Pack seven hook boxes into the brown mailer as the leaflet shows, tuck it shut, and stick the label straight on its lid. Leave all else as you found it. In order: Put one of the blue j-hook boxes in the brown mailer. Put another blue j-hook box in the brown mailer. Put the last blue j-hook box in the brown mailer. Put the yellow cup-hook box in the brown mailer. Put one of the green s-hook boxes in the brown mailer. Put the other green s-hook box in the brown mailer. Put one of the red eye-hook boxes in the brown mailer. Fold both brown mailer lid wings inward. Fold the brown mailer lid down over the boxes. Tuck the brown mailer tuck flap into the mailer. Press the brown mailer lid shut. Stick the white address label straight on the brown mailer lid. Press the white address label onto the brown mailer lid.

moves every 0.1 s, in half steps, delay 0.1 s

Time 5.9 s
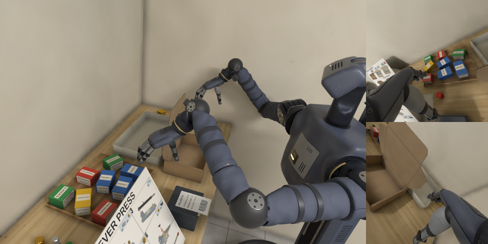C530 R548643558500600500400500493096t515488623i521606624m504606625r487607622l472604602e628650565 L494639428500600500600500507096t515512623i521394624m504394625r487393622l472396602e552618361

hold
Lm500502500
Li498500500m500519499r500511501l500502501
Li496500500m500544485r500542494l502524507
Li495500500m501556462r502564467l506554496
Lm502542456r503552448l507562468
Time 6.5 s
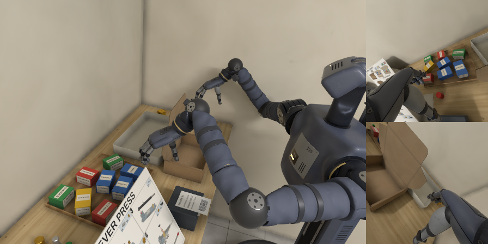C530 R548643558500600500400500493096t515488623i521606624m504606625r487607622l472604602e628650565 L494639428500600500600500507086t515512623i518395624m504427618r487421620l473410608e552618361

Li498500500m502519468r502524453l504539454
Lm501504487l502512463
Lm501501494l500499483
Lm500500495r500500498
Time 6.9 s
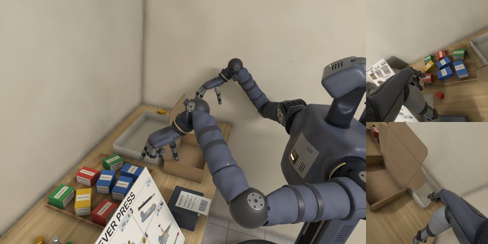C530 R548643558500600500400500493096t515488623i521606624m504606625r487607622l472604602e628650565 L494639428500600500600500507072t515512623i516395624m506456579r490460568l478461563e552618361

Rm500498500 Lr500500498
Ri498500500m500481499r500489501l500498501 Lr500500499l501500499
Ri496500500m500456485r500458494l502476507
Ri495500500m502444462r502436467l506446496
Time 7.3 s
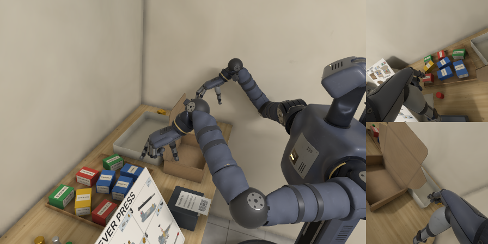C530 R548643558500600500400500493096t515488623i520606624m504595625r487600622l472603603e628650565 L494639428500600500600500507072t515512623i516395624m506456574r490460566l479461560e552618361

Rm502458456r503448447l507438468
Ri498500500m502481468r502475456l504461454
Rl501488464
Rm500499494l500500484
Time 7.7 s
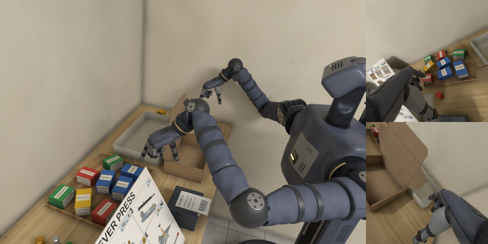C530 R548643558500600500400500493071t515488623i516604624m506544580r490539572l478538570e628650565 L494639428500600500600500507072t515512623i516395624m506456574r490460566l479461560e552618361

Rm500500495r500501495l501501494
R500498500 L500498500
R500490500r500500498e500490500 L500490500e500490500
R500480500r500501499e500480500 L500480500e500480500
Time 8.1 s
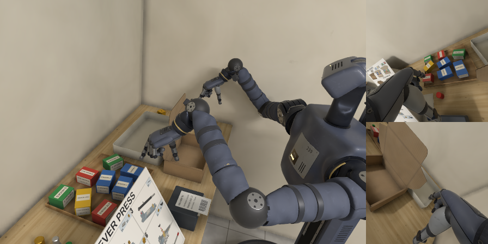C530 R547643558500600500400500493072t515488623i516605624m506543574r490540567l479539560e628650565 L494639428500600500600500507072t515512623i516395624m506456574r490460566l479461560e552618361

R500470500e500470500 L500470500e500470500
R502464498r500501499e500464500 L502464498e500464500
R500454498e498458502 L502454498e500458500
R500450500e496454501 L500450500e500456502
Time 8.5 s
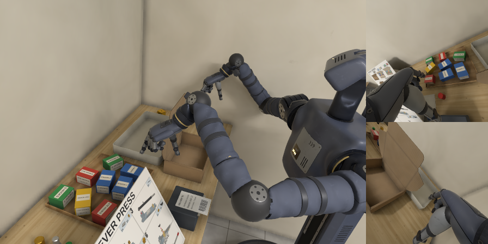C530 R547635558500600500400500493072t515488623i516605624m506543574r490540566l479539560e628642565 L494630427500600500600500507072t515512623i516394624m506456574r490460566l479461560e552610361

R500448500e498452502 L500448500e500452502
R502456500e502454500 L500454500e500454500
R502456500e500456500 L500456500e500456500
R500456498e500456500 L500456500e500456500
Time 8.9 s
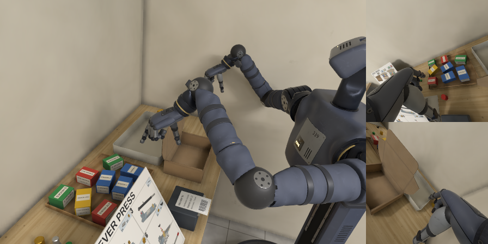C530 R548626558500600500400500493072t515488623i516605624m506543574r490540566l479539560e627634566 L494621428500600500600500507072t515512623i516394624m506456574r490460566l479461560e552602361

R500454498e500456500 L500456500e500456500
R500456500e500456500 L500456498e500456500
R500458500e500458500 L500458498e500458498
R500462500e500460500 L500460500e500460500
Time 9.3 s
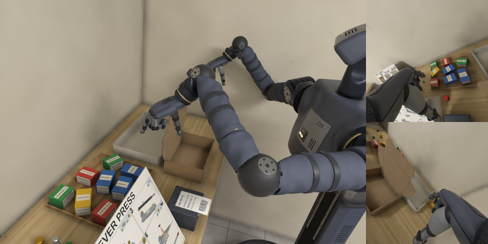C530 R547615558500600500400500493072t515488623i516605624m506543574r490540566l479539560e627622566 L494610427500600500600500507072t515512623i516394624m506456574r490460566l479461560e552591361

R500462500e500462500 L500462500e500462500
R500462500e500462500 L500462500e500462500
R500460500e500462500 L500462500e500462500
R500462498e500462498 L500462500e500462500
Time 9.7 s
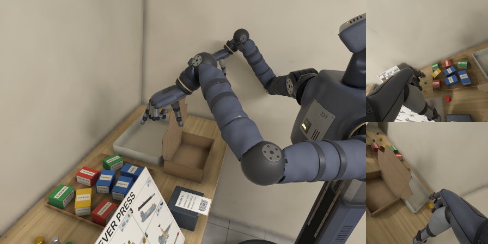C530 R547608558500600500400500493072t515488623i516605624m506543574r490540566l479539560e627616566 L494603428500600500600500507072t515512623i516394624m506456574r490460566l479461560e552585361

R500456498e500456500 L500456500e500456500
R500458500e502458500 L502456500e500456498
R502458500e500458500 L502458498e500458500
R502460500e500460500 L500460498e500460500
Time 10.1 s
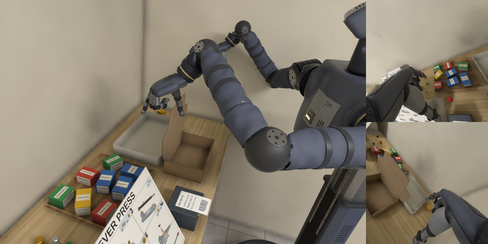C530 R548598558500600500400500493072t515488623i516605624m506543574r490540566l479539560e627605566 L494593428500600500600500507072t515512623i516394624m506456574r490460566l479461560e552574361

R500460500e500460500 L500460500e500460500
R500460500e500460500 L500460500e500460500
R500458500e500460500 L500460500e500460500
R500458500e500460500 L500460500e500460500
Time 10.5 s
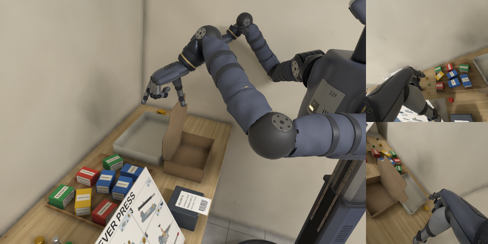C530 R548590558500600500400500493072t515488623i516605624m506543574r490540566l479539560e627599566 L494586428500600500600500507072t515512623i516394624m506456574r490460566l479461560e552567361

R500460498e500460500 L500460500e500460500
R500462498e500462498 L500462500e500462500
R500468500e505464497 L500466498e500464498
R500476500e505472497 L500476498e500472498
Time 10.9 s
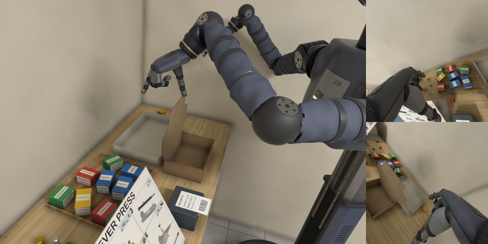C530 R547582558500600500400500493072t515488623i516605624m506543574r490540566l479539560e627590566 L494577428500600500600500507072t515512623i516394624m506456574r490460566l479461560e552559361

R500486500e502484498 L500488500e500484498
R500494500
L500498500
hold
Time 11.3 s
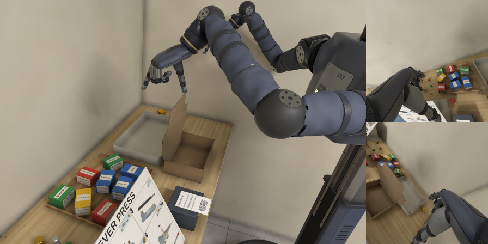C530 R548580558500600500400500493072t515488623i516605624m506543574r490540566l479539560e628587565 L494575428500600500600500507072t515512623i516394624m506456574r490460566l479461560e552555361

hold
hold
B502500500
B512500500
B528500500
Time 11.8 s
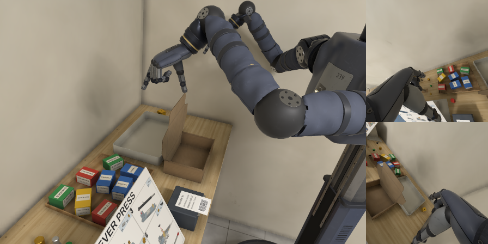C530 R547580558500600500400500493072t515488623i516605624m506543574r490540566l479539560e628586565 L494575428500600500600500507072t515512623i516394624m506456574r490460566l479461560e552555361

B542500500
B551500500
B555500500
B553500500
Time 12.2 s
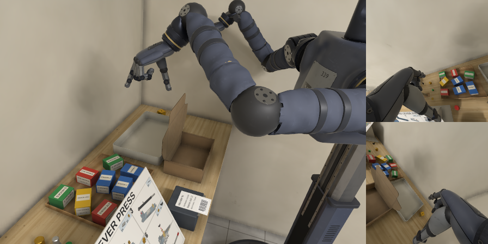C530 R528580557500600500400500493072t515488623i516605624m506543574r490540566l479539560e606586564 L475575426500600500600500507072t515512623i516394624m506456574r490460566l479461560e530555359

B545500500
B532500500
B515500500
hold
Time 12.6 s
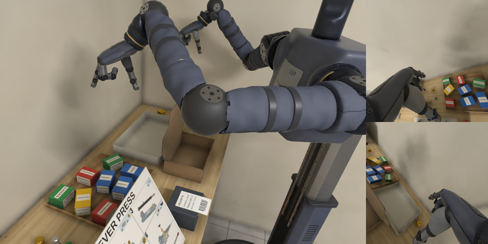C530 R511580555500600500400500493072t515488623i516605624m506543574r490540566l479539560e593586563 L458576425501600500600499507072t515512623i516394624m506456574r490460566l479461560e517555358

hold
hold
hold
hold
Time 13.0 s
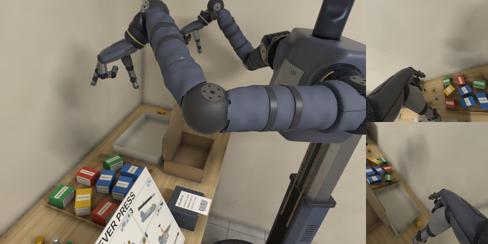C530 R513579555499600500400499493072t515488623i516605624m506543574r490540566l479539560e592586563 L459574425500600500600500507072t515512623i516394624m506456574r490460566l479461560e516555358

hold
hold
hold
hold
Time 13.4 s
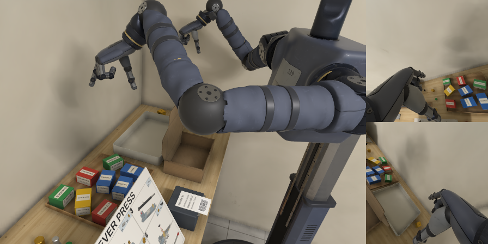C530 R511580555500600500400500493072t515488623i516605624m506543574r490540566l479539560e592586563 L458575425500600500600500507072t515512623i516394624m506456574r490460566l479461560e516555358

hold
R495512477500492502500t500506502i500494502
R493524451499482504500t500512501i500489501
R494532426497474508500i500488501
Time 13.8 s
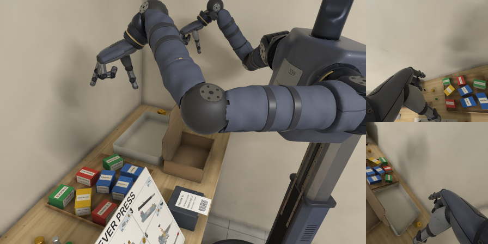C530 R511580554499600500400499491070t515489623i516604624m506543574r490540566l479539560e592587562 L458575425500600500600500507072t515512623i516394624m506456574r490460566l479461560e516555358

R496538413497468510500t500511500i500490500
R499542409494466511500t500509501i500491501m500500499r500500499l500500499
R502544411494466511500t500503500i500497500m500500501l500499500
R506542416492466513500t500511500i500489500m500500499l500500499
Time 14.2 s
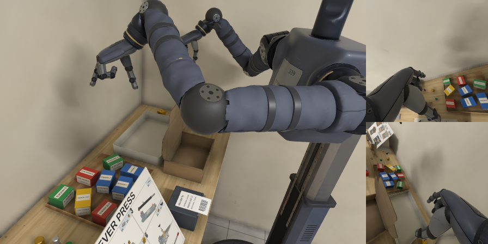C530 R510589534492600497406491467046t515504625i516588626m506543574r490540566l479539559e594596557 L458575425500600500600500507072t515512623i516394624m506456574r490460566l479461560e516555358

R511542421492466513500t501523498i501478498m500500497r500500497l500500497
R517540426490468513500t500498500i500503500m501500500r500500501l501500500
R522538428490468515500i499511500m500500501r500500501l500500501
R528536433490468515500
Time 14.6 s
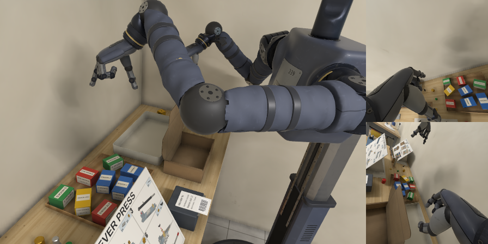C530 R512598517484598488418481446032t516515625i516579626m506543573r490540565l479539558e599606550 L458575425500600500600500507072t515512623i516394624m506456574r490460566l479461560e516555358

R529534439488468514500l500500501
R528532447488472512500
R524528455490476511500
R516516474493486507500
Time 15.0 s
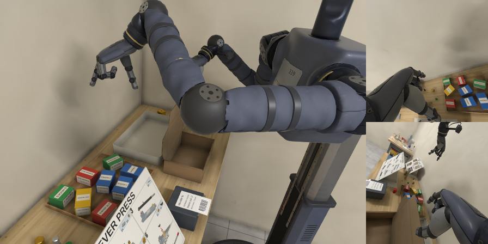C530 R517605505479595478433469433047t515504625i515589626m506543574r490540566l479539560e604612542 L458575425500600500600500507072t515512623i516394624m506456574r490460566l479461560e516555358

R505504491498494502500
hold
hold
hold
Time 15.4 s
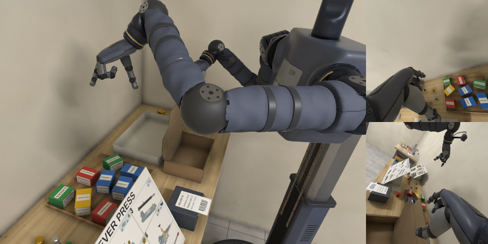C530 R519606502477594474439466429047t515504625i515589626m506543574r490540566l479539560e606614540 L458575425500600500600500507072t515512623i516394624m506456574r490460566l479461560e516555358

B500500494
B500500485
B500500473
R501502504 L501500504 B500500462
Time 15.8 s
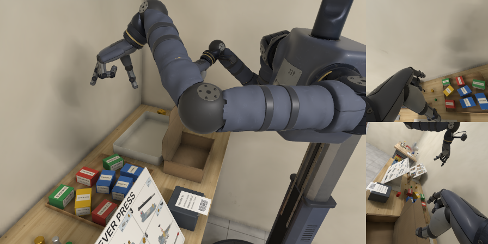C530 R520606504477594475436466431047t515504625i515589626m506543574r490540566l479539560e610614540 L458575429500600500600500504072t515512623i516394624m506456574r490460566l479461560e513555362

L501500506 B500500452
B500500443
B500500436
R502498500500502500500 B500500429
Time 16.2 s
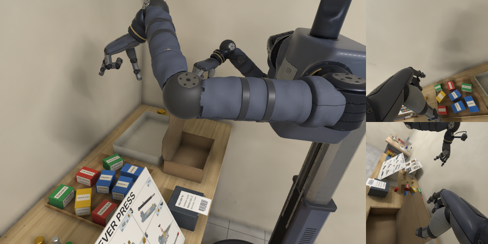C530 R532607517473594479427466441047t515504625i515589626m506543574r490540566l479539560e628614538 L459575452500600500599500489072t515512623i516394624m506456574r490460566l479461560e503555379

B500500425
R502500500 L502498502 B500500421
B500500419
R502500500 B500500419
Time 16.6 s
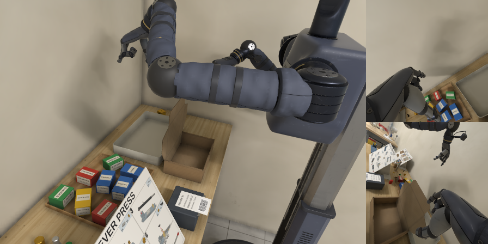C530 R553607533469594485415466460047t515504625i515589626m506543574r490540566l479539560e652614531 L468575486500600500594500467072t515512623i516394624m506456574r490460566l479461560e494554405

B500500420
L500500498 B500500423
B500500428
B500500434
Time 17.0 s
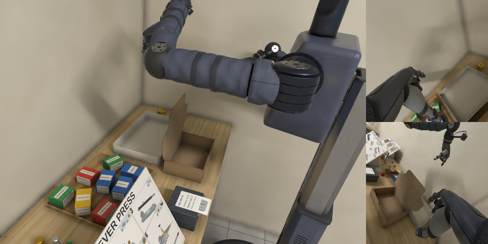C530 R575607542467594492409466478047t515504625i515589626m506543574r490540566l479539560e669614522 L482575514500600500586500448072t515512623i516394624m506456574r490460566l479461560e491554426

B500500441
L498500498 B500500449
B500500459
B500500469
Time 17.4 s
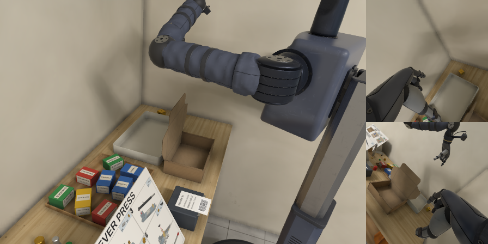C530 R595607547466594498406466494047t515504625i515589626m506543574r490540566l479539560e684614511 L499575536500600500575500434072t515512623i516394624m506456574r490460566l479461560e492554448

R496498497 L496500497 B500500480
L497500495
R496500499500498500500 L497500495
hold
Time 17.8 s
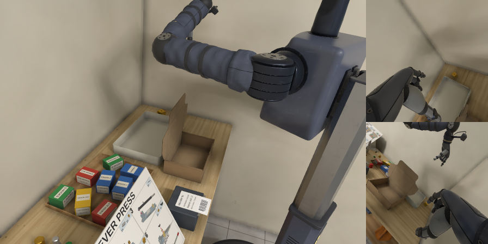C530 R603606548466594500406466501047t515504625i515589626m506543574r490540566l479539560e689614506 L505575543500600500571500429072t515512623i516394624m506456574r490460566l479461560e493555455

hold
hold
hold
L493520481500496498500t500496501i500503501
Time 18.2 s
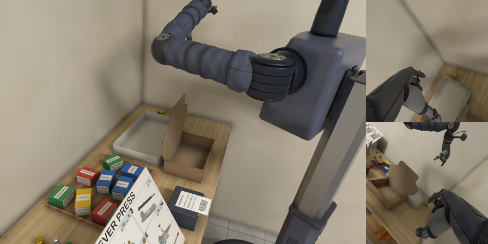C530 R602607548466594500406466500047t515504625i515589626m506543574r490540566l479539560e689614506 L505575542500600500571500429072t515512623i516394624m506456574r490460566l479461560e493555455

L481544461501494496500t500484504i500516504m500500498r500499498l500500498
L470566441499492494500t500494502i500506502m500500499r500500499l500500499
L465576431499490492500t500502500i500498500m500500501r500500501l500500501
L464580426499488492500r500500501l500500501
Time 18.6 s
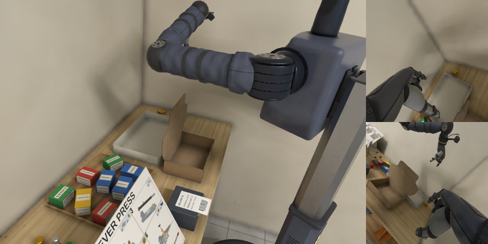C530 R602607548466594500406466500047t515504625i515589626m506543574r490540566l479539560e689614506 L502583536502600500573498432057t515502626i516405627m506456573r490460565l479461559e488561448

L466580429499488494500m500500501
L466582429499488494500e479542418
L466584427499486494500e483538417
L466582427499486494500e489536418
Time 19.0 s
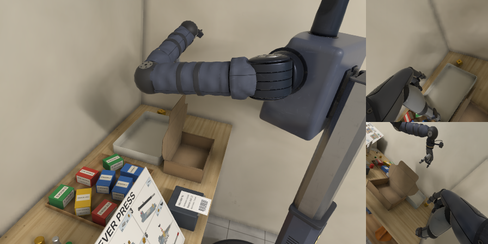C530 R602607548466594500406466500047t515504625i515589626m506543574r490540566l479539560e689614506 L494601520508600500579494439066t515509624i516399625m506457574r490460566l478461560e483572431

L466582427499488494500
L466582429497488495500
L468582429497488495500
L468582429497488495500
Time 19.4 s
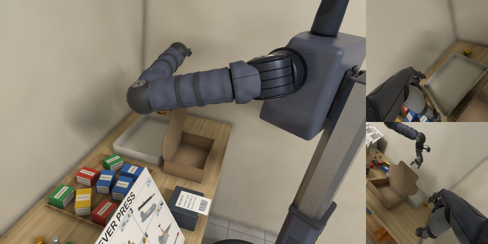C530 R602607548466594500406466500047t515504625i515589626m506543574r490540566l479539560e688614506 L487618505512599500584490447066t515509624i516399625m506457574r490460566l478461560e481579414

L468582427496488497500
L468582427496486497500
L468582427496486497500e509506437
L466582427496488497500
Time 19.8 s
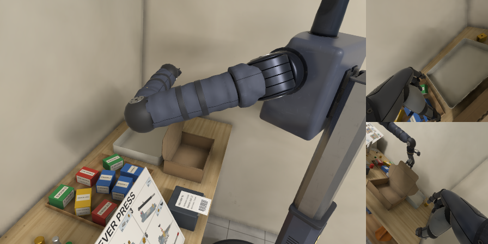C530 R602607548466594500406466500047t515504625i515589626m506543574r490540566l479539560e689614506 L480636489514599499588487455066t515509624i516399625m506457574r490460566l478461560e483584398

L466580429496488499500
L468580429496486499500
L470582429494486499500
L470584429494488499500
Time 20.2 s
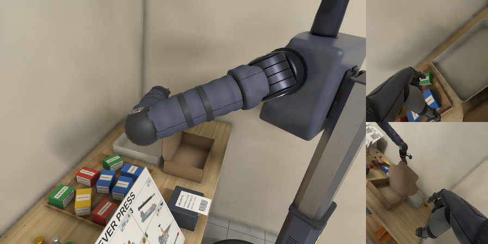C530 R602607548466594500406466500047t515504625i515589626m506543574r490540566l479539560e689614506 L471655472516599497593484466066t515509624i516399625m506457574r490460566l478461560e486586385

L473586436496488499500
L480580457
L491566481e507518507
L499538496
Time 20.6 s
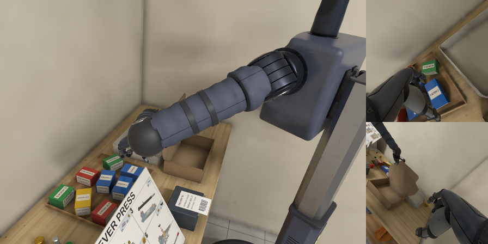C530 R602606547466594500406466500047t515504625i515589626m506543574r490540566l479539560e689614506 L467671461517598496594483472066t515509624i516399625m506457574r490460566l478461560e488589381

L500514500500498502500
hold
hold
L500516500
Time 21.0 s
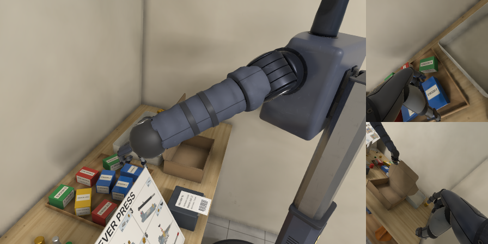C530 R602607548466594500406466500047t515504625i515589626m506543574r490540566l479539560e689614506 L466676461516599495595483473066t515509624i516399625m506457574r490460566l478461560e489590382

L500536500
L502546500
L502542500
L502526500
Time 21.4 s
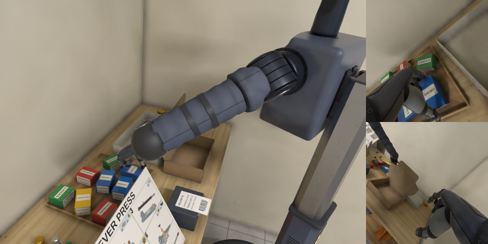C530 R602607548466594500406466500047t515504625i515589626m506543574r490540566l479539560e689614506 L466682461516599495595483473066t515509624i516399625m506457574r490460566l478461560e490593384

L502508500498500500500
L500500500i499499499
hold
Lt500493501
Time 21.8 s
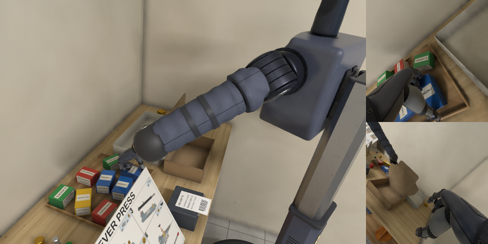C530 R602607548466594500406466500047t515504625i515589626m506543574r490540566l479539560e689614506 L466686461516598495595483473067t515510624i515399625m506457574r490460566l478461560e491595386

Lt500491502i500504501
Lt500480503i501516503m500500497r500500497l501500498
Lt500470503i501528503
L500496498t501466502i501528502m500500497r500500497l501500497
L500472498t501464503i501525502m500500497r500500497l501500497
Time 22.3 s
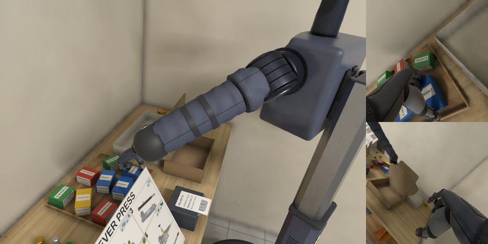C530 R602607548466594500406466500047t515504625i515589626m506543574r490540566l479539560e689614506 L466686461517598495595483473064t515509624i515404627m506456572r490460564l479461558e491595386

L500442498502500500500t502464503i501522501m500500497
L505414493506502501500t501464503m500500497r500500497l500500498
L513406480510504501500m500500497r500500497l500500498e492442444
L528434456520510505500e505438420
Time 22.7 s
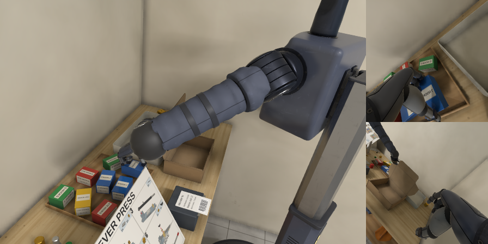C530 R602607548466594500406466500047t515504625i515589626m506543574r490540566l479539560e689614506 L467675460516599496595483472064t515511623i516407627m506456569r490460561l479461555e489590381

L545470436527514510500t502463503i500521501m500500497r500499497l500499498
L573486429524514515500
L593482440517512521500m500500497l500499498
L608478463509510523500
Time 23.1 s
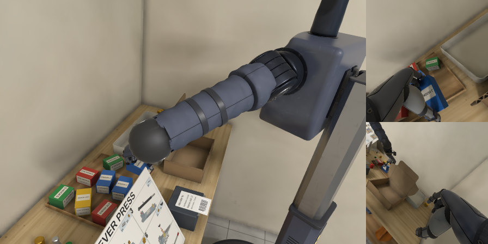C530 R602606547466594500406466500047t515504625i515589626m506543574r490540566l479539560e689614506 L478665447507599512592498462064t515510623i515407627m506456565r490459558l478460553e494577360

L613478484501506524500m500499498r500499499l500499499
L612480510495502522500
L606484533489498519500e515594549
L595488556486494512500i501520501r499499499l500499499e517616579
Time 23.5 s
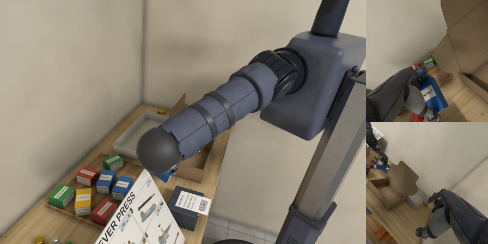C530 R602607548466594500406466500047t515504625i515589626m506543574r490540566l479539560e689614506 L498661444493599514590512459064t515511623i515407627m506456563r490459557l478459551e497582359

L582492576485492504500e524620602
L566498594485492494500e524608614
L548500606488492484500e523584622
L531500611489490478500e520562620
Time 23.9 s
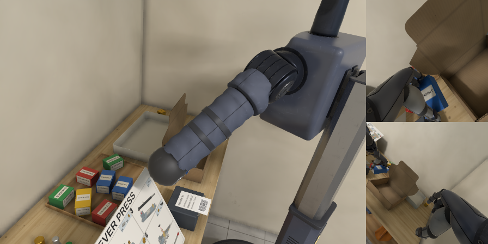C530 R602607548466594500406466500047t515504625i515589626m506543574r490540566l479539560e689614506 L517660461490599502592510463065t515510623i515406627m506455563r490458556l478458551e503610385

L521502612491490475500e518544616
L513506611494490471500e519530608
L506514604494492471500e519520596
L495532576497494479500e515510563
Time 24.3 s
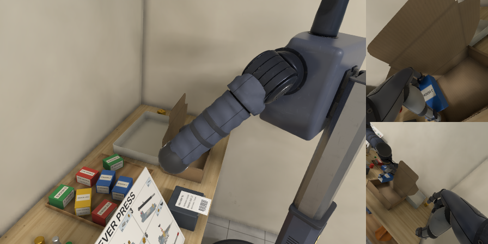C530 R602607548466594500406466500047t515504625i515589626m506543574r490540566l479539560e689614506 L522661481507600496595493469065t515510623i515406627m506455563r490458556l478458551e507617403

L490546541499496490500t503462503r500499500
L490532513
L496510499
L498500498
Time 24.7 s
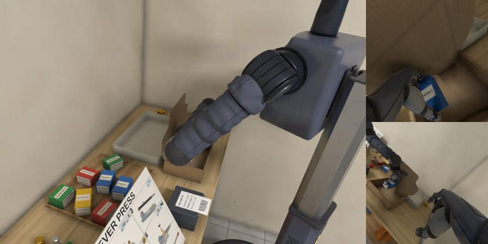C530 R602607548466594500406466500047t515504625i515589626m506543574r490540566l479539560e689614506 L522668493517598494594482472064t516510623i515406627m506455563r490457556l478458551e510618412

hold
L500502500
L494518501500498500500
L490538501500496500500
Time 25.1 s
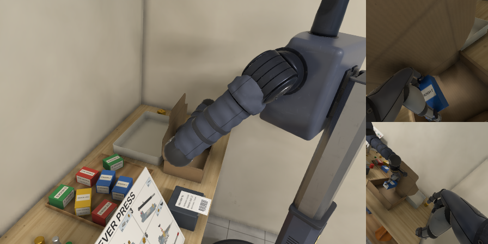C530 R602607548466594500406466500047t515504625i515589626m506543574r490540566l479539560e689614506 L522669492517598495594483472064t516510623i515406627m506455563r490457556l478458551e510618411

L492556499
L496564499
L500558500
L502544500t501461503i500519502e508504501
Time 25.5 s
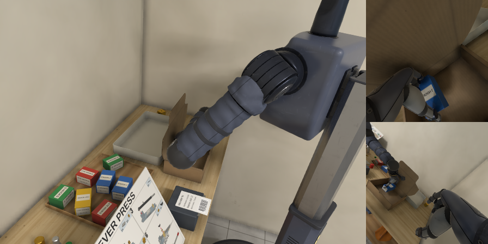C530 R602607548466594500406466500047t515504625i515589626m506543574r490540566l479539560e689614506 L520680492517598495595482474064t516510623i515406627m506455563r490457556l478458551e512620411

L500524500e500500502
hold
hold
hold
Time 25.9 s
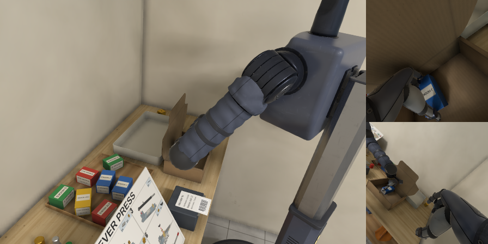C530 R602607548466594500406466500047t515504625i515589626m506543574r490540566l479539560e689614506 L520686493517598495595482474063t516508624i515405627m506455563r490457556l478458551e513621411

L500500500t500473503i500516502
Lt500491502i500505501
L500498500502500502500t500501500i500499500
L502490498506500515500
L505482497508500529500
L508480497509500538500t499499500i500497499m500501511r500503510l501503509
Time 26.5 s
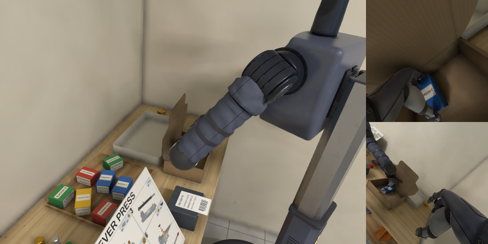C530 R602607548466594500406466500047t515504625i515589626m506543574r490540566l479539560e689614506 L520685493510600498596490474067t516511624i515403626m506455563r490457556l478458551e514622411

L510482497511500540500t499494502i500502501m500501510r500503509l501503508
L508484497511500540500t499500500i500494498m500500506r500501506l501502505
L506482499511500538500m500500504r500500502l500500502
L502484498511500538500r500500502l500500502e512506512
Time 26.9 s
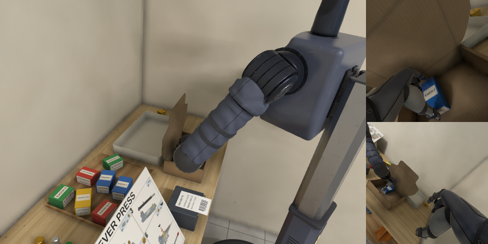C530 R602607548466594500406466500047t515504625i515589626m506543574r490540566l479539560e689614506 L520681492485599505595516474063t515508624i515404626m506456572r490460564l479461558e518624411

L502486498511500538500e512506514
L498486500511500538500e514506516
L498488500511500538500t500498501
L496488501511500540500
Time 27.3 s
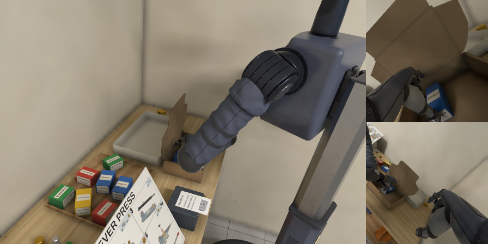C530 R602607548466594500406466500047t515504625i515589626m506543574r490540566l479539560e689614506 L520677492458590513587544476069t515511623i515398625m506457575r490460566l478461560e521625414

L496488501509500536500e532514502
L496482501505500523500t500497501e525512491
L498476498501500506500e510506485
L501462496497500490500t500497501e497502475
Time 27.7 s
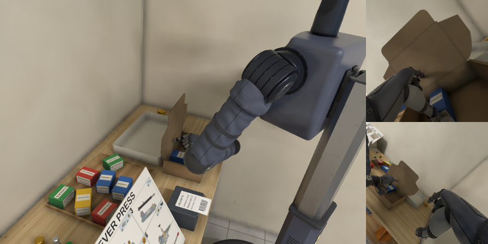C530 R602607548466594500406466500047t515504625i515589626m506543574r490540566l479539560e689614506 L518674493438577518574564480068t515510624i515398625m506457575r490460566l478461560e526627414

L503454492491502477500e497502463
L504456484488506470500t500501500e492500454
L499464478484510468500e480492455
L494478471484516469500e466482455
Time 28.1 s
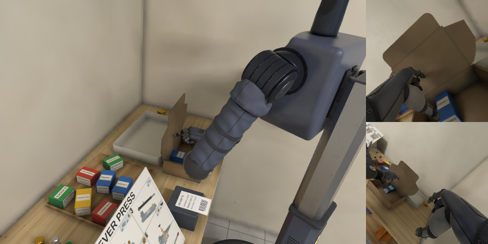C530 R602607548466594500406466500047t515504625i515589626m506543574r490540566l479539560e688614506 L519666491450585515582552475065t515508624i515398624m506457575r490460566l478461560e525628407

L489490466482518471500
L485500462482520473500
L485506460481522475500
L486508458481522477500
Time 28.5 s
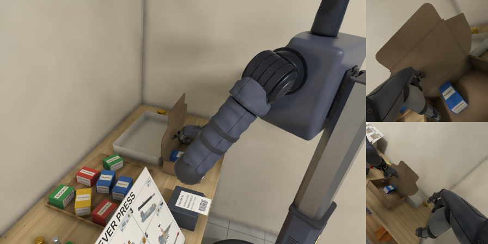C530 R602607548466594500406466500047t515504625i515589626m506543574r490540566l479539560e688614506 L518663484471595507586529459067t515509624i515398624m506457575r490460566l478461560e517623397

L486508458481522477500
L484508455481522475500
L485506451481522475500e456450453
L487504450481522477500e458446456
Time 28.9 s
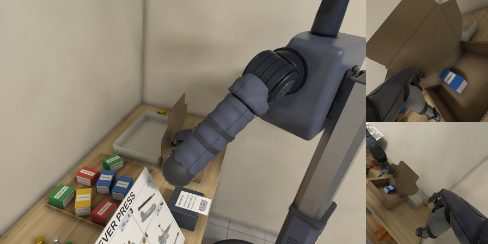C530 R602607548466594500406466500047t515504625i515589626m506543574r490540566l479539560e689614506 L516665474488599497581508442067t515509624i515398624m506457575r490460566l478461560e508615387

L489504446479524477500
L490500444479524477500
L490498440479522477500
L491496438481522477500
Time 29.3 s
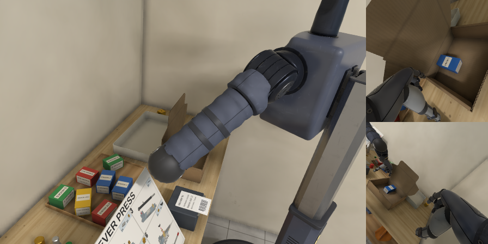C530 R602607548466594500406466500047t515504625i515589626m506543574r490540566l479539560e688614506 L514666462503598482569485429067t515509624i515398624m506457575r490460566l478461560e500604378

L489494436481524477500
L481494437483528479500
L470496443485528480500
L457498449491530479500
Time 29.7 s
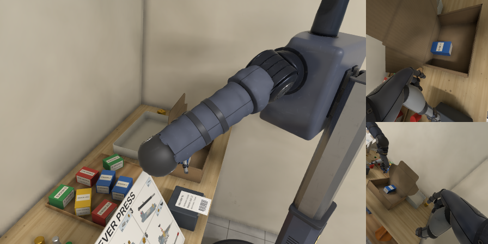C530 R602607548466594500406466500047t515504625i515589626m506543574r490540566l479539560e688614506 L511665448513593467552465422067t515509624i515398624m506457575r490460566l478461560e495591369

L443500458497532479500
L430502468503532482500
L420504477508532485500
L418506482514532490500
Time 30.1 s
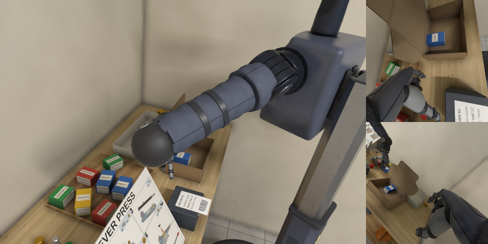C530 R602607548466594500406466500047t515504625i515589626m506543574r490540566l479539560e689614506 L500665439518590460527456414067t515509624i515398624m506457575r490460566l478461560e493580363

L417504488519532495500
L420504491524530499500
L424502495528528504500
L430502496529524508500
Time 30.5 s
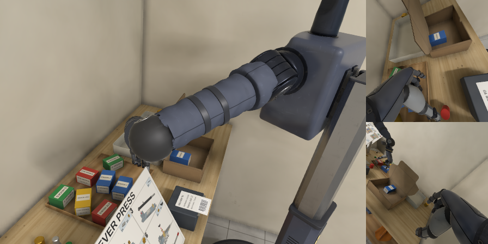C530 R602607548466594500406466500047t515504625i515589626m506543574r490540566l479539560e689614506 L480666437513595470502470405067t515509624i515398624m506457575r490460566l478461560e492575362

L436504497531522510500
L437508499533520511500
L443514502531516512500
L460532500523512509500
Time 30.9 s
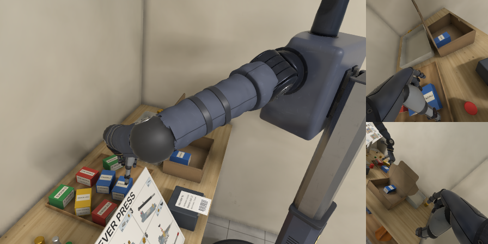C530 R602607548466594500406466500047t515504625i515589626m506543574r490540566l479539560e689614506 L467667438505599489490489401067t515509624i515398624m506457575r490460566l478461560e493576361

L478546501513508506500
L492536501
hold
hold
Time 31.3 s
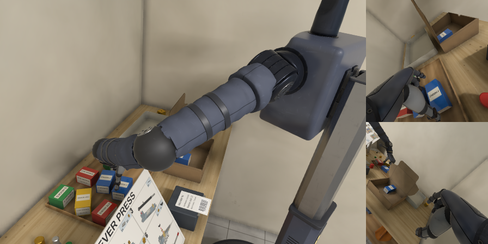C530 R602607548466594500406466500047t515504625i515589626m506543574r490540566l479539560e689614506 L461674438500600500484500401067t515509624i515398624m506457575r490460566l478461560e495583363

hold
hold
L500518500
L498536500
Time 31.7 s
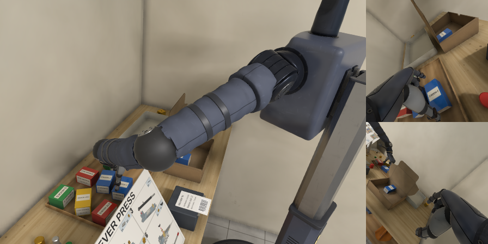C530 R602607548466594500406466500047t515504625i515589626m506543574r490540566l479539560e689614506 L461674438500600500484500401067t515509624i515398624m506457575r490460566l478461560e495584364

L500546500e501526518
L500542500500498500500
L500526500
hold
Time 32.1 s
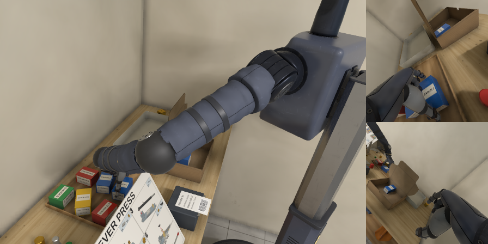C530 R602607548466594500406466500047t515504625i515589626m506543574r490540566l479539560e689614506 L461683438500600500485500401067t515509624i515398624m506457575r490460566l478461560e495588367

hold
hold
Lt500494501i500508501
hold
Lt500495500i500507500
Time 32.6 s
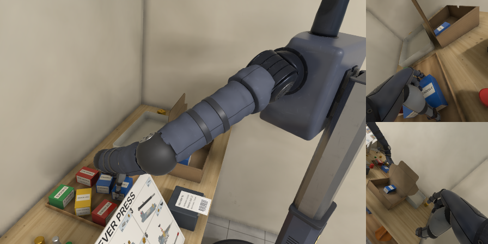C530 R602607548466594500406466500047t515504625i515589626m506543574r490540566l479539560e689614506 L461684438500600500485500401062t515506625i515402625m506457575r490460566l478461560e495589367

Lt499500500i500501500
Lt500489502i500512502m500500498r500500499l501500498
Lt501477503i501523502m500500497r500500497
Lt502469501i502531500m500500497l501500497
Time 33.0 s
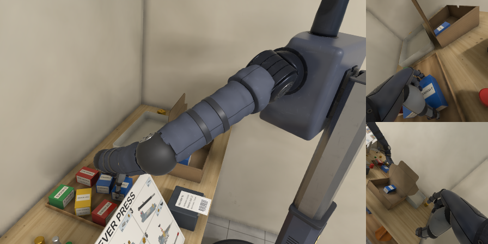C530 R602607548466594500406466500047t515504625i515589626m506543574r490540566l479539560e689614506 L461684438500600500485500401059t515505625i515404625m506457574r490460566l478461560e495589367

Lt501470501m500500497r500500497
L500484500i502531499m500500497r500500497l501500497
L500456502m500500497
L500428502500498500500m500500497r500500497l501499498
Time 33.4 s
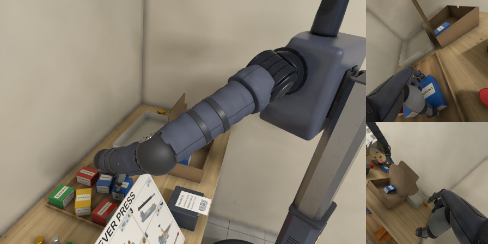C530 R602607548466594500406466500047t515504625i515589626m506543574r490540566l479539560e689614506 L461682438500600500485500401056t515502625i515405626m506457570r490460562l479461556e495586365

L505410505498494498500m500500497r500499497l500500498
L513418510495484495500
L518444519491472495500m500500497r500499497l500500498
L523470521489466492500
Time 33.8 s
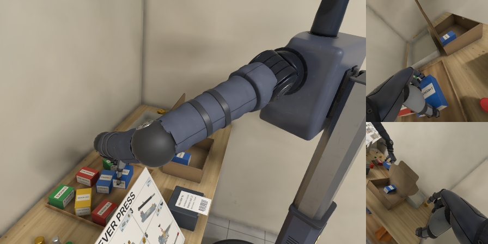C530 R602607547466594500406466500047t515504625i515589626m506543574r490540566l479539560e689614506 L462667439501600498491498400056t515502625i515405626m506457567r490459559l479461554e494577361

L525484522489464490500
L530492518489462492500m500499498r500499499l500499499
L534494515489462492500
L539496510491462495500
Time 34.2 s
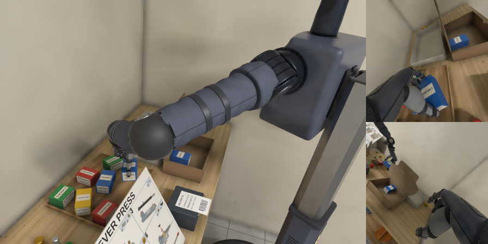C530 R602607548466594500406466500047t515504625i515589626m506543574r490540566l479539560e689614506 L467663443508599491516489402056t515502625i515405626m506456564r490459557l479460552e493573360

L544498506491462495500m500499499r499499499l500499499
L548500503490460497500
L554500502490460499500
L564500503494462501500
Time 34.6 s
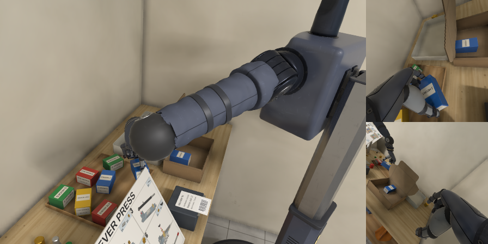C530 R602607548466594500406466500047t515504625i515589626m506543574r490540566l479539560e689614506 L477662444515598487542482411057t515502625i515405626m506455563r490458556l478459551e493573359

L576498505495462503500
L590498507497460506500
L601498512499462508500
L601496528502462512500e516576529
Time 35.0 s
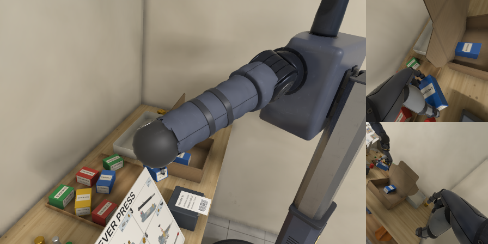C530 R602607548466594500406466500047t515504625i515589626m506543574r490540566l479539560e689614506 L493662445516598487565480427057t515502625i515405626m506455562r489458556l478459551e495578359

L590494549504462515500e521602551
L573494571506464515500e532622577
L556496591504464513500e540626603
L542498603504466513500e544616621
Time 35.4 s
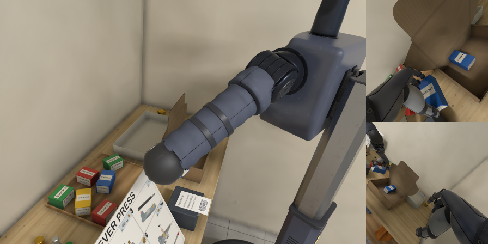C530 R602607547466594500406466500047t515504625i515589626m506543574r490540566l479539560e689614506 L511662454509599494584490447057t515502625i515405626m506455562r489458556l478459551e500598368

L529502609504468513500e547594628
L515518591505476511500e540564605
L502538559503486506500e528534560
L492540525502494502500e515516524
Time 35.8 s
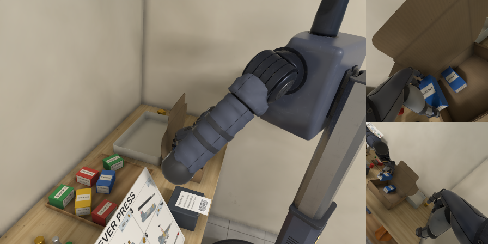C530 R602607548466594500406466500047t515504625i515589626m506543574r490540566l479539560e689614506 L518663475501600499595499468057t515502625i515405626m506455562r489458556l478459551e510618392

L493522505e505504507
hold
hold
hold
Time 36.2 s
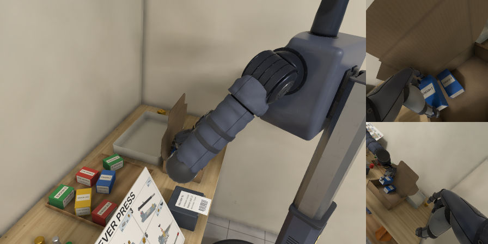C530 R602606547466594500406466500047t515504625i515589626m506543574r490540566l479539560e689614506 L517668479500600500596500471057t515502625i515405626m506455562r489458556l478459551e512620395

L498516502500498500500
L496536501500496500500
L498552500
L500558498
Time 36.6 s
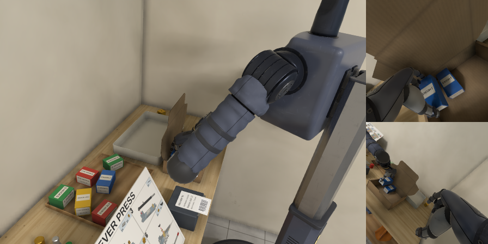C530 R602607548466594500406466500047t515504625i515589626m506543574r490540566l479539560e689614506 L517672479500600500596500472057t515502625i515405626m506455562r489458556l478459551e513620395

L500552498
L500538500e506504503
L500520500e501502504
Le500500502
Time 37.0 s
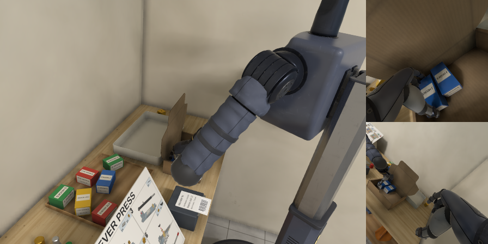C530 R602607548466594500406466500047t515504625i515589626m506543574r490540566l479539560e689614506 L517683479500600500596500472057t515502625i515405626m506455562r489458556l478459551e516622395

hold
hold
L500500500t501485501i500516501
Lt501500500i500501500
Lt500501500i500498500
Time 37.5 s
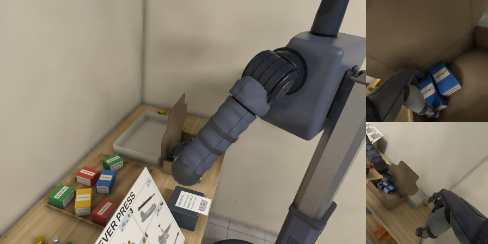C530 R602607548466594500406466500047t515504625i515589626m506543574r490540566l479539560e689614506 L516684479500600500596500472058t515503625i515405626m506455562r489458556l478459551e516622396

Lt499502500i500497500
Lt499502500i500497500
Lt500502500
hold
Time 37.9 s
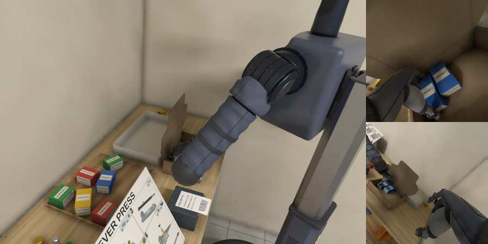C530 R602607548466594500406466500047t515504625i515589626m506543574r490540566l479539560e689614506 L517684479500600500596500472065t515507625i515400625m506455562r489458556l478459551e516622396

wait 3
Li500498500m500501502r500501502l500501501
Li500497500m500501507r500501504l500501503
Lt500501500m500501508
Lm500501507r500501507l501501506
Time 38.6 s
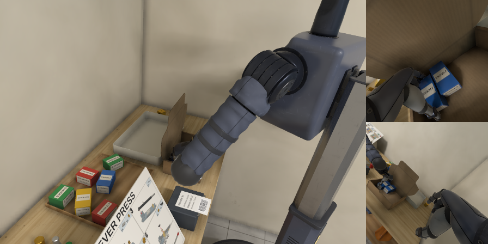C530 R602607548466594500406466500047t515504625i515589626m506543574r490540566l479539560e689614506 L517684479500600500596500472065t515507625i515398625m506456567r490459559l478460553e516622396

L502494498503500508500t500501500m500500505l501500504
L504488499507500523500t500501500r500501505
L506484497509500534500m500500502l500500502
L506482497511498538500
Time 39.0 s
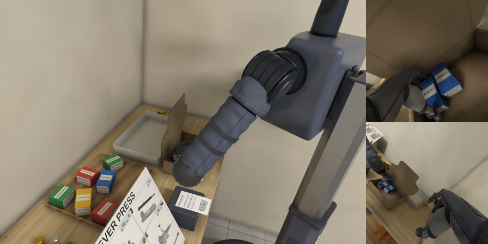C530 R602607548466594500406466500047t515504625i515589626m506543574r490540566l479539560e689614506 L516683479489599503595511472066t515508624i515399625m506456573r490460565l478460557e517623395

L504484499513500540500m500500501e515510508
L502486500511500540500
L498486502511500538500
L498486502511500538500l501501501
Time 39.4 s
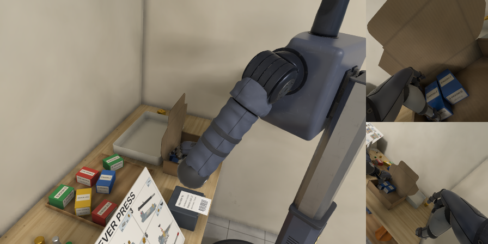C530 R602607548466594500406466500047t515504625i515589626m506543574r490540566l479539560e689614506 L516678479459590513587543475067t515510624i515399625m506456574r490460566l478460559e521626397

L498488500511500538500
L498490500511500538500
L500486500510500530500e519508507
L500478500504500515500t500498501e515506494
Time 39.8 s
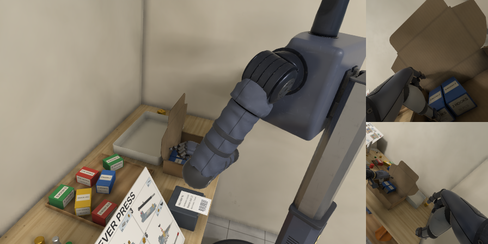C530 R602607548466594500406466500047t515504625i515589626m506543574r490540566l479539560e689614506 L515675479437575519573566480068t515510624i515399625m506456574r490460566l479461560e525628399

L500468498498500498500e509502481
L503456494495500481500t500497501e504498468
L506446485492500473500t500498500e496492459
L504444468488502468500t499500500
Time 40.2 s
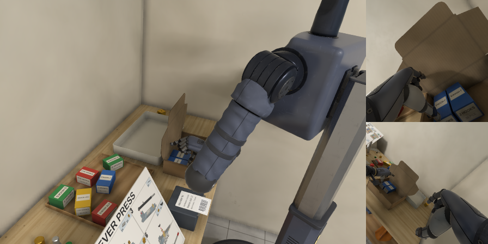C530 R602607548466594500406466500047t515504625i515589626m506543574r490540566l479539560e689614506 L516668479443580517577560478065t515508624i515399625m506456574r490460566l479461560e526628395

L500454445488508468500t500501499
L491470418486512470500
L477480404486514472500t500501500
L463482404484516471500e433408404
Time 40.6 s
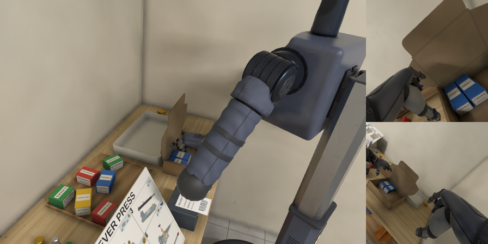C530 R602607548466594500406466500047t515504625i515589626m506543574r490540566l479539560e688614506 L515659462466593511587535466066t515509624i515399625m506456574r490460566l479461560e517617376

L445478418482516473500e425390417
L426474439479518475500e424378435
L411472461479520477500
L400472478481520477500
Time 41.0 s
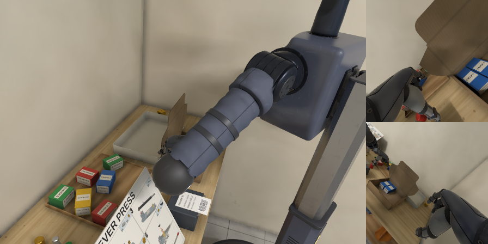C530 R602607548466594500406466500047t515504625i515589626m506543574r490540566l479539560e688614506 L500654448484599500586513451067t515509624i515399625m506456574r490460566l479461560e502593361

L398474490483522477500
L402478496483524479500
L409484503487526480500
L416490508489528478500
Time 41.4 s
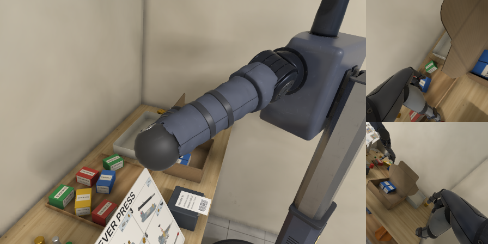C530 R602607548466594500406466500047t515504625i515589626m506543574r490540566l479539560e688614506 L482650447497599489578496438067t515509624i515399625m506456574r490460566l479461560e496579359

L422494509493530481500
L428500510497532481500
L436508509499534482500
L443514506502534484500
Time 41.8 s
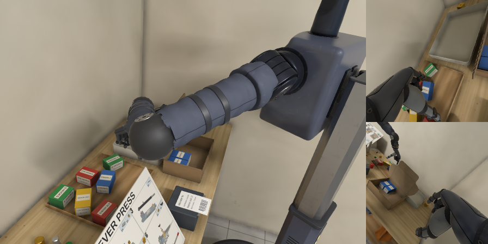C530 R602607548466594500406466500047t515504625i515589626m506543574r490540566l479539560e688614506 L466650449508598484561482423067t515509624i515399625m506456574r490460566l479461560e492574361

L448520499506534487500
L452524495510534489500
L456528494513534492500
L461530492515534492500
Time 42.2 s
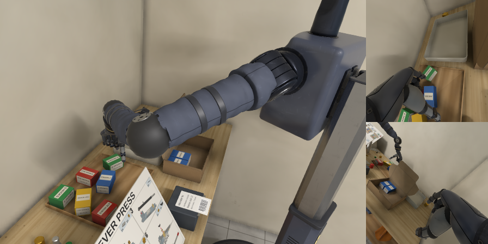C530 R602607548466594500406466500047t515504625i515589626m506543574r490540566l479539560e689614506 L455654449514598486538481409067t515509624i515399625m506456574r490460566l479461560e490577366

L463532489515534492500
L467534487515534492500
L467538487517534492500
L469546488519532495500
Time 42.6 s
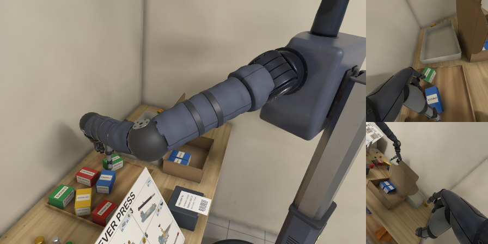C530 R602607548466594500406466500047t515504625i515589626m506543574r490540566l479539560e689614506 L448661447518598493513490401067t515509624i515399625m506456574r490460566l479461560e490583371

L475554488515526496500
L485560492508516497500
L494548497504508499500
hold
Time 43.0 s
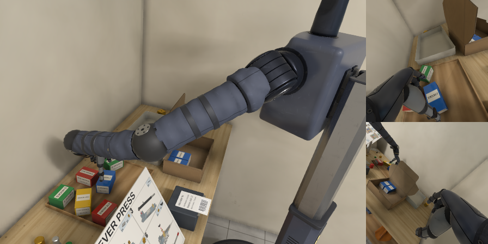C530 R602607548466594500406466500047t515504625i515589626m506543574r490540566l479539560e689614506 L443674446521598500497500400067t515509624i515399625m506456574r490460566l479461560e491595385

hold
L500500498
hold
L498510500
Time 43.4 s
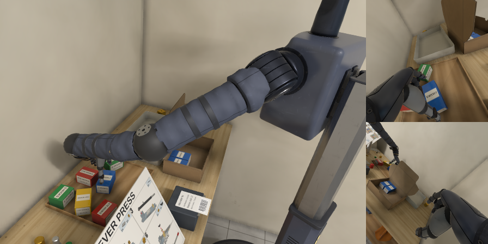C530 R602607547466594500406466500047t515504625i515589626m506543574r490540566l479539560e689614506 L443674445521598499497500400067t515509624i515399625m506456574r490460566l479461560e491595386

L496528501
L495542503
L498546502
L500536500
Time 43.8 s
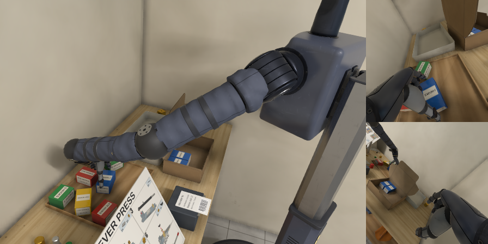C530 R602607548466594500406466500047t515504625i515589626m506543574r490540566l479539560e689614506 L443680446521598500497500400067t515509624i515399625m506456574r490460566l479461560e491597391

hold
hold
hold
Li500498499
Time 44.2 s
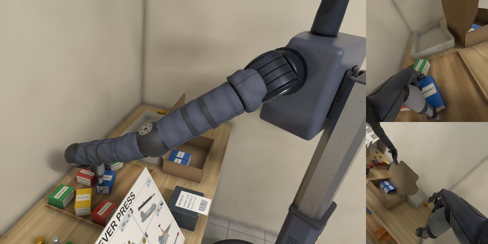C530 R602607548466594500406466500047t515504625i515589626m506543574r490540566l479539560e689614506 L443684446521598499497500400067t515509624i515399625m506456574r490460566l479461560e492599395

Lt500494501i500499500
hold
Lt500495500
L500500500
Lt500491502i500511503m500500499r500500499l500500499
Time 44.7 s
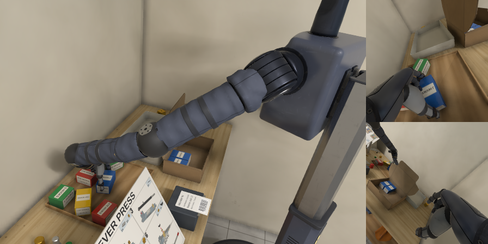C530 R602607548466594500406466500047t515504625i515589626m506543574r490540566l479539560e689614506 L443684446521598499497500400061t515504625i515398625m506456574r490460566l479461560e492599395

Lt500479502i500524504m500500497r500500497l500500497
Lt501469500i501533502l501500497
Lt501468500i501530502m500500497r500500497l501499497
L500488498t501467500i501528502m500500497r500500497l501499497
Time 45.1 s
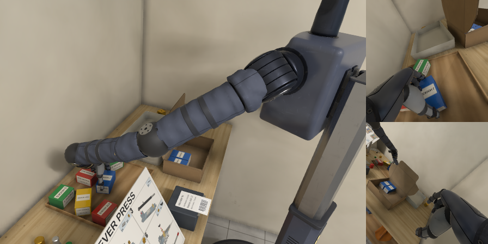C530 R602607548466594500406466500047t515504625i515589626m506543574r490540566l479539560e689614506 L443683446521598500497500400059t515504625i515404626m506456571r490460563l479461557e491599396

L501462496t502467500i501526501m500500497e494478457
L500430500i501524501m500500497r500500497l500500498e491462436
L506402503500498500500i501524501m500500497r500499497l500500498e490452426
L519394511500496500500e497446423
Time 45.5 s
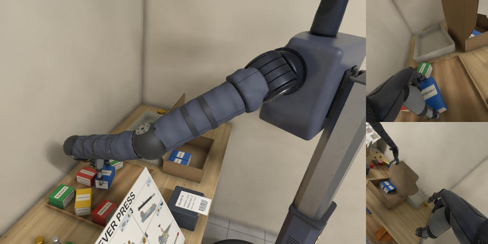C530 R602607548466594500406466500047t515504625i515589626m506543574r490540566l479539560e689614506 L443674446521598499497500400060t515506624i515406627m506456568r490460560l479460554e490595388

L536398519498492502500i501523501m500500497r500499498l500499498
L552406530496488501500
L562412535496486501500
L565416537496486499500m500499498r500499499l500499499
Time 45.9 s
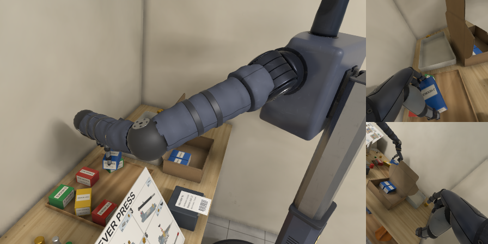C530 R602607548466594500406466500047t515504625i515589626m506543574r490540566l479539560e689614506 L451653450519598498504497400060t515506624i516406627m506456565r490459558l478459552e490583372

L567416538496486499500
L567416538496484499500
L567416538496484499500i500523501r500499499
L567418538496484501500
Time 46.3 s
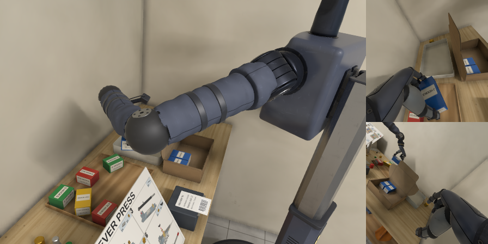C530 R602607548466594500406466500047t515504625i515589626m506543574r490540566l479539560e689614506 L465636458518598497515494401060t515506624i516406627m506455563r490458557l478458551e490574365

L567420538496484501500
L571422538496482499500
L573424539496482499500
L575428541498482500500
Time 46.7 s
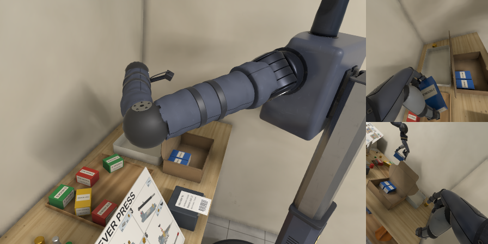C530 R602607548466594500406466500047t515504625i515589626m506543574r490540566l479539560e689614506 L480619465517598496527491404060t515506624i515406627m506455563r490458556l478458551e489569364

L577432541498480500500e480510544
L581442544496476499500e473514563
L586454548496474499500
L590474553498472500500
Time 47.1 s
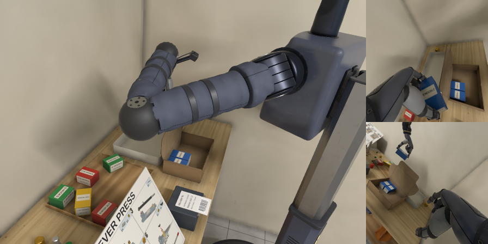C530 R602607547466594500406466500047t515504625i515589626m506543574r490540566l479539560e689614506 L497606474517598497542490410060t515506624i515406627m506455563r490458556l478458551e485571373

L591498557500468500500
L587522559502464500500
L579544558502464500500
L565562556504466503500t502465500i501522501r499499500
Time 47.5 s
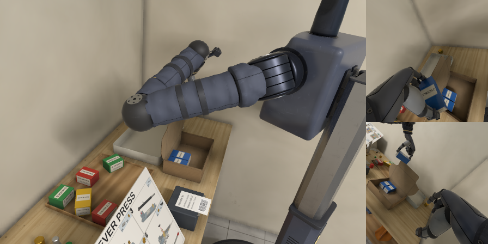C530 R602607548466594500406466500047t515504625i515589626m506543574r490540566l479539560e689614506 L516607486517599502563490423060t515506624i515406627m506455563r490458556l478458551e482581397

L551576554504468503500
L539584554506470503500
L531590553506470503500e543558554
L525592552506470503500e544552547
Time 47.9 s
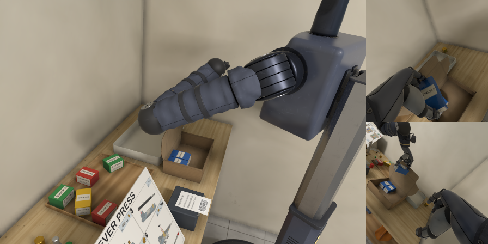C530 R602607548466594500406466500047t515504625i515589626m506543574r490540566l479539560e689614506 L526624498514599508579494439060t515506624i515406627m506455563r489457556l478458551e489595416

L519594551506472503500e547550539
L515594549506474503500e550548533
L511596548506474503500e550546531
L507596547508476503500e550542529
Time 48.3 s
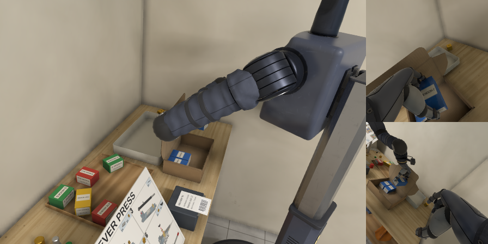C530 R602607548466594500406466500047t515504625i515589626m506543574r490540566l479539560e689614506 L530644509510598515590497456060t515506624i515406627m506455563r489457556l478458551e499606425

L504598545506478503500e549536527
L497590534504482501500e542528520
L489578521504490501500e527518506
L487552508502496500500e512510498
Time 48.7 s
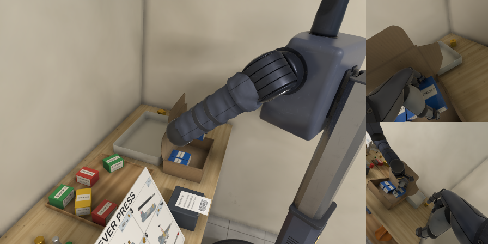C530 R602607548466594500406466500047t515504625i515589626m506543574r490540566l479539560e689614506 L530666518506598520596500470060t515506624i515406627m506455563r489457556l478458551e511614431

L490524501t501464500i501521501
hold
hold
hold
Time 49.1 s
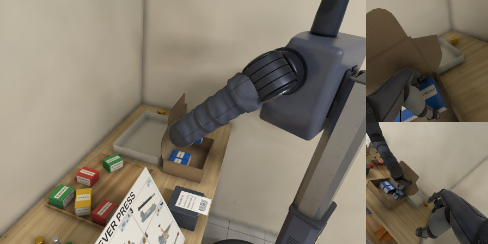C530 R602607548466594500406466500047t515504625i515589626m506543574r490540566l479539560e689614506 L529669519506598520596500471060t515505624i515406627m506455563r489457556l478458551e512615431

L496514501500498500500
L490534503500496500500
L492550501
L498554500
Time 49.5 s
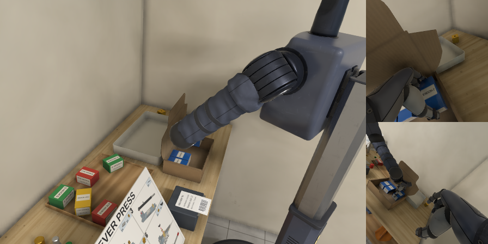C530 R602607548466594500406466500047t515504625i515589626m506543574r490540566l479539560e689614506 L528674519506598520596500473060t515505624i515406627m506455563r489457556l478458551e513616431

L500548498e512508502
L500538500e508504503
L500520500
L500506498
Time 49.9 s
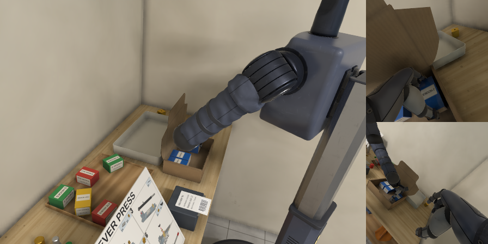C530 R602607548466594500406466500047t515504625i515589626m506543574r490540566l479539560e689614506 L528684519505598520596500472060t515505624i515406627m506455563r489457556l478458551e516618431

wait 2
L500500500t502472502i500515502
Lt500491501i500505501
Lt500501500i500499500
Lt500502500i500498500
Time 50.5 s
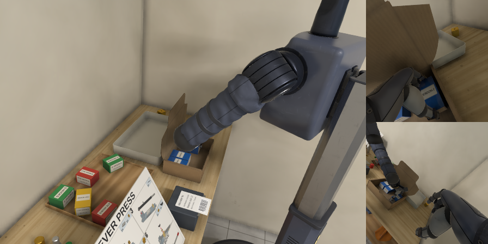C530 R602607548466594500406466500047t515504625i515589626m506543574r490540566l479539560e689614506 L528684519505598520596500472061t515506624i515405627m506455563r489457556l478458551e516618431

Lt500502500
hold
hold
Li500498499
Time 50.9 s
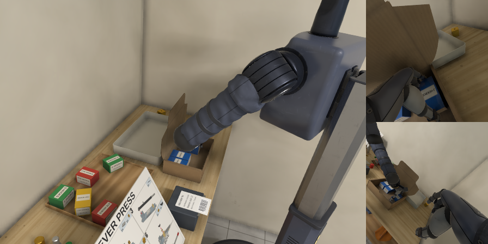C530 R602607548466594500406466500047t515504625i515589626m506543574r490540566l479539560e689614506 L528684519506598520596500472065t515509624i515404627m506455563r489457556l478458551e516618431

L500498498502500502500t500499500
L502492498506500515500
L505486497508500529500t500498501i500497499
L506482497511500538500i500495499
L504482499511500538500t500498501i500497499
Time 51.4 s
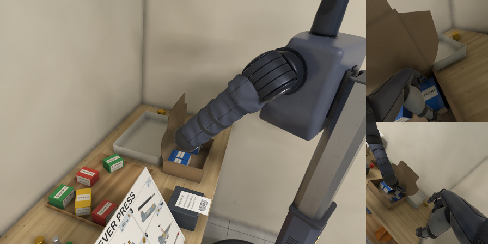C530 R602607548466594500406466500047t515504625i515589626m506543574r490540566l479539560e688614506 L528682519495597523596511473064t515509624i515406627m506455563r489457556l478458551e517619431

L502484498511500538500i500499500e518504517
L498486500511500538500t501497500
L498486502511500538500
L498488500511498538500i500501500
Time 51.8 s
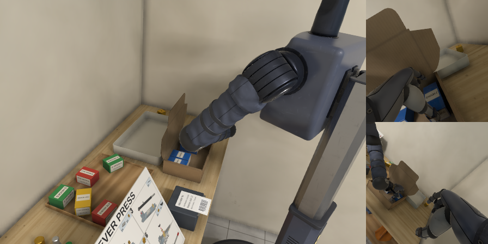C530 R602607548466594500406466500047t515504625i515589626m506543574r490540566l479539560e689614506 L527678519466588532587543475064t515508624i515404627m506455563r489457556l478458551e523620435

L498488500511498538500
L498488500511500536500
L498482500507500523500t500498501
L500474500
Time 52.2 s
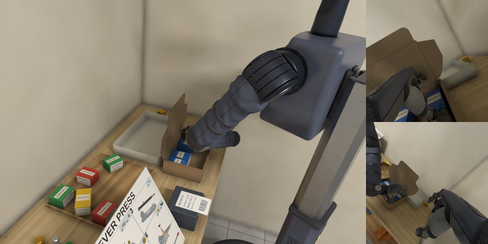C530 R602607548466594500406466500047t515504625i515589626m506543574r490540566l479539560e689614506 L526675519446575538574564479064t516509623i515405627m506455563r489457556l478458551e527622437

L501460496493498491500e470486498
L504450488487496478500t499496501e457482490
L505448466486498470500t500502500i500497500m500501505r500500503l500501501e450486471
L500456441490498470500i500495499m500500506r500500504l501502505e449490448
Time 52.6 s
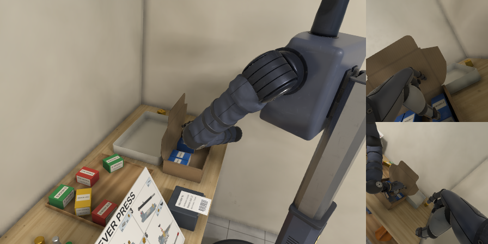C530 R602607548466594500406466500047t515504625i515589626m506543574r490540566l479539560e688614506 L527667518449578535577560478061t515506624i515405627m506455563r489457556l478458551e522619437

L492476414497498477500i500495499m500500506r500501504l500501504e450496424
L484498397504498484500t500501500i500496499m500500506r501502506l501501503e456498409
L479510390508498489500m500501505r501503504l501502503e460494399
L479510390509498491500m500501504r500502503l501501503e464486398
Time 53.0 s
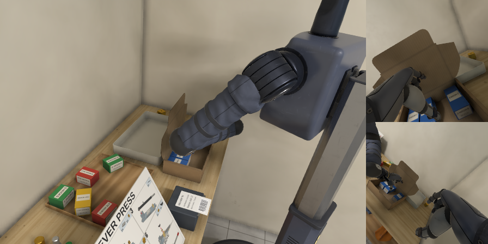C530 R602607548466594500406466500047t515504625i515589626m506543574r490540566l479539560e689614506 L526662501463587532586545477066t515509624i515400625m506456570r490458561l478460555e512618422

L479510392507498491500r500500502l501501502e468480399
L477510394507496491500r500500502l500500502e472474399
L473508393507494491500e475468402
L469508393507492491500e477460404
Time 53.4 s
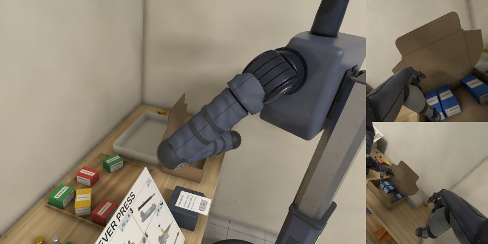C530 R602607548466594500406466500047t515504625i515589626m506543574r490540566l479539560e688614506 L521664479468588536590540481067t515509624i515398625m506457574r490460565l479462558e504614400

L466508394505488491500l500499501e483456409
L460506399505484493500e485452417
L453504403505480493500e488450426
L446502410503474494500e489450436
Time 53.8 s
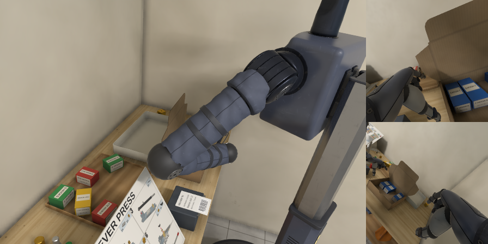C530 R602607547466594500406466500047t515504625i515589626m506543574r490540566l479539560e689614506 L512666454471588538594534493067t515509624i515398625m506457574r490460566l478461560e499602377

L440500427499468496500e494462457
L435496446498464498500e493472477
L435496461496462497500
L435494471496462497500
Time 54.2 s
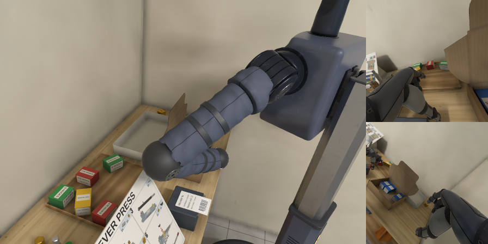C530 R602606547466594500406466500047t515504625i515589626m506543574r490540566l479539560e689614506 L500665440467589532594531512067t515509624i515398625m506457574r490460566l478461560e498596371

L435496477496462497500
L436498479499462496500
L438498483501462494500
L439498485501462494500
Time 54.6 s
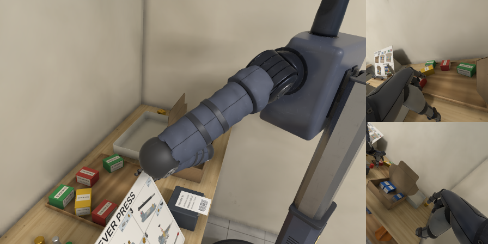C530 R602607548466594500406466500047t515504625i515589626m506543574r490540566l479539560e688614506 L486665434462590520588529537067t515509624i515398625m506457574r490460566l478461560e496594370

L439500489501462492500
L440500494501462492500e487496518
L442502496503464492500
L444502496505464493500
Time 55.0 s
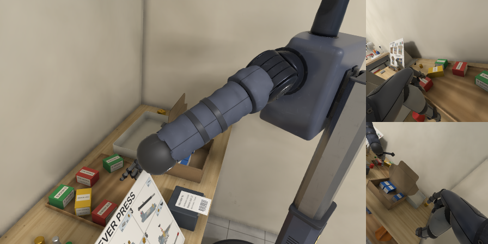C530 R602607548466594500406466500047t515504625i515589626m506543574r490540566l479539560e688614506 L473665431462592511576524561067t515509624i515398625m506457574r490460566l478461560e495593372

L445502492505464493500
L447500489505464493500
L449502487505464493500
L451502489505462493500
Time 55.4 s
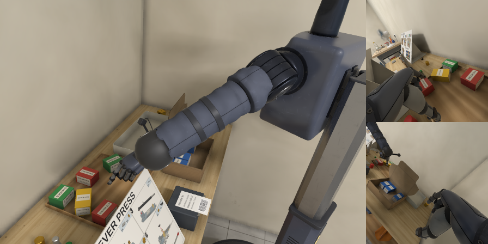C530 R602607548466594500406466500047t515504625i515589626m506543574r490540566l479539560e689614506 L461665430465594504558518580067t515509624i515398625m506457574r490460566l478461560e493593376

L451500487507462493500
L454500485507464495500
L456500484507464495500e491500521
L456500484507464495500e488498525
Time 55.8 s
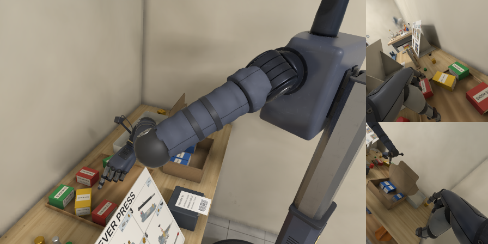C530 R602607548466594500406466500047t515504625i515589626m506543574r490540566l479539560e689614506 L451666427470595500534511593067t515509624i515398625m506457574r490460566l478461560e492594380

L454500483507462495500
L456502484507462495500
L458502482507464495500
L458502482507464495500
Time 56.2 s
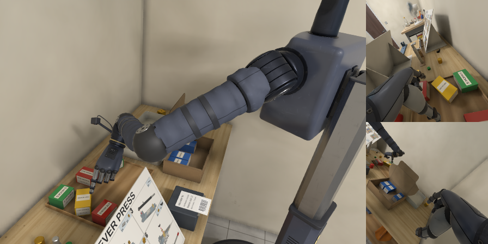C530 R602607548466594500406466500047t515504625i515589626m506543574r490540566l479539560e689614506 L442666423474597496508506600067t515509624i515398625m506457574r490460566l478461560e491594385

L458506480507464495500
L460512482506466497500
L470530486504474499500
L483544492502484498500
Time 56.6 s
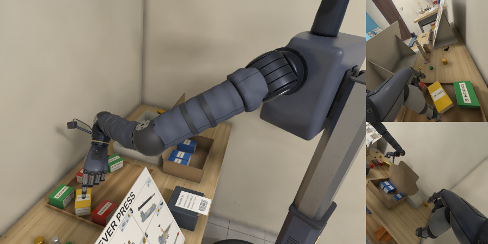C530 R602607548466594500406466500047t515504625i515589626m506543574r490540566l479539560e689614506 L432669419479598495479500598067t515509624i515398625m506457574r490460566l478461560e489596395

L494532497
L498510500
hold
hold
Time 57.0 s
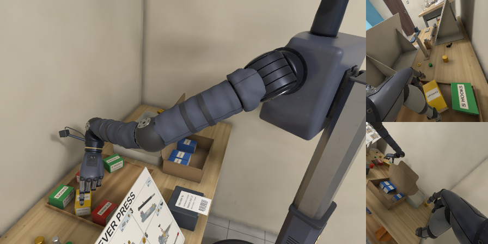C530 R602607548466594500406466500047t515504625i515589626m506543574r490540566l479539560e689614506 L431674419480598495474500597067t515509624i515398625m506457574r490460566l478461560e490598399

L500518498
L500538500
L500546500500498500500
L500540502
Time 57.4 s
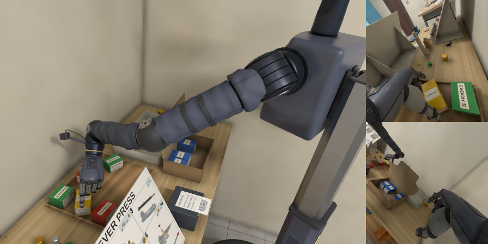C530 R602607547466594500406466500047t515504625i515589626m506543574r490540566l479539560e689614506 L431678418480598495474500597067t515509624i515398625m506457574r490460566l478461560e491599401

L500526500
hold
hold
hold
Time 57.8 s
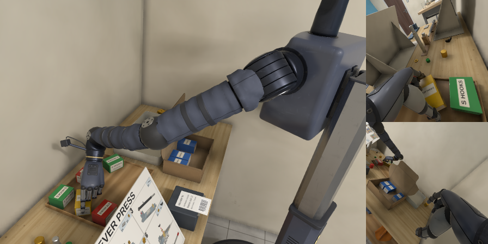C530 R602607548466594500406466500047t515504625i515589626m506543574r490540566l479539560e689614506 L431684419480598495474500596067t515509624i515398625m506457574r490460566l478461560e492601406

Lt500494500i500505500
hold
Lt500494500i500505500
Lt500499500i500501500
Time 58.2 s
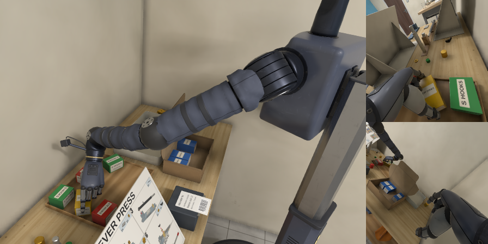C530 R602607548466594500406466500047t515504625i515589626m506543574r490540566l479539560e689614506 L431684418480598495474500596060t515504624i515402625m506457574r490460566l478461560e492601406

Lt500488502i500512502m500500499r500500499l500500499
Lt500477502i500523502m500500497r500500497l501500497
Lt501468500i501532500
Lm500500497r500500497l501499497
L500484500t501468499m500500497r500500497l501500497
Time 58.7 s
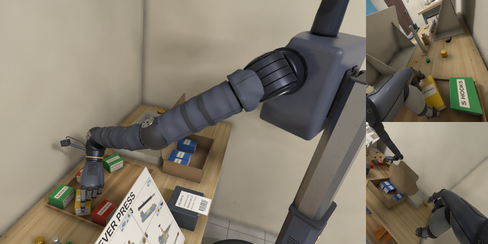C530 R602607548466594500406466500047t515504625i515589626m506543574r490540566l479539560e689614506 L431684418480598495474500596056t515502625i515405626m506457571r490460563l479461557e492601406

L500458500m500500497r500500497
L504430501500502502500t501469500m500500497r500500497l500500498e483472445
L512408504500508500500
L525418508502516500500m500500497r500499497l500500498
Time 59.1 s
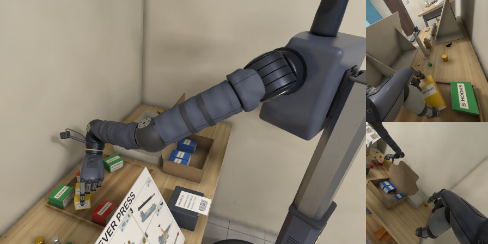C530 R602607548466594500406466500047t515504625i515589626m506543574r490540566l479539560e688614506 L431673419479598494475500597056t515502625i515405626m506457568r491460560l479460554e490598399

L542452514504528501500
L556484518504536501500m500500497l500499498
L560496521504538499500m500499498r499499499
L560500521504538499500
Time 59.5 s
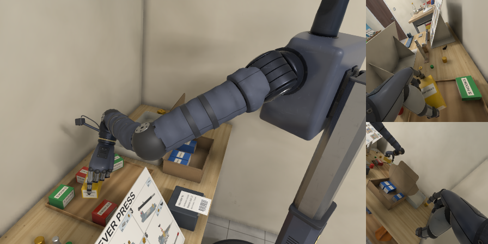C530 R602607548466594500406466500047t515504625i515589626m506543574r490540566l479539560e689614506 L442665422479598503500497600056t515502625i515405626m506456564r490459557l479460552e491593382

L560500521504538501500
L560500519502538500500m500499499r500499499l500499499
L562500521502540500500
L564500521502540500500
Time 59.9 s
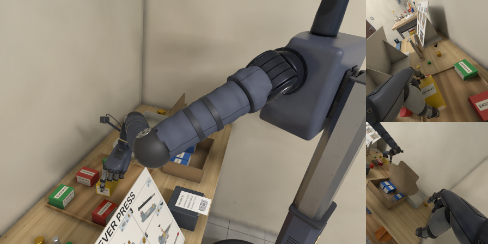C530 R602607548466594500406466500047t515504625i515589626m506543574r490540566l479539560e689614506 L455665427480597510528495596057t515502625i515405626m506455563r490458556l478459551e493591375

L566498521502538500500
L568498522502538500500e503488482
L570496522502538500500
L570494522502538500500
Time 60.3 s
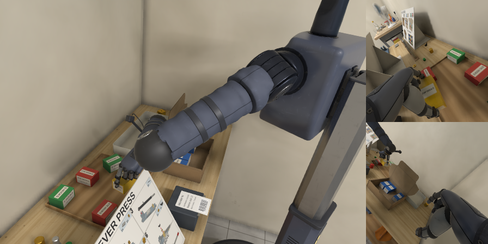C530 R602607548466594500406466500047t515504625i515589626m506543574r490540566l479539560e689614506 L468665431483597516551495586057t515502625i515405626m506455563r490458556l478458551e494590371

L573494524500538500500
L575494527500538500500
L576494531500540500500
L576494537498540502500
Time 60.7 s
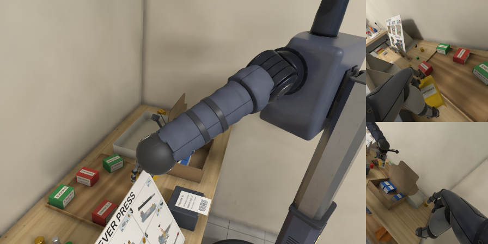C530 R602607548466594500406466500047t515504625i515589626m506543574r490540566l479539560e689614506 L483664436488597521573495568057t515502625i515405626m506455563r490458556l478458551e495591369

L575494541498538502500e503526523
L574496547500538502500e502528529
L573496553500538502500e505532533
L570496560498538500500e508538544
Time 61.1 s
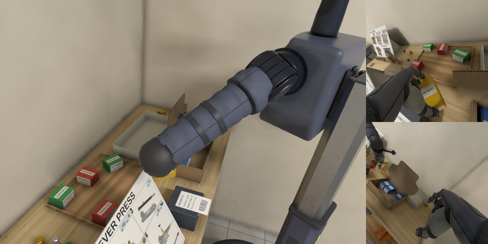C530 R602607548466594500406466500047t515504625i515589626m506543574r490540566l479539560e689614506 L500663445493597522590497544057t515502625i515405626m506455563r490458556l478458551e496596373

L567496570498538500500e506540555
L561496583500538502500e507540566
L551494594500538502500e506536576
L544496601500536502500e504530583
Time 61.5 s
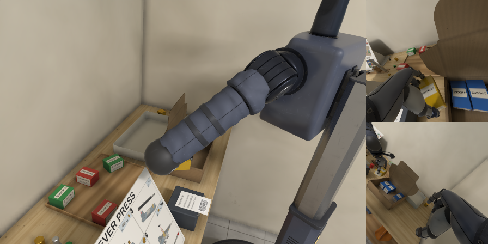C530 R602606548466594500406466500047t515504625i515589626m506543574r490540566l479539560e689614506 L514662461498597522598498517057t515502625i515405626m506455563r490458556l478458551e498605385

L538496604500536502500e504522585
L534496606500534502500e506514586
L529496607500532500500e506508586
L523496608500530500500e506504586
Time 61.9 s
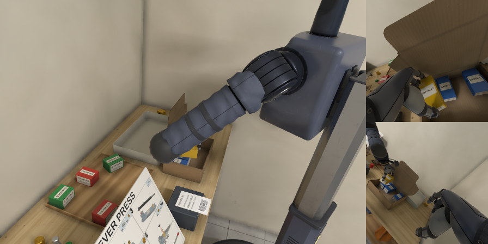C530 R602607548466594500406466500047t515504625i515589626m506543574r490540566l479539560e689614506 L523662486503598521599499489057t515502625i515405626m506455563r490458556l478458551e500610408

L519500608500530502500e509500582
L510516588500524502500e511500562
L498538556500514500500e511502534
L491540523
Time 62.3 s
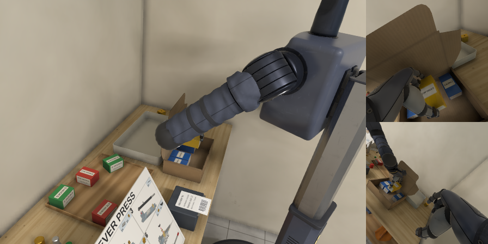C530 R602607548466594500406466500047t515504625i515589626m506543574r490540566l479539560e689614506 L526666505506598519596500472057t515502625i515405626m506455563r490458556l478458551e502610421

L493520505502502500500t500469499i502531499r500499499
L498504498
hold
hold
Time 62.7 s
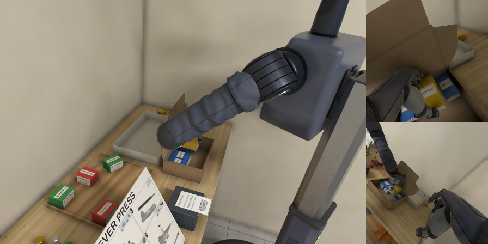C530 R602607547466594500406466500047t515504625i515589626m506543574r490540566l479539560e689614506 L525669506506598520596500471057t514502625i515405626m506455563r490457556l478458551e503611421

L498518500500498500500
L496536497
L496552497500498500500
L498556498e514512502
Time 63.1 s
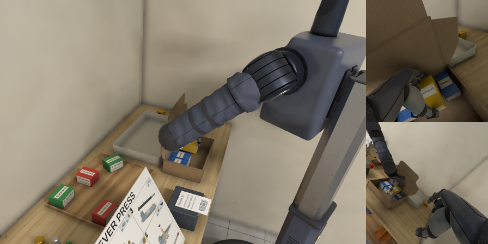C530 R602607548466594500406466500047t515504625i515589626m506543574r490540566l479539560e689614506 L524674506505598520596500472057t514502624i515405626m506455563r490457555l478458551e504612421

L500550498
L502538500
L502522500t502469500
hold
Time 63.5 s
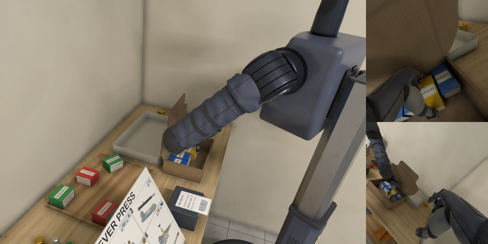C530 R602607548466594500406466500047t515504625i515589626m506543574r490540566l479539560e689614506 L524684506506598520596500472057t514502624i515405626m506455563r490457555l478458551e507615421

hold
L498500498t502477501i501523501
Lt500492501i500508501
Lt499500500i500499500
L500500500t499502500i500498500
Lt499503500i500497500
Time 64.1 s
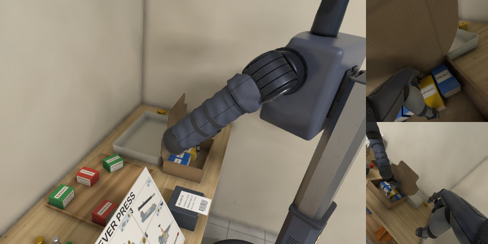C530 R602607548466594500406466500047t515504625i515589626m506543574r490540566l479539560e689614506 L524684505506598520596500472061t514505624i515403625m506455563r490457555l478458551e507615421

Lt500503500i500497500
Lt500504500i500496500m500501505r500501504l500501504
Lt501502500m500502507l500501503
Lt501501500i500498500m500501508r500502507l501502506
Lm500500506r500501503l500500503
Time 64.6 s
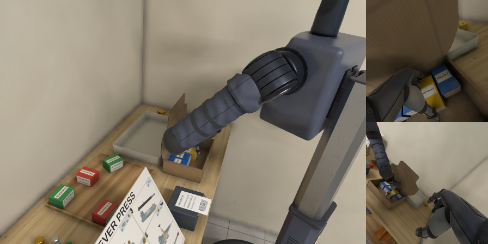C530 R602607548466594500406466500047t515504625i515589626m506543574r490540566l479539560e689614506 L524684505505598520596500472067t514509624i515399625m506456567r490458559l478459553e508615421

L500498500502500502500m500500504l500500503
L502492498504500515500m500500503r500500502l500500502
L505486497508500529500
L506484499511500536500
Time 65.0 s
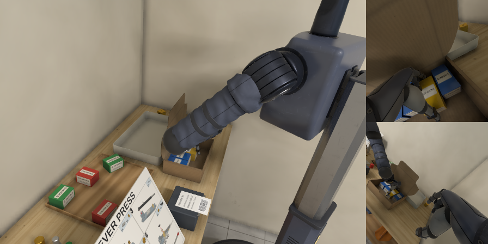C530 R602607548466594500406466500047t515504625i515589626m506543574r490540566l479539560e688614506 L524684505501598521596505472067t515509624i515398625m506457573r490459562l478460557e508616421

L506484499511500538500r500500502l500500501e520510519
L502484500511500540500
L500484502511500540500r500500502
L498486500511500538500l501501501
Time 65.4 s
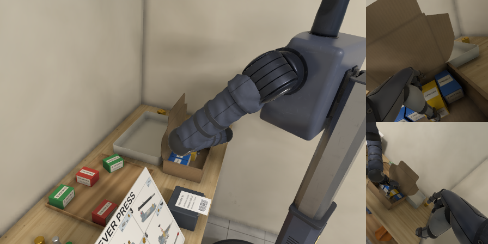C530 R602607548466594500406466500047t515504625i515589626m506543574r490540566l479539560e689614506 L524680505475592529591533474068t515510624i515398625m506456574r490459565l478460559e512618425

L498486500511500538500
L498488500511500538500t501498501
L498488500511500536500e533518507
L500484500507500523500e523514493
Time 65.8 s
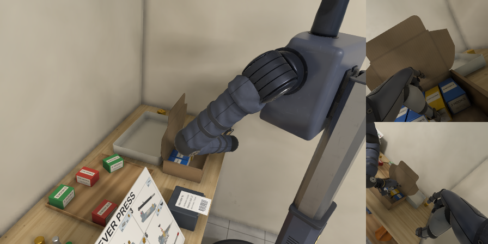C530 R602607548466594500406466500047t515504625i515589626m506543574r490540566l479539560e689614506 L523676506451579536578559477069t515511623i515398625m506456574r490459566l479461560e518620428

L498480500t500497501e508508489
L498484500
hold
hold
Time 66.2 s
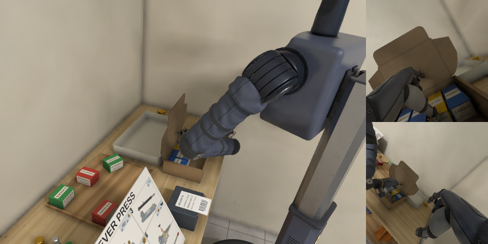C530 R602607548466594500406466500047t515504625i515589626m506543574r490540566l479539560e689614506 L523673506443573539571567479067t515509624i515398625m506456574r490459566l479461560e520622426

hold
L504472499493500489500t499494501i500507501
L508442497485500478500
L509422495480506473500t500496500i500506500e449472487
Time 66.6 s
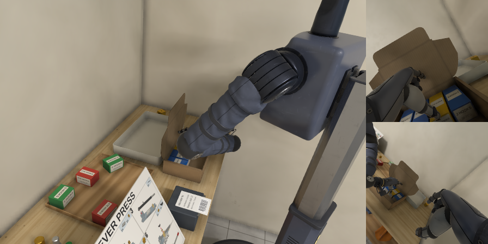C530 R602607548466594500406466500047t515504625i515589626m506543574r490540566l479539560e688614506 L523669506447577536575562477061t515505625i515402625m506456574r490459566l479461560e519622425

L507416493480516473500t500498500i500503500e441464486
L503416492483526479500t500498500e438458479
L501422490486532486500t500499500i500503500e439454475
L499428490487534490500t500490501i500512501m500500498r500500498l500500498
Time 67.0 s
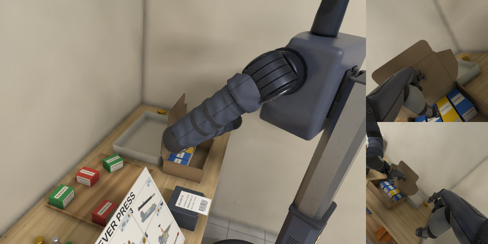C530 R602607548466594500406466500047t515504625i515589626m506543574r490540566l479539560e689614506 L525652504465589530579545459056t515502625i515406626m506456574r490459566l479461560e507615422

L495430489487536492500t500501500i500501500m500500501r499500500l500499500
L493432489487536492500t500490501i500509501m500500499r500500499l500500499
L491434489487536492500t500503499i500493499m500500501r500500501l500500501e444434468
L490438488487538494500
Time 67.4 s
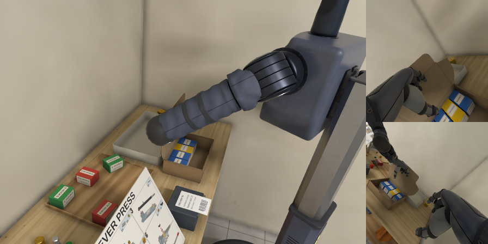C530 R602607548466594500406466500047t515504625i515589626m506543574r490540566l479539560e689614506 L525636501480594528566534432045t515495626i515414626m506456573r490460565l479461559e492600414

L486438488486538496500
L482440485486538496500
L478442485486536496500
L472446484486536498500
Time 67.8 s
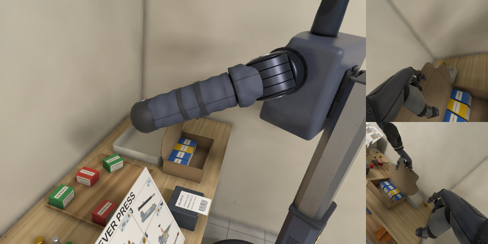C530 R602607548466594500406466500047t515504625i515589626m506543574r490540566l479539560e688614506 L521623498489597522545525414054t515500625i515407625m506456574r490460566l479461560e483585405

L468450483486536500500e474420452
L460456482486536502500e481422449
L456464482485536504500e489430450
L450474481485536506500
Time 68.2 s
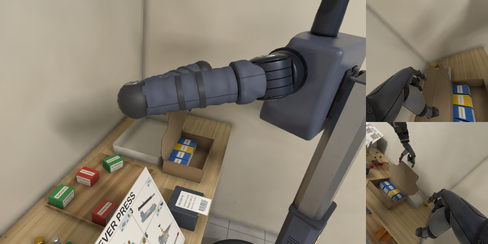C530 R602607548466594500406466500047t515504625i515589626m506543574r490540566l479539560e688614506 L514614494492599514520515403054t515500625i515407625m506456574r490460566l479461560e478569395

L446484480487536508500
L442496480488536510500
L440506481488536512500
L436520483488536514500
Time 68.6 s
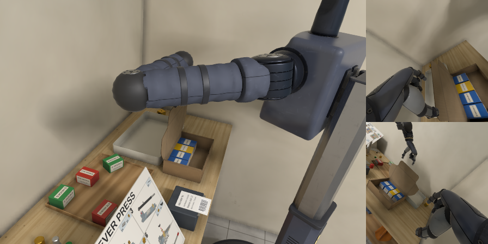C530 R602607548466594500406466500047t515504625i515589626m506543574r490540566l479539560e688614506 L503612491488599508496508400054t515500625i515407625m506456574r490460566l479461560e478562388

L432532482490534515500
L426548480492534517500
L422562479491534519500
L422572477494532517500
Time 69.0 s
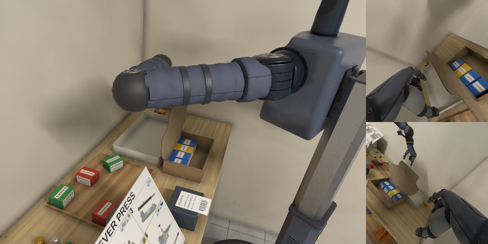C530 R602607548466594500406466500047t515504625i515589626m506543574r490540566l479539560e688614506 L485622486477597505468498405054t515500625i515407625m506456574r490460566l479461560e479561384

L422578477496530516500
L423580475498528516500
L427584476498526514500
L429584476498524514500
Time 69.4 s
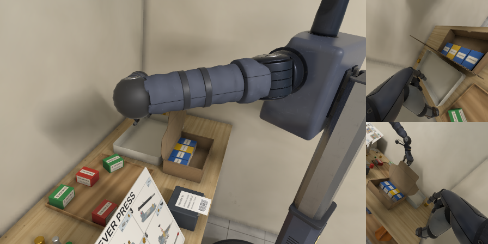C530 R602607548466594500406466500047t515504625i515589626m506543574r490540566l479539560e688614506 L469639482469595509450491414054t515500625i515407625m506456574r490460566l479461560e480566384

L429584476498522512500
L431586474498522512500e501534522
L433588474498522512500
L435588477500520512500
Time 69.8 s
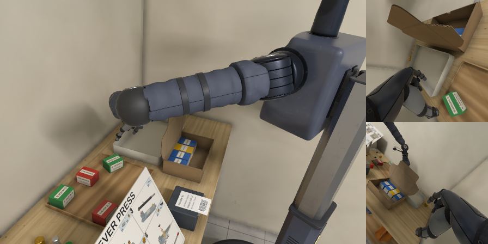C530 R602607548466594500406466500047t515504625i515589626m506543574r490540566l479539560e689614506 L455655477464592512439486422054t515500625i515407625m506456574r490460566l479461560e480571387

L441590478501518510500
L460582484
L483568494499506504500
L496540499
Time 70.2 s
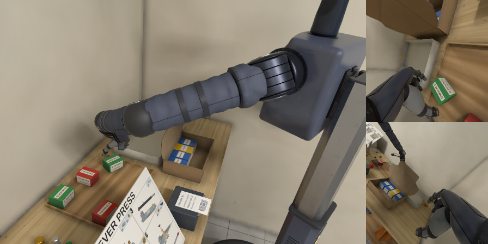C530 R602606548466594500406466500047t515504625i515589626m506543574r490540566l479539560e689614506 L445673474461590516432484428054t515500625i515407625m506456574r490460566l479461560e483583394

hold
hold
hold
L498518500500502500500
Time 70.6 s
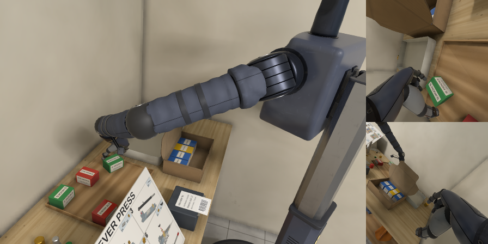C530 R602607548466594500406466500047t515504625i515589626m506543574r490540566l479539560e689614506 L444676474460590517432483429054t515500625i515407625m506456574r490460566l479461560e484587396

L496536499
L498546502500502500500
L498542502e513522526
L502528500
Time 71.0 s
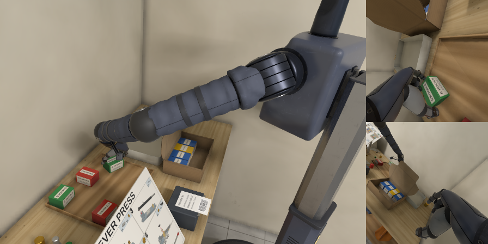C530 R602607548466594500406466500047t515504625i515589626m506543574r490540566l479539560e689614506 L444685474460590517431483430054t515500625i515407625m506456574r490460566l479461560e486592402

hold
hold
hold
hold
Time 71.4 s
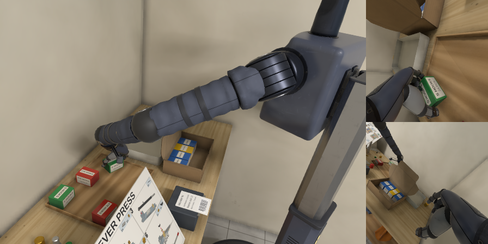C530 R602607548466594500406466500047t515504625i515589626m506543574r490540566l479539560e688614506 L444686474460590517431483430054t515500625i515407625m506456574r490460566l479461560e487593402

hold
hold
L498498502
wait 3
Lt500493500i500506500
Lt500491500
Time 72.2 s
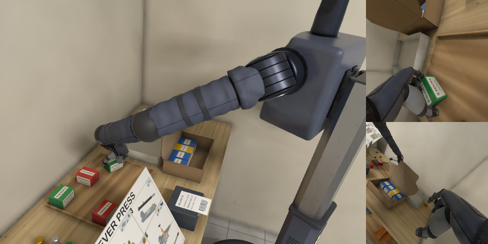C530 R602607548466594500406466500047t515504625i515589626m506543574r490540566l479539560e688614506 L444686474460590517431483430054t515500625i515407625m506456574r490460566l479461560e487593403

Lt500496500i500506500
Lt500501500i500502500
Lt500491500i501512500m500500499r500500499l500500499
Lt501478499i502523499m500500497r500500497l501500497
Lt501470497i502530497
L500500498m500500497r500500497
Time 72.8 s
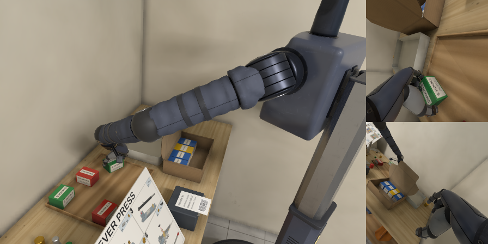C530 R602607548466594500406466500047t515504625i515589626m506543574r490540566l479539560e689614506 L444686474460590517431483430045t515494625i515413625m506456573r490460565l479461558e487593403

L500486498t501470496i502530496m500500497r500500497l501500497
L500462500t502470496i503530495m500500497
L500432498m500500497r500500497
L507408493m500500497r500500497l500500498
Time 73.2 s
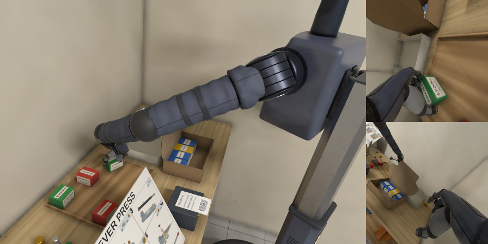C530 R602607548466594500406466500047t515504625i515589626m506543574r490540566l479539560e688614506 L444682474460590517431483430043t515493625i514414625m506456569r490460561l479461555e486590400

L523410479500494502500e481430435
L549438454498488502500t501470496m500500497r500499497l500499498
L569464437496484499500
L580478432496484499500
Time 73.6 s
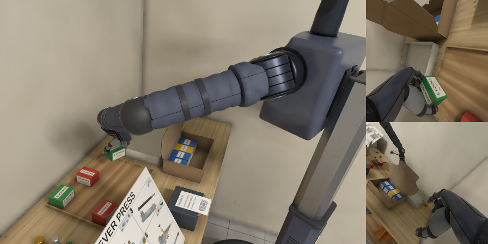C530 R602607548466594500406466500047t515504625i515589626m506543574r490540566l479539560e688614506 L449666469458590515434481427043t515493625i515414625m506456566r491460558l479461553e482577386

L582482435496484499500m500499498r499499499l500499499
L586486435496484497500
L587488440497484495500
L591490444497486495500r500498499l500499499
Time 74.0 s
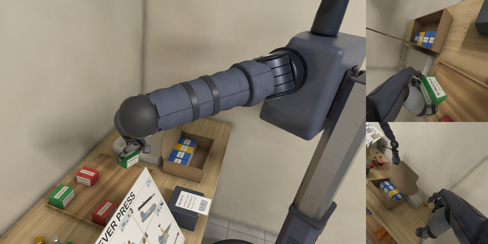C530 R602607548466594500406466500047t515504625i515589626m506543574r490540566l479539560e688614506 L465662454457590507443479420044t515493625i515414625m506455563r490459557l479459551e486568370

L595492457497486495500
L601494472499488494500
L604494492499488494500
L601494512499488496500
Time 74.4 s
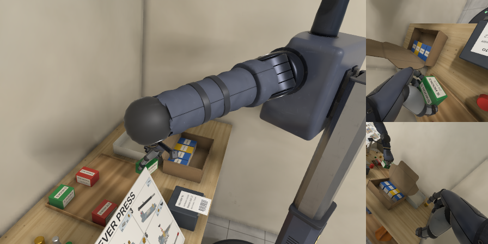C530 R602607547466594500406466500047t515504625i515589626m506543574r490540566l479539560e688614506 L488660444460592501451480415044t515493625i515414625m506455563r490457556l478458550e491565359

L598496536498488498500
L590498553500488500500e483554548
L583500568502488500500
L576500577504490503500
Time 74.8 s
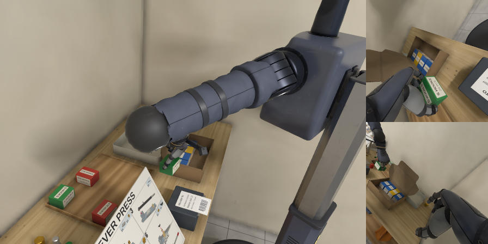C530 R602607547466594500406466500047t515504625i515589626m506543574r490540566l479539560e689614506 L507660450461592497458479412044t515493625i515414625m506455563r490457556l478458550e490573365

L571502581504490503500
L567502584503490505500
L565506586505490507500e514584603
L561512585505490507500e524578604
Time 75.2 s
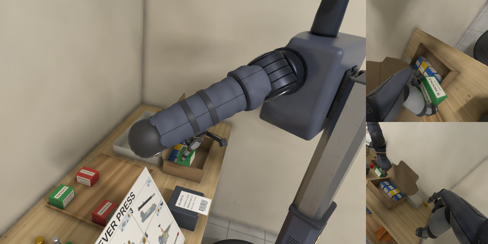C530 R602607548466594500406466500047t515504625i515589626m506543574r490540566l479539560e689614506 L522660467459591496465481408044t515493625i515414625m506455563r490457556l478458550e489590383

L549526569503492505500e529564583
L529542540502494502500e528544546
L512542514502498500500e518524517
L504522503
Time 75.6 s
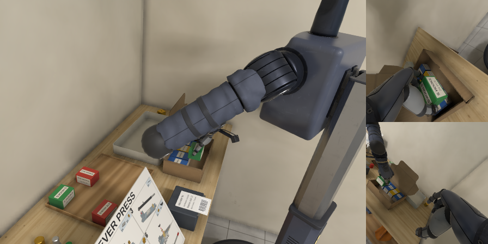C530 R602607548466594500406466500047t515504625i515589626m506543574r490540566l479539560e689614506 L532666481457590496472482406044t515493625i515414625m506455563r490457556l478458550e495604400

hold
hold
L500498500
L500508498500502498500
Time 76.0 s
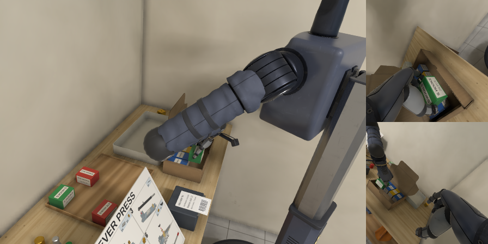C530 R602607547466594500406466500047t515504625i515589626m506543574r490540566l479539560e689614506 L533669481457590496472483406044t515493625i515414625m506455563r490457556l478458550e495605400

L497528495503506492500
L497548495503508490500
L498562498
L500562500
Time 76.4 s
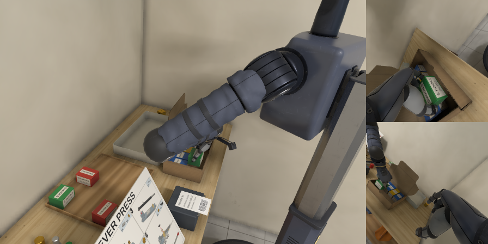C530 R602607547466594500406466500047t515504625i515589626m506543574r490540566l479539560e689614506 L532676481461592499467485407044t515493625i515414625m506455563r490457556l478458550e497606398

L500552500
L502534500
hold
L500502498
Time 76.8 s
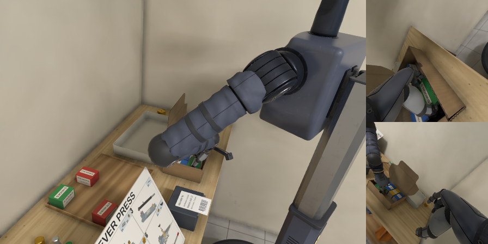C530 R602607548466594500406466500047t515504625i515589626m506543574r490540566l479539560e689614506 L533686481461592499467485407044t515493625i515414625m506455563r490457556l478458550e499609398

hold
hold
hold
hold
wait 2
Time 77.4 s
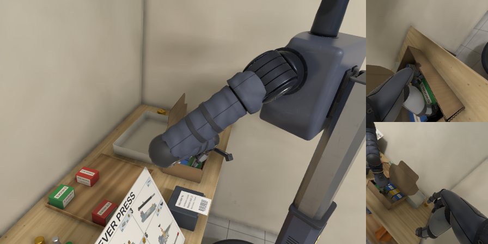C530 R602607548466594500406466500047t515504625i515589626m506543574r490540566l479539560e689614506 L532686481461592499467485407044t515493625i515414625m506455563r490457556l478458550e499609398

L500500500t500485499i502516499
Lt501500500i500501500
Lt500502500i500499500
Lt500502500i499497500
Lt500503500i500497500
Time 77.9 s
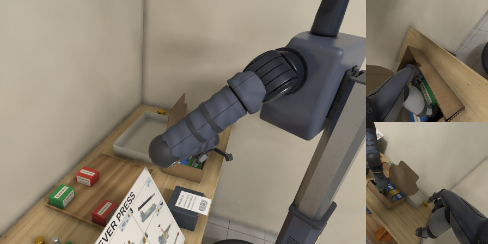C530 R602607548466594500406466500047t515504625i515589626m506543574r490540566l479539560e689614506 L532686481461592499467485407048t515496624i515411625m506455563r490457556l478458550e499609398

Lt500505500i500495500m500501503r500501502l500501501
Lm500501506r500504504l500502505
Lt499502500r500501505l500501504
L500498500492500503500m500500506r500501503l501502504
L500492502477500507500m500500506r500499505l501501504
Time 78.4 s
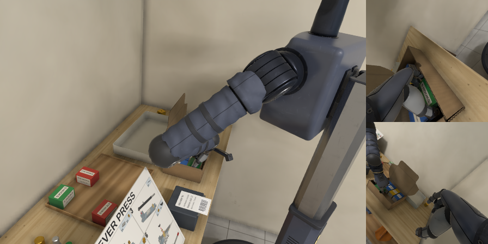C530 R602607548466594500406466500047t515504625i515589626m506543574r490540566l479539560e689614506 L532686481461592499467485407054t515500625i515406625m506456568r490459560l478460554e499609398

L499486504466500509500l501501504e491494565
L499486504462500511500e494494574
L500488502460500511500m500500501r500500502l500500502
L500488498460500511500
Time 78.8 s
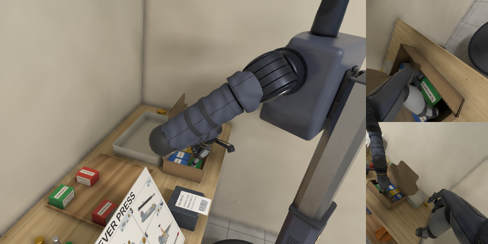C530 R602607548466594500406466500047t515504625i515589626m506543574r490540566l479539560e689614506 L532684481454586478469461413054t514500625i515406625m506456574r490459564l479461559e498608409

L501488496460500511500r500501501
L500490498462500511500r500501501
L500486500470498510500i501502500
L500478500
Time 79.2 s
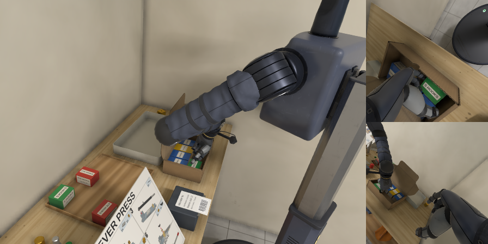C530 R602607548466594500406466500047t515504625i515589626m506543574r490540566l479539560e689614506 L532680479447571454474435429054t514500625i515405625m506457574r490460566l479461560e502609425

L500464498500498498500
L503448494512498490500
L502434484519498482500i500501501
L496422471523496477500
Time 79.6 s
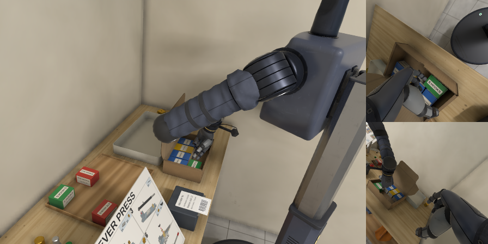C530 R602607548466594500406466500047t515504625i515589626m506543574r490540566l479539560e689614506 L533672479451575456472439426053t514500625i516407625m506457574r490460566l479461560e499607424

L479432451521496481500i499500500
L460460428514498490500e459450389
L444484413509500495500e468444382
L436496410506500499500i500499500e480440380
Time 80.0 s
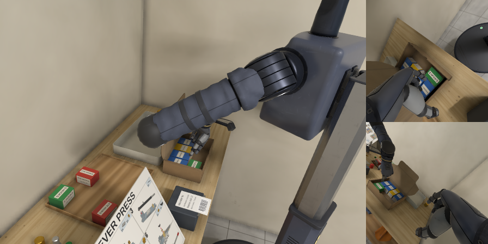C530 R602607548466594500406466500047t515504625i515589626m506543574r490540566l479539560e688614506 L527661467460585466467453418053t514500625i515407625m506457574r490460566l479461560e490598405

L434500412504500501500
L429500415504502501500
L424498423506502499500
L417498430506502499500
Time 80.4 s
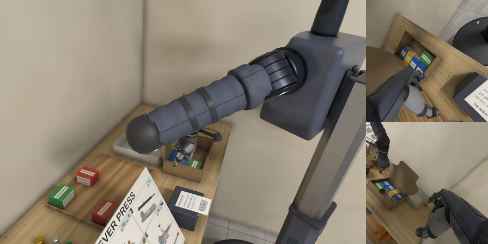C530 R602607548466594500406466500047t515504625i515589626m506543574r490540566l479539560e688614506 L510660447461587471466457416054t515500625i515406625m506457574r490460566l479461560e488581374

L409498443508502501500
L401500460508502501500
L395500473510502501500
L391500485510502501500
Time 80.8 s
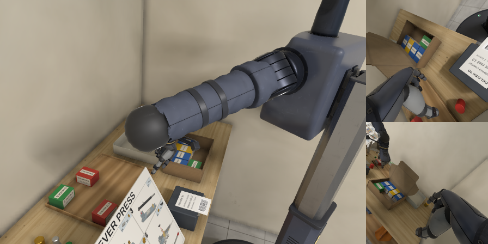C530 R602607547466594500406466500047t515504625i515589626m506543574r490540566l479539560e688614506 L492660439460588476465461415054t515500625i515406625m506457574r490460566l479461560e490571363

L392500493512504502500
L393502499512504502500
L393504497512502504500
L394506491513500506500
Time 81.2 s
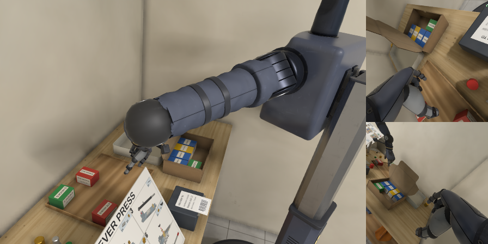C530 R602607548466594500406466500047t515504625i515589626m506543574r490540566l479539560e688614506 L469661438459590484463468413054t515500625i515406625m506457574r490460566l479461560e491566360

L395510483513498508500
L396514475511498510500
L399514470511498510500
L400514466512496512500
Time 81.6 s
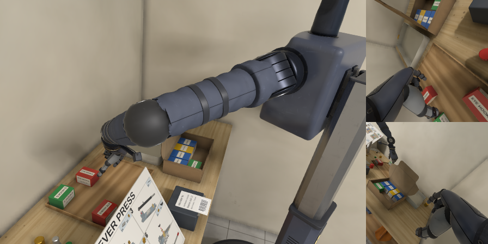C530 R602607548466594500406466500047t515504625i515589626m506543574r490540566l479539560e688614506 L446663435454589491466474410054t515500625i515406625m506457574r490460566l479461560e490567362

L400516464512496514500
L402518462510496514500
L403520460510494512500
L405524460510494512500e497550534
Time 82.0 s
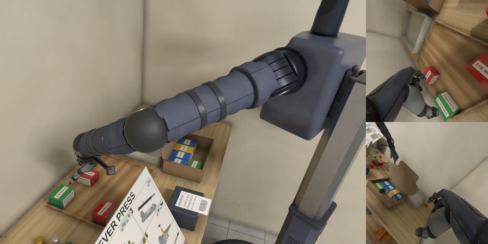C530 R602607548466594500406466500047t515504625i515589626m506543574r490540566l479539560e688614506 L424666427447585497472479406054t515500625i515406625m506457574r490460566l479461560e490573365

L426534467509496511500
L456546484505498509500
L485546492
L496524497
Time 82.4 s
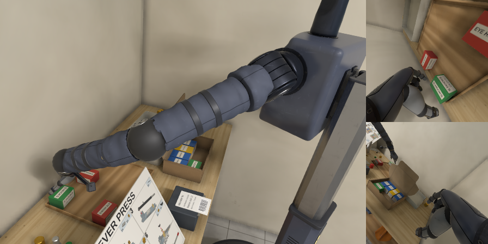C530 R602607548466594500406466500047t515504625i515589626m506543574r490540566l479539560e689614506 L411674422443582501475483405054t515500625i515406625m506457574r490460566l479461560e490584373

hold
hold
hold
L500518502500502500500
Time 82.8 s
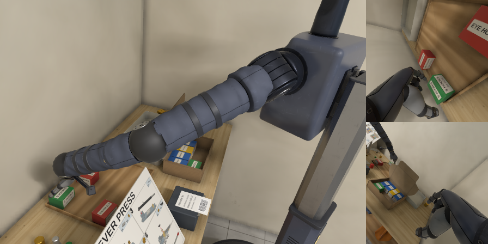C530 R602607548466594500406466500047t515504625i515589626m506543574r490540566l479539560e689614506 L411676422442582500475483405054t515500625i515406625m506457574r490460566l479461560e490587375

L500538502500504500500
L500546502500504500500
L500542500
L502528500
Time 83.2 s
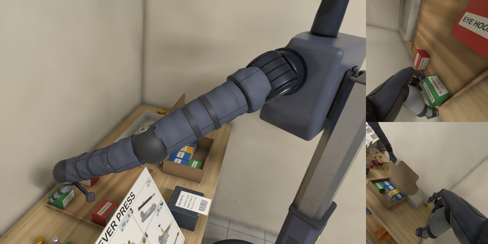C530 R602607548466594500406466500047t515504625i515589626m506543574r490540566l479539560e689614506 L410683422442582502473483405054t515500625i515406625m506457574r490460566l479461560e491593381

hold
hold
hold
Lt500497500i500504500
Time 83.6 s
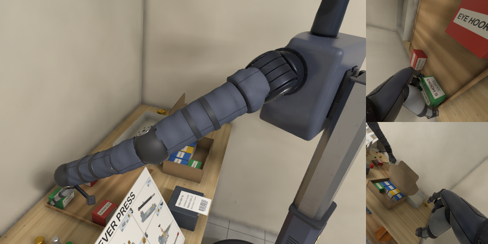C530 R602607548466594500406466500047t515504625i515589626m506543574r490540566l479539560e689614506 L411686422442581502473483405054t515500625i515406625m506457574r490460566l479461560e491596384

Lt500496500i500503500
Lt501492501i501508501m500500499r500500499l500500499
Lt500498500i500502500m500500501r499500500l501500500
Lt500497500i500504500
Lt500495500i500505500m499500500
Lt501483500i501517500m500500497r500500497l500500498
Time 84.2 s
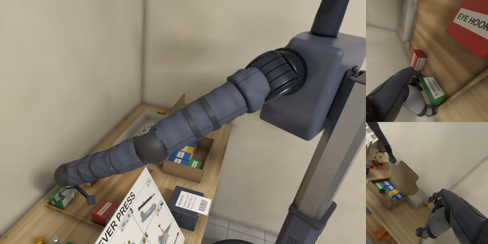C530 R602607548466594500406466500047t515504625i515589626m506543574r490540566l479539560e689614506 L411686422442581502473483405046t515495625i515411626m506457575r490460566l479461560e491596384

Lt501472497i502527497
L500494500t501472497i502528497m501500497l501500497
L500472500t501471496i502529496m500500497r500500497l501499497
L500442502i502530496m500500497
L506414503m500500497r500500497l500500498
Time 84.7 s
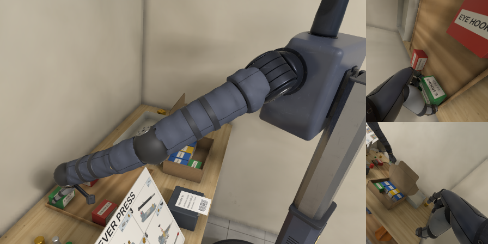C530 R602607548466594500406466500047t515504625i515589626m506543574r490540566l479539560e688614506 L410682422442582501473483405043t515492625i515413626m506456570r490460562l479460556e491591378

L521404511498502500500m500500497r500499497l500500498
L553428528495506495500
L583464544491508493500m500500497r500499497l500499498e497436463
L598486552491508491500e495452479
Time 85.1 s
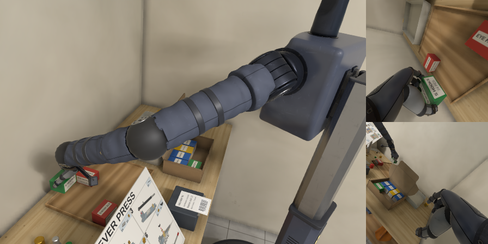C530 R602606547466594500406466500047t515504625i515589626m506543574r490540566l479539560e688614506 L415667425443582501471481406043t515493625i514413626m506456567r490459559l479460554e490579368

L600492550493508491500m500500497r500499498l500499498e496460485
L603494547493508493500e497472490
L603492543493506493500
L606494537493506493500m500499499r500499499l500499499
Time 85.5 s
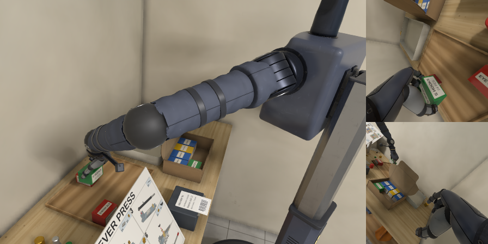C530 R602607548466594500406466500047t515504625i515589626m506543574r490540566l479539560e689614506 L437665435447585498465476410043t515492625i514413626m506456564r490459557l478459552e489570364

L607496531495506493500
L608498525497504494500
L609498515499502496500
L610498507500502498500
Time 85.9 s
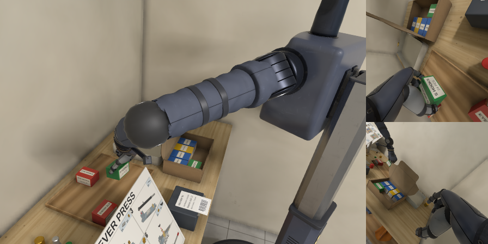C530 R602607548466594500406466500047t515504625i515589626m506543574r490540566l479539560e688614506 L460664441451587497460474412043t515492625i514413626m506455563r490458556l478458551e490568362

L611498501502502498500
L610498507504500501500
L609498515506498503500
L609498527507496505500t500472496i503530496r500499500
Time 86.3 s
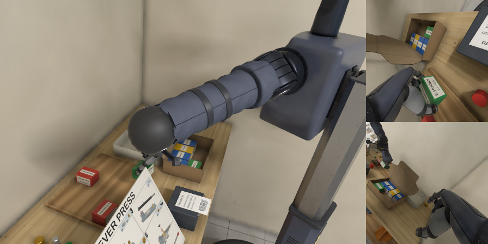C530 R602607547466594500406466500047t515504625i515589626m506543574r490540566l479539560e688614506 L486664443451587499459476412043t515492625i514413626m506455563r490458556l478458551e493571358

L604496539507496505500
L595494554507496505500
L588494567505494507500e503584553
L578494580505494507500
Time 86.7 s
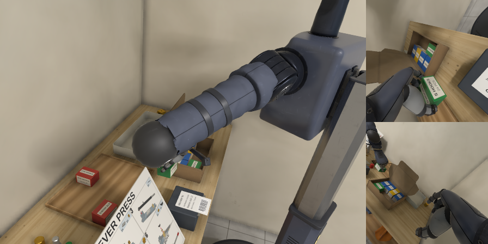C530 R602607548466594500406466500047t515504625i515589626m506543574r490540566l479539560e688614506 L505663450448586502462479410043t514492625i515413626m506455563r490457556l478458551e494580362

L568494588505496505500
L564496594504496503500
L559496595502496502500
L555496597501498504500
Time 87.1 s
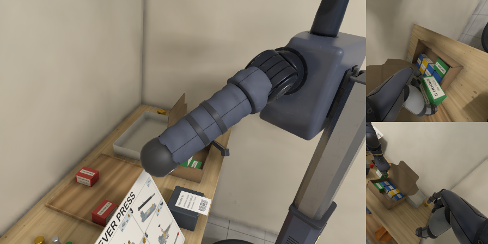C530 R602607548466594500406466500047t515504625i515589626m506543574r490540566l479539560e688614506 L521663468445584502467481408043t514492625i515413626m506455563r490457556l478458551e497600378

L553496598503498505500e529562607
L551496600504498503500e533550610
L549496600502498502500e540542607
L547500599502496502500e544534603
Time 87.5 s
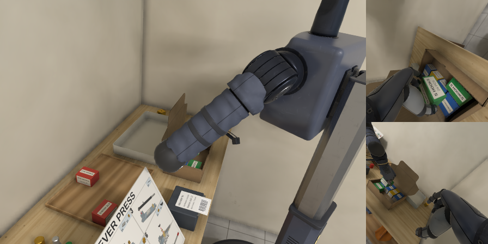C530 R602607548466594500406466500047t515504625i515589626m506543574r490540566l479539560e688614506 L532662489443582502469481407043t514492625i515413626m506455563r490457556l478458551e504614401

L543508595e545524593
L531528567504498501500e536518560
L515542534
L505534509
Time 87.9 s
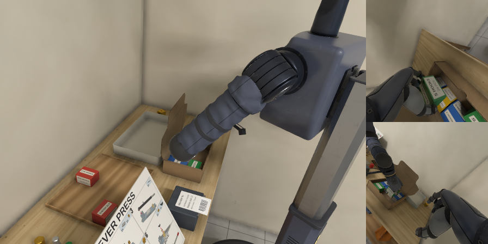C530 R602607548466594500406466500047t515504625i515589626m506543574r490540566l479539560e688614506 L541666508442581502472482406043t514492625i515413626m506455563r490457556l478458551e515621421

hold
hold
Lt502472496
L500504500
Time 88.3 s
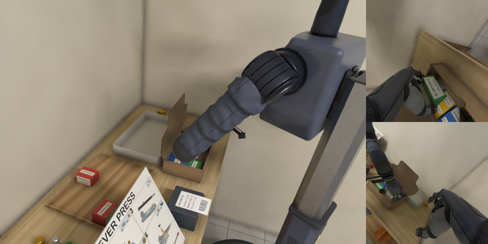C530 R602606547466594500406466500047t515504625i515589626m506543574r490540566l479539560e688614506 L541669509442582503471483406043t514492625i515413626m506455563r490457556l478458551e515621420

L500520500500502500500
L498542498
L498558498500502500500
L500564498
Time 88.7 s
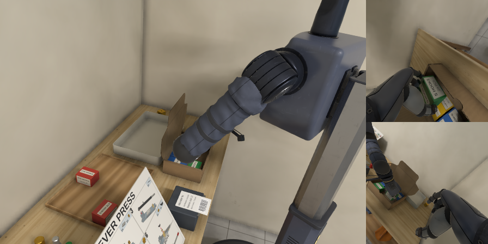C530 R602607548466594500406466500047t515504625i515589626m506543574r490540566l479539560e689614506 L541673509442582503471483406043t514492624i515413626m506455563r490457556l478458551e516622420

L500558500
L500546500
L502524500
L503510496
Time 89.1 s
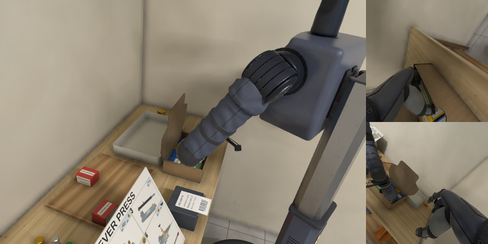C530 R602607548466594500406466500047t515504625i515589626m506543574r490540566l479539560e688614506 L541686509442582504470483406043t514492624i515413626m506455563r490457556l478458551e520624419

hold
Lt503472496i502529496
L503506496t502478498i502522498
Lt501493500i501508500
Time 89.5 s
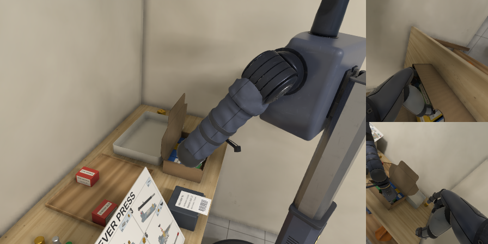C530 R602607548466594500406466500047t515504625i515589626m506543574r490540566l479539560e688614506 L541686509443582504470484406043t515492624i514413626m506455563r490457556l478458551e520624418

Lt499501500i501499500
Lt499502500i500498500
Lt499503500i500497500
Lt499504500i500497500
Lt500506500i501495500m500501505r500502503l501502504
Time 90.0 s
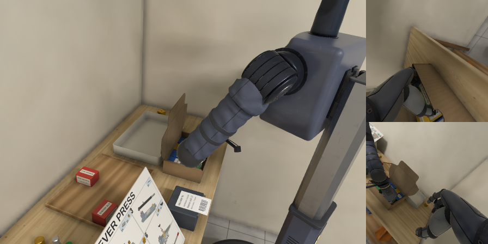C530 R602607548466594500406466500047t515504625i515589626m506543574r490540566l479539560e688614506 L541686509443582504470484406048t515495625i514409625m506455563r490457556l478458551e520624418

Lt500504500i501495500m500502507r500502506l500501503
L501502496500500502500i501496500m500502508r500501504l501502506
L501498496512500500500i501497500m500500506r500501502
L501490494527500496500m500499504r500500502l500500503
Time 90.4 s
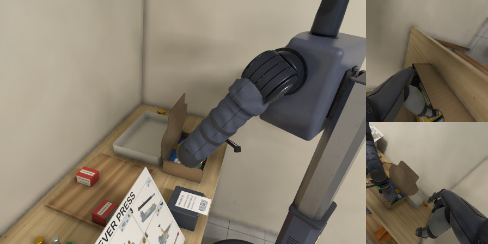C530 R602607548466594500406466500047t515504625i515589626m506543574r490540566l479539560e688614506 L541686509444583505470486406054t515500625i514404625m506458570r490459561l478460555e520624418

L501486492535502493500i501500500m500499503l500500502e492500444
L499482492540502489500i500502500r500500502l500500502
L497484492540500489500i500504500r500500502l501501502
L497486495538500489500
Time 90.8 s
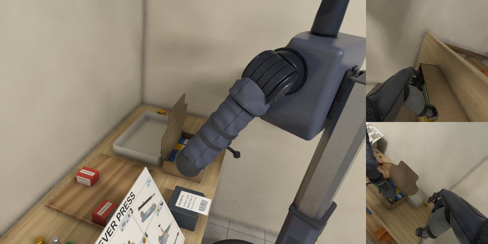C530 R602606547466594500406466500047t515504625i515589626m506543574r490540566l479539560e688614506 L541683509450582527470512405055t515500625i515404625m506457574r490459563l478461558e519624408

L498488498538500489500r500500502
L500488500540500491500e533512452
L503488506540500491500
L504486515536500491500r500501501
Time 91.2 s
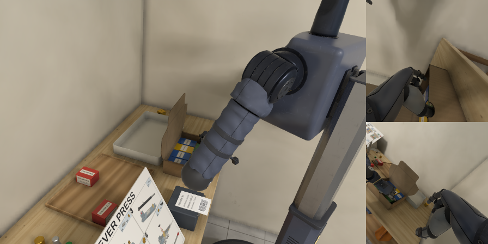C530 R602607548466594500406466500047t515504625i515589626m506543574r490540566l479539560e688614506 L541680509456575549472540413054t515501624i515406625m506457574r490459565l479461559e523626396

L504482513523500493500
L503474506506500497500
L502456502493502495500
L504442501483504490500t501498500
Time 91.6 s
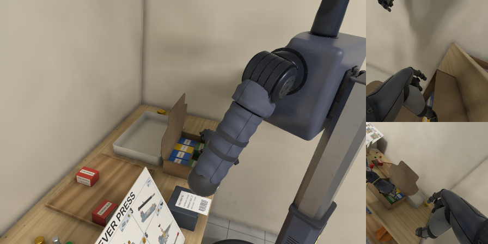C530 R602607548466594500406466500047t515504625i515589626m506543574r490540566l479539560e688614506 L543675511460571558474552418055t515501624i515406625m506457574r490460566l479461559e528628393

L501428490476506485500e408456519
L493420477470508482500t501500500e386434524
L476426452470508484500t500501500
L461434432474508486500
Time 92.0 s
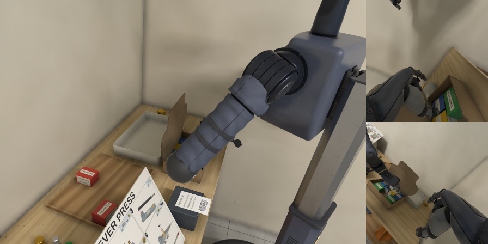C530 R602607548466594500406466500047t515504625i515589626m506543574r490540566l479539560e688614506 L542660508470584546475539411053t516500624i515406625m506457574r490460566l479461559e512620396

L451440420479506489500
L445444420483504492500
L441448419483504492500
L438448421483504492500
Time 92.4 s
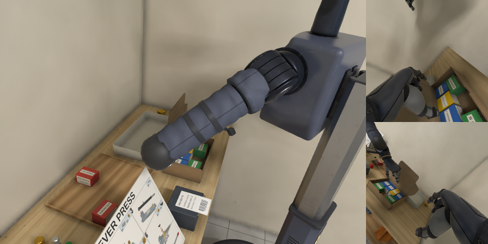C530 R602607547466594500406466500047t515504625i515589626m506543574r490540566l479539560e688614506 L532648491478592534474528408054t515501624i515406625m506457574r490460566l479461559e495602386

L436450422485502494500
L434450424485500494500
L432452426484500496500
L430454425484500498500
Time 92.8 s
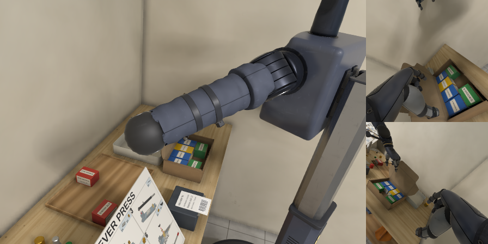C530 R602607548466594500406466500047t515504625i515589626m506543574r490540566l479539560e688614506 L518637475483596523473518405054t515501624i515406625m506457574r490460566l479461559e488579371

L425458429486500498500
L421464432486498500500
L414476435486498500500
L412488435486500498500
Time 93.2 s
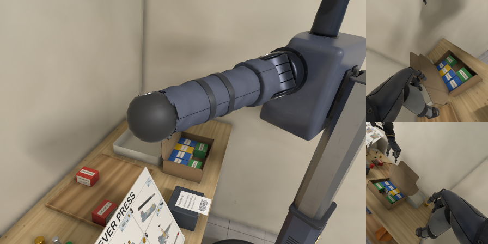C530 R602607548466594500406466500047t515504625i515589626m506543574r490540566l479539560e688614506 L502629459482598513474508404054t515501624i515406625m506457574r490460566l479461559e492560357

L410504439488500496500
L409522445488502496500
L413540445491504495500
L419550444493506493500
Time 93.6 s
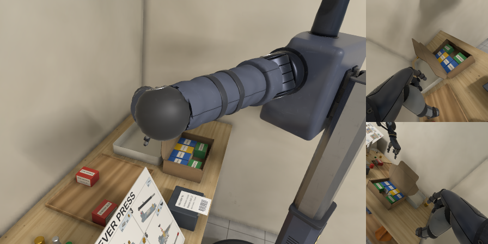C530 R602607547466594500406466500047t515504625i515589626m506543574r490540566l479539560e688614506 L483631447485599505473501404054t515501624i515406625m506457574r490460566l479461559e497554350

L428558439493506493500
L437562433495506493500
L444562427497508494500
L448564426497508494500
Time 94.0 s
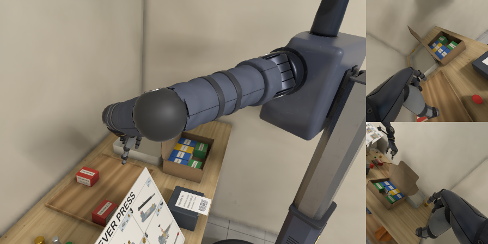C530 R602607548466594500406466500047t515504625i515589626m506543574r490540566l479539560e688614506 L467644433491600502469499405054t515501624i515406625m506457574r490460566l479461559e496556351

L450564424497508494500
L450564422497508492500
L454566425499508492500e480530529
L460570428499508494500
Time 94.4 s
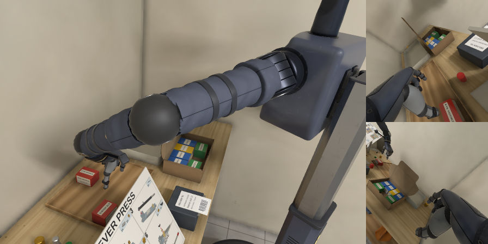C530 R602607548466594500406466500047t515504625i515589626m506543574r490540566l479539560e688614506 L456660415498600501463500407054t515501624i515406625m506457574r490460566l479461559e493562356

L471568449498506498500
L488568472498504498500
L495544491
hold
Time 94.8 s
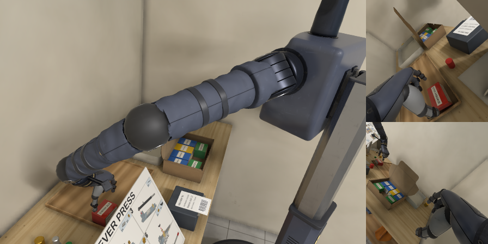C530 R602607547466594500406466500047t515504625i515589626m506543574r490540566l479539560e688614506 L452672408500600501460501408054t515501624i515406625m506457574r490460566l479461559e490569362

L500502500
hold
hold
L498514500
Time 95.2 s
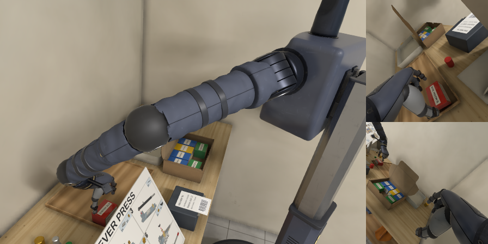C530 R602607548466594500406466500047t515504625i515589626m506543574r490540566l479539560e688614506 L452673408500600500460500408054t515501624i515406625m506457574r490460566l479461559e490571363

L498532500
L500544500e504538517
L500544500500498500500e506544515
L502530498
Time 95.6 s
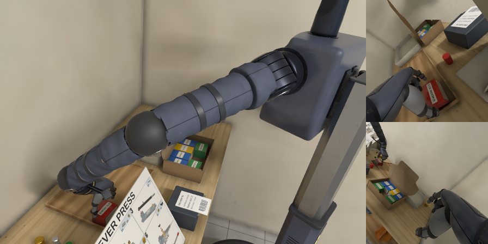C530 R602607548466594500406466500047t515504625i515589626m506543574r490540566l479539560e688614506 L452680408500600500460500408054t515501624i515406625m506457574r490460566l479461559e490576366

hold
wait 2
L500500500
Lt500495500i500505500
hold
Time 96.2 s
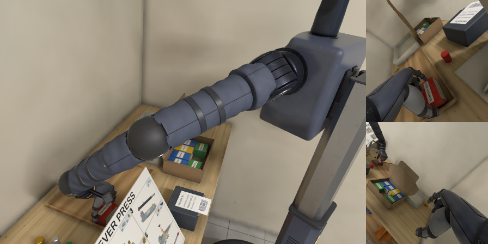C530 R602607548466594500406466500047t515504625i515589626m506543574r490540566l479539560e688614506 L452682408500600500461500408054t515501624i515406625m506457574r490460566l479461559e490579367

Li500505500
Lt500495500i500501500
hold
Lt500496500
Lt500493500i500510500m500500499
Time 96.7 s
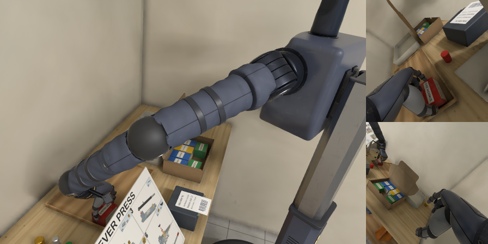C530 R602607548466594500406466500047t515504625i515589626m506543574r490540566l479539560e688614506 L452682408500600500461500408045t515493624i515410625m506457574r490460566l479461559e490579367

Lt500482499i501521499m500500497r500500497l500500498
Lt501471496i502531496
Lm500500497l501500497
L500490500t502469495i503531495m500500497r500500497l501499497
L500466500t502471496i503530496m500500497
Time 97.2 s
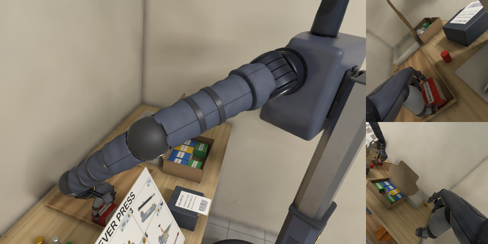C530 R602607548466594500406466500047t515504625i515589626m506543574r490540566l479539560e688614506 L452682407500600500461500408042t515492624i515413625m506456571r491460563l479461557e490579367

L500436502t502473496i503528496m500500497r500500497l500500498
L503410506t502475497i502526497m500500497r500500497l500500498
L515410522498500500500t501476497i501524497m500500497l500500498
L533434553496498499500t502478498i501523498m500500497r499499497l500499498
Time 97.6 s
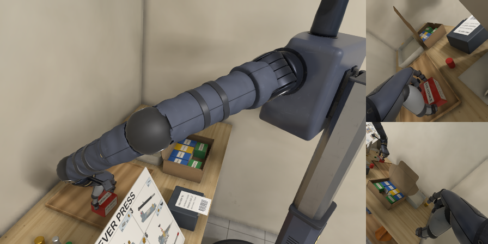C530 R602607548466594500406466500047t515504625i515589626m506543574r490540566l479539560e688614506 L452668409500600500461500408042t515492624i516413625m506456567r491460559l479461554e491571361

L550462578496498499500i501522498m500500497l500499498
L558478587496498501500t501479498m500499498
L565484584496496501500r500499499l500499499
L576488575496496501500t501477498i501523498m500499499r500498499
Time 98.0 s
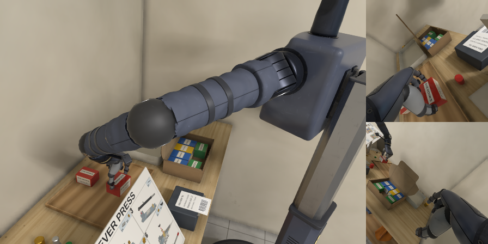C530 R602607548466594500406466500047t515504625i515589626m506543574r490540566l479539560e689614506 L463660424499600496462496408043t515492624i515413625m506456564r490459557l479459552e492564357

L588492561496496501500
L597494542498496502500
L603498529500496502500t501476497i502524497r500499499
L604500525500496502500t501475497i503525497
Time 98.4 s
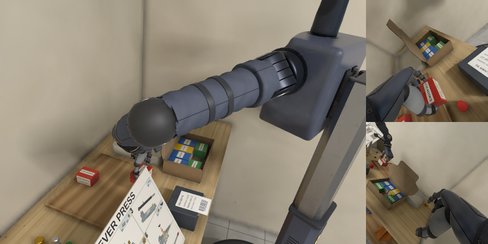C530 R602607548466594500406466500047t515504625i515589626m506543574r490540566l479539560e688614506 L485659436497600493465492407043t515492625i514413625m506455563r490458556l478459551e493563356

L602500533502498500500
L597500544505500497500
L589502557505500495500
L577502571505498497500
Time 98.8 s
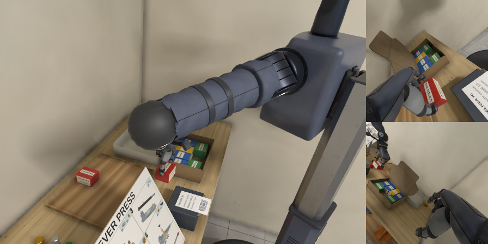C530 R602607547466594500406466500047t515504625i515589626m506543574r490540566l479539560e688614506 L503659443498600495466495406043t515492624i515414625m506455563r490457556l478459551e493565357

L568502580504498499500
L560502587504498499500
L556502591502498498500
L554500592502496498500t501476498i501524498l500499500
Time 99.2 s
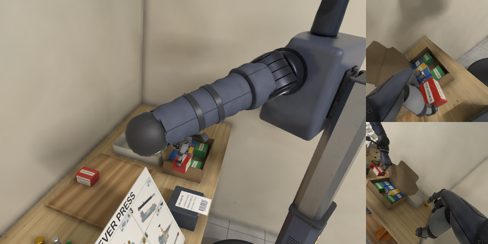C530 R602607548466594500406466500047t515504625i515589626m506543574r490540566l479539560e689614506 L519660463500600498467498406043t515492624i515414625m506455563r490457556l478459551e489581371

L549500594e497566582
L549502594502496500500e502562587
L547504595504496501500t501473496i502527496e508560590
L545508595t502470495i503530495
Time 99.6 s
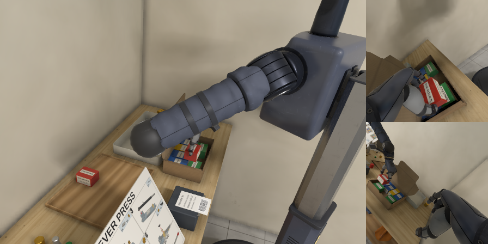C530 R602607548466594500406466500047t515504625i515589626m506543574r490540566l479539560e688614506 L529661480500600499469499405043t515492625i514413625m506455563r490457556l478458551e489591385

L539518582502498500500t502469495
L525534552t501470496i503529496
L511542520t501473497i502527497
L502526502t501475497i502525497
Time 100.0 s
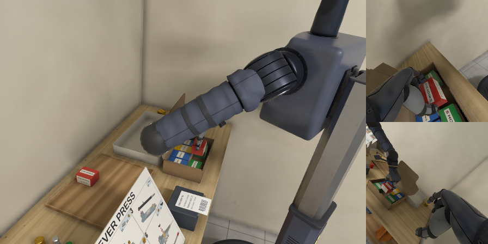C530 R602607548466594500406466500047t515504625i515589626m506543574r490540566l479539560e689614506 L536668495500600499471499404043t515492625i515414625m506455563r490457556l478458551e494603402

Lt501476497i502524497
hold
L500500500i502523498
L500508500500498500500t501477498
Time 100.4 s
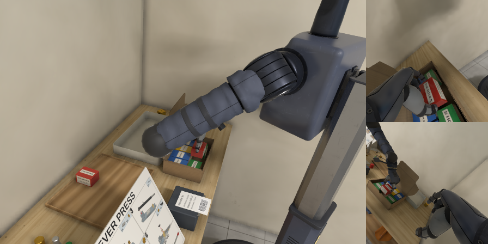C530 R602607548466594500406466500047t515504625i515589626m506543574r490540566l479539560e688614506 L536669495500600500471500404043t515493624i515414625m506455563r490457556l478458551e494604402

L502530500
L502548498502498502500
L502554498t501474497i502525497
L500542500t501472496i502527496
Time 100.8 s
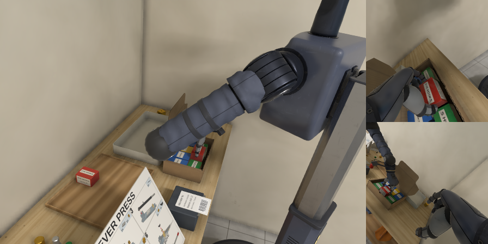C530 R602607548466594500406466500047t515504625i515589626m506543574r490540566l479539560e688614506 L536676495499600500472500404043t515493625i515414625m506455563r490457556l478458551e496606402

L500522500500500500500
hold
Lt502474497i503524497
Lt502476498i503522498
Lt501486499i502514499
Lt500498500i500502500
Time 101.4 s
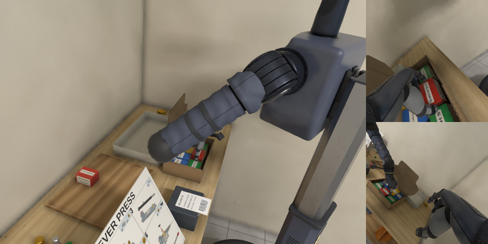C530 R602607548466594500406466500047t515504625i515589626m506543574r490540566l479539560e688614506 L536680495499600500472500404043t515493624i515414625m506455563r490457556l478458551e498608402

Lt499501500i499499500
Lt500503500i499498500
Lt500503500i499497500
Lt500505500i500494500m500500502r500501501l500501501
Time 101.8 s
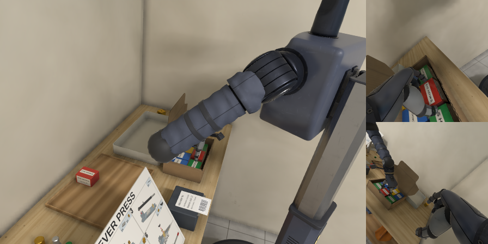C530 R602607548466594500406466500047t515504625i515589626m506543574r490540566l479539560e688614506 L536680495499600500472500404047t515496624i514412625m506455563r490457556l478458551e498608402

Lt500505500m500501506r500501502l500500503
Lt500505500i501495500r500502506l500501504
L500496500i501499500m500500506r500501504l501502506
L500482500m500500506r500503504l501502503
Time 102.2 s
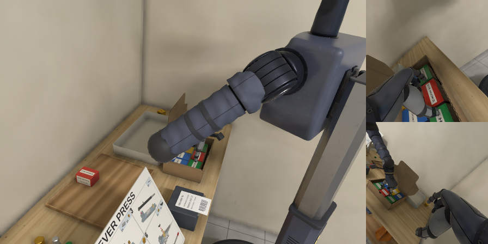C530 R602607548466594500406466500047t515504625i515589626m506543574r490540566l479539560e688614506 L536680495499600500472500404055t515501624i515406625m506456569r490459560l478459555e498608402

L500466500t500499500i500501500r500502503
L500456500r500501503l500500502
L498446500t500498500i500501500m500500501r500500502
L496430501m500500501r500500502
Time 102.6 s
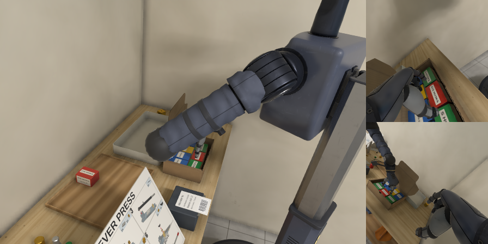C530 R602607548466594500406466500047t515504625i515589626m506543574r490540566l479539560e688614506 L536673495499600500472500404054t515500624i515407625m506456573r490461563l478460558e496607401

L492424503r500499502e473466504
L489434505l501501501
L489454505
L494478501
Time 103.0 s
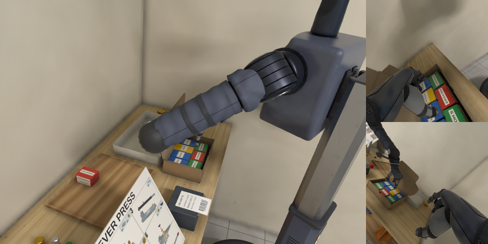C530 R602607548466594500406466500047t515504625i515589626m506543574r490540566l479539560e688614506 L534658496499600500472500404052t515499624i515407625m506456574r490460566l479461560e491600401

hold
hold
Ri500499500 L492476501508490501500t500498500i500503500
Rt500509500i500491500 L482450501518482503500t500490500i500512500
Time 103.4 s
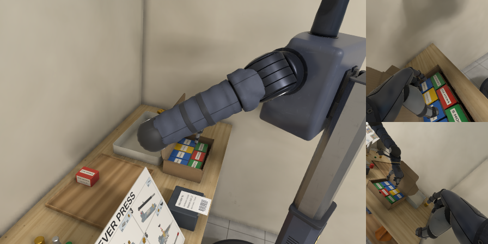C530 R602607548466594500406466500047t515504625i515589626m506543574r490540566l479539560e688614506 L533655496499600502474502403052t515499624i515408625m506456574r490460566l479461560e491599400

Rt500510500i500490500 L475434503524476503500t500488500i500513500
Rt500509500i500490500 L473428502526474504500t500489500i500512500
Rt499509500i500489500 L471426504526472504500t500490500i500512500
Rt499509500i500488500 L471430506526472504500t500491500i500505500
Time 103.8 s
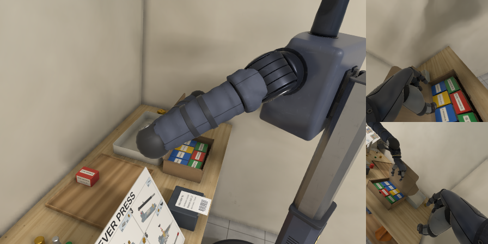C530 R602607547466594500406466500031t515515625i515577626m506543574r490540566l479539560e688614506 L527640497495598520493520402031t515486625i515423625m506456574r490460566l479461560e492599392

Rt500508500i500494500 L471432506526472504500t500492500i500505500
Rt500500499i500496499 L471434508527472506500t500499500i500504500
Rt501508498i501489498m500500499r500500499l500500499 L468438510527472506500t501493498i501512498m500500498r500500498l500499498
Rt500501499i500497499m500500501r500500501l501500500 L468442512528474504500t500498500i500502500m500501500r499500500l500499500e515514492
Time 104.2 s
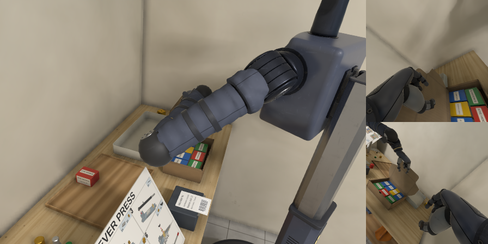C530 R602607548466594500406466500021t515521624i515570625m506543574r490540566l479539560e688614506 L522627499487593535509536407022t515480625i515429625m506456574r490460566l479461560e494600388

Rt501509498i501492498m500500499r500500499l500500499 L468448512528474504500t501490498i501507498m500500499r500500499l500500499e517518496
Rt500500501i500504501m500500501r500500501l500500501 L470452510528472504500t500501501i500495501m500500501r500500501l500501501e522526499
Rt500503500i500498500r500500499l500500499 L471460506528472504500
Rt501509498i501491498m500500498r500500497l500501498 L471464504528472504500i499494501l500500501
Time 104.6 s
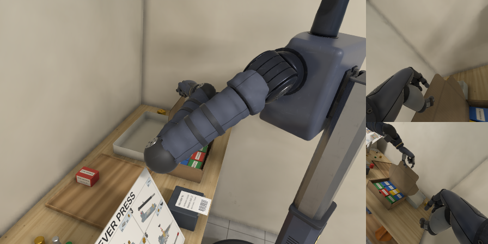C530 R602607548466594500406466500013t515526624i516565625m506543574r490540566l478539559e688614506 L515616502477584549526554420014t515474624i516433625m506457574r490460565l479461559e497605386

Rt499499500i499503500m500500501r500500501l501500500 L471472502525472506500
Rt499497501i499506501r500500501 L471478502525472506500t500501500
Rt499494502l500500501 L470484500528472504500
Rl500500501 L470490498528472504500
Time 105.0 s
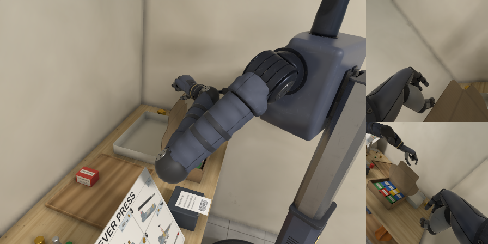C530 R602607548466594500406466500013t515527624i515566625m506543574r490540566l479539559e688614506 L508610503464572559539569439020t515477625i515428625m506457574r490460566l478461560e505612386

L470496498528472504500
L468500498525472506500e546532506
L466504497525472506500e541528508
L468508496528472504500e543528512
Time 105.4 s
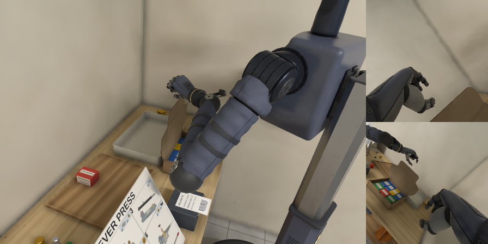C530 R602606548466594500406466500015t515525625i515568625m506543575r490540566l479539560e688614506 L500608503450559563547580462020t515477624i515428625m506457574r490460566l478461560e515620386

L481520493526476504500
L497526492520480505500
L522526489512488504500
L540524487
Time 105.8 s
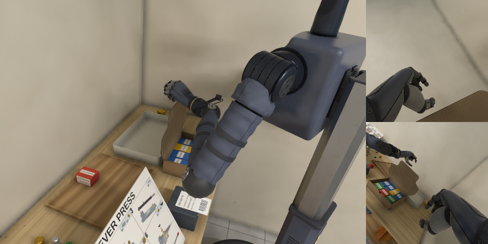C530 R602607548466594500406466500015t515525625i515568625m506543575r490540566l479539560e688614506 L497612501438547563549586484020t515477624i515428625m506457574r490460566l478461560e524625388

L551520485
L555516485
L555522485t499505500
L550530487t499508501
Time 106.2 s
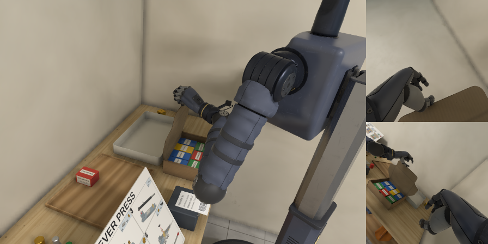C530 R602606547466594500406466500015t515525625i515568625m506543575r490540566l479539560e688614506 L508615498438546563549586486014t516471624i515428625m506457574r490460566l478461560e532628386

L542542490t498511501
L533554493t498515502e516502490
L523568497t497521503e509502493
R489502505 L508580501t496528505e507502495
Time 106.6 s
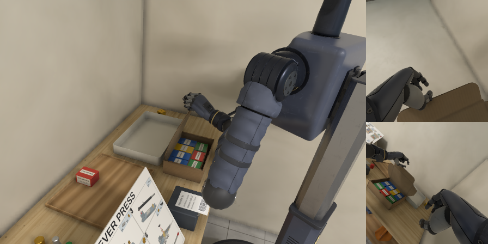C530 R603606547466594500406466500015t515525625i515568625m506543575r490540566l479539560e688614506 L518620494437545564549586487001t519459619i515428625m506457574r490460566l478461560e537629383

R465510507496506497500 L493582507t494533505e502502500
R441520506493510495500 L489558507t495523501
R419526503489516492500 L506514499
R403530499489520490500 L522470489500500498500
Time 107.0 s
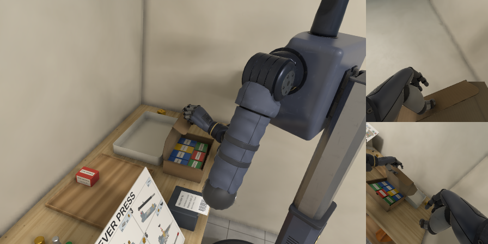C530 R592610548469595497405469508015t515525625i515568625m506543575r490540566l479539560e685615513 L519633495438546563549586485030t514488625i515428625m506457574r490460566l478461560e539629383

R396532495491522491500e430520553 L513434480505498495500t499503500
R394532493493522491500e412530540 L490422472513496492500t502488500
R391532487497524492500e399534526 L461446462522492487500t502485500
R389532482501524492500e393536511 L442476451529490482500t502488500
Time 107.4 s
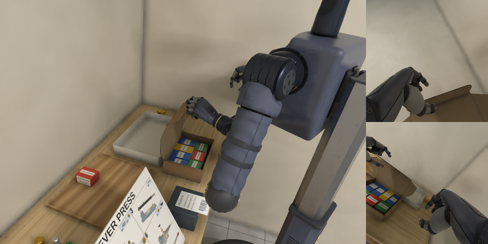C530 R570618547476597496406477524015t515525625i515568625m506543575r490540566l479539560e668620522 L517619489439545565555583494026t514484625i515428625m506457574r490460566l478461560e539628378

R392530481505524493500e389536497 L441492447529486480500
R392530481509522495500e389532486 L451496447529484480500
R393530483513520496500e392528477 L469498449525480477500t500499500
R395532485516520498500e397520471 L478498453524478475500
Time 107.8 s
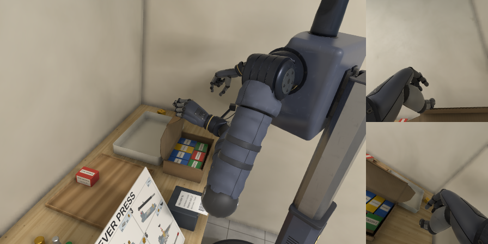C530 R550624544480598503409480537015t515525625i515568625m506543575r490540566l479539560e650625522 L507618479439541567566574515021t515479625i515428625m506457574r490460566l478461560e537625373

R393532485518520499500 L478502453522478475500
R395532483520518499500e414504478 L473512450520480474500
R405534485520516501500e435492501 L461522444520480473500
R423540489516512500500e458486514 L450532442520480471500
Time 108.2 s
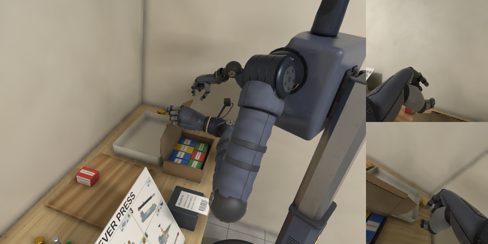C530 R526631542483597520415476547015t515525625i515568625m506543575r490540566l479539560e627627518 L500620467437543564576553538021t515478625i515428625m506457574r490460566l478461560e542623367

R456546496510506501500e481494507 L447544448518480470500
R484550500e505504497 L448554454514482470500
R498552500e516508490 L457558464512480469500
R500544500e514506490 L466560471511480467500
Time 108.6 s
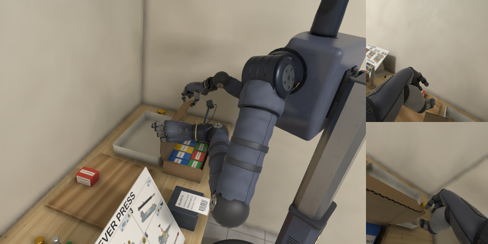C530 R520641542484596525416473548015t515525625i515568625m506543575r490540566l479539560e625627518 L489631457439550561579530554021t515478625i515428625m506457574r490460566l478461560e541620362

R500528500 L473564476509478467500
L478566481507478467500
L482562485506480469500e509514519
L485554490506482473500e503512519
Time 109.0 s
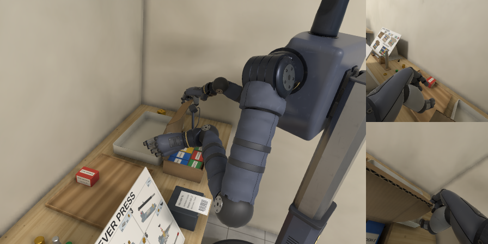C530 R520645541484595525416473548015t515525625i515568625m506543575r490540566l479539560e626627517 L485644453443560556575510565021t515478625i515428625m506457574r490460566l478461560e544622364

L493532495502490484500
L498510498
hold
hold
Rt500506500i500497500 L502500502500500498500t500504500i500496500
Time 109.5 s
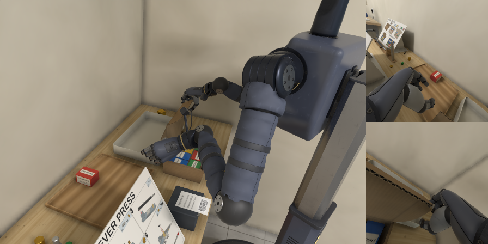C530 R520645541484595525416473548015t515525625i515568625m506543575r490540566l479539560e626627517 L483650452445564554571502570021t515478625i515428625m506457574r490460566l478461560e545624366

R498500502500502498500i500496500 L503502506t500505500i500494500
R496500501t500506500i500496500 L505500509498500498500
R496500499498500498500t500505500i500495500 L505500509498500498500t500503500
R498500500t500505500i500496500e497494510 L505500511499500496500
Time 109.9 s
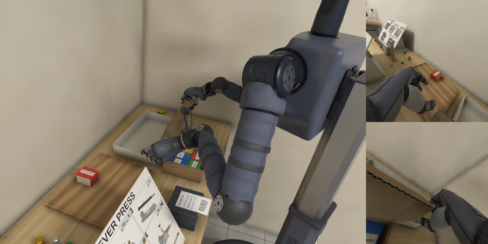C530 R520645542484596525416474548008t515531625i515565625m506543575r490540566l479539560e625627517 L484650453446565553571502570027t515482625i515423625m506457574r490460566l478461560e545624367

R498500502t500505500i500495500e497492518 L505502511
R498500502500500498500t500505500i500495500e497490520 L505502509
R498500500498502498500t500505500i501495500e496492514 L505500507
R506500497492514503500t500505500i501494500e499502496 L510500503502500502500
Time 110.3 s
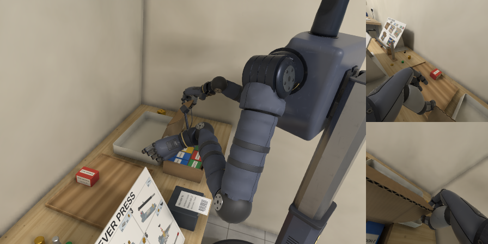C530 R519645542486596524416475548000t515536625i516560626m506543575r490540566l479539560e625626520 L485650455447566553571501570028t515482625i515422625m506457574r490460566l478461560e545626370

R514500498483524508500t500505500i501494500 L516500500503500508500t501503500
R521502495480530511500t500503499i500496499m500500499e512508490 L520500499502500512500t501504500
R523502495480532513500t501508496i501491496m500500497r500500498l500500498e515506492 L524500499502500512500
R525504493482532514500t502513494i502486493r500500497l501500497e517510480 L526502500503500510500t501505500
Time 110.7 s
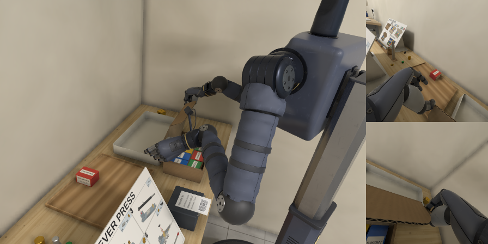C530 R521645541484597517425477562000t515540625i516556626m506543575r490540566l479539560e625627518 L487650454444563554571503570026t515481624i515422625m506457574r490460566l478461560e547625368

R526502489482530514500t503514494i503485493m500500497e519510480 L532502502503500508500t502506500
R525502481482522510500t503515494m500500497r500500497l501501497e519504495 L541504508t502507500
R524500475481514503500t504515494i503483493m500500497r500500497e512504498 L550504515500500500500t502509500
R516498470478506497500t505516493i503480491m500500497l500500498 L551502527499500496500t502511500
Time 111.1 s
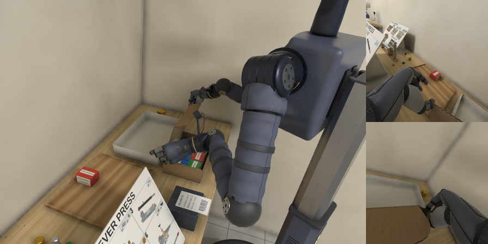C530 R526646538478597508443480579000t513543623i517556625m506543571r490540563l479539557e629628516 L493650454441559555571506570024t515478624i515422625m506457574r490460566l478461560e551625367

R506496469477500493500t506514494i504478490m500500497r500500497l500500498 L543500540499502494500t503513500
R499498476483498492500t504514494m500500497l500500498e483496504 L526498544497512494500t503512500
R494498483489498494500t500514494i501479490m500500497r500501497l500501498e486492514 L511498540495526493500
Ri503479491m500500497l500501498e493490519 L498496528495534495500
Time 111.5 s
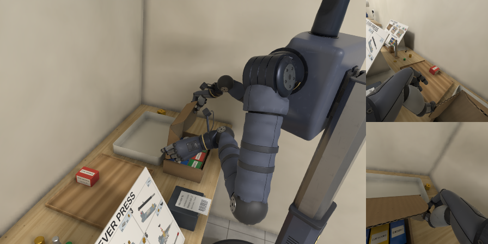C530 R529646533481598494445494583000t517544623i516557625m506544567r490540559l479540553e628628516 L503651461447563557576504565033t514488624i515422625m506457574r490460566l478461560e554627371

R495498491 L495496520495536495500t503503501
R495498491m500501498r500501498l500501498 L496494516497538495500t502502501e441472463
L494494513497536495500t502501501
L495496505496524497500
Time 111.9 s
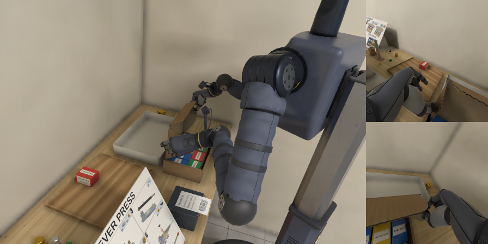C530 R529646533482598493446496584000t519543623i520557626m506544564r490541557l478541552e627627518 L503650466464566565589504546032t515487624i515422625m506457574r490460566l478461560e545624366

Ri500478490m500501499r499502499 Lt502501501
L502498500
R497500494
Re499496508 Lt502500500
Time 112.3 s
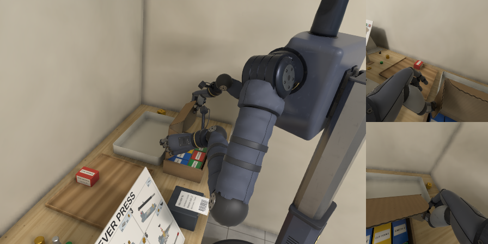C530 R528646532482598493445496584000t517544623i516557625m506545563r490543556l478542551e627627517 L502650467471568568593504536031t515486625i515422625m506457574r490460566l478461560e540621363

Rt500511495i503483493 L500500500502502500500
R503500492498494500500t500504499i501494498 L497498504500516500500
R506500489498488502500t500499500i500501500 L495498507496530499500t502501500
R508500489499486504500t500498500i500502500 L492496511494536499500t502501500
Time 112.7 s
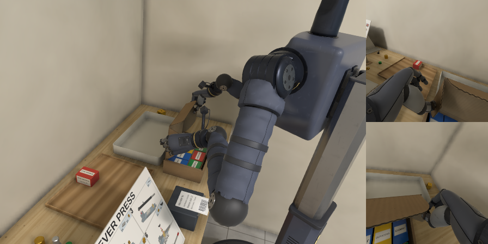C530 R529646532482598492443496582000t517543623i516558626m506545563r490543556l478542551e628627519 L502650467477568569596504528030t515484625i515422625m506457574r490460566l478461560e536618360

R508500489499488504500t500496500i500502500 L494496511496538499500e433454476
R509500491497488504500t500495500i500502499 L494494513496540499500t502501500
R507500491497488504500t499485501i500508499m500499505r500498504l500499504 L496496514496540499500
R505500491497488504500t499484501i500510498m500499504r500499504l500499503 L496494512496540501500
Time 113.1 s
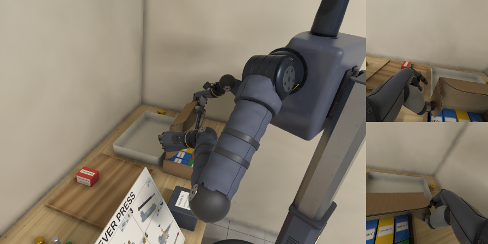C530 R530646530480597490438495578000t517540623i515565626m506545563r490543556l478542551e632627520 L502649470494571571600504504029t514484625i515422625m506457574r490460566l478461560e525610357

R506500489499488504500t499486501i501509498m500499507r500498507l501498506 L499496510494538501500t503501500
R506500489499488504500m500500506r500500504l500500503 L499496510494538501500
R505500491497488504500m500500506r500500504l500500503 L498496512496538501500
R503500490497488504500i501497500m500500504r500500502l500500502 L498496512496540501500
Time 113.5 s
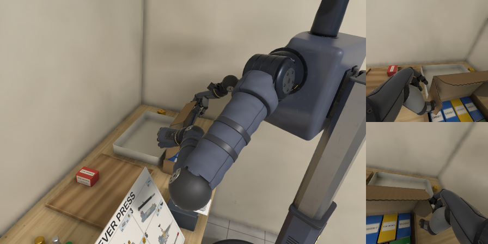C530 R531646528478597487432494573022t515524624i514579624m506544570r490541562l478540556e635627521 L502649472514573567597505475029t515484624i515422625m506457574r490460566l478461560e513600355

R503498490497488504500i501494500r500500502 L500496512496540501500
R504498488498486502500i502493500 L502496512496540501500
R503500490499488504500i502492500m500500501r500500501l501500501 L503496510496538501500
R503500490499488504500i502492500r500499501 L503494510496538501500
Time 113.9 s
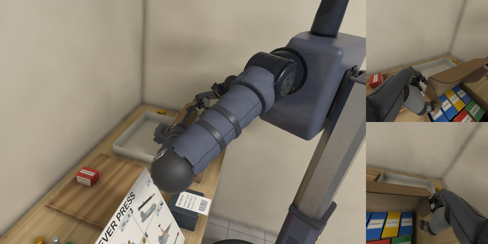C530 R532646527478596484426494567023t515523624i514578624m506544574r490541565l478540558e638626522 L503648475531576557585505447030t515485624i515422625m506457574r490460566l478461560e503590357

R507500491497488504500i501492500 L505496509495536503500
R518506490495484503500i501492500r500499501l500499501 L520502501497528508500
R532516490495482505500i501492500 L539512493501520510500t503498500
R548530489495478505500i501493500 L554524487504510517500
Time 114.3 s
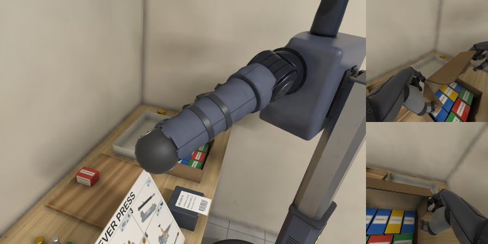C530 R533647525477595480421493560021t515523624i515574625m506544574r490540566l479540559e642625524 L505648476542579546569506428032t515486624i515422625m506457574r490460566l478461560e496583361

R558542488493476507500 L561536484505504521500t502497500
R558554490491474507500 L559546484507500523500t502498500e564566477
R551562493489472507500 L550554487509498525500t500496500i500505500e576568478
R541568496489472505500 L540558489509498525500t501493499i501510499m500500498r500500498l501500498e586570480
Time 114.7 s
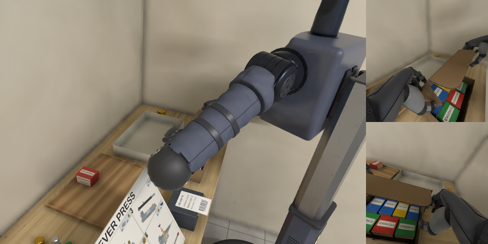C530 R544655523477593472412492547019t515523624i515570625m506544574r490540566l478539560e658621527 L516655473533582547563518424031t515484624i515420625m506457574r490460566l478461560e504592357

R531566498491474505500i500498500 L532558490507498523500m500500497
R518542501494484503500i500499500 L517542492502498514500i501507499m500500497r500500497l500500497
R506514503i500501500 L505522495i500505500m500500497
L498510498m500500497r500499498l500500498
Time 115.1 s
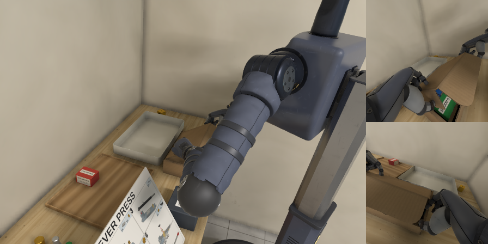C530 R551667522479590463405491531019t515523624i515569625m506544574r490540566l478539560e664615533 L522665471519583552559532426027t514482624i516425625m506456571r490460564l479461558e520604353

Ri500502500 Lt503495500m500500497r500499498l501499498
R498494502 Lt502497500i499503500r500500498
R504480515i500503500 L498506498498498500500t501499500i500501500m500500501r500501500l500500501
R508462527i500503500 Lt500501500i500499500m500500502r500501501
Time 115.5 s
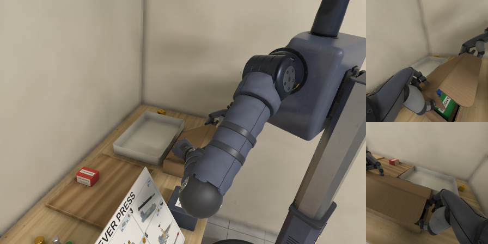C530 R552667522479590462405491531019t515523624i515570625m506544574r490540566l478539560e664614533 L522665471519584552559532426026t514482624i516425625m506456568r490459561l479460555e521604353

R515436520502500502500i500503500 L498506500t500502500i500498500
R518422501505500505500i500499500 Lt500503500i500498500r500500501
R511438467514498512500i500499500
R500466441522498519500 Li500499500
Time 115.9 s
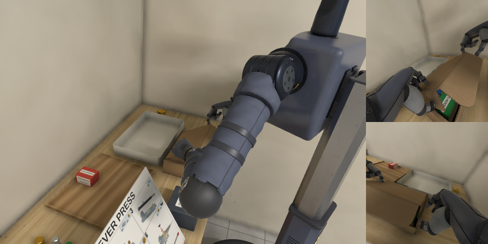C530 R554655525478591464406489531020t515523624i515573625m506544574r490540566l478539560e668609537 L522665471519584551559532426030t513484624i516422625m506456570r490460562l478461557e521604353

R494484428525498522500
R492490428527498524500 Lt502500500
R491492432525496526500
R493494432525496526500
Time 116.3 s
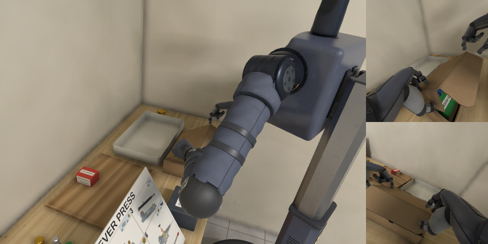C530 R553650512464591480408470526020t515523624i515572625m506544574r490540566l478539560e672616525 L522666471519584551560531426032t513486624i516421625m506456570r490460563l478461557e521604353

R493496434523496525500
R493496436522494527500 Lt502500500
R494498439522494527500
R496502443520494527500
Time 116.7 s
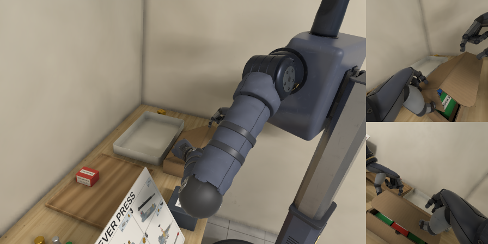C530 R550648497446584495417447514020t515523624i515572625m506544574r490540566l478539560e677623502 L522666471519584551560531426032t513486624i516421625m506456570r490460563l478461557e521604354

R492514454517494523500
R488526468514496518500 L500498498
R484536486508498513500 L496480483
R484538500503498508500 L492458469
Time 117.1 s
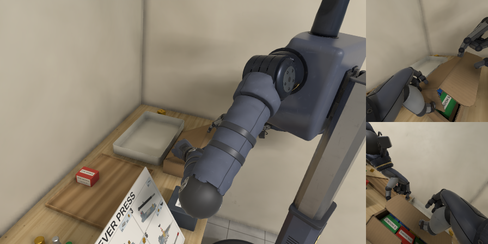C530 R548651489433575503426433504020t515523624i515572625m506544574r490540566l478539560e677625489 L522665470519584551560531426033t514486624i516420625m506456570r490460563l478461557e520603352

R491526505 L495436475496502501500m500500501r500500501
Rt500499500 L501430492492506503500i499500500m500500503r500500502l500500501
Rt500498500 L494454515483514508500t500501500i499499500m500500503l500500502
R498502502t500497500 L483488532477520509500m500500503r500500502e430480551
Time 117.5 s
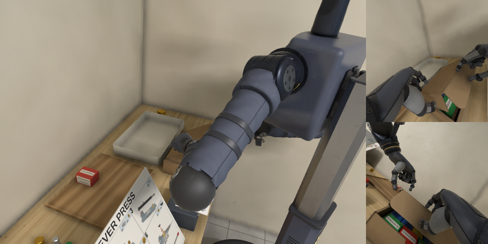C530 R546655489431573503427431503019t515524624i515572625m506544574r490540566l478539560e675626489 L521654466519586548558530424032t515486624i516421625m506456571r490460563l478461557e513593350

L474508541472526510500e435492562
L472514541475530509500l501500501e438490568
Rt499497501 L468516540477532507500
L466518542479532505500r500499501
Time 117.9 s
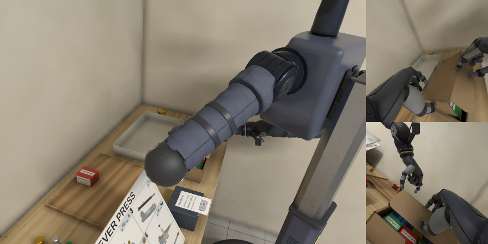C530 R546655489432573503427432503020t516523624i515572625m506544574r490540566l478539560e675626489 L517654473519594529541519411033t515487624i515420625m506457574r490460565l479461559e499590362

L468518542483534504500
L472518542486536502500
L474518543488538502500
L476518541491538505500
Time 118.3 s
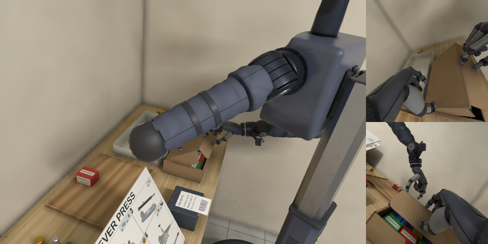C530 R546655489432573503427432503021t515522625i515572625m506544574r490540566l478539560e675626489 L511659480520597511517507402033t515487624i515420625m506456574r491460566l479461559e489586378

L480518540493538505500
L485518536494538503500
L487522535495536503500
L490528531497534504500
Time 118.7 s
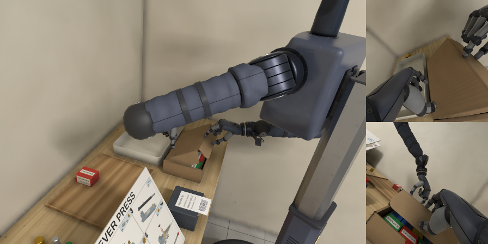C530 R546655489432573503427432503021t515522625i515572625m506544574r490540566l478539560e675626489 L506663488519598499489501401033t515487624i515420625m506456574r491460566l479461559e483583393

L495534520498522502500
L499536508
Rt499499500 L502538500
R498504500 L502534498
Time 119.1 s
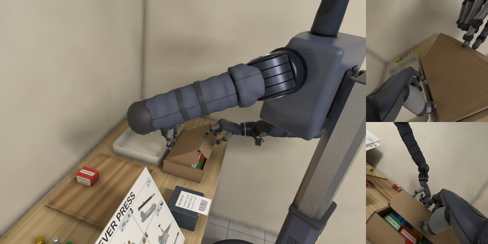C530 R546655489432573503427432503021t515522625i515572625m506544574r490540566l478539560e675626489 L505670493517598495473499404033t515487624i515420625m506456574r491460566l479461559e484587402

R485516504499500504500 L502520498
R472530510499500510500 L503514496500500500500t501499501
R470538512501500510500
R473536508501500506500t499502499 L503514496
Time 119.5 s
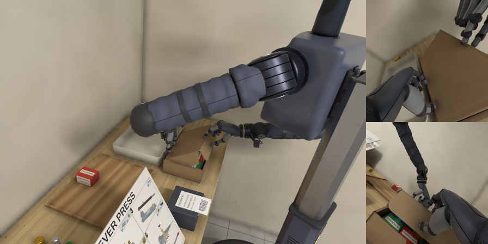C530 R544658490429571503429429503023t515519625i515572625m506544574r490540566l478539560e672627488 L505673493516599495473499404034t514487624i515420625m506456574r491460566l479461559e485589403

R485534506t499503499
R498534502 L507514495
R506532499501500496500i500498500
R508526497500500488500t500507499i501492498m500500498r500500499l501500499 L507514493
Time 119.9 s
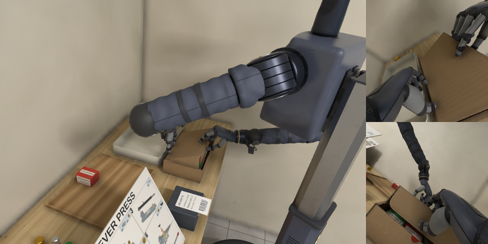C530 R542666491428569503431428503023t515520624i515572625m506544574r490540566l478539560e669629486 L505673493516598494474499404034t514487624i515420625m506456574r491460566l479461559e485589403

R506520499499500478500m500500497r500500498l501501498 L507514495
R502516498499500467500m500500497r500500497 L507514495t502498501
R502514498499500464500i500493499m500500497l500500498
R502514500499500462500r500501498l500500498 L507514495
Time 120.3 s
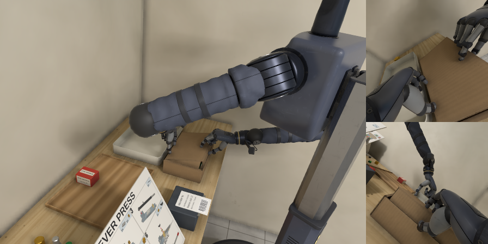C530 R543670490439579503421439504022t516520624i515571625m506544572r490540564l479540558e669629490 L505673493517598495474499404034t514487624i515420625m506456574r491460566l479461559e485589403

R504518501497500461500
R502520500497500461500t499504500i501495500r500501499 L507514493t503498500
R500522500499500462500t500503500m500500499r500500499e456506540
R498522500499500464500t500495501i500504501m500500502r500500502l500500502 L507514495
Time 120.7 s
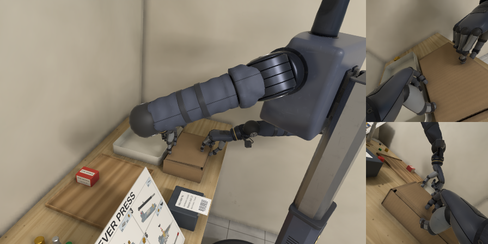C530 R545675490466594502406466505013t515528623i515567625m506544570r490541562l479540556e661630502 L506674493516599495473499404034t513487625i515420625m506456574r491460566l479461559e485589403

R498516500499500476500t500494501i499506501l500500503 Lt504498500
Ri499508501r500500502l500500502
Ri499508501m500500502r500500502l500500502 Lt505498500
Rm500500502
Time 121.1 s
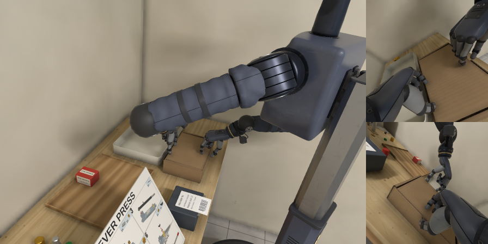C530 R545676490478598501403478505018t515523624i515569625m507544571r490541564l478539558e658630504 L506674493516599495473499404034t513487624i515420625m506456574r491460566l479461559e485589403

R498510502i500507501m500500502 L505508495t505495500i500504500
R498490502m500500502 L505484495t503488500i500512500
R495466505501498496500i500508502 L503458492502496498500t501488500
R484444526501492496500i500502501 L499446480505486505500t499496500i500504500
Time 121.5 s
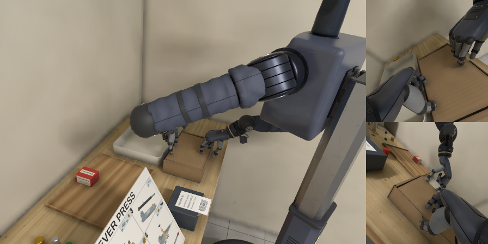C530 R546675490479598501402479505021t515522624i515573625m507544574r490541566l478539560e658630504 L507673492517598494473499404027t516483624i515424625m506456574r491460566l479461559e485589402

R477442549501484494500i500497500 L506458460509474507500t500493499i501507499m500500499r499500499l500500499
R468456572501476490500i500495499 L511476449513468508500t499499500i500503500m500500501r499500500l500501500
R462472586504472486500i500496499 L511490447513466510500t499497500
R459480593504470486500 L511498447513464510500t500497499i500503499m500500501
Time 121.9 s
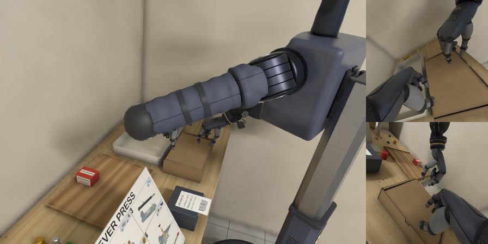C530 R540664502485599500402485491021t515522624i515573626m507544574r490541566l478539560e647624525 L508664484511599505492506400014t515474624i516433625m506457574r490460566l479461559e486585384

R459480593502470486500 L512500445514464512500t501487497i501512497m500500497r500500497l500499498
R461480591500470488500 L512502441514464512500t500497500i500502500m500500499r501500500l500499500
R463480588500472488500 L515502439514464514500t501493499i501507499m500500498r500500498l500499499
R469484574501476490500 L517504440514466516500t499507502i499493502m500500502r500500502l500500501
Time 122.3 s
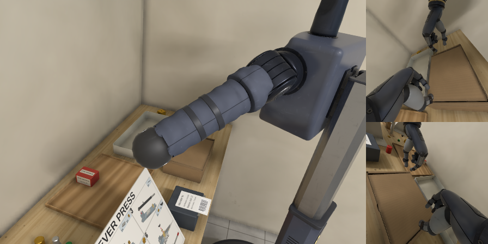C530 R533661519494600500404494472021t515522624i515572625m507544574r490541566l478539560e637615539 L509664474502599515514514402003t516466623i516441623m507457573r490460565l479461558e494590370

R474486555501480492500 L519506438514466516500r500500501
R486494530 L523508435514466518500t499506501e567516439
L530508431516466518500e568514445
R502500500500500500500 L536508432515468520500
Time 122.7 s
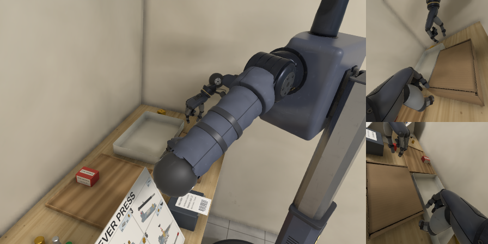C530 R528658532500600500409500459021t515522624i515572625m507544574r490541566l478539560e628608545 L513664459484596525538529412012t515472624i515434625m507457574r490460566l478461559e511594352

L542508433515468520500
L548506434517470521500
L554506433517470521500
L562506434519470521500
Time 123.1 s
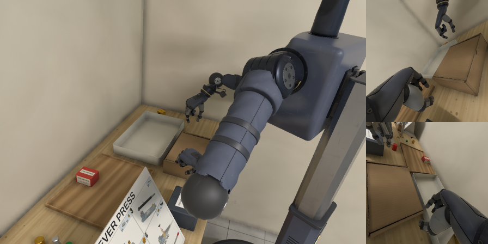C530 R528658532500600500409500459021t515522624i515572625m507544574r490541566l478539560e628608545 L520665447467590530550543425012t515472624i515434625m507457574r490460566l478461559e523596345

L568506435519472521500e583522483
L570506435519472521500e580522491
L567506437517470521500e583524498
L565506436518468519500
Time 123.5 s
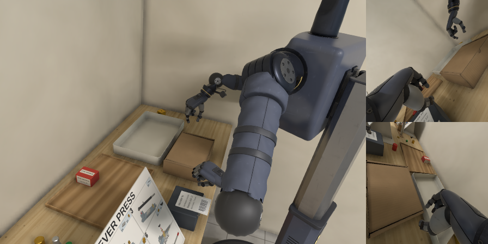C530 R528658532500600500409500459021t515522624i515572625m507544574r490541566l478539560e628608545 L534665431446577534556563446012t515472624i515434625m507457574r490460566l478461559e544601340

L563504436518468519500
L563504438516468516500
L561504440516468516500
L554504443516470514500
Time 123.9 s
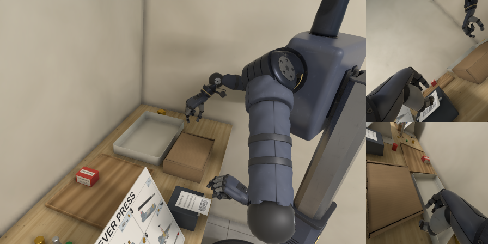C530 R528658532500600500409500459021t515522624i515572625m507544574r490541566l478539560e628608545 L545664419432567530557574466012t515472624i515434625m507457574r490460566l478461559e557604341

L545504452512474512500
L528504472507484507500
hold
hold
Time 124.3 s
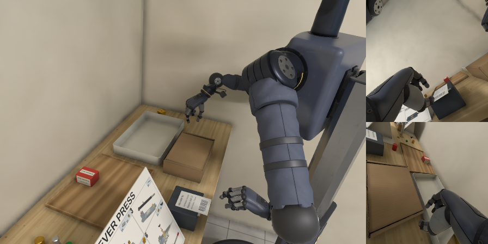C530 R528658532500600500409500459021t515522624i515572625m507544574r490541566l478539560e628608545 L554664408422558524555582483012t515472624i515434625m507457574r490460566l478461559e570606343

hold
L500500500
hold
L492512501
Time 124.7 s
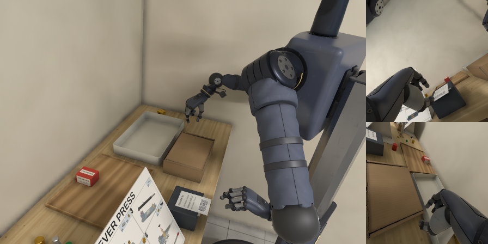C530 R528658532500600500409500459021t515522624i515572625m507544574r490541566l478539560e628608545 L554664408422558523555582484012t515472624i515434625m507457574r490460566l478461559e570606343

L477534507500498500500e508512513
L460546511e512516518
L452546513
L448534513
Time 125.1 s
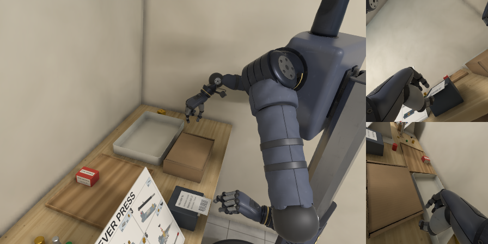C530 R528658532500600500409500459021t515522624i515572625m507544574r490541566l478539560e628608545 L548671410421557523555582484012t515472624i515434625m507457574r490460566l478461559e571608346

L450518513
L462506509
hold
hold
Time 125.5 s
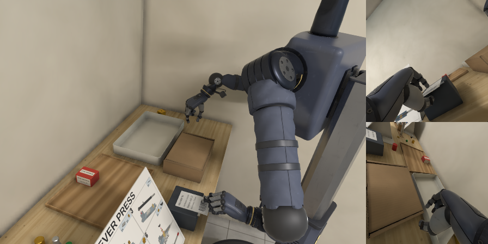C530 R528658532500600500409500459021t515522624i515572625m507544574r490541566l478539560e628608545 L539675413421557523555582484012t515472624i515434625m507457574r490460566l478461559e567611348

L502500500
hold
Lt500495500i500505500
hold
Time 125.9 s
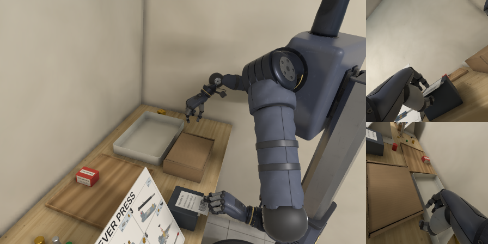C530 R528658532500600500409500459021t515522624i515572625m507544574r490541566l478539560e628608545 L539675413421558523555582484012t515472624i515434625m507457574r490460566l478461559e567611348

Li500505500
Lt500496500i500505500
Lt500497500i501505500
Lt500497500i501505500
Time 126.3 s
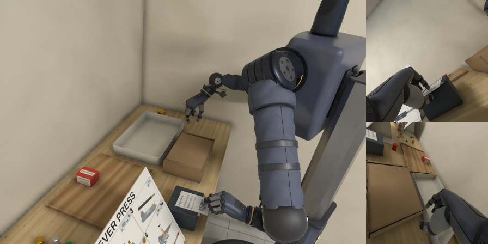C530 R528658532500600500409500459021t515522624i515572625m507544574r490541566l478539560e628608545 L539675413421558523555582484002t515466624i516441626m507457574r490460566l478461559e567611348

Lt500496500i501505500
Lt500496500i500505500
Lt500496500i500503500
Lt500497499i500505498
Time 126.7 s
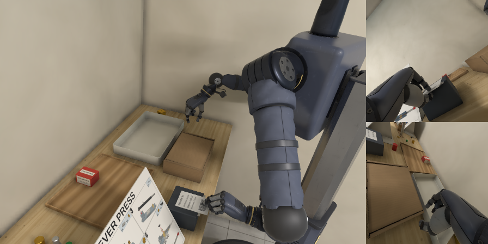C530 R528658532500600500409500459021t515522624i515572625m507544574r490541566l478539560e628608545 L539675413421557523555582484000t515463625i516445626m507457574r490460566l478461559e567611348

Lt501489496i502513495m500500497r500500498l501500498
Lt502482493i504520491r500500497
L506492497t502482493i504522490m500500497l501500497
L521478493i505523490m500500497r500500497
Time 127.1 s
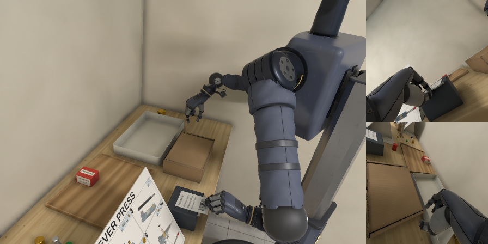C530 R528658532500600500409500459021t515522624i515572625m507544574r490541566l478539560e628608545 L539675413421557523555582484000t515459623i516446626m507457572r490460564l479461557e567611348

L534458491i504523489m500500497r500500497l500500498
L542436490i504520491m500500497l500500498
L529422492m500500497r500500497l500500498
L521416495m500500497l500499498
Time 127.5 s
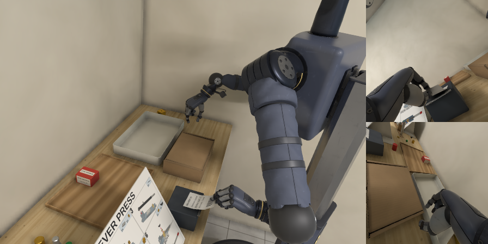C530 R529658532500600500409500459021t515522624i515572625m507544574r490541566l478539560e628608545 L546662411422558522556582484000t515459623i517449625m507456568r490460560l479460555e568604342

L505422495503502505500
L489438490510508512500t502484493m500500497r500499498l500499498
L471466488518512517500
L451496489522516515500
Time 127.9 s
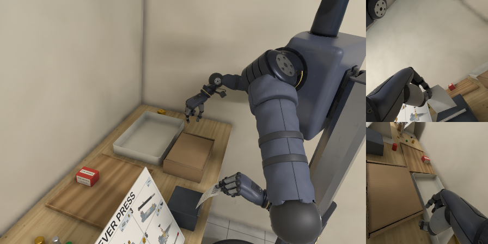C530 R528658532500600500409500459021t515522624i515572625m507544574r490541566l478539560e628608545 L544649409419551530550586487000t515459623i517449625m507456564r491459558l479459552e563598337

L429510500523514507500m500499498r499499498l500499499
L407510513519510491500
L395506526515506478500
L392502533510504469500r500498499
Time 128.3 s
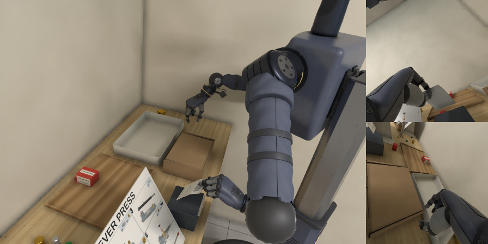C530 R528658532500600500409500459021t515522624i515572625m507544574r490541566l478539560e628608545 L529651411423548543551586495000t515459623i517449625m507455563r490459556l478458551e552598337

L396498534507502463500
L402496535506502460500
L408494540503500462500
L409492546501498462500
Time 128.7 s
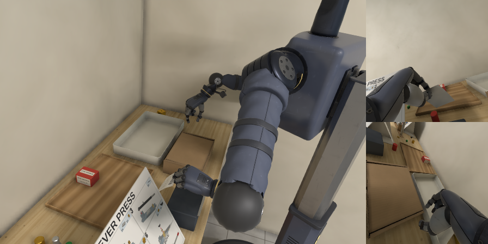C530 R528658532500600500409500459021t515522624i515572625m507544574r490541566l478539560e628608545 L508651419439564547572570498000t515459623i517449625m507455563r490457556l478458551e535591336

L414490555499498462500
L422486568497496461500
L434480582495494465500e457516532
L451476592492492469500e471548546
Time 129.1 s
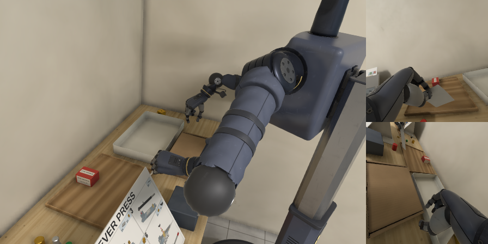C530 R528658532500600500409500459021t515522624i515572625m507544574r490541566l478539560e628608545 L491649432458579545588547499000t515459623i517449625m507455563r490457556l478458551e522586340

L470474601489490474500e487582565
L489472606487490480500e496606588
L507474608486492486500e504616614
L523478608485492494500e512610631
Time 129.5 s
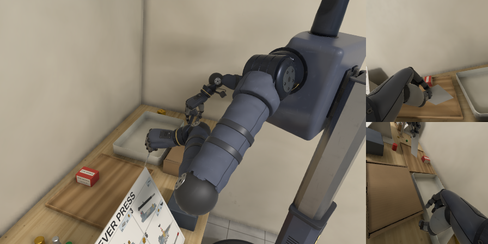C530 R528658532500600500409500459021t515522624i515572625m507544574r490541566l478539560e628608545 L486644457470589534595531503000t515459623i517449625m507455563r490457556l478458551e518609360

L540486605485494504500e521596638
L555496599488496516500e532578632
L566506590490496525500e542560617
L575512581494498531500e548544602
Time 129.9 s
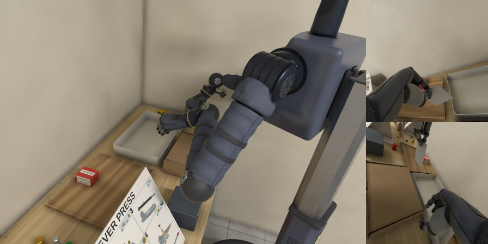C530 R528658532500600500409500459021t515522624i515572625m507544574r490541566l478539560e628608545 L495642475463589525593538504000t515459623i517449625m507455563r490457556l478458551e523623382

L579518572497500536500e565538582
L578522561499500538500e580534564
L577524553499502538500e588526549
L576526547499504538500e574518545
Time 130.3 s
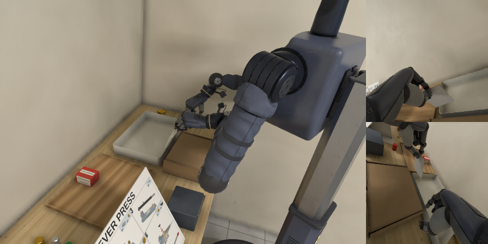C530 R528658532500600500409500459021t515522624i515572625m507544574r490541566l478539560e628608545 L513646491438575523577564503000t515459623i517449625m507455563r490457556l478458551e541633403

L571526540499504536500e552510544
L562524533500504532500e534504543
L543518524501502524500
L521508511
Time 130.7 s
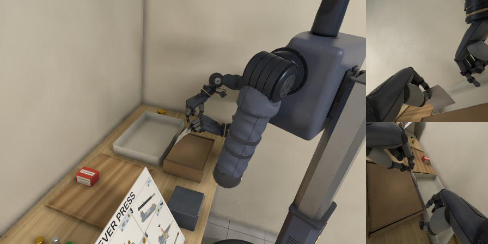C530 R528658532500600500409500459021t515522624i515572625m507544574r490541566l478539560e628608545 L525650498423560524562579501000t515459623i517449625m507455563r490457556l478458551e549634409

hold
hold
hold
hold
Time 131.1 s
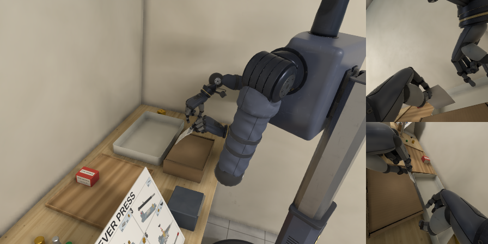C530 R528658532500600500409500459021t515522624i515572625m507544574r490541566l478539560e628608545 L526650498422557524559580501000t515459623i517449625m507455563r490457556l478458551e551634412

L511518495500502500500
R499502496498498500500 L521534493
R489506476494490497500 L521542493
R480512453491482495500 L515542496
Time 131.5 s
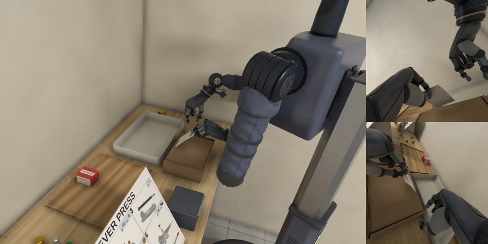C530 R528658531500600499409500458021t515522624i515572625m507544574r490541566l478539560e628608545 L529655497422557525559580501000t515459623i517449625m507455563r490457556l478458551e552634411

R471520435487474494500 L509546495
R464524424485470492500 L511546495
R463526418485468492500 L517544494
R467530419487472492500 L523542493
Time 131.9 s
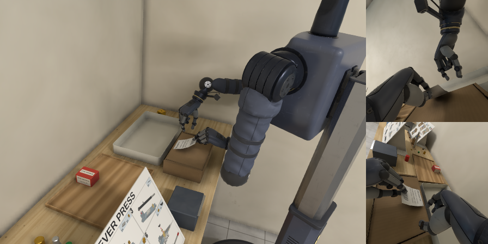C530 R521663516506599490419499441021t515522624i515572625m507544574r490541566l478539560e617609541 L531665497422557525559581501000t515459623i517449625m507455563r490457556l478458551e556634412

R473532432490482497500 L523538493
R481532447 L519532495e506498515
R492522471 L511520495e496498512
R497508490
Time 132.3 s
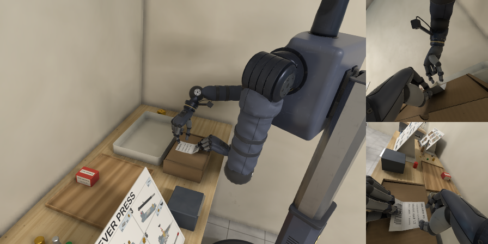C530 R516670503510598485426498432021t515522624i515572625m507544574r490541566l478539560e605612531 L536672495422557525559581501000t515459623i517449625m507455563r490457556l478458551e559634415

hold
L500500500
R502502500
R503512496
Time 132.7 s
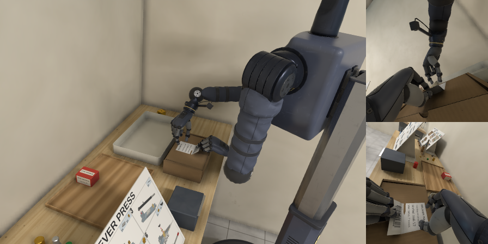C530 R516670502510598485426497433021t515522624i515572625m507544574r490541566l478539560e605612531 L536673495422557525559580501000t515459623i517449625m507455563r490457556l478458551e559634415

R501522492
R501524492
R501520496
hold
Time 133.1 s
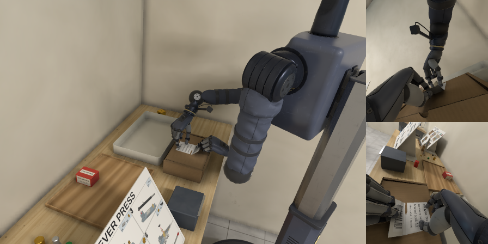C530 R516673501510598485426497433021t516521624i515572625m507544574r490541566l478539560e605613530 L536673495422557525559580501000t515459623i517449625m507455563r490457556l478458551e559634416

hold
R502512498t499501500 Lt502488496i503514494
Ri500498500 Lt501496499i501505498
Rt500508499i501492499m500500498r500500499l501500499 Lt500501500i500499500
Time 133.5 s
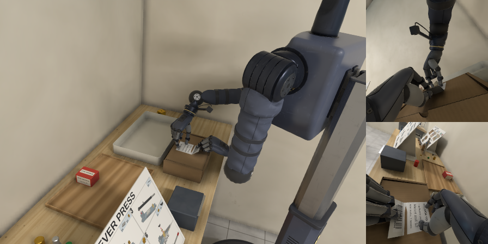C530 R516674501510599486426498433021t516521624i515571625m507544574r490541566l478539560e604613530 L536673495422557525559580501000t516459623i521450625m507455563r490457556l478458551e559634415

Rt501515497i502486497m500500497r500500497l501500497 Lt499502500i496498500
Rt501518496i502485496m500500497 Lt499503500i498497500
Rt499500500i499507501m500500502r500500501l500500501 Lt500504500i499496500
Rt498492502m500500502l500500502 Lt500515500i498486500m500501505r500502504l501502502
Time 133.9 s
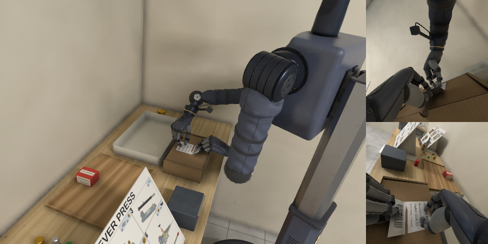C530 R517674501510598486426498433003t517533622i517559623m507544572r490541563l479539557e605613529 L536673495422557525559580501000t515462623i517446625m507455563r490457556l478458551e559634415

Rt497486503 Lt500525500i498479500m500500505l500501503
Rt498487503i499508502m499500501r500500501 Lt500526499m500502506r500502507l501502506
Rt498487502i499507501 Lt500526500i499489500m500500506r500500504
Rt498487502i499506501 Lt500526500m500500506r500500504l500500503
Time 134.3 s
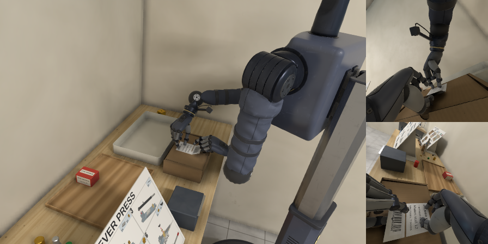C530 R516674500510598485426497433014t516527624i516569625m506544574r490541566l479539559e604613529 L535672495422557525559581502015t516472622i515427625m507457568r490459561l479460556e558634415

Rt498487502 Lt500527500r500500502l500500502
R507512507t498487501i499504500 Lt500527500r500500502l500500502
Rt498487501 L508512501t500528500r500500502
R507512509500500498500i500499500 L506510501t501528499
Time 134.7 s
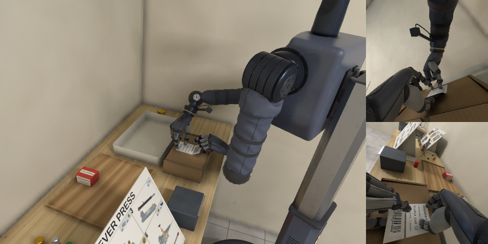C530 R516673500509598485426497433020t515524624i515574626m506544574r490540566l479539559e604613529 L535671495422557525560580502021t515476623i515425625m507456573r490459565l479461559e558634415

Rt498488501i500497500 L504510503t501528499m499500501r500501501
Ri500496500 L502508502
L502508500t502525499
Ri500497500 L500508500t502523499
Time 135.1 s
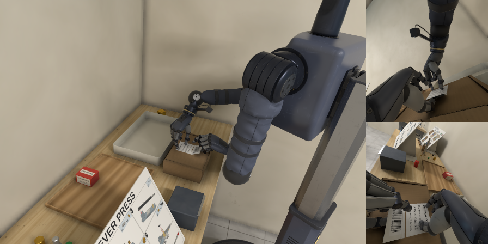C530 R516673500510598486426498433022t515521624i515573626m506543574r490540566l479539559e604613529 L535670495422557525560580502025t515480623i515425625m506456574r490460566l479461559e557634415

Ri500497500 L500506502t502520499
Rt498491501i500497499 L498504502t502517499
L498504502t502514499
Rt498492501i500499500 L498502502t502511499
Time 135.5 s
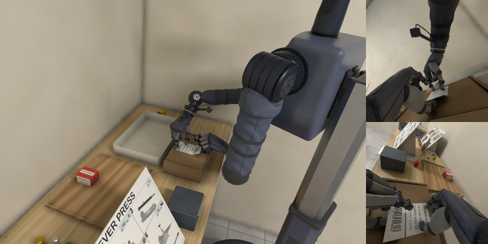C530 R516673500510598486426498433021t515521625i515570625m506543574r490540566l479539559e604613529 L534669495422557525559580501028t516484623i515425625m506456574r490460566l479461559e557634414

Ri500501500 L498502502
L498500502
Ri500501500 L498500502
Rt498492500 L496498501t500506500
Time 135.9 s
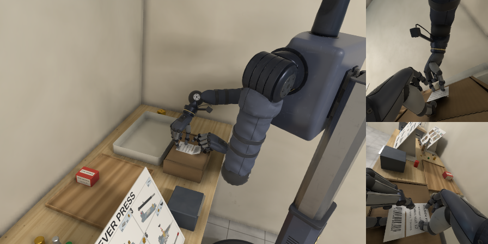C530 R516673501510598486426498433021t515521625i515571625m506543574r490540566l479539559e604613529 L533669495422557525559580501032t517488622i515425625m506456574r490460566l479461559e556634414

hold
Rt498493500 L500500502t499502500
R505512505 L512500498t499500500
R508512503t497493501 L527500494t499499500
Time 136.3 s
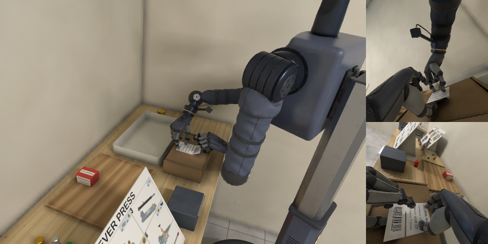C530 R516674501510598486426498433021t515521624i515571625m506543574r490540566l479539559e604613529 L533668495422557525560580501034t517490622i515425625m506456574r490460566l479461559e556634413

R520512501 L538494491t499497501
R533512497 L540484487t499494502e530502486
R541512494t500493501 L538462477t499494502e534502462
R544512490 L532442462t499495501e537500441
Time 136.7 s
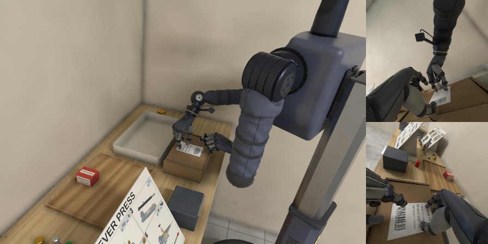C530 R519673500510599486426498433021t511521624i515571625m506543574r490540566l479539559e607614530 L541666492422558525560580501030t516486623i515425625m506456574r490460566l479461559e560634411

R544512490t504494501 L511444437t500497501e515498421
R544512488t505495501 L490458414
R542512488 L477468404e486488399
R540512489t506497501 L477470406e498480399
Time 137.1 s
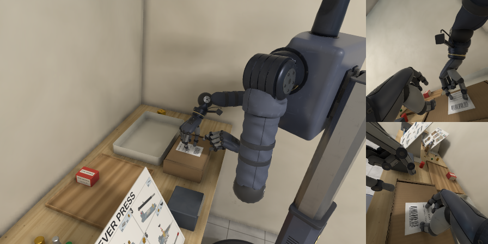C530 R528674497510599486426498433023t512519625i515571625m506543574r490540566l479539559e617616533 L542654475422558525560580501027t515482624i515425625m506456574r490460566l479461559e562633390

R542510490 L483474421e515476409
R542506490t506499501 L488480440e514478431
R527486494t505499501 L495488467
R512460504t504500500
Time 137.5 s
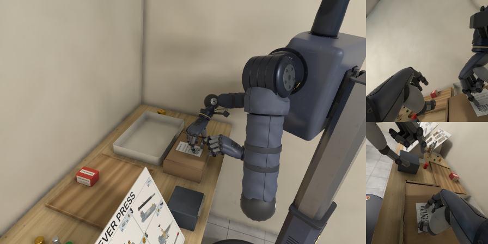C530 R535674495510599486426498432024t516518625i515571625m506543574r490540566l479539559e622617534 L539650462422558525560580501026t515482624i515425625m506456574r490460566l479461559e564630376

R507436525500508500500t499503499
R516432547502518500500t497504499
R525440566504528501500
R531452579506534501500
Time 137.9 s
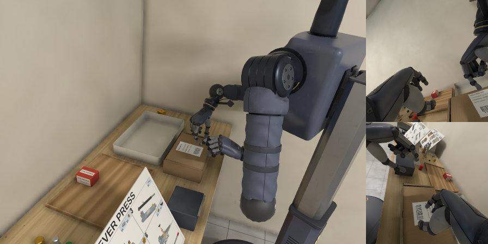C530 R538661502508599486421498439021t516521625i515571625m506543574r490540566l479539559e627614539 L538650462422558525560580501026t515482624i515425625m506456574r490460566l479461559e564629375

R532458585506534499500
R529462583506532499500e556468532
R523468570506528501500
R519474553504522501500
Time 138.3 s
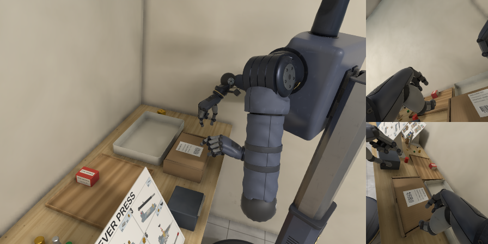C530 R544652520505599489408501461020t515522625i515571625m506543574r490540566l479539559e640608545 L539650462422557525559580501026t515482624i515425625m506456574r490460566l479461559e564629375

R512486530502514500500
hold
hold
hold
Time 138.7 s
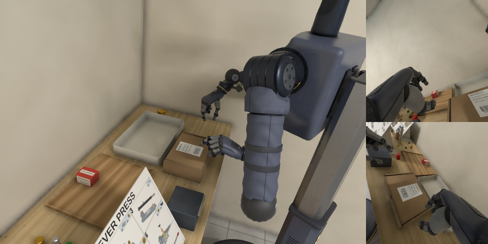C530 R546649525504599490405500469020t515522625i515571625m506543574r490540566l479539559e645605547 L539650462422557525559580501026t515482624i515425625m506456574r490460566l479461559e564629375

hold
hold
hold
hold
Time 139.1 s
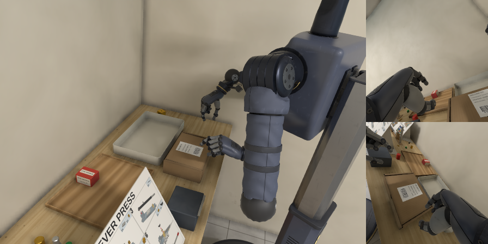C530 R546650525504599490405501468020t515522625i515571625m506543574r490540566l479539559e645606547 L539650462422557525559580501026t515482624i515425625m506456574r490460566l479461559e564629375

hold
hold
hold
hold
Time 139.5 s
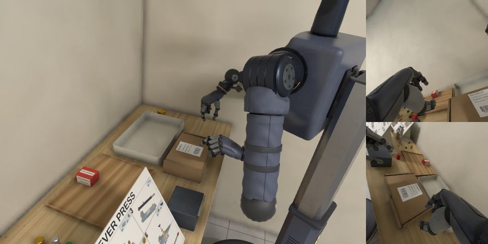C530 R546650525504599490405501468020t515522625i515571625m506543574r490540566l479539559e645606547 L539650462422557525559580501026t515482624i515425625m506456574r490460566l479461559e564629375

done
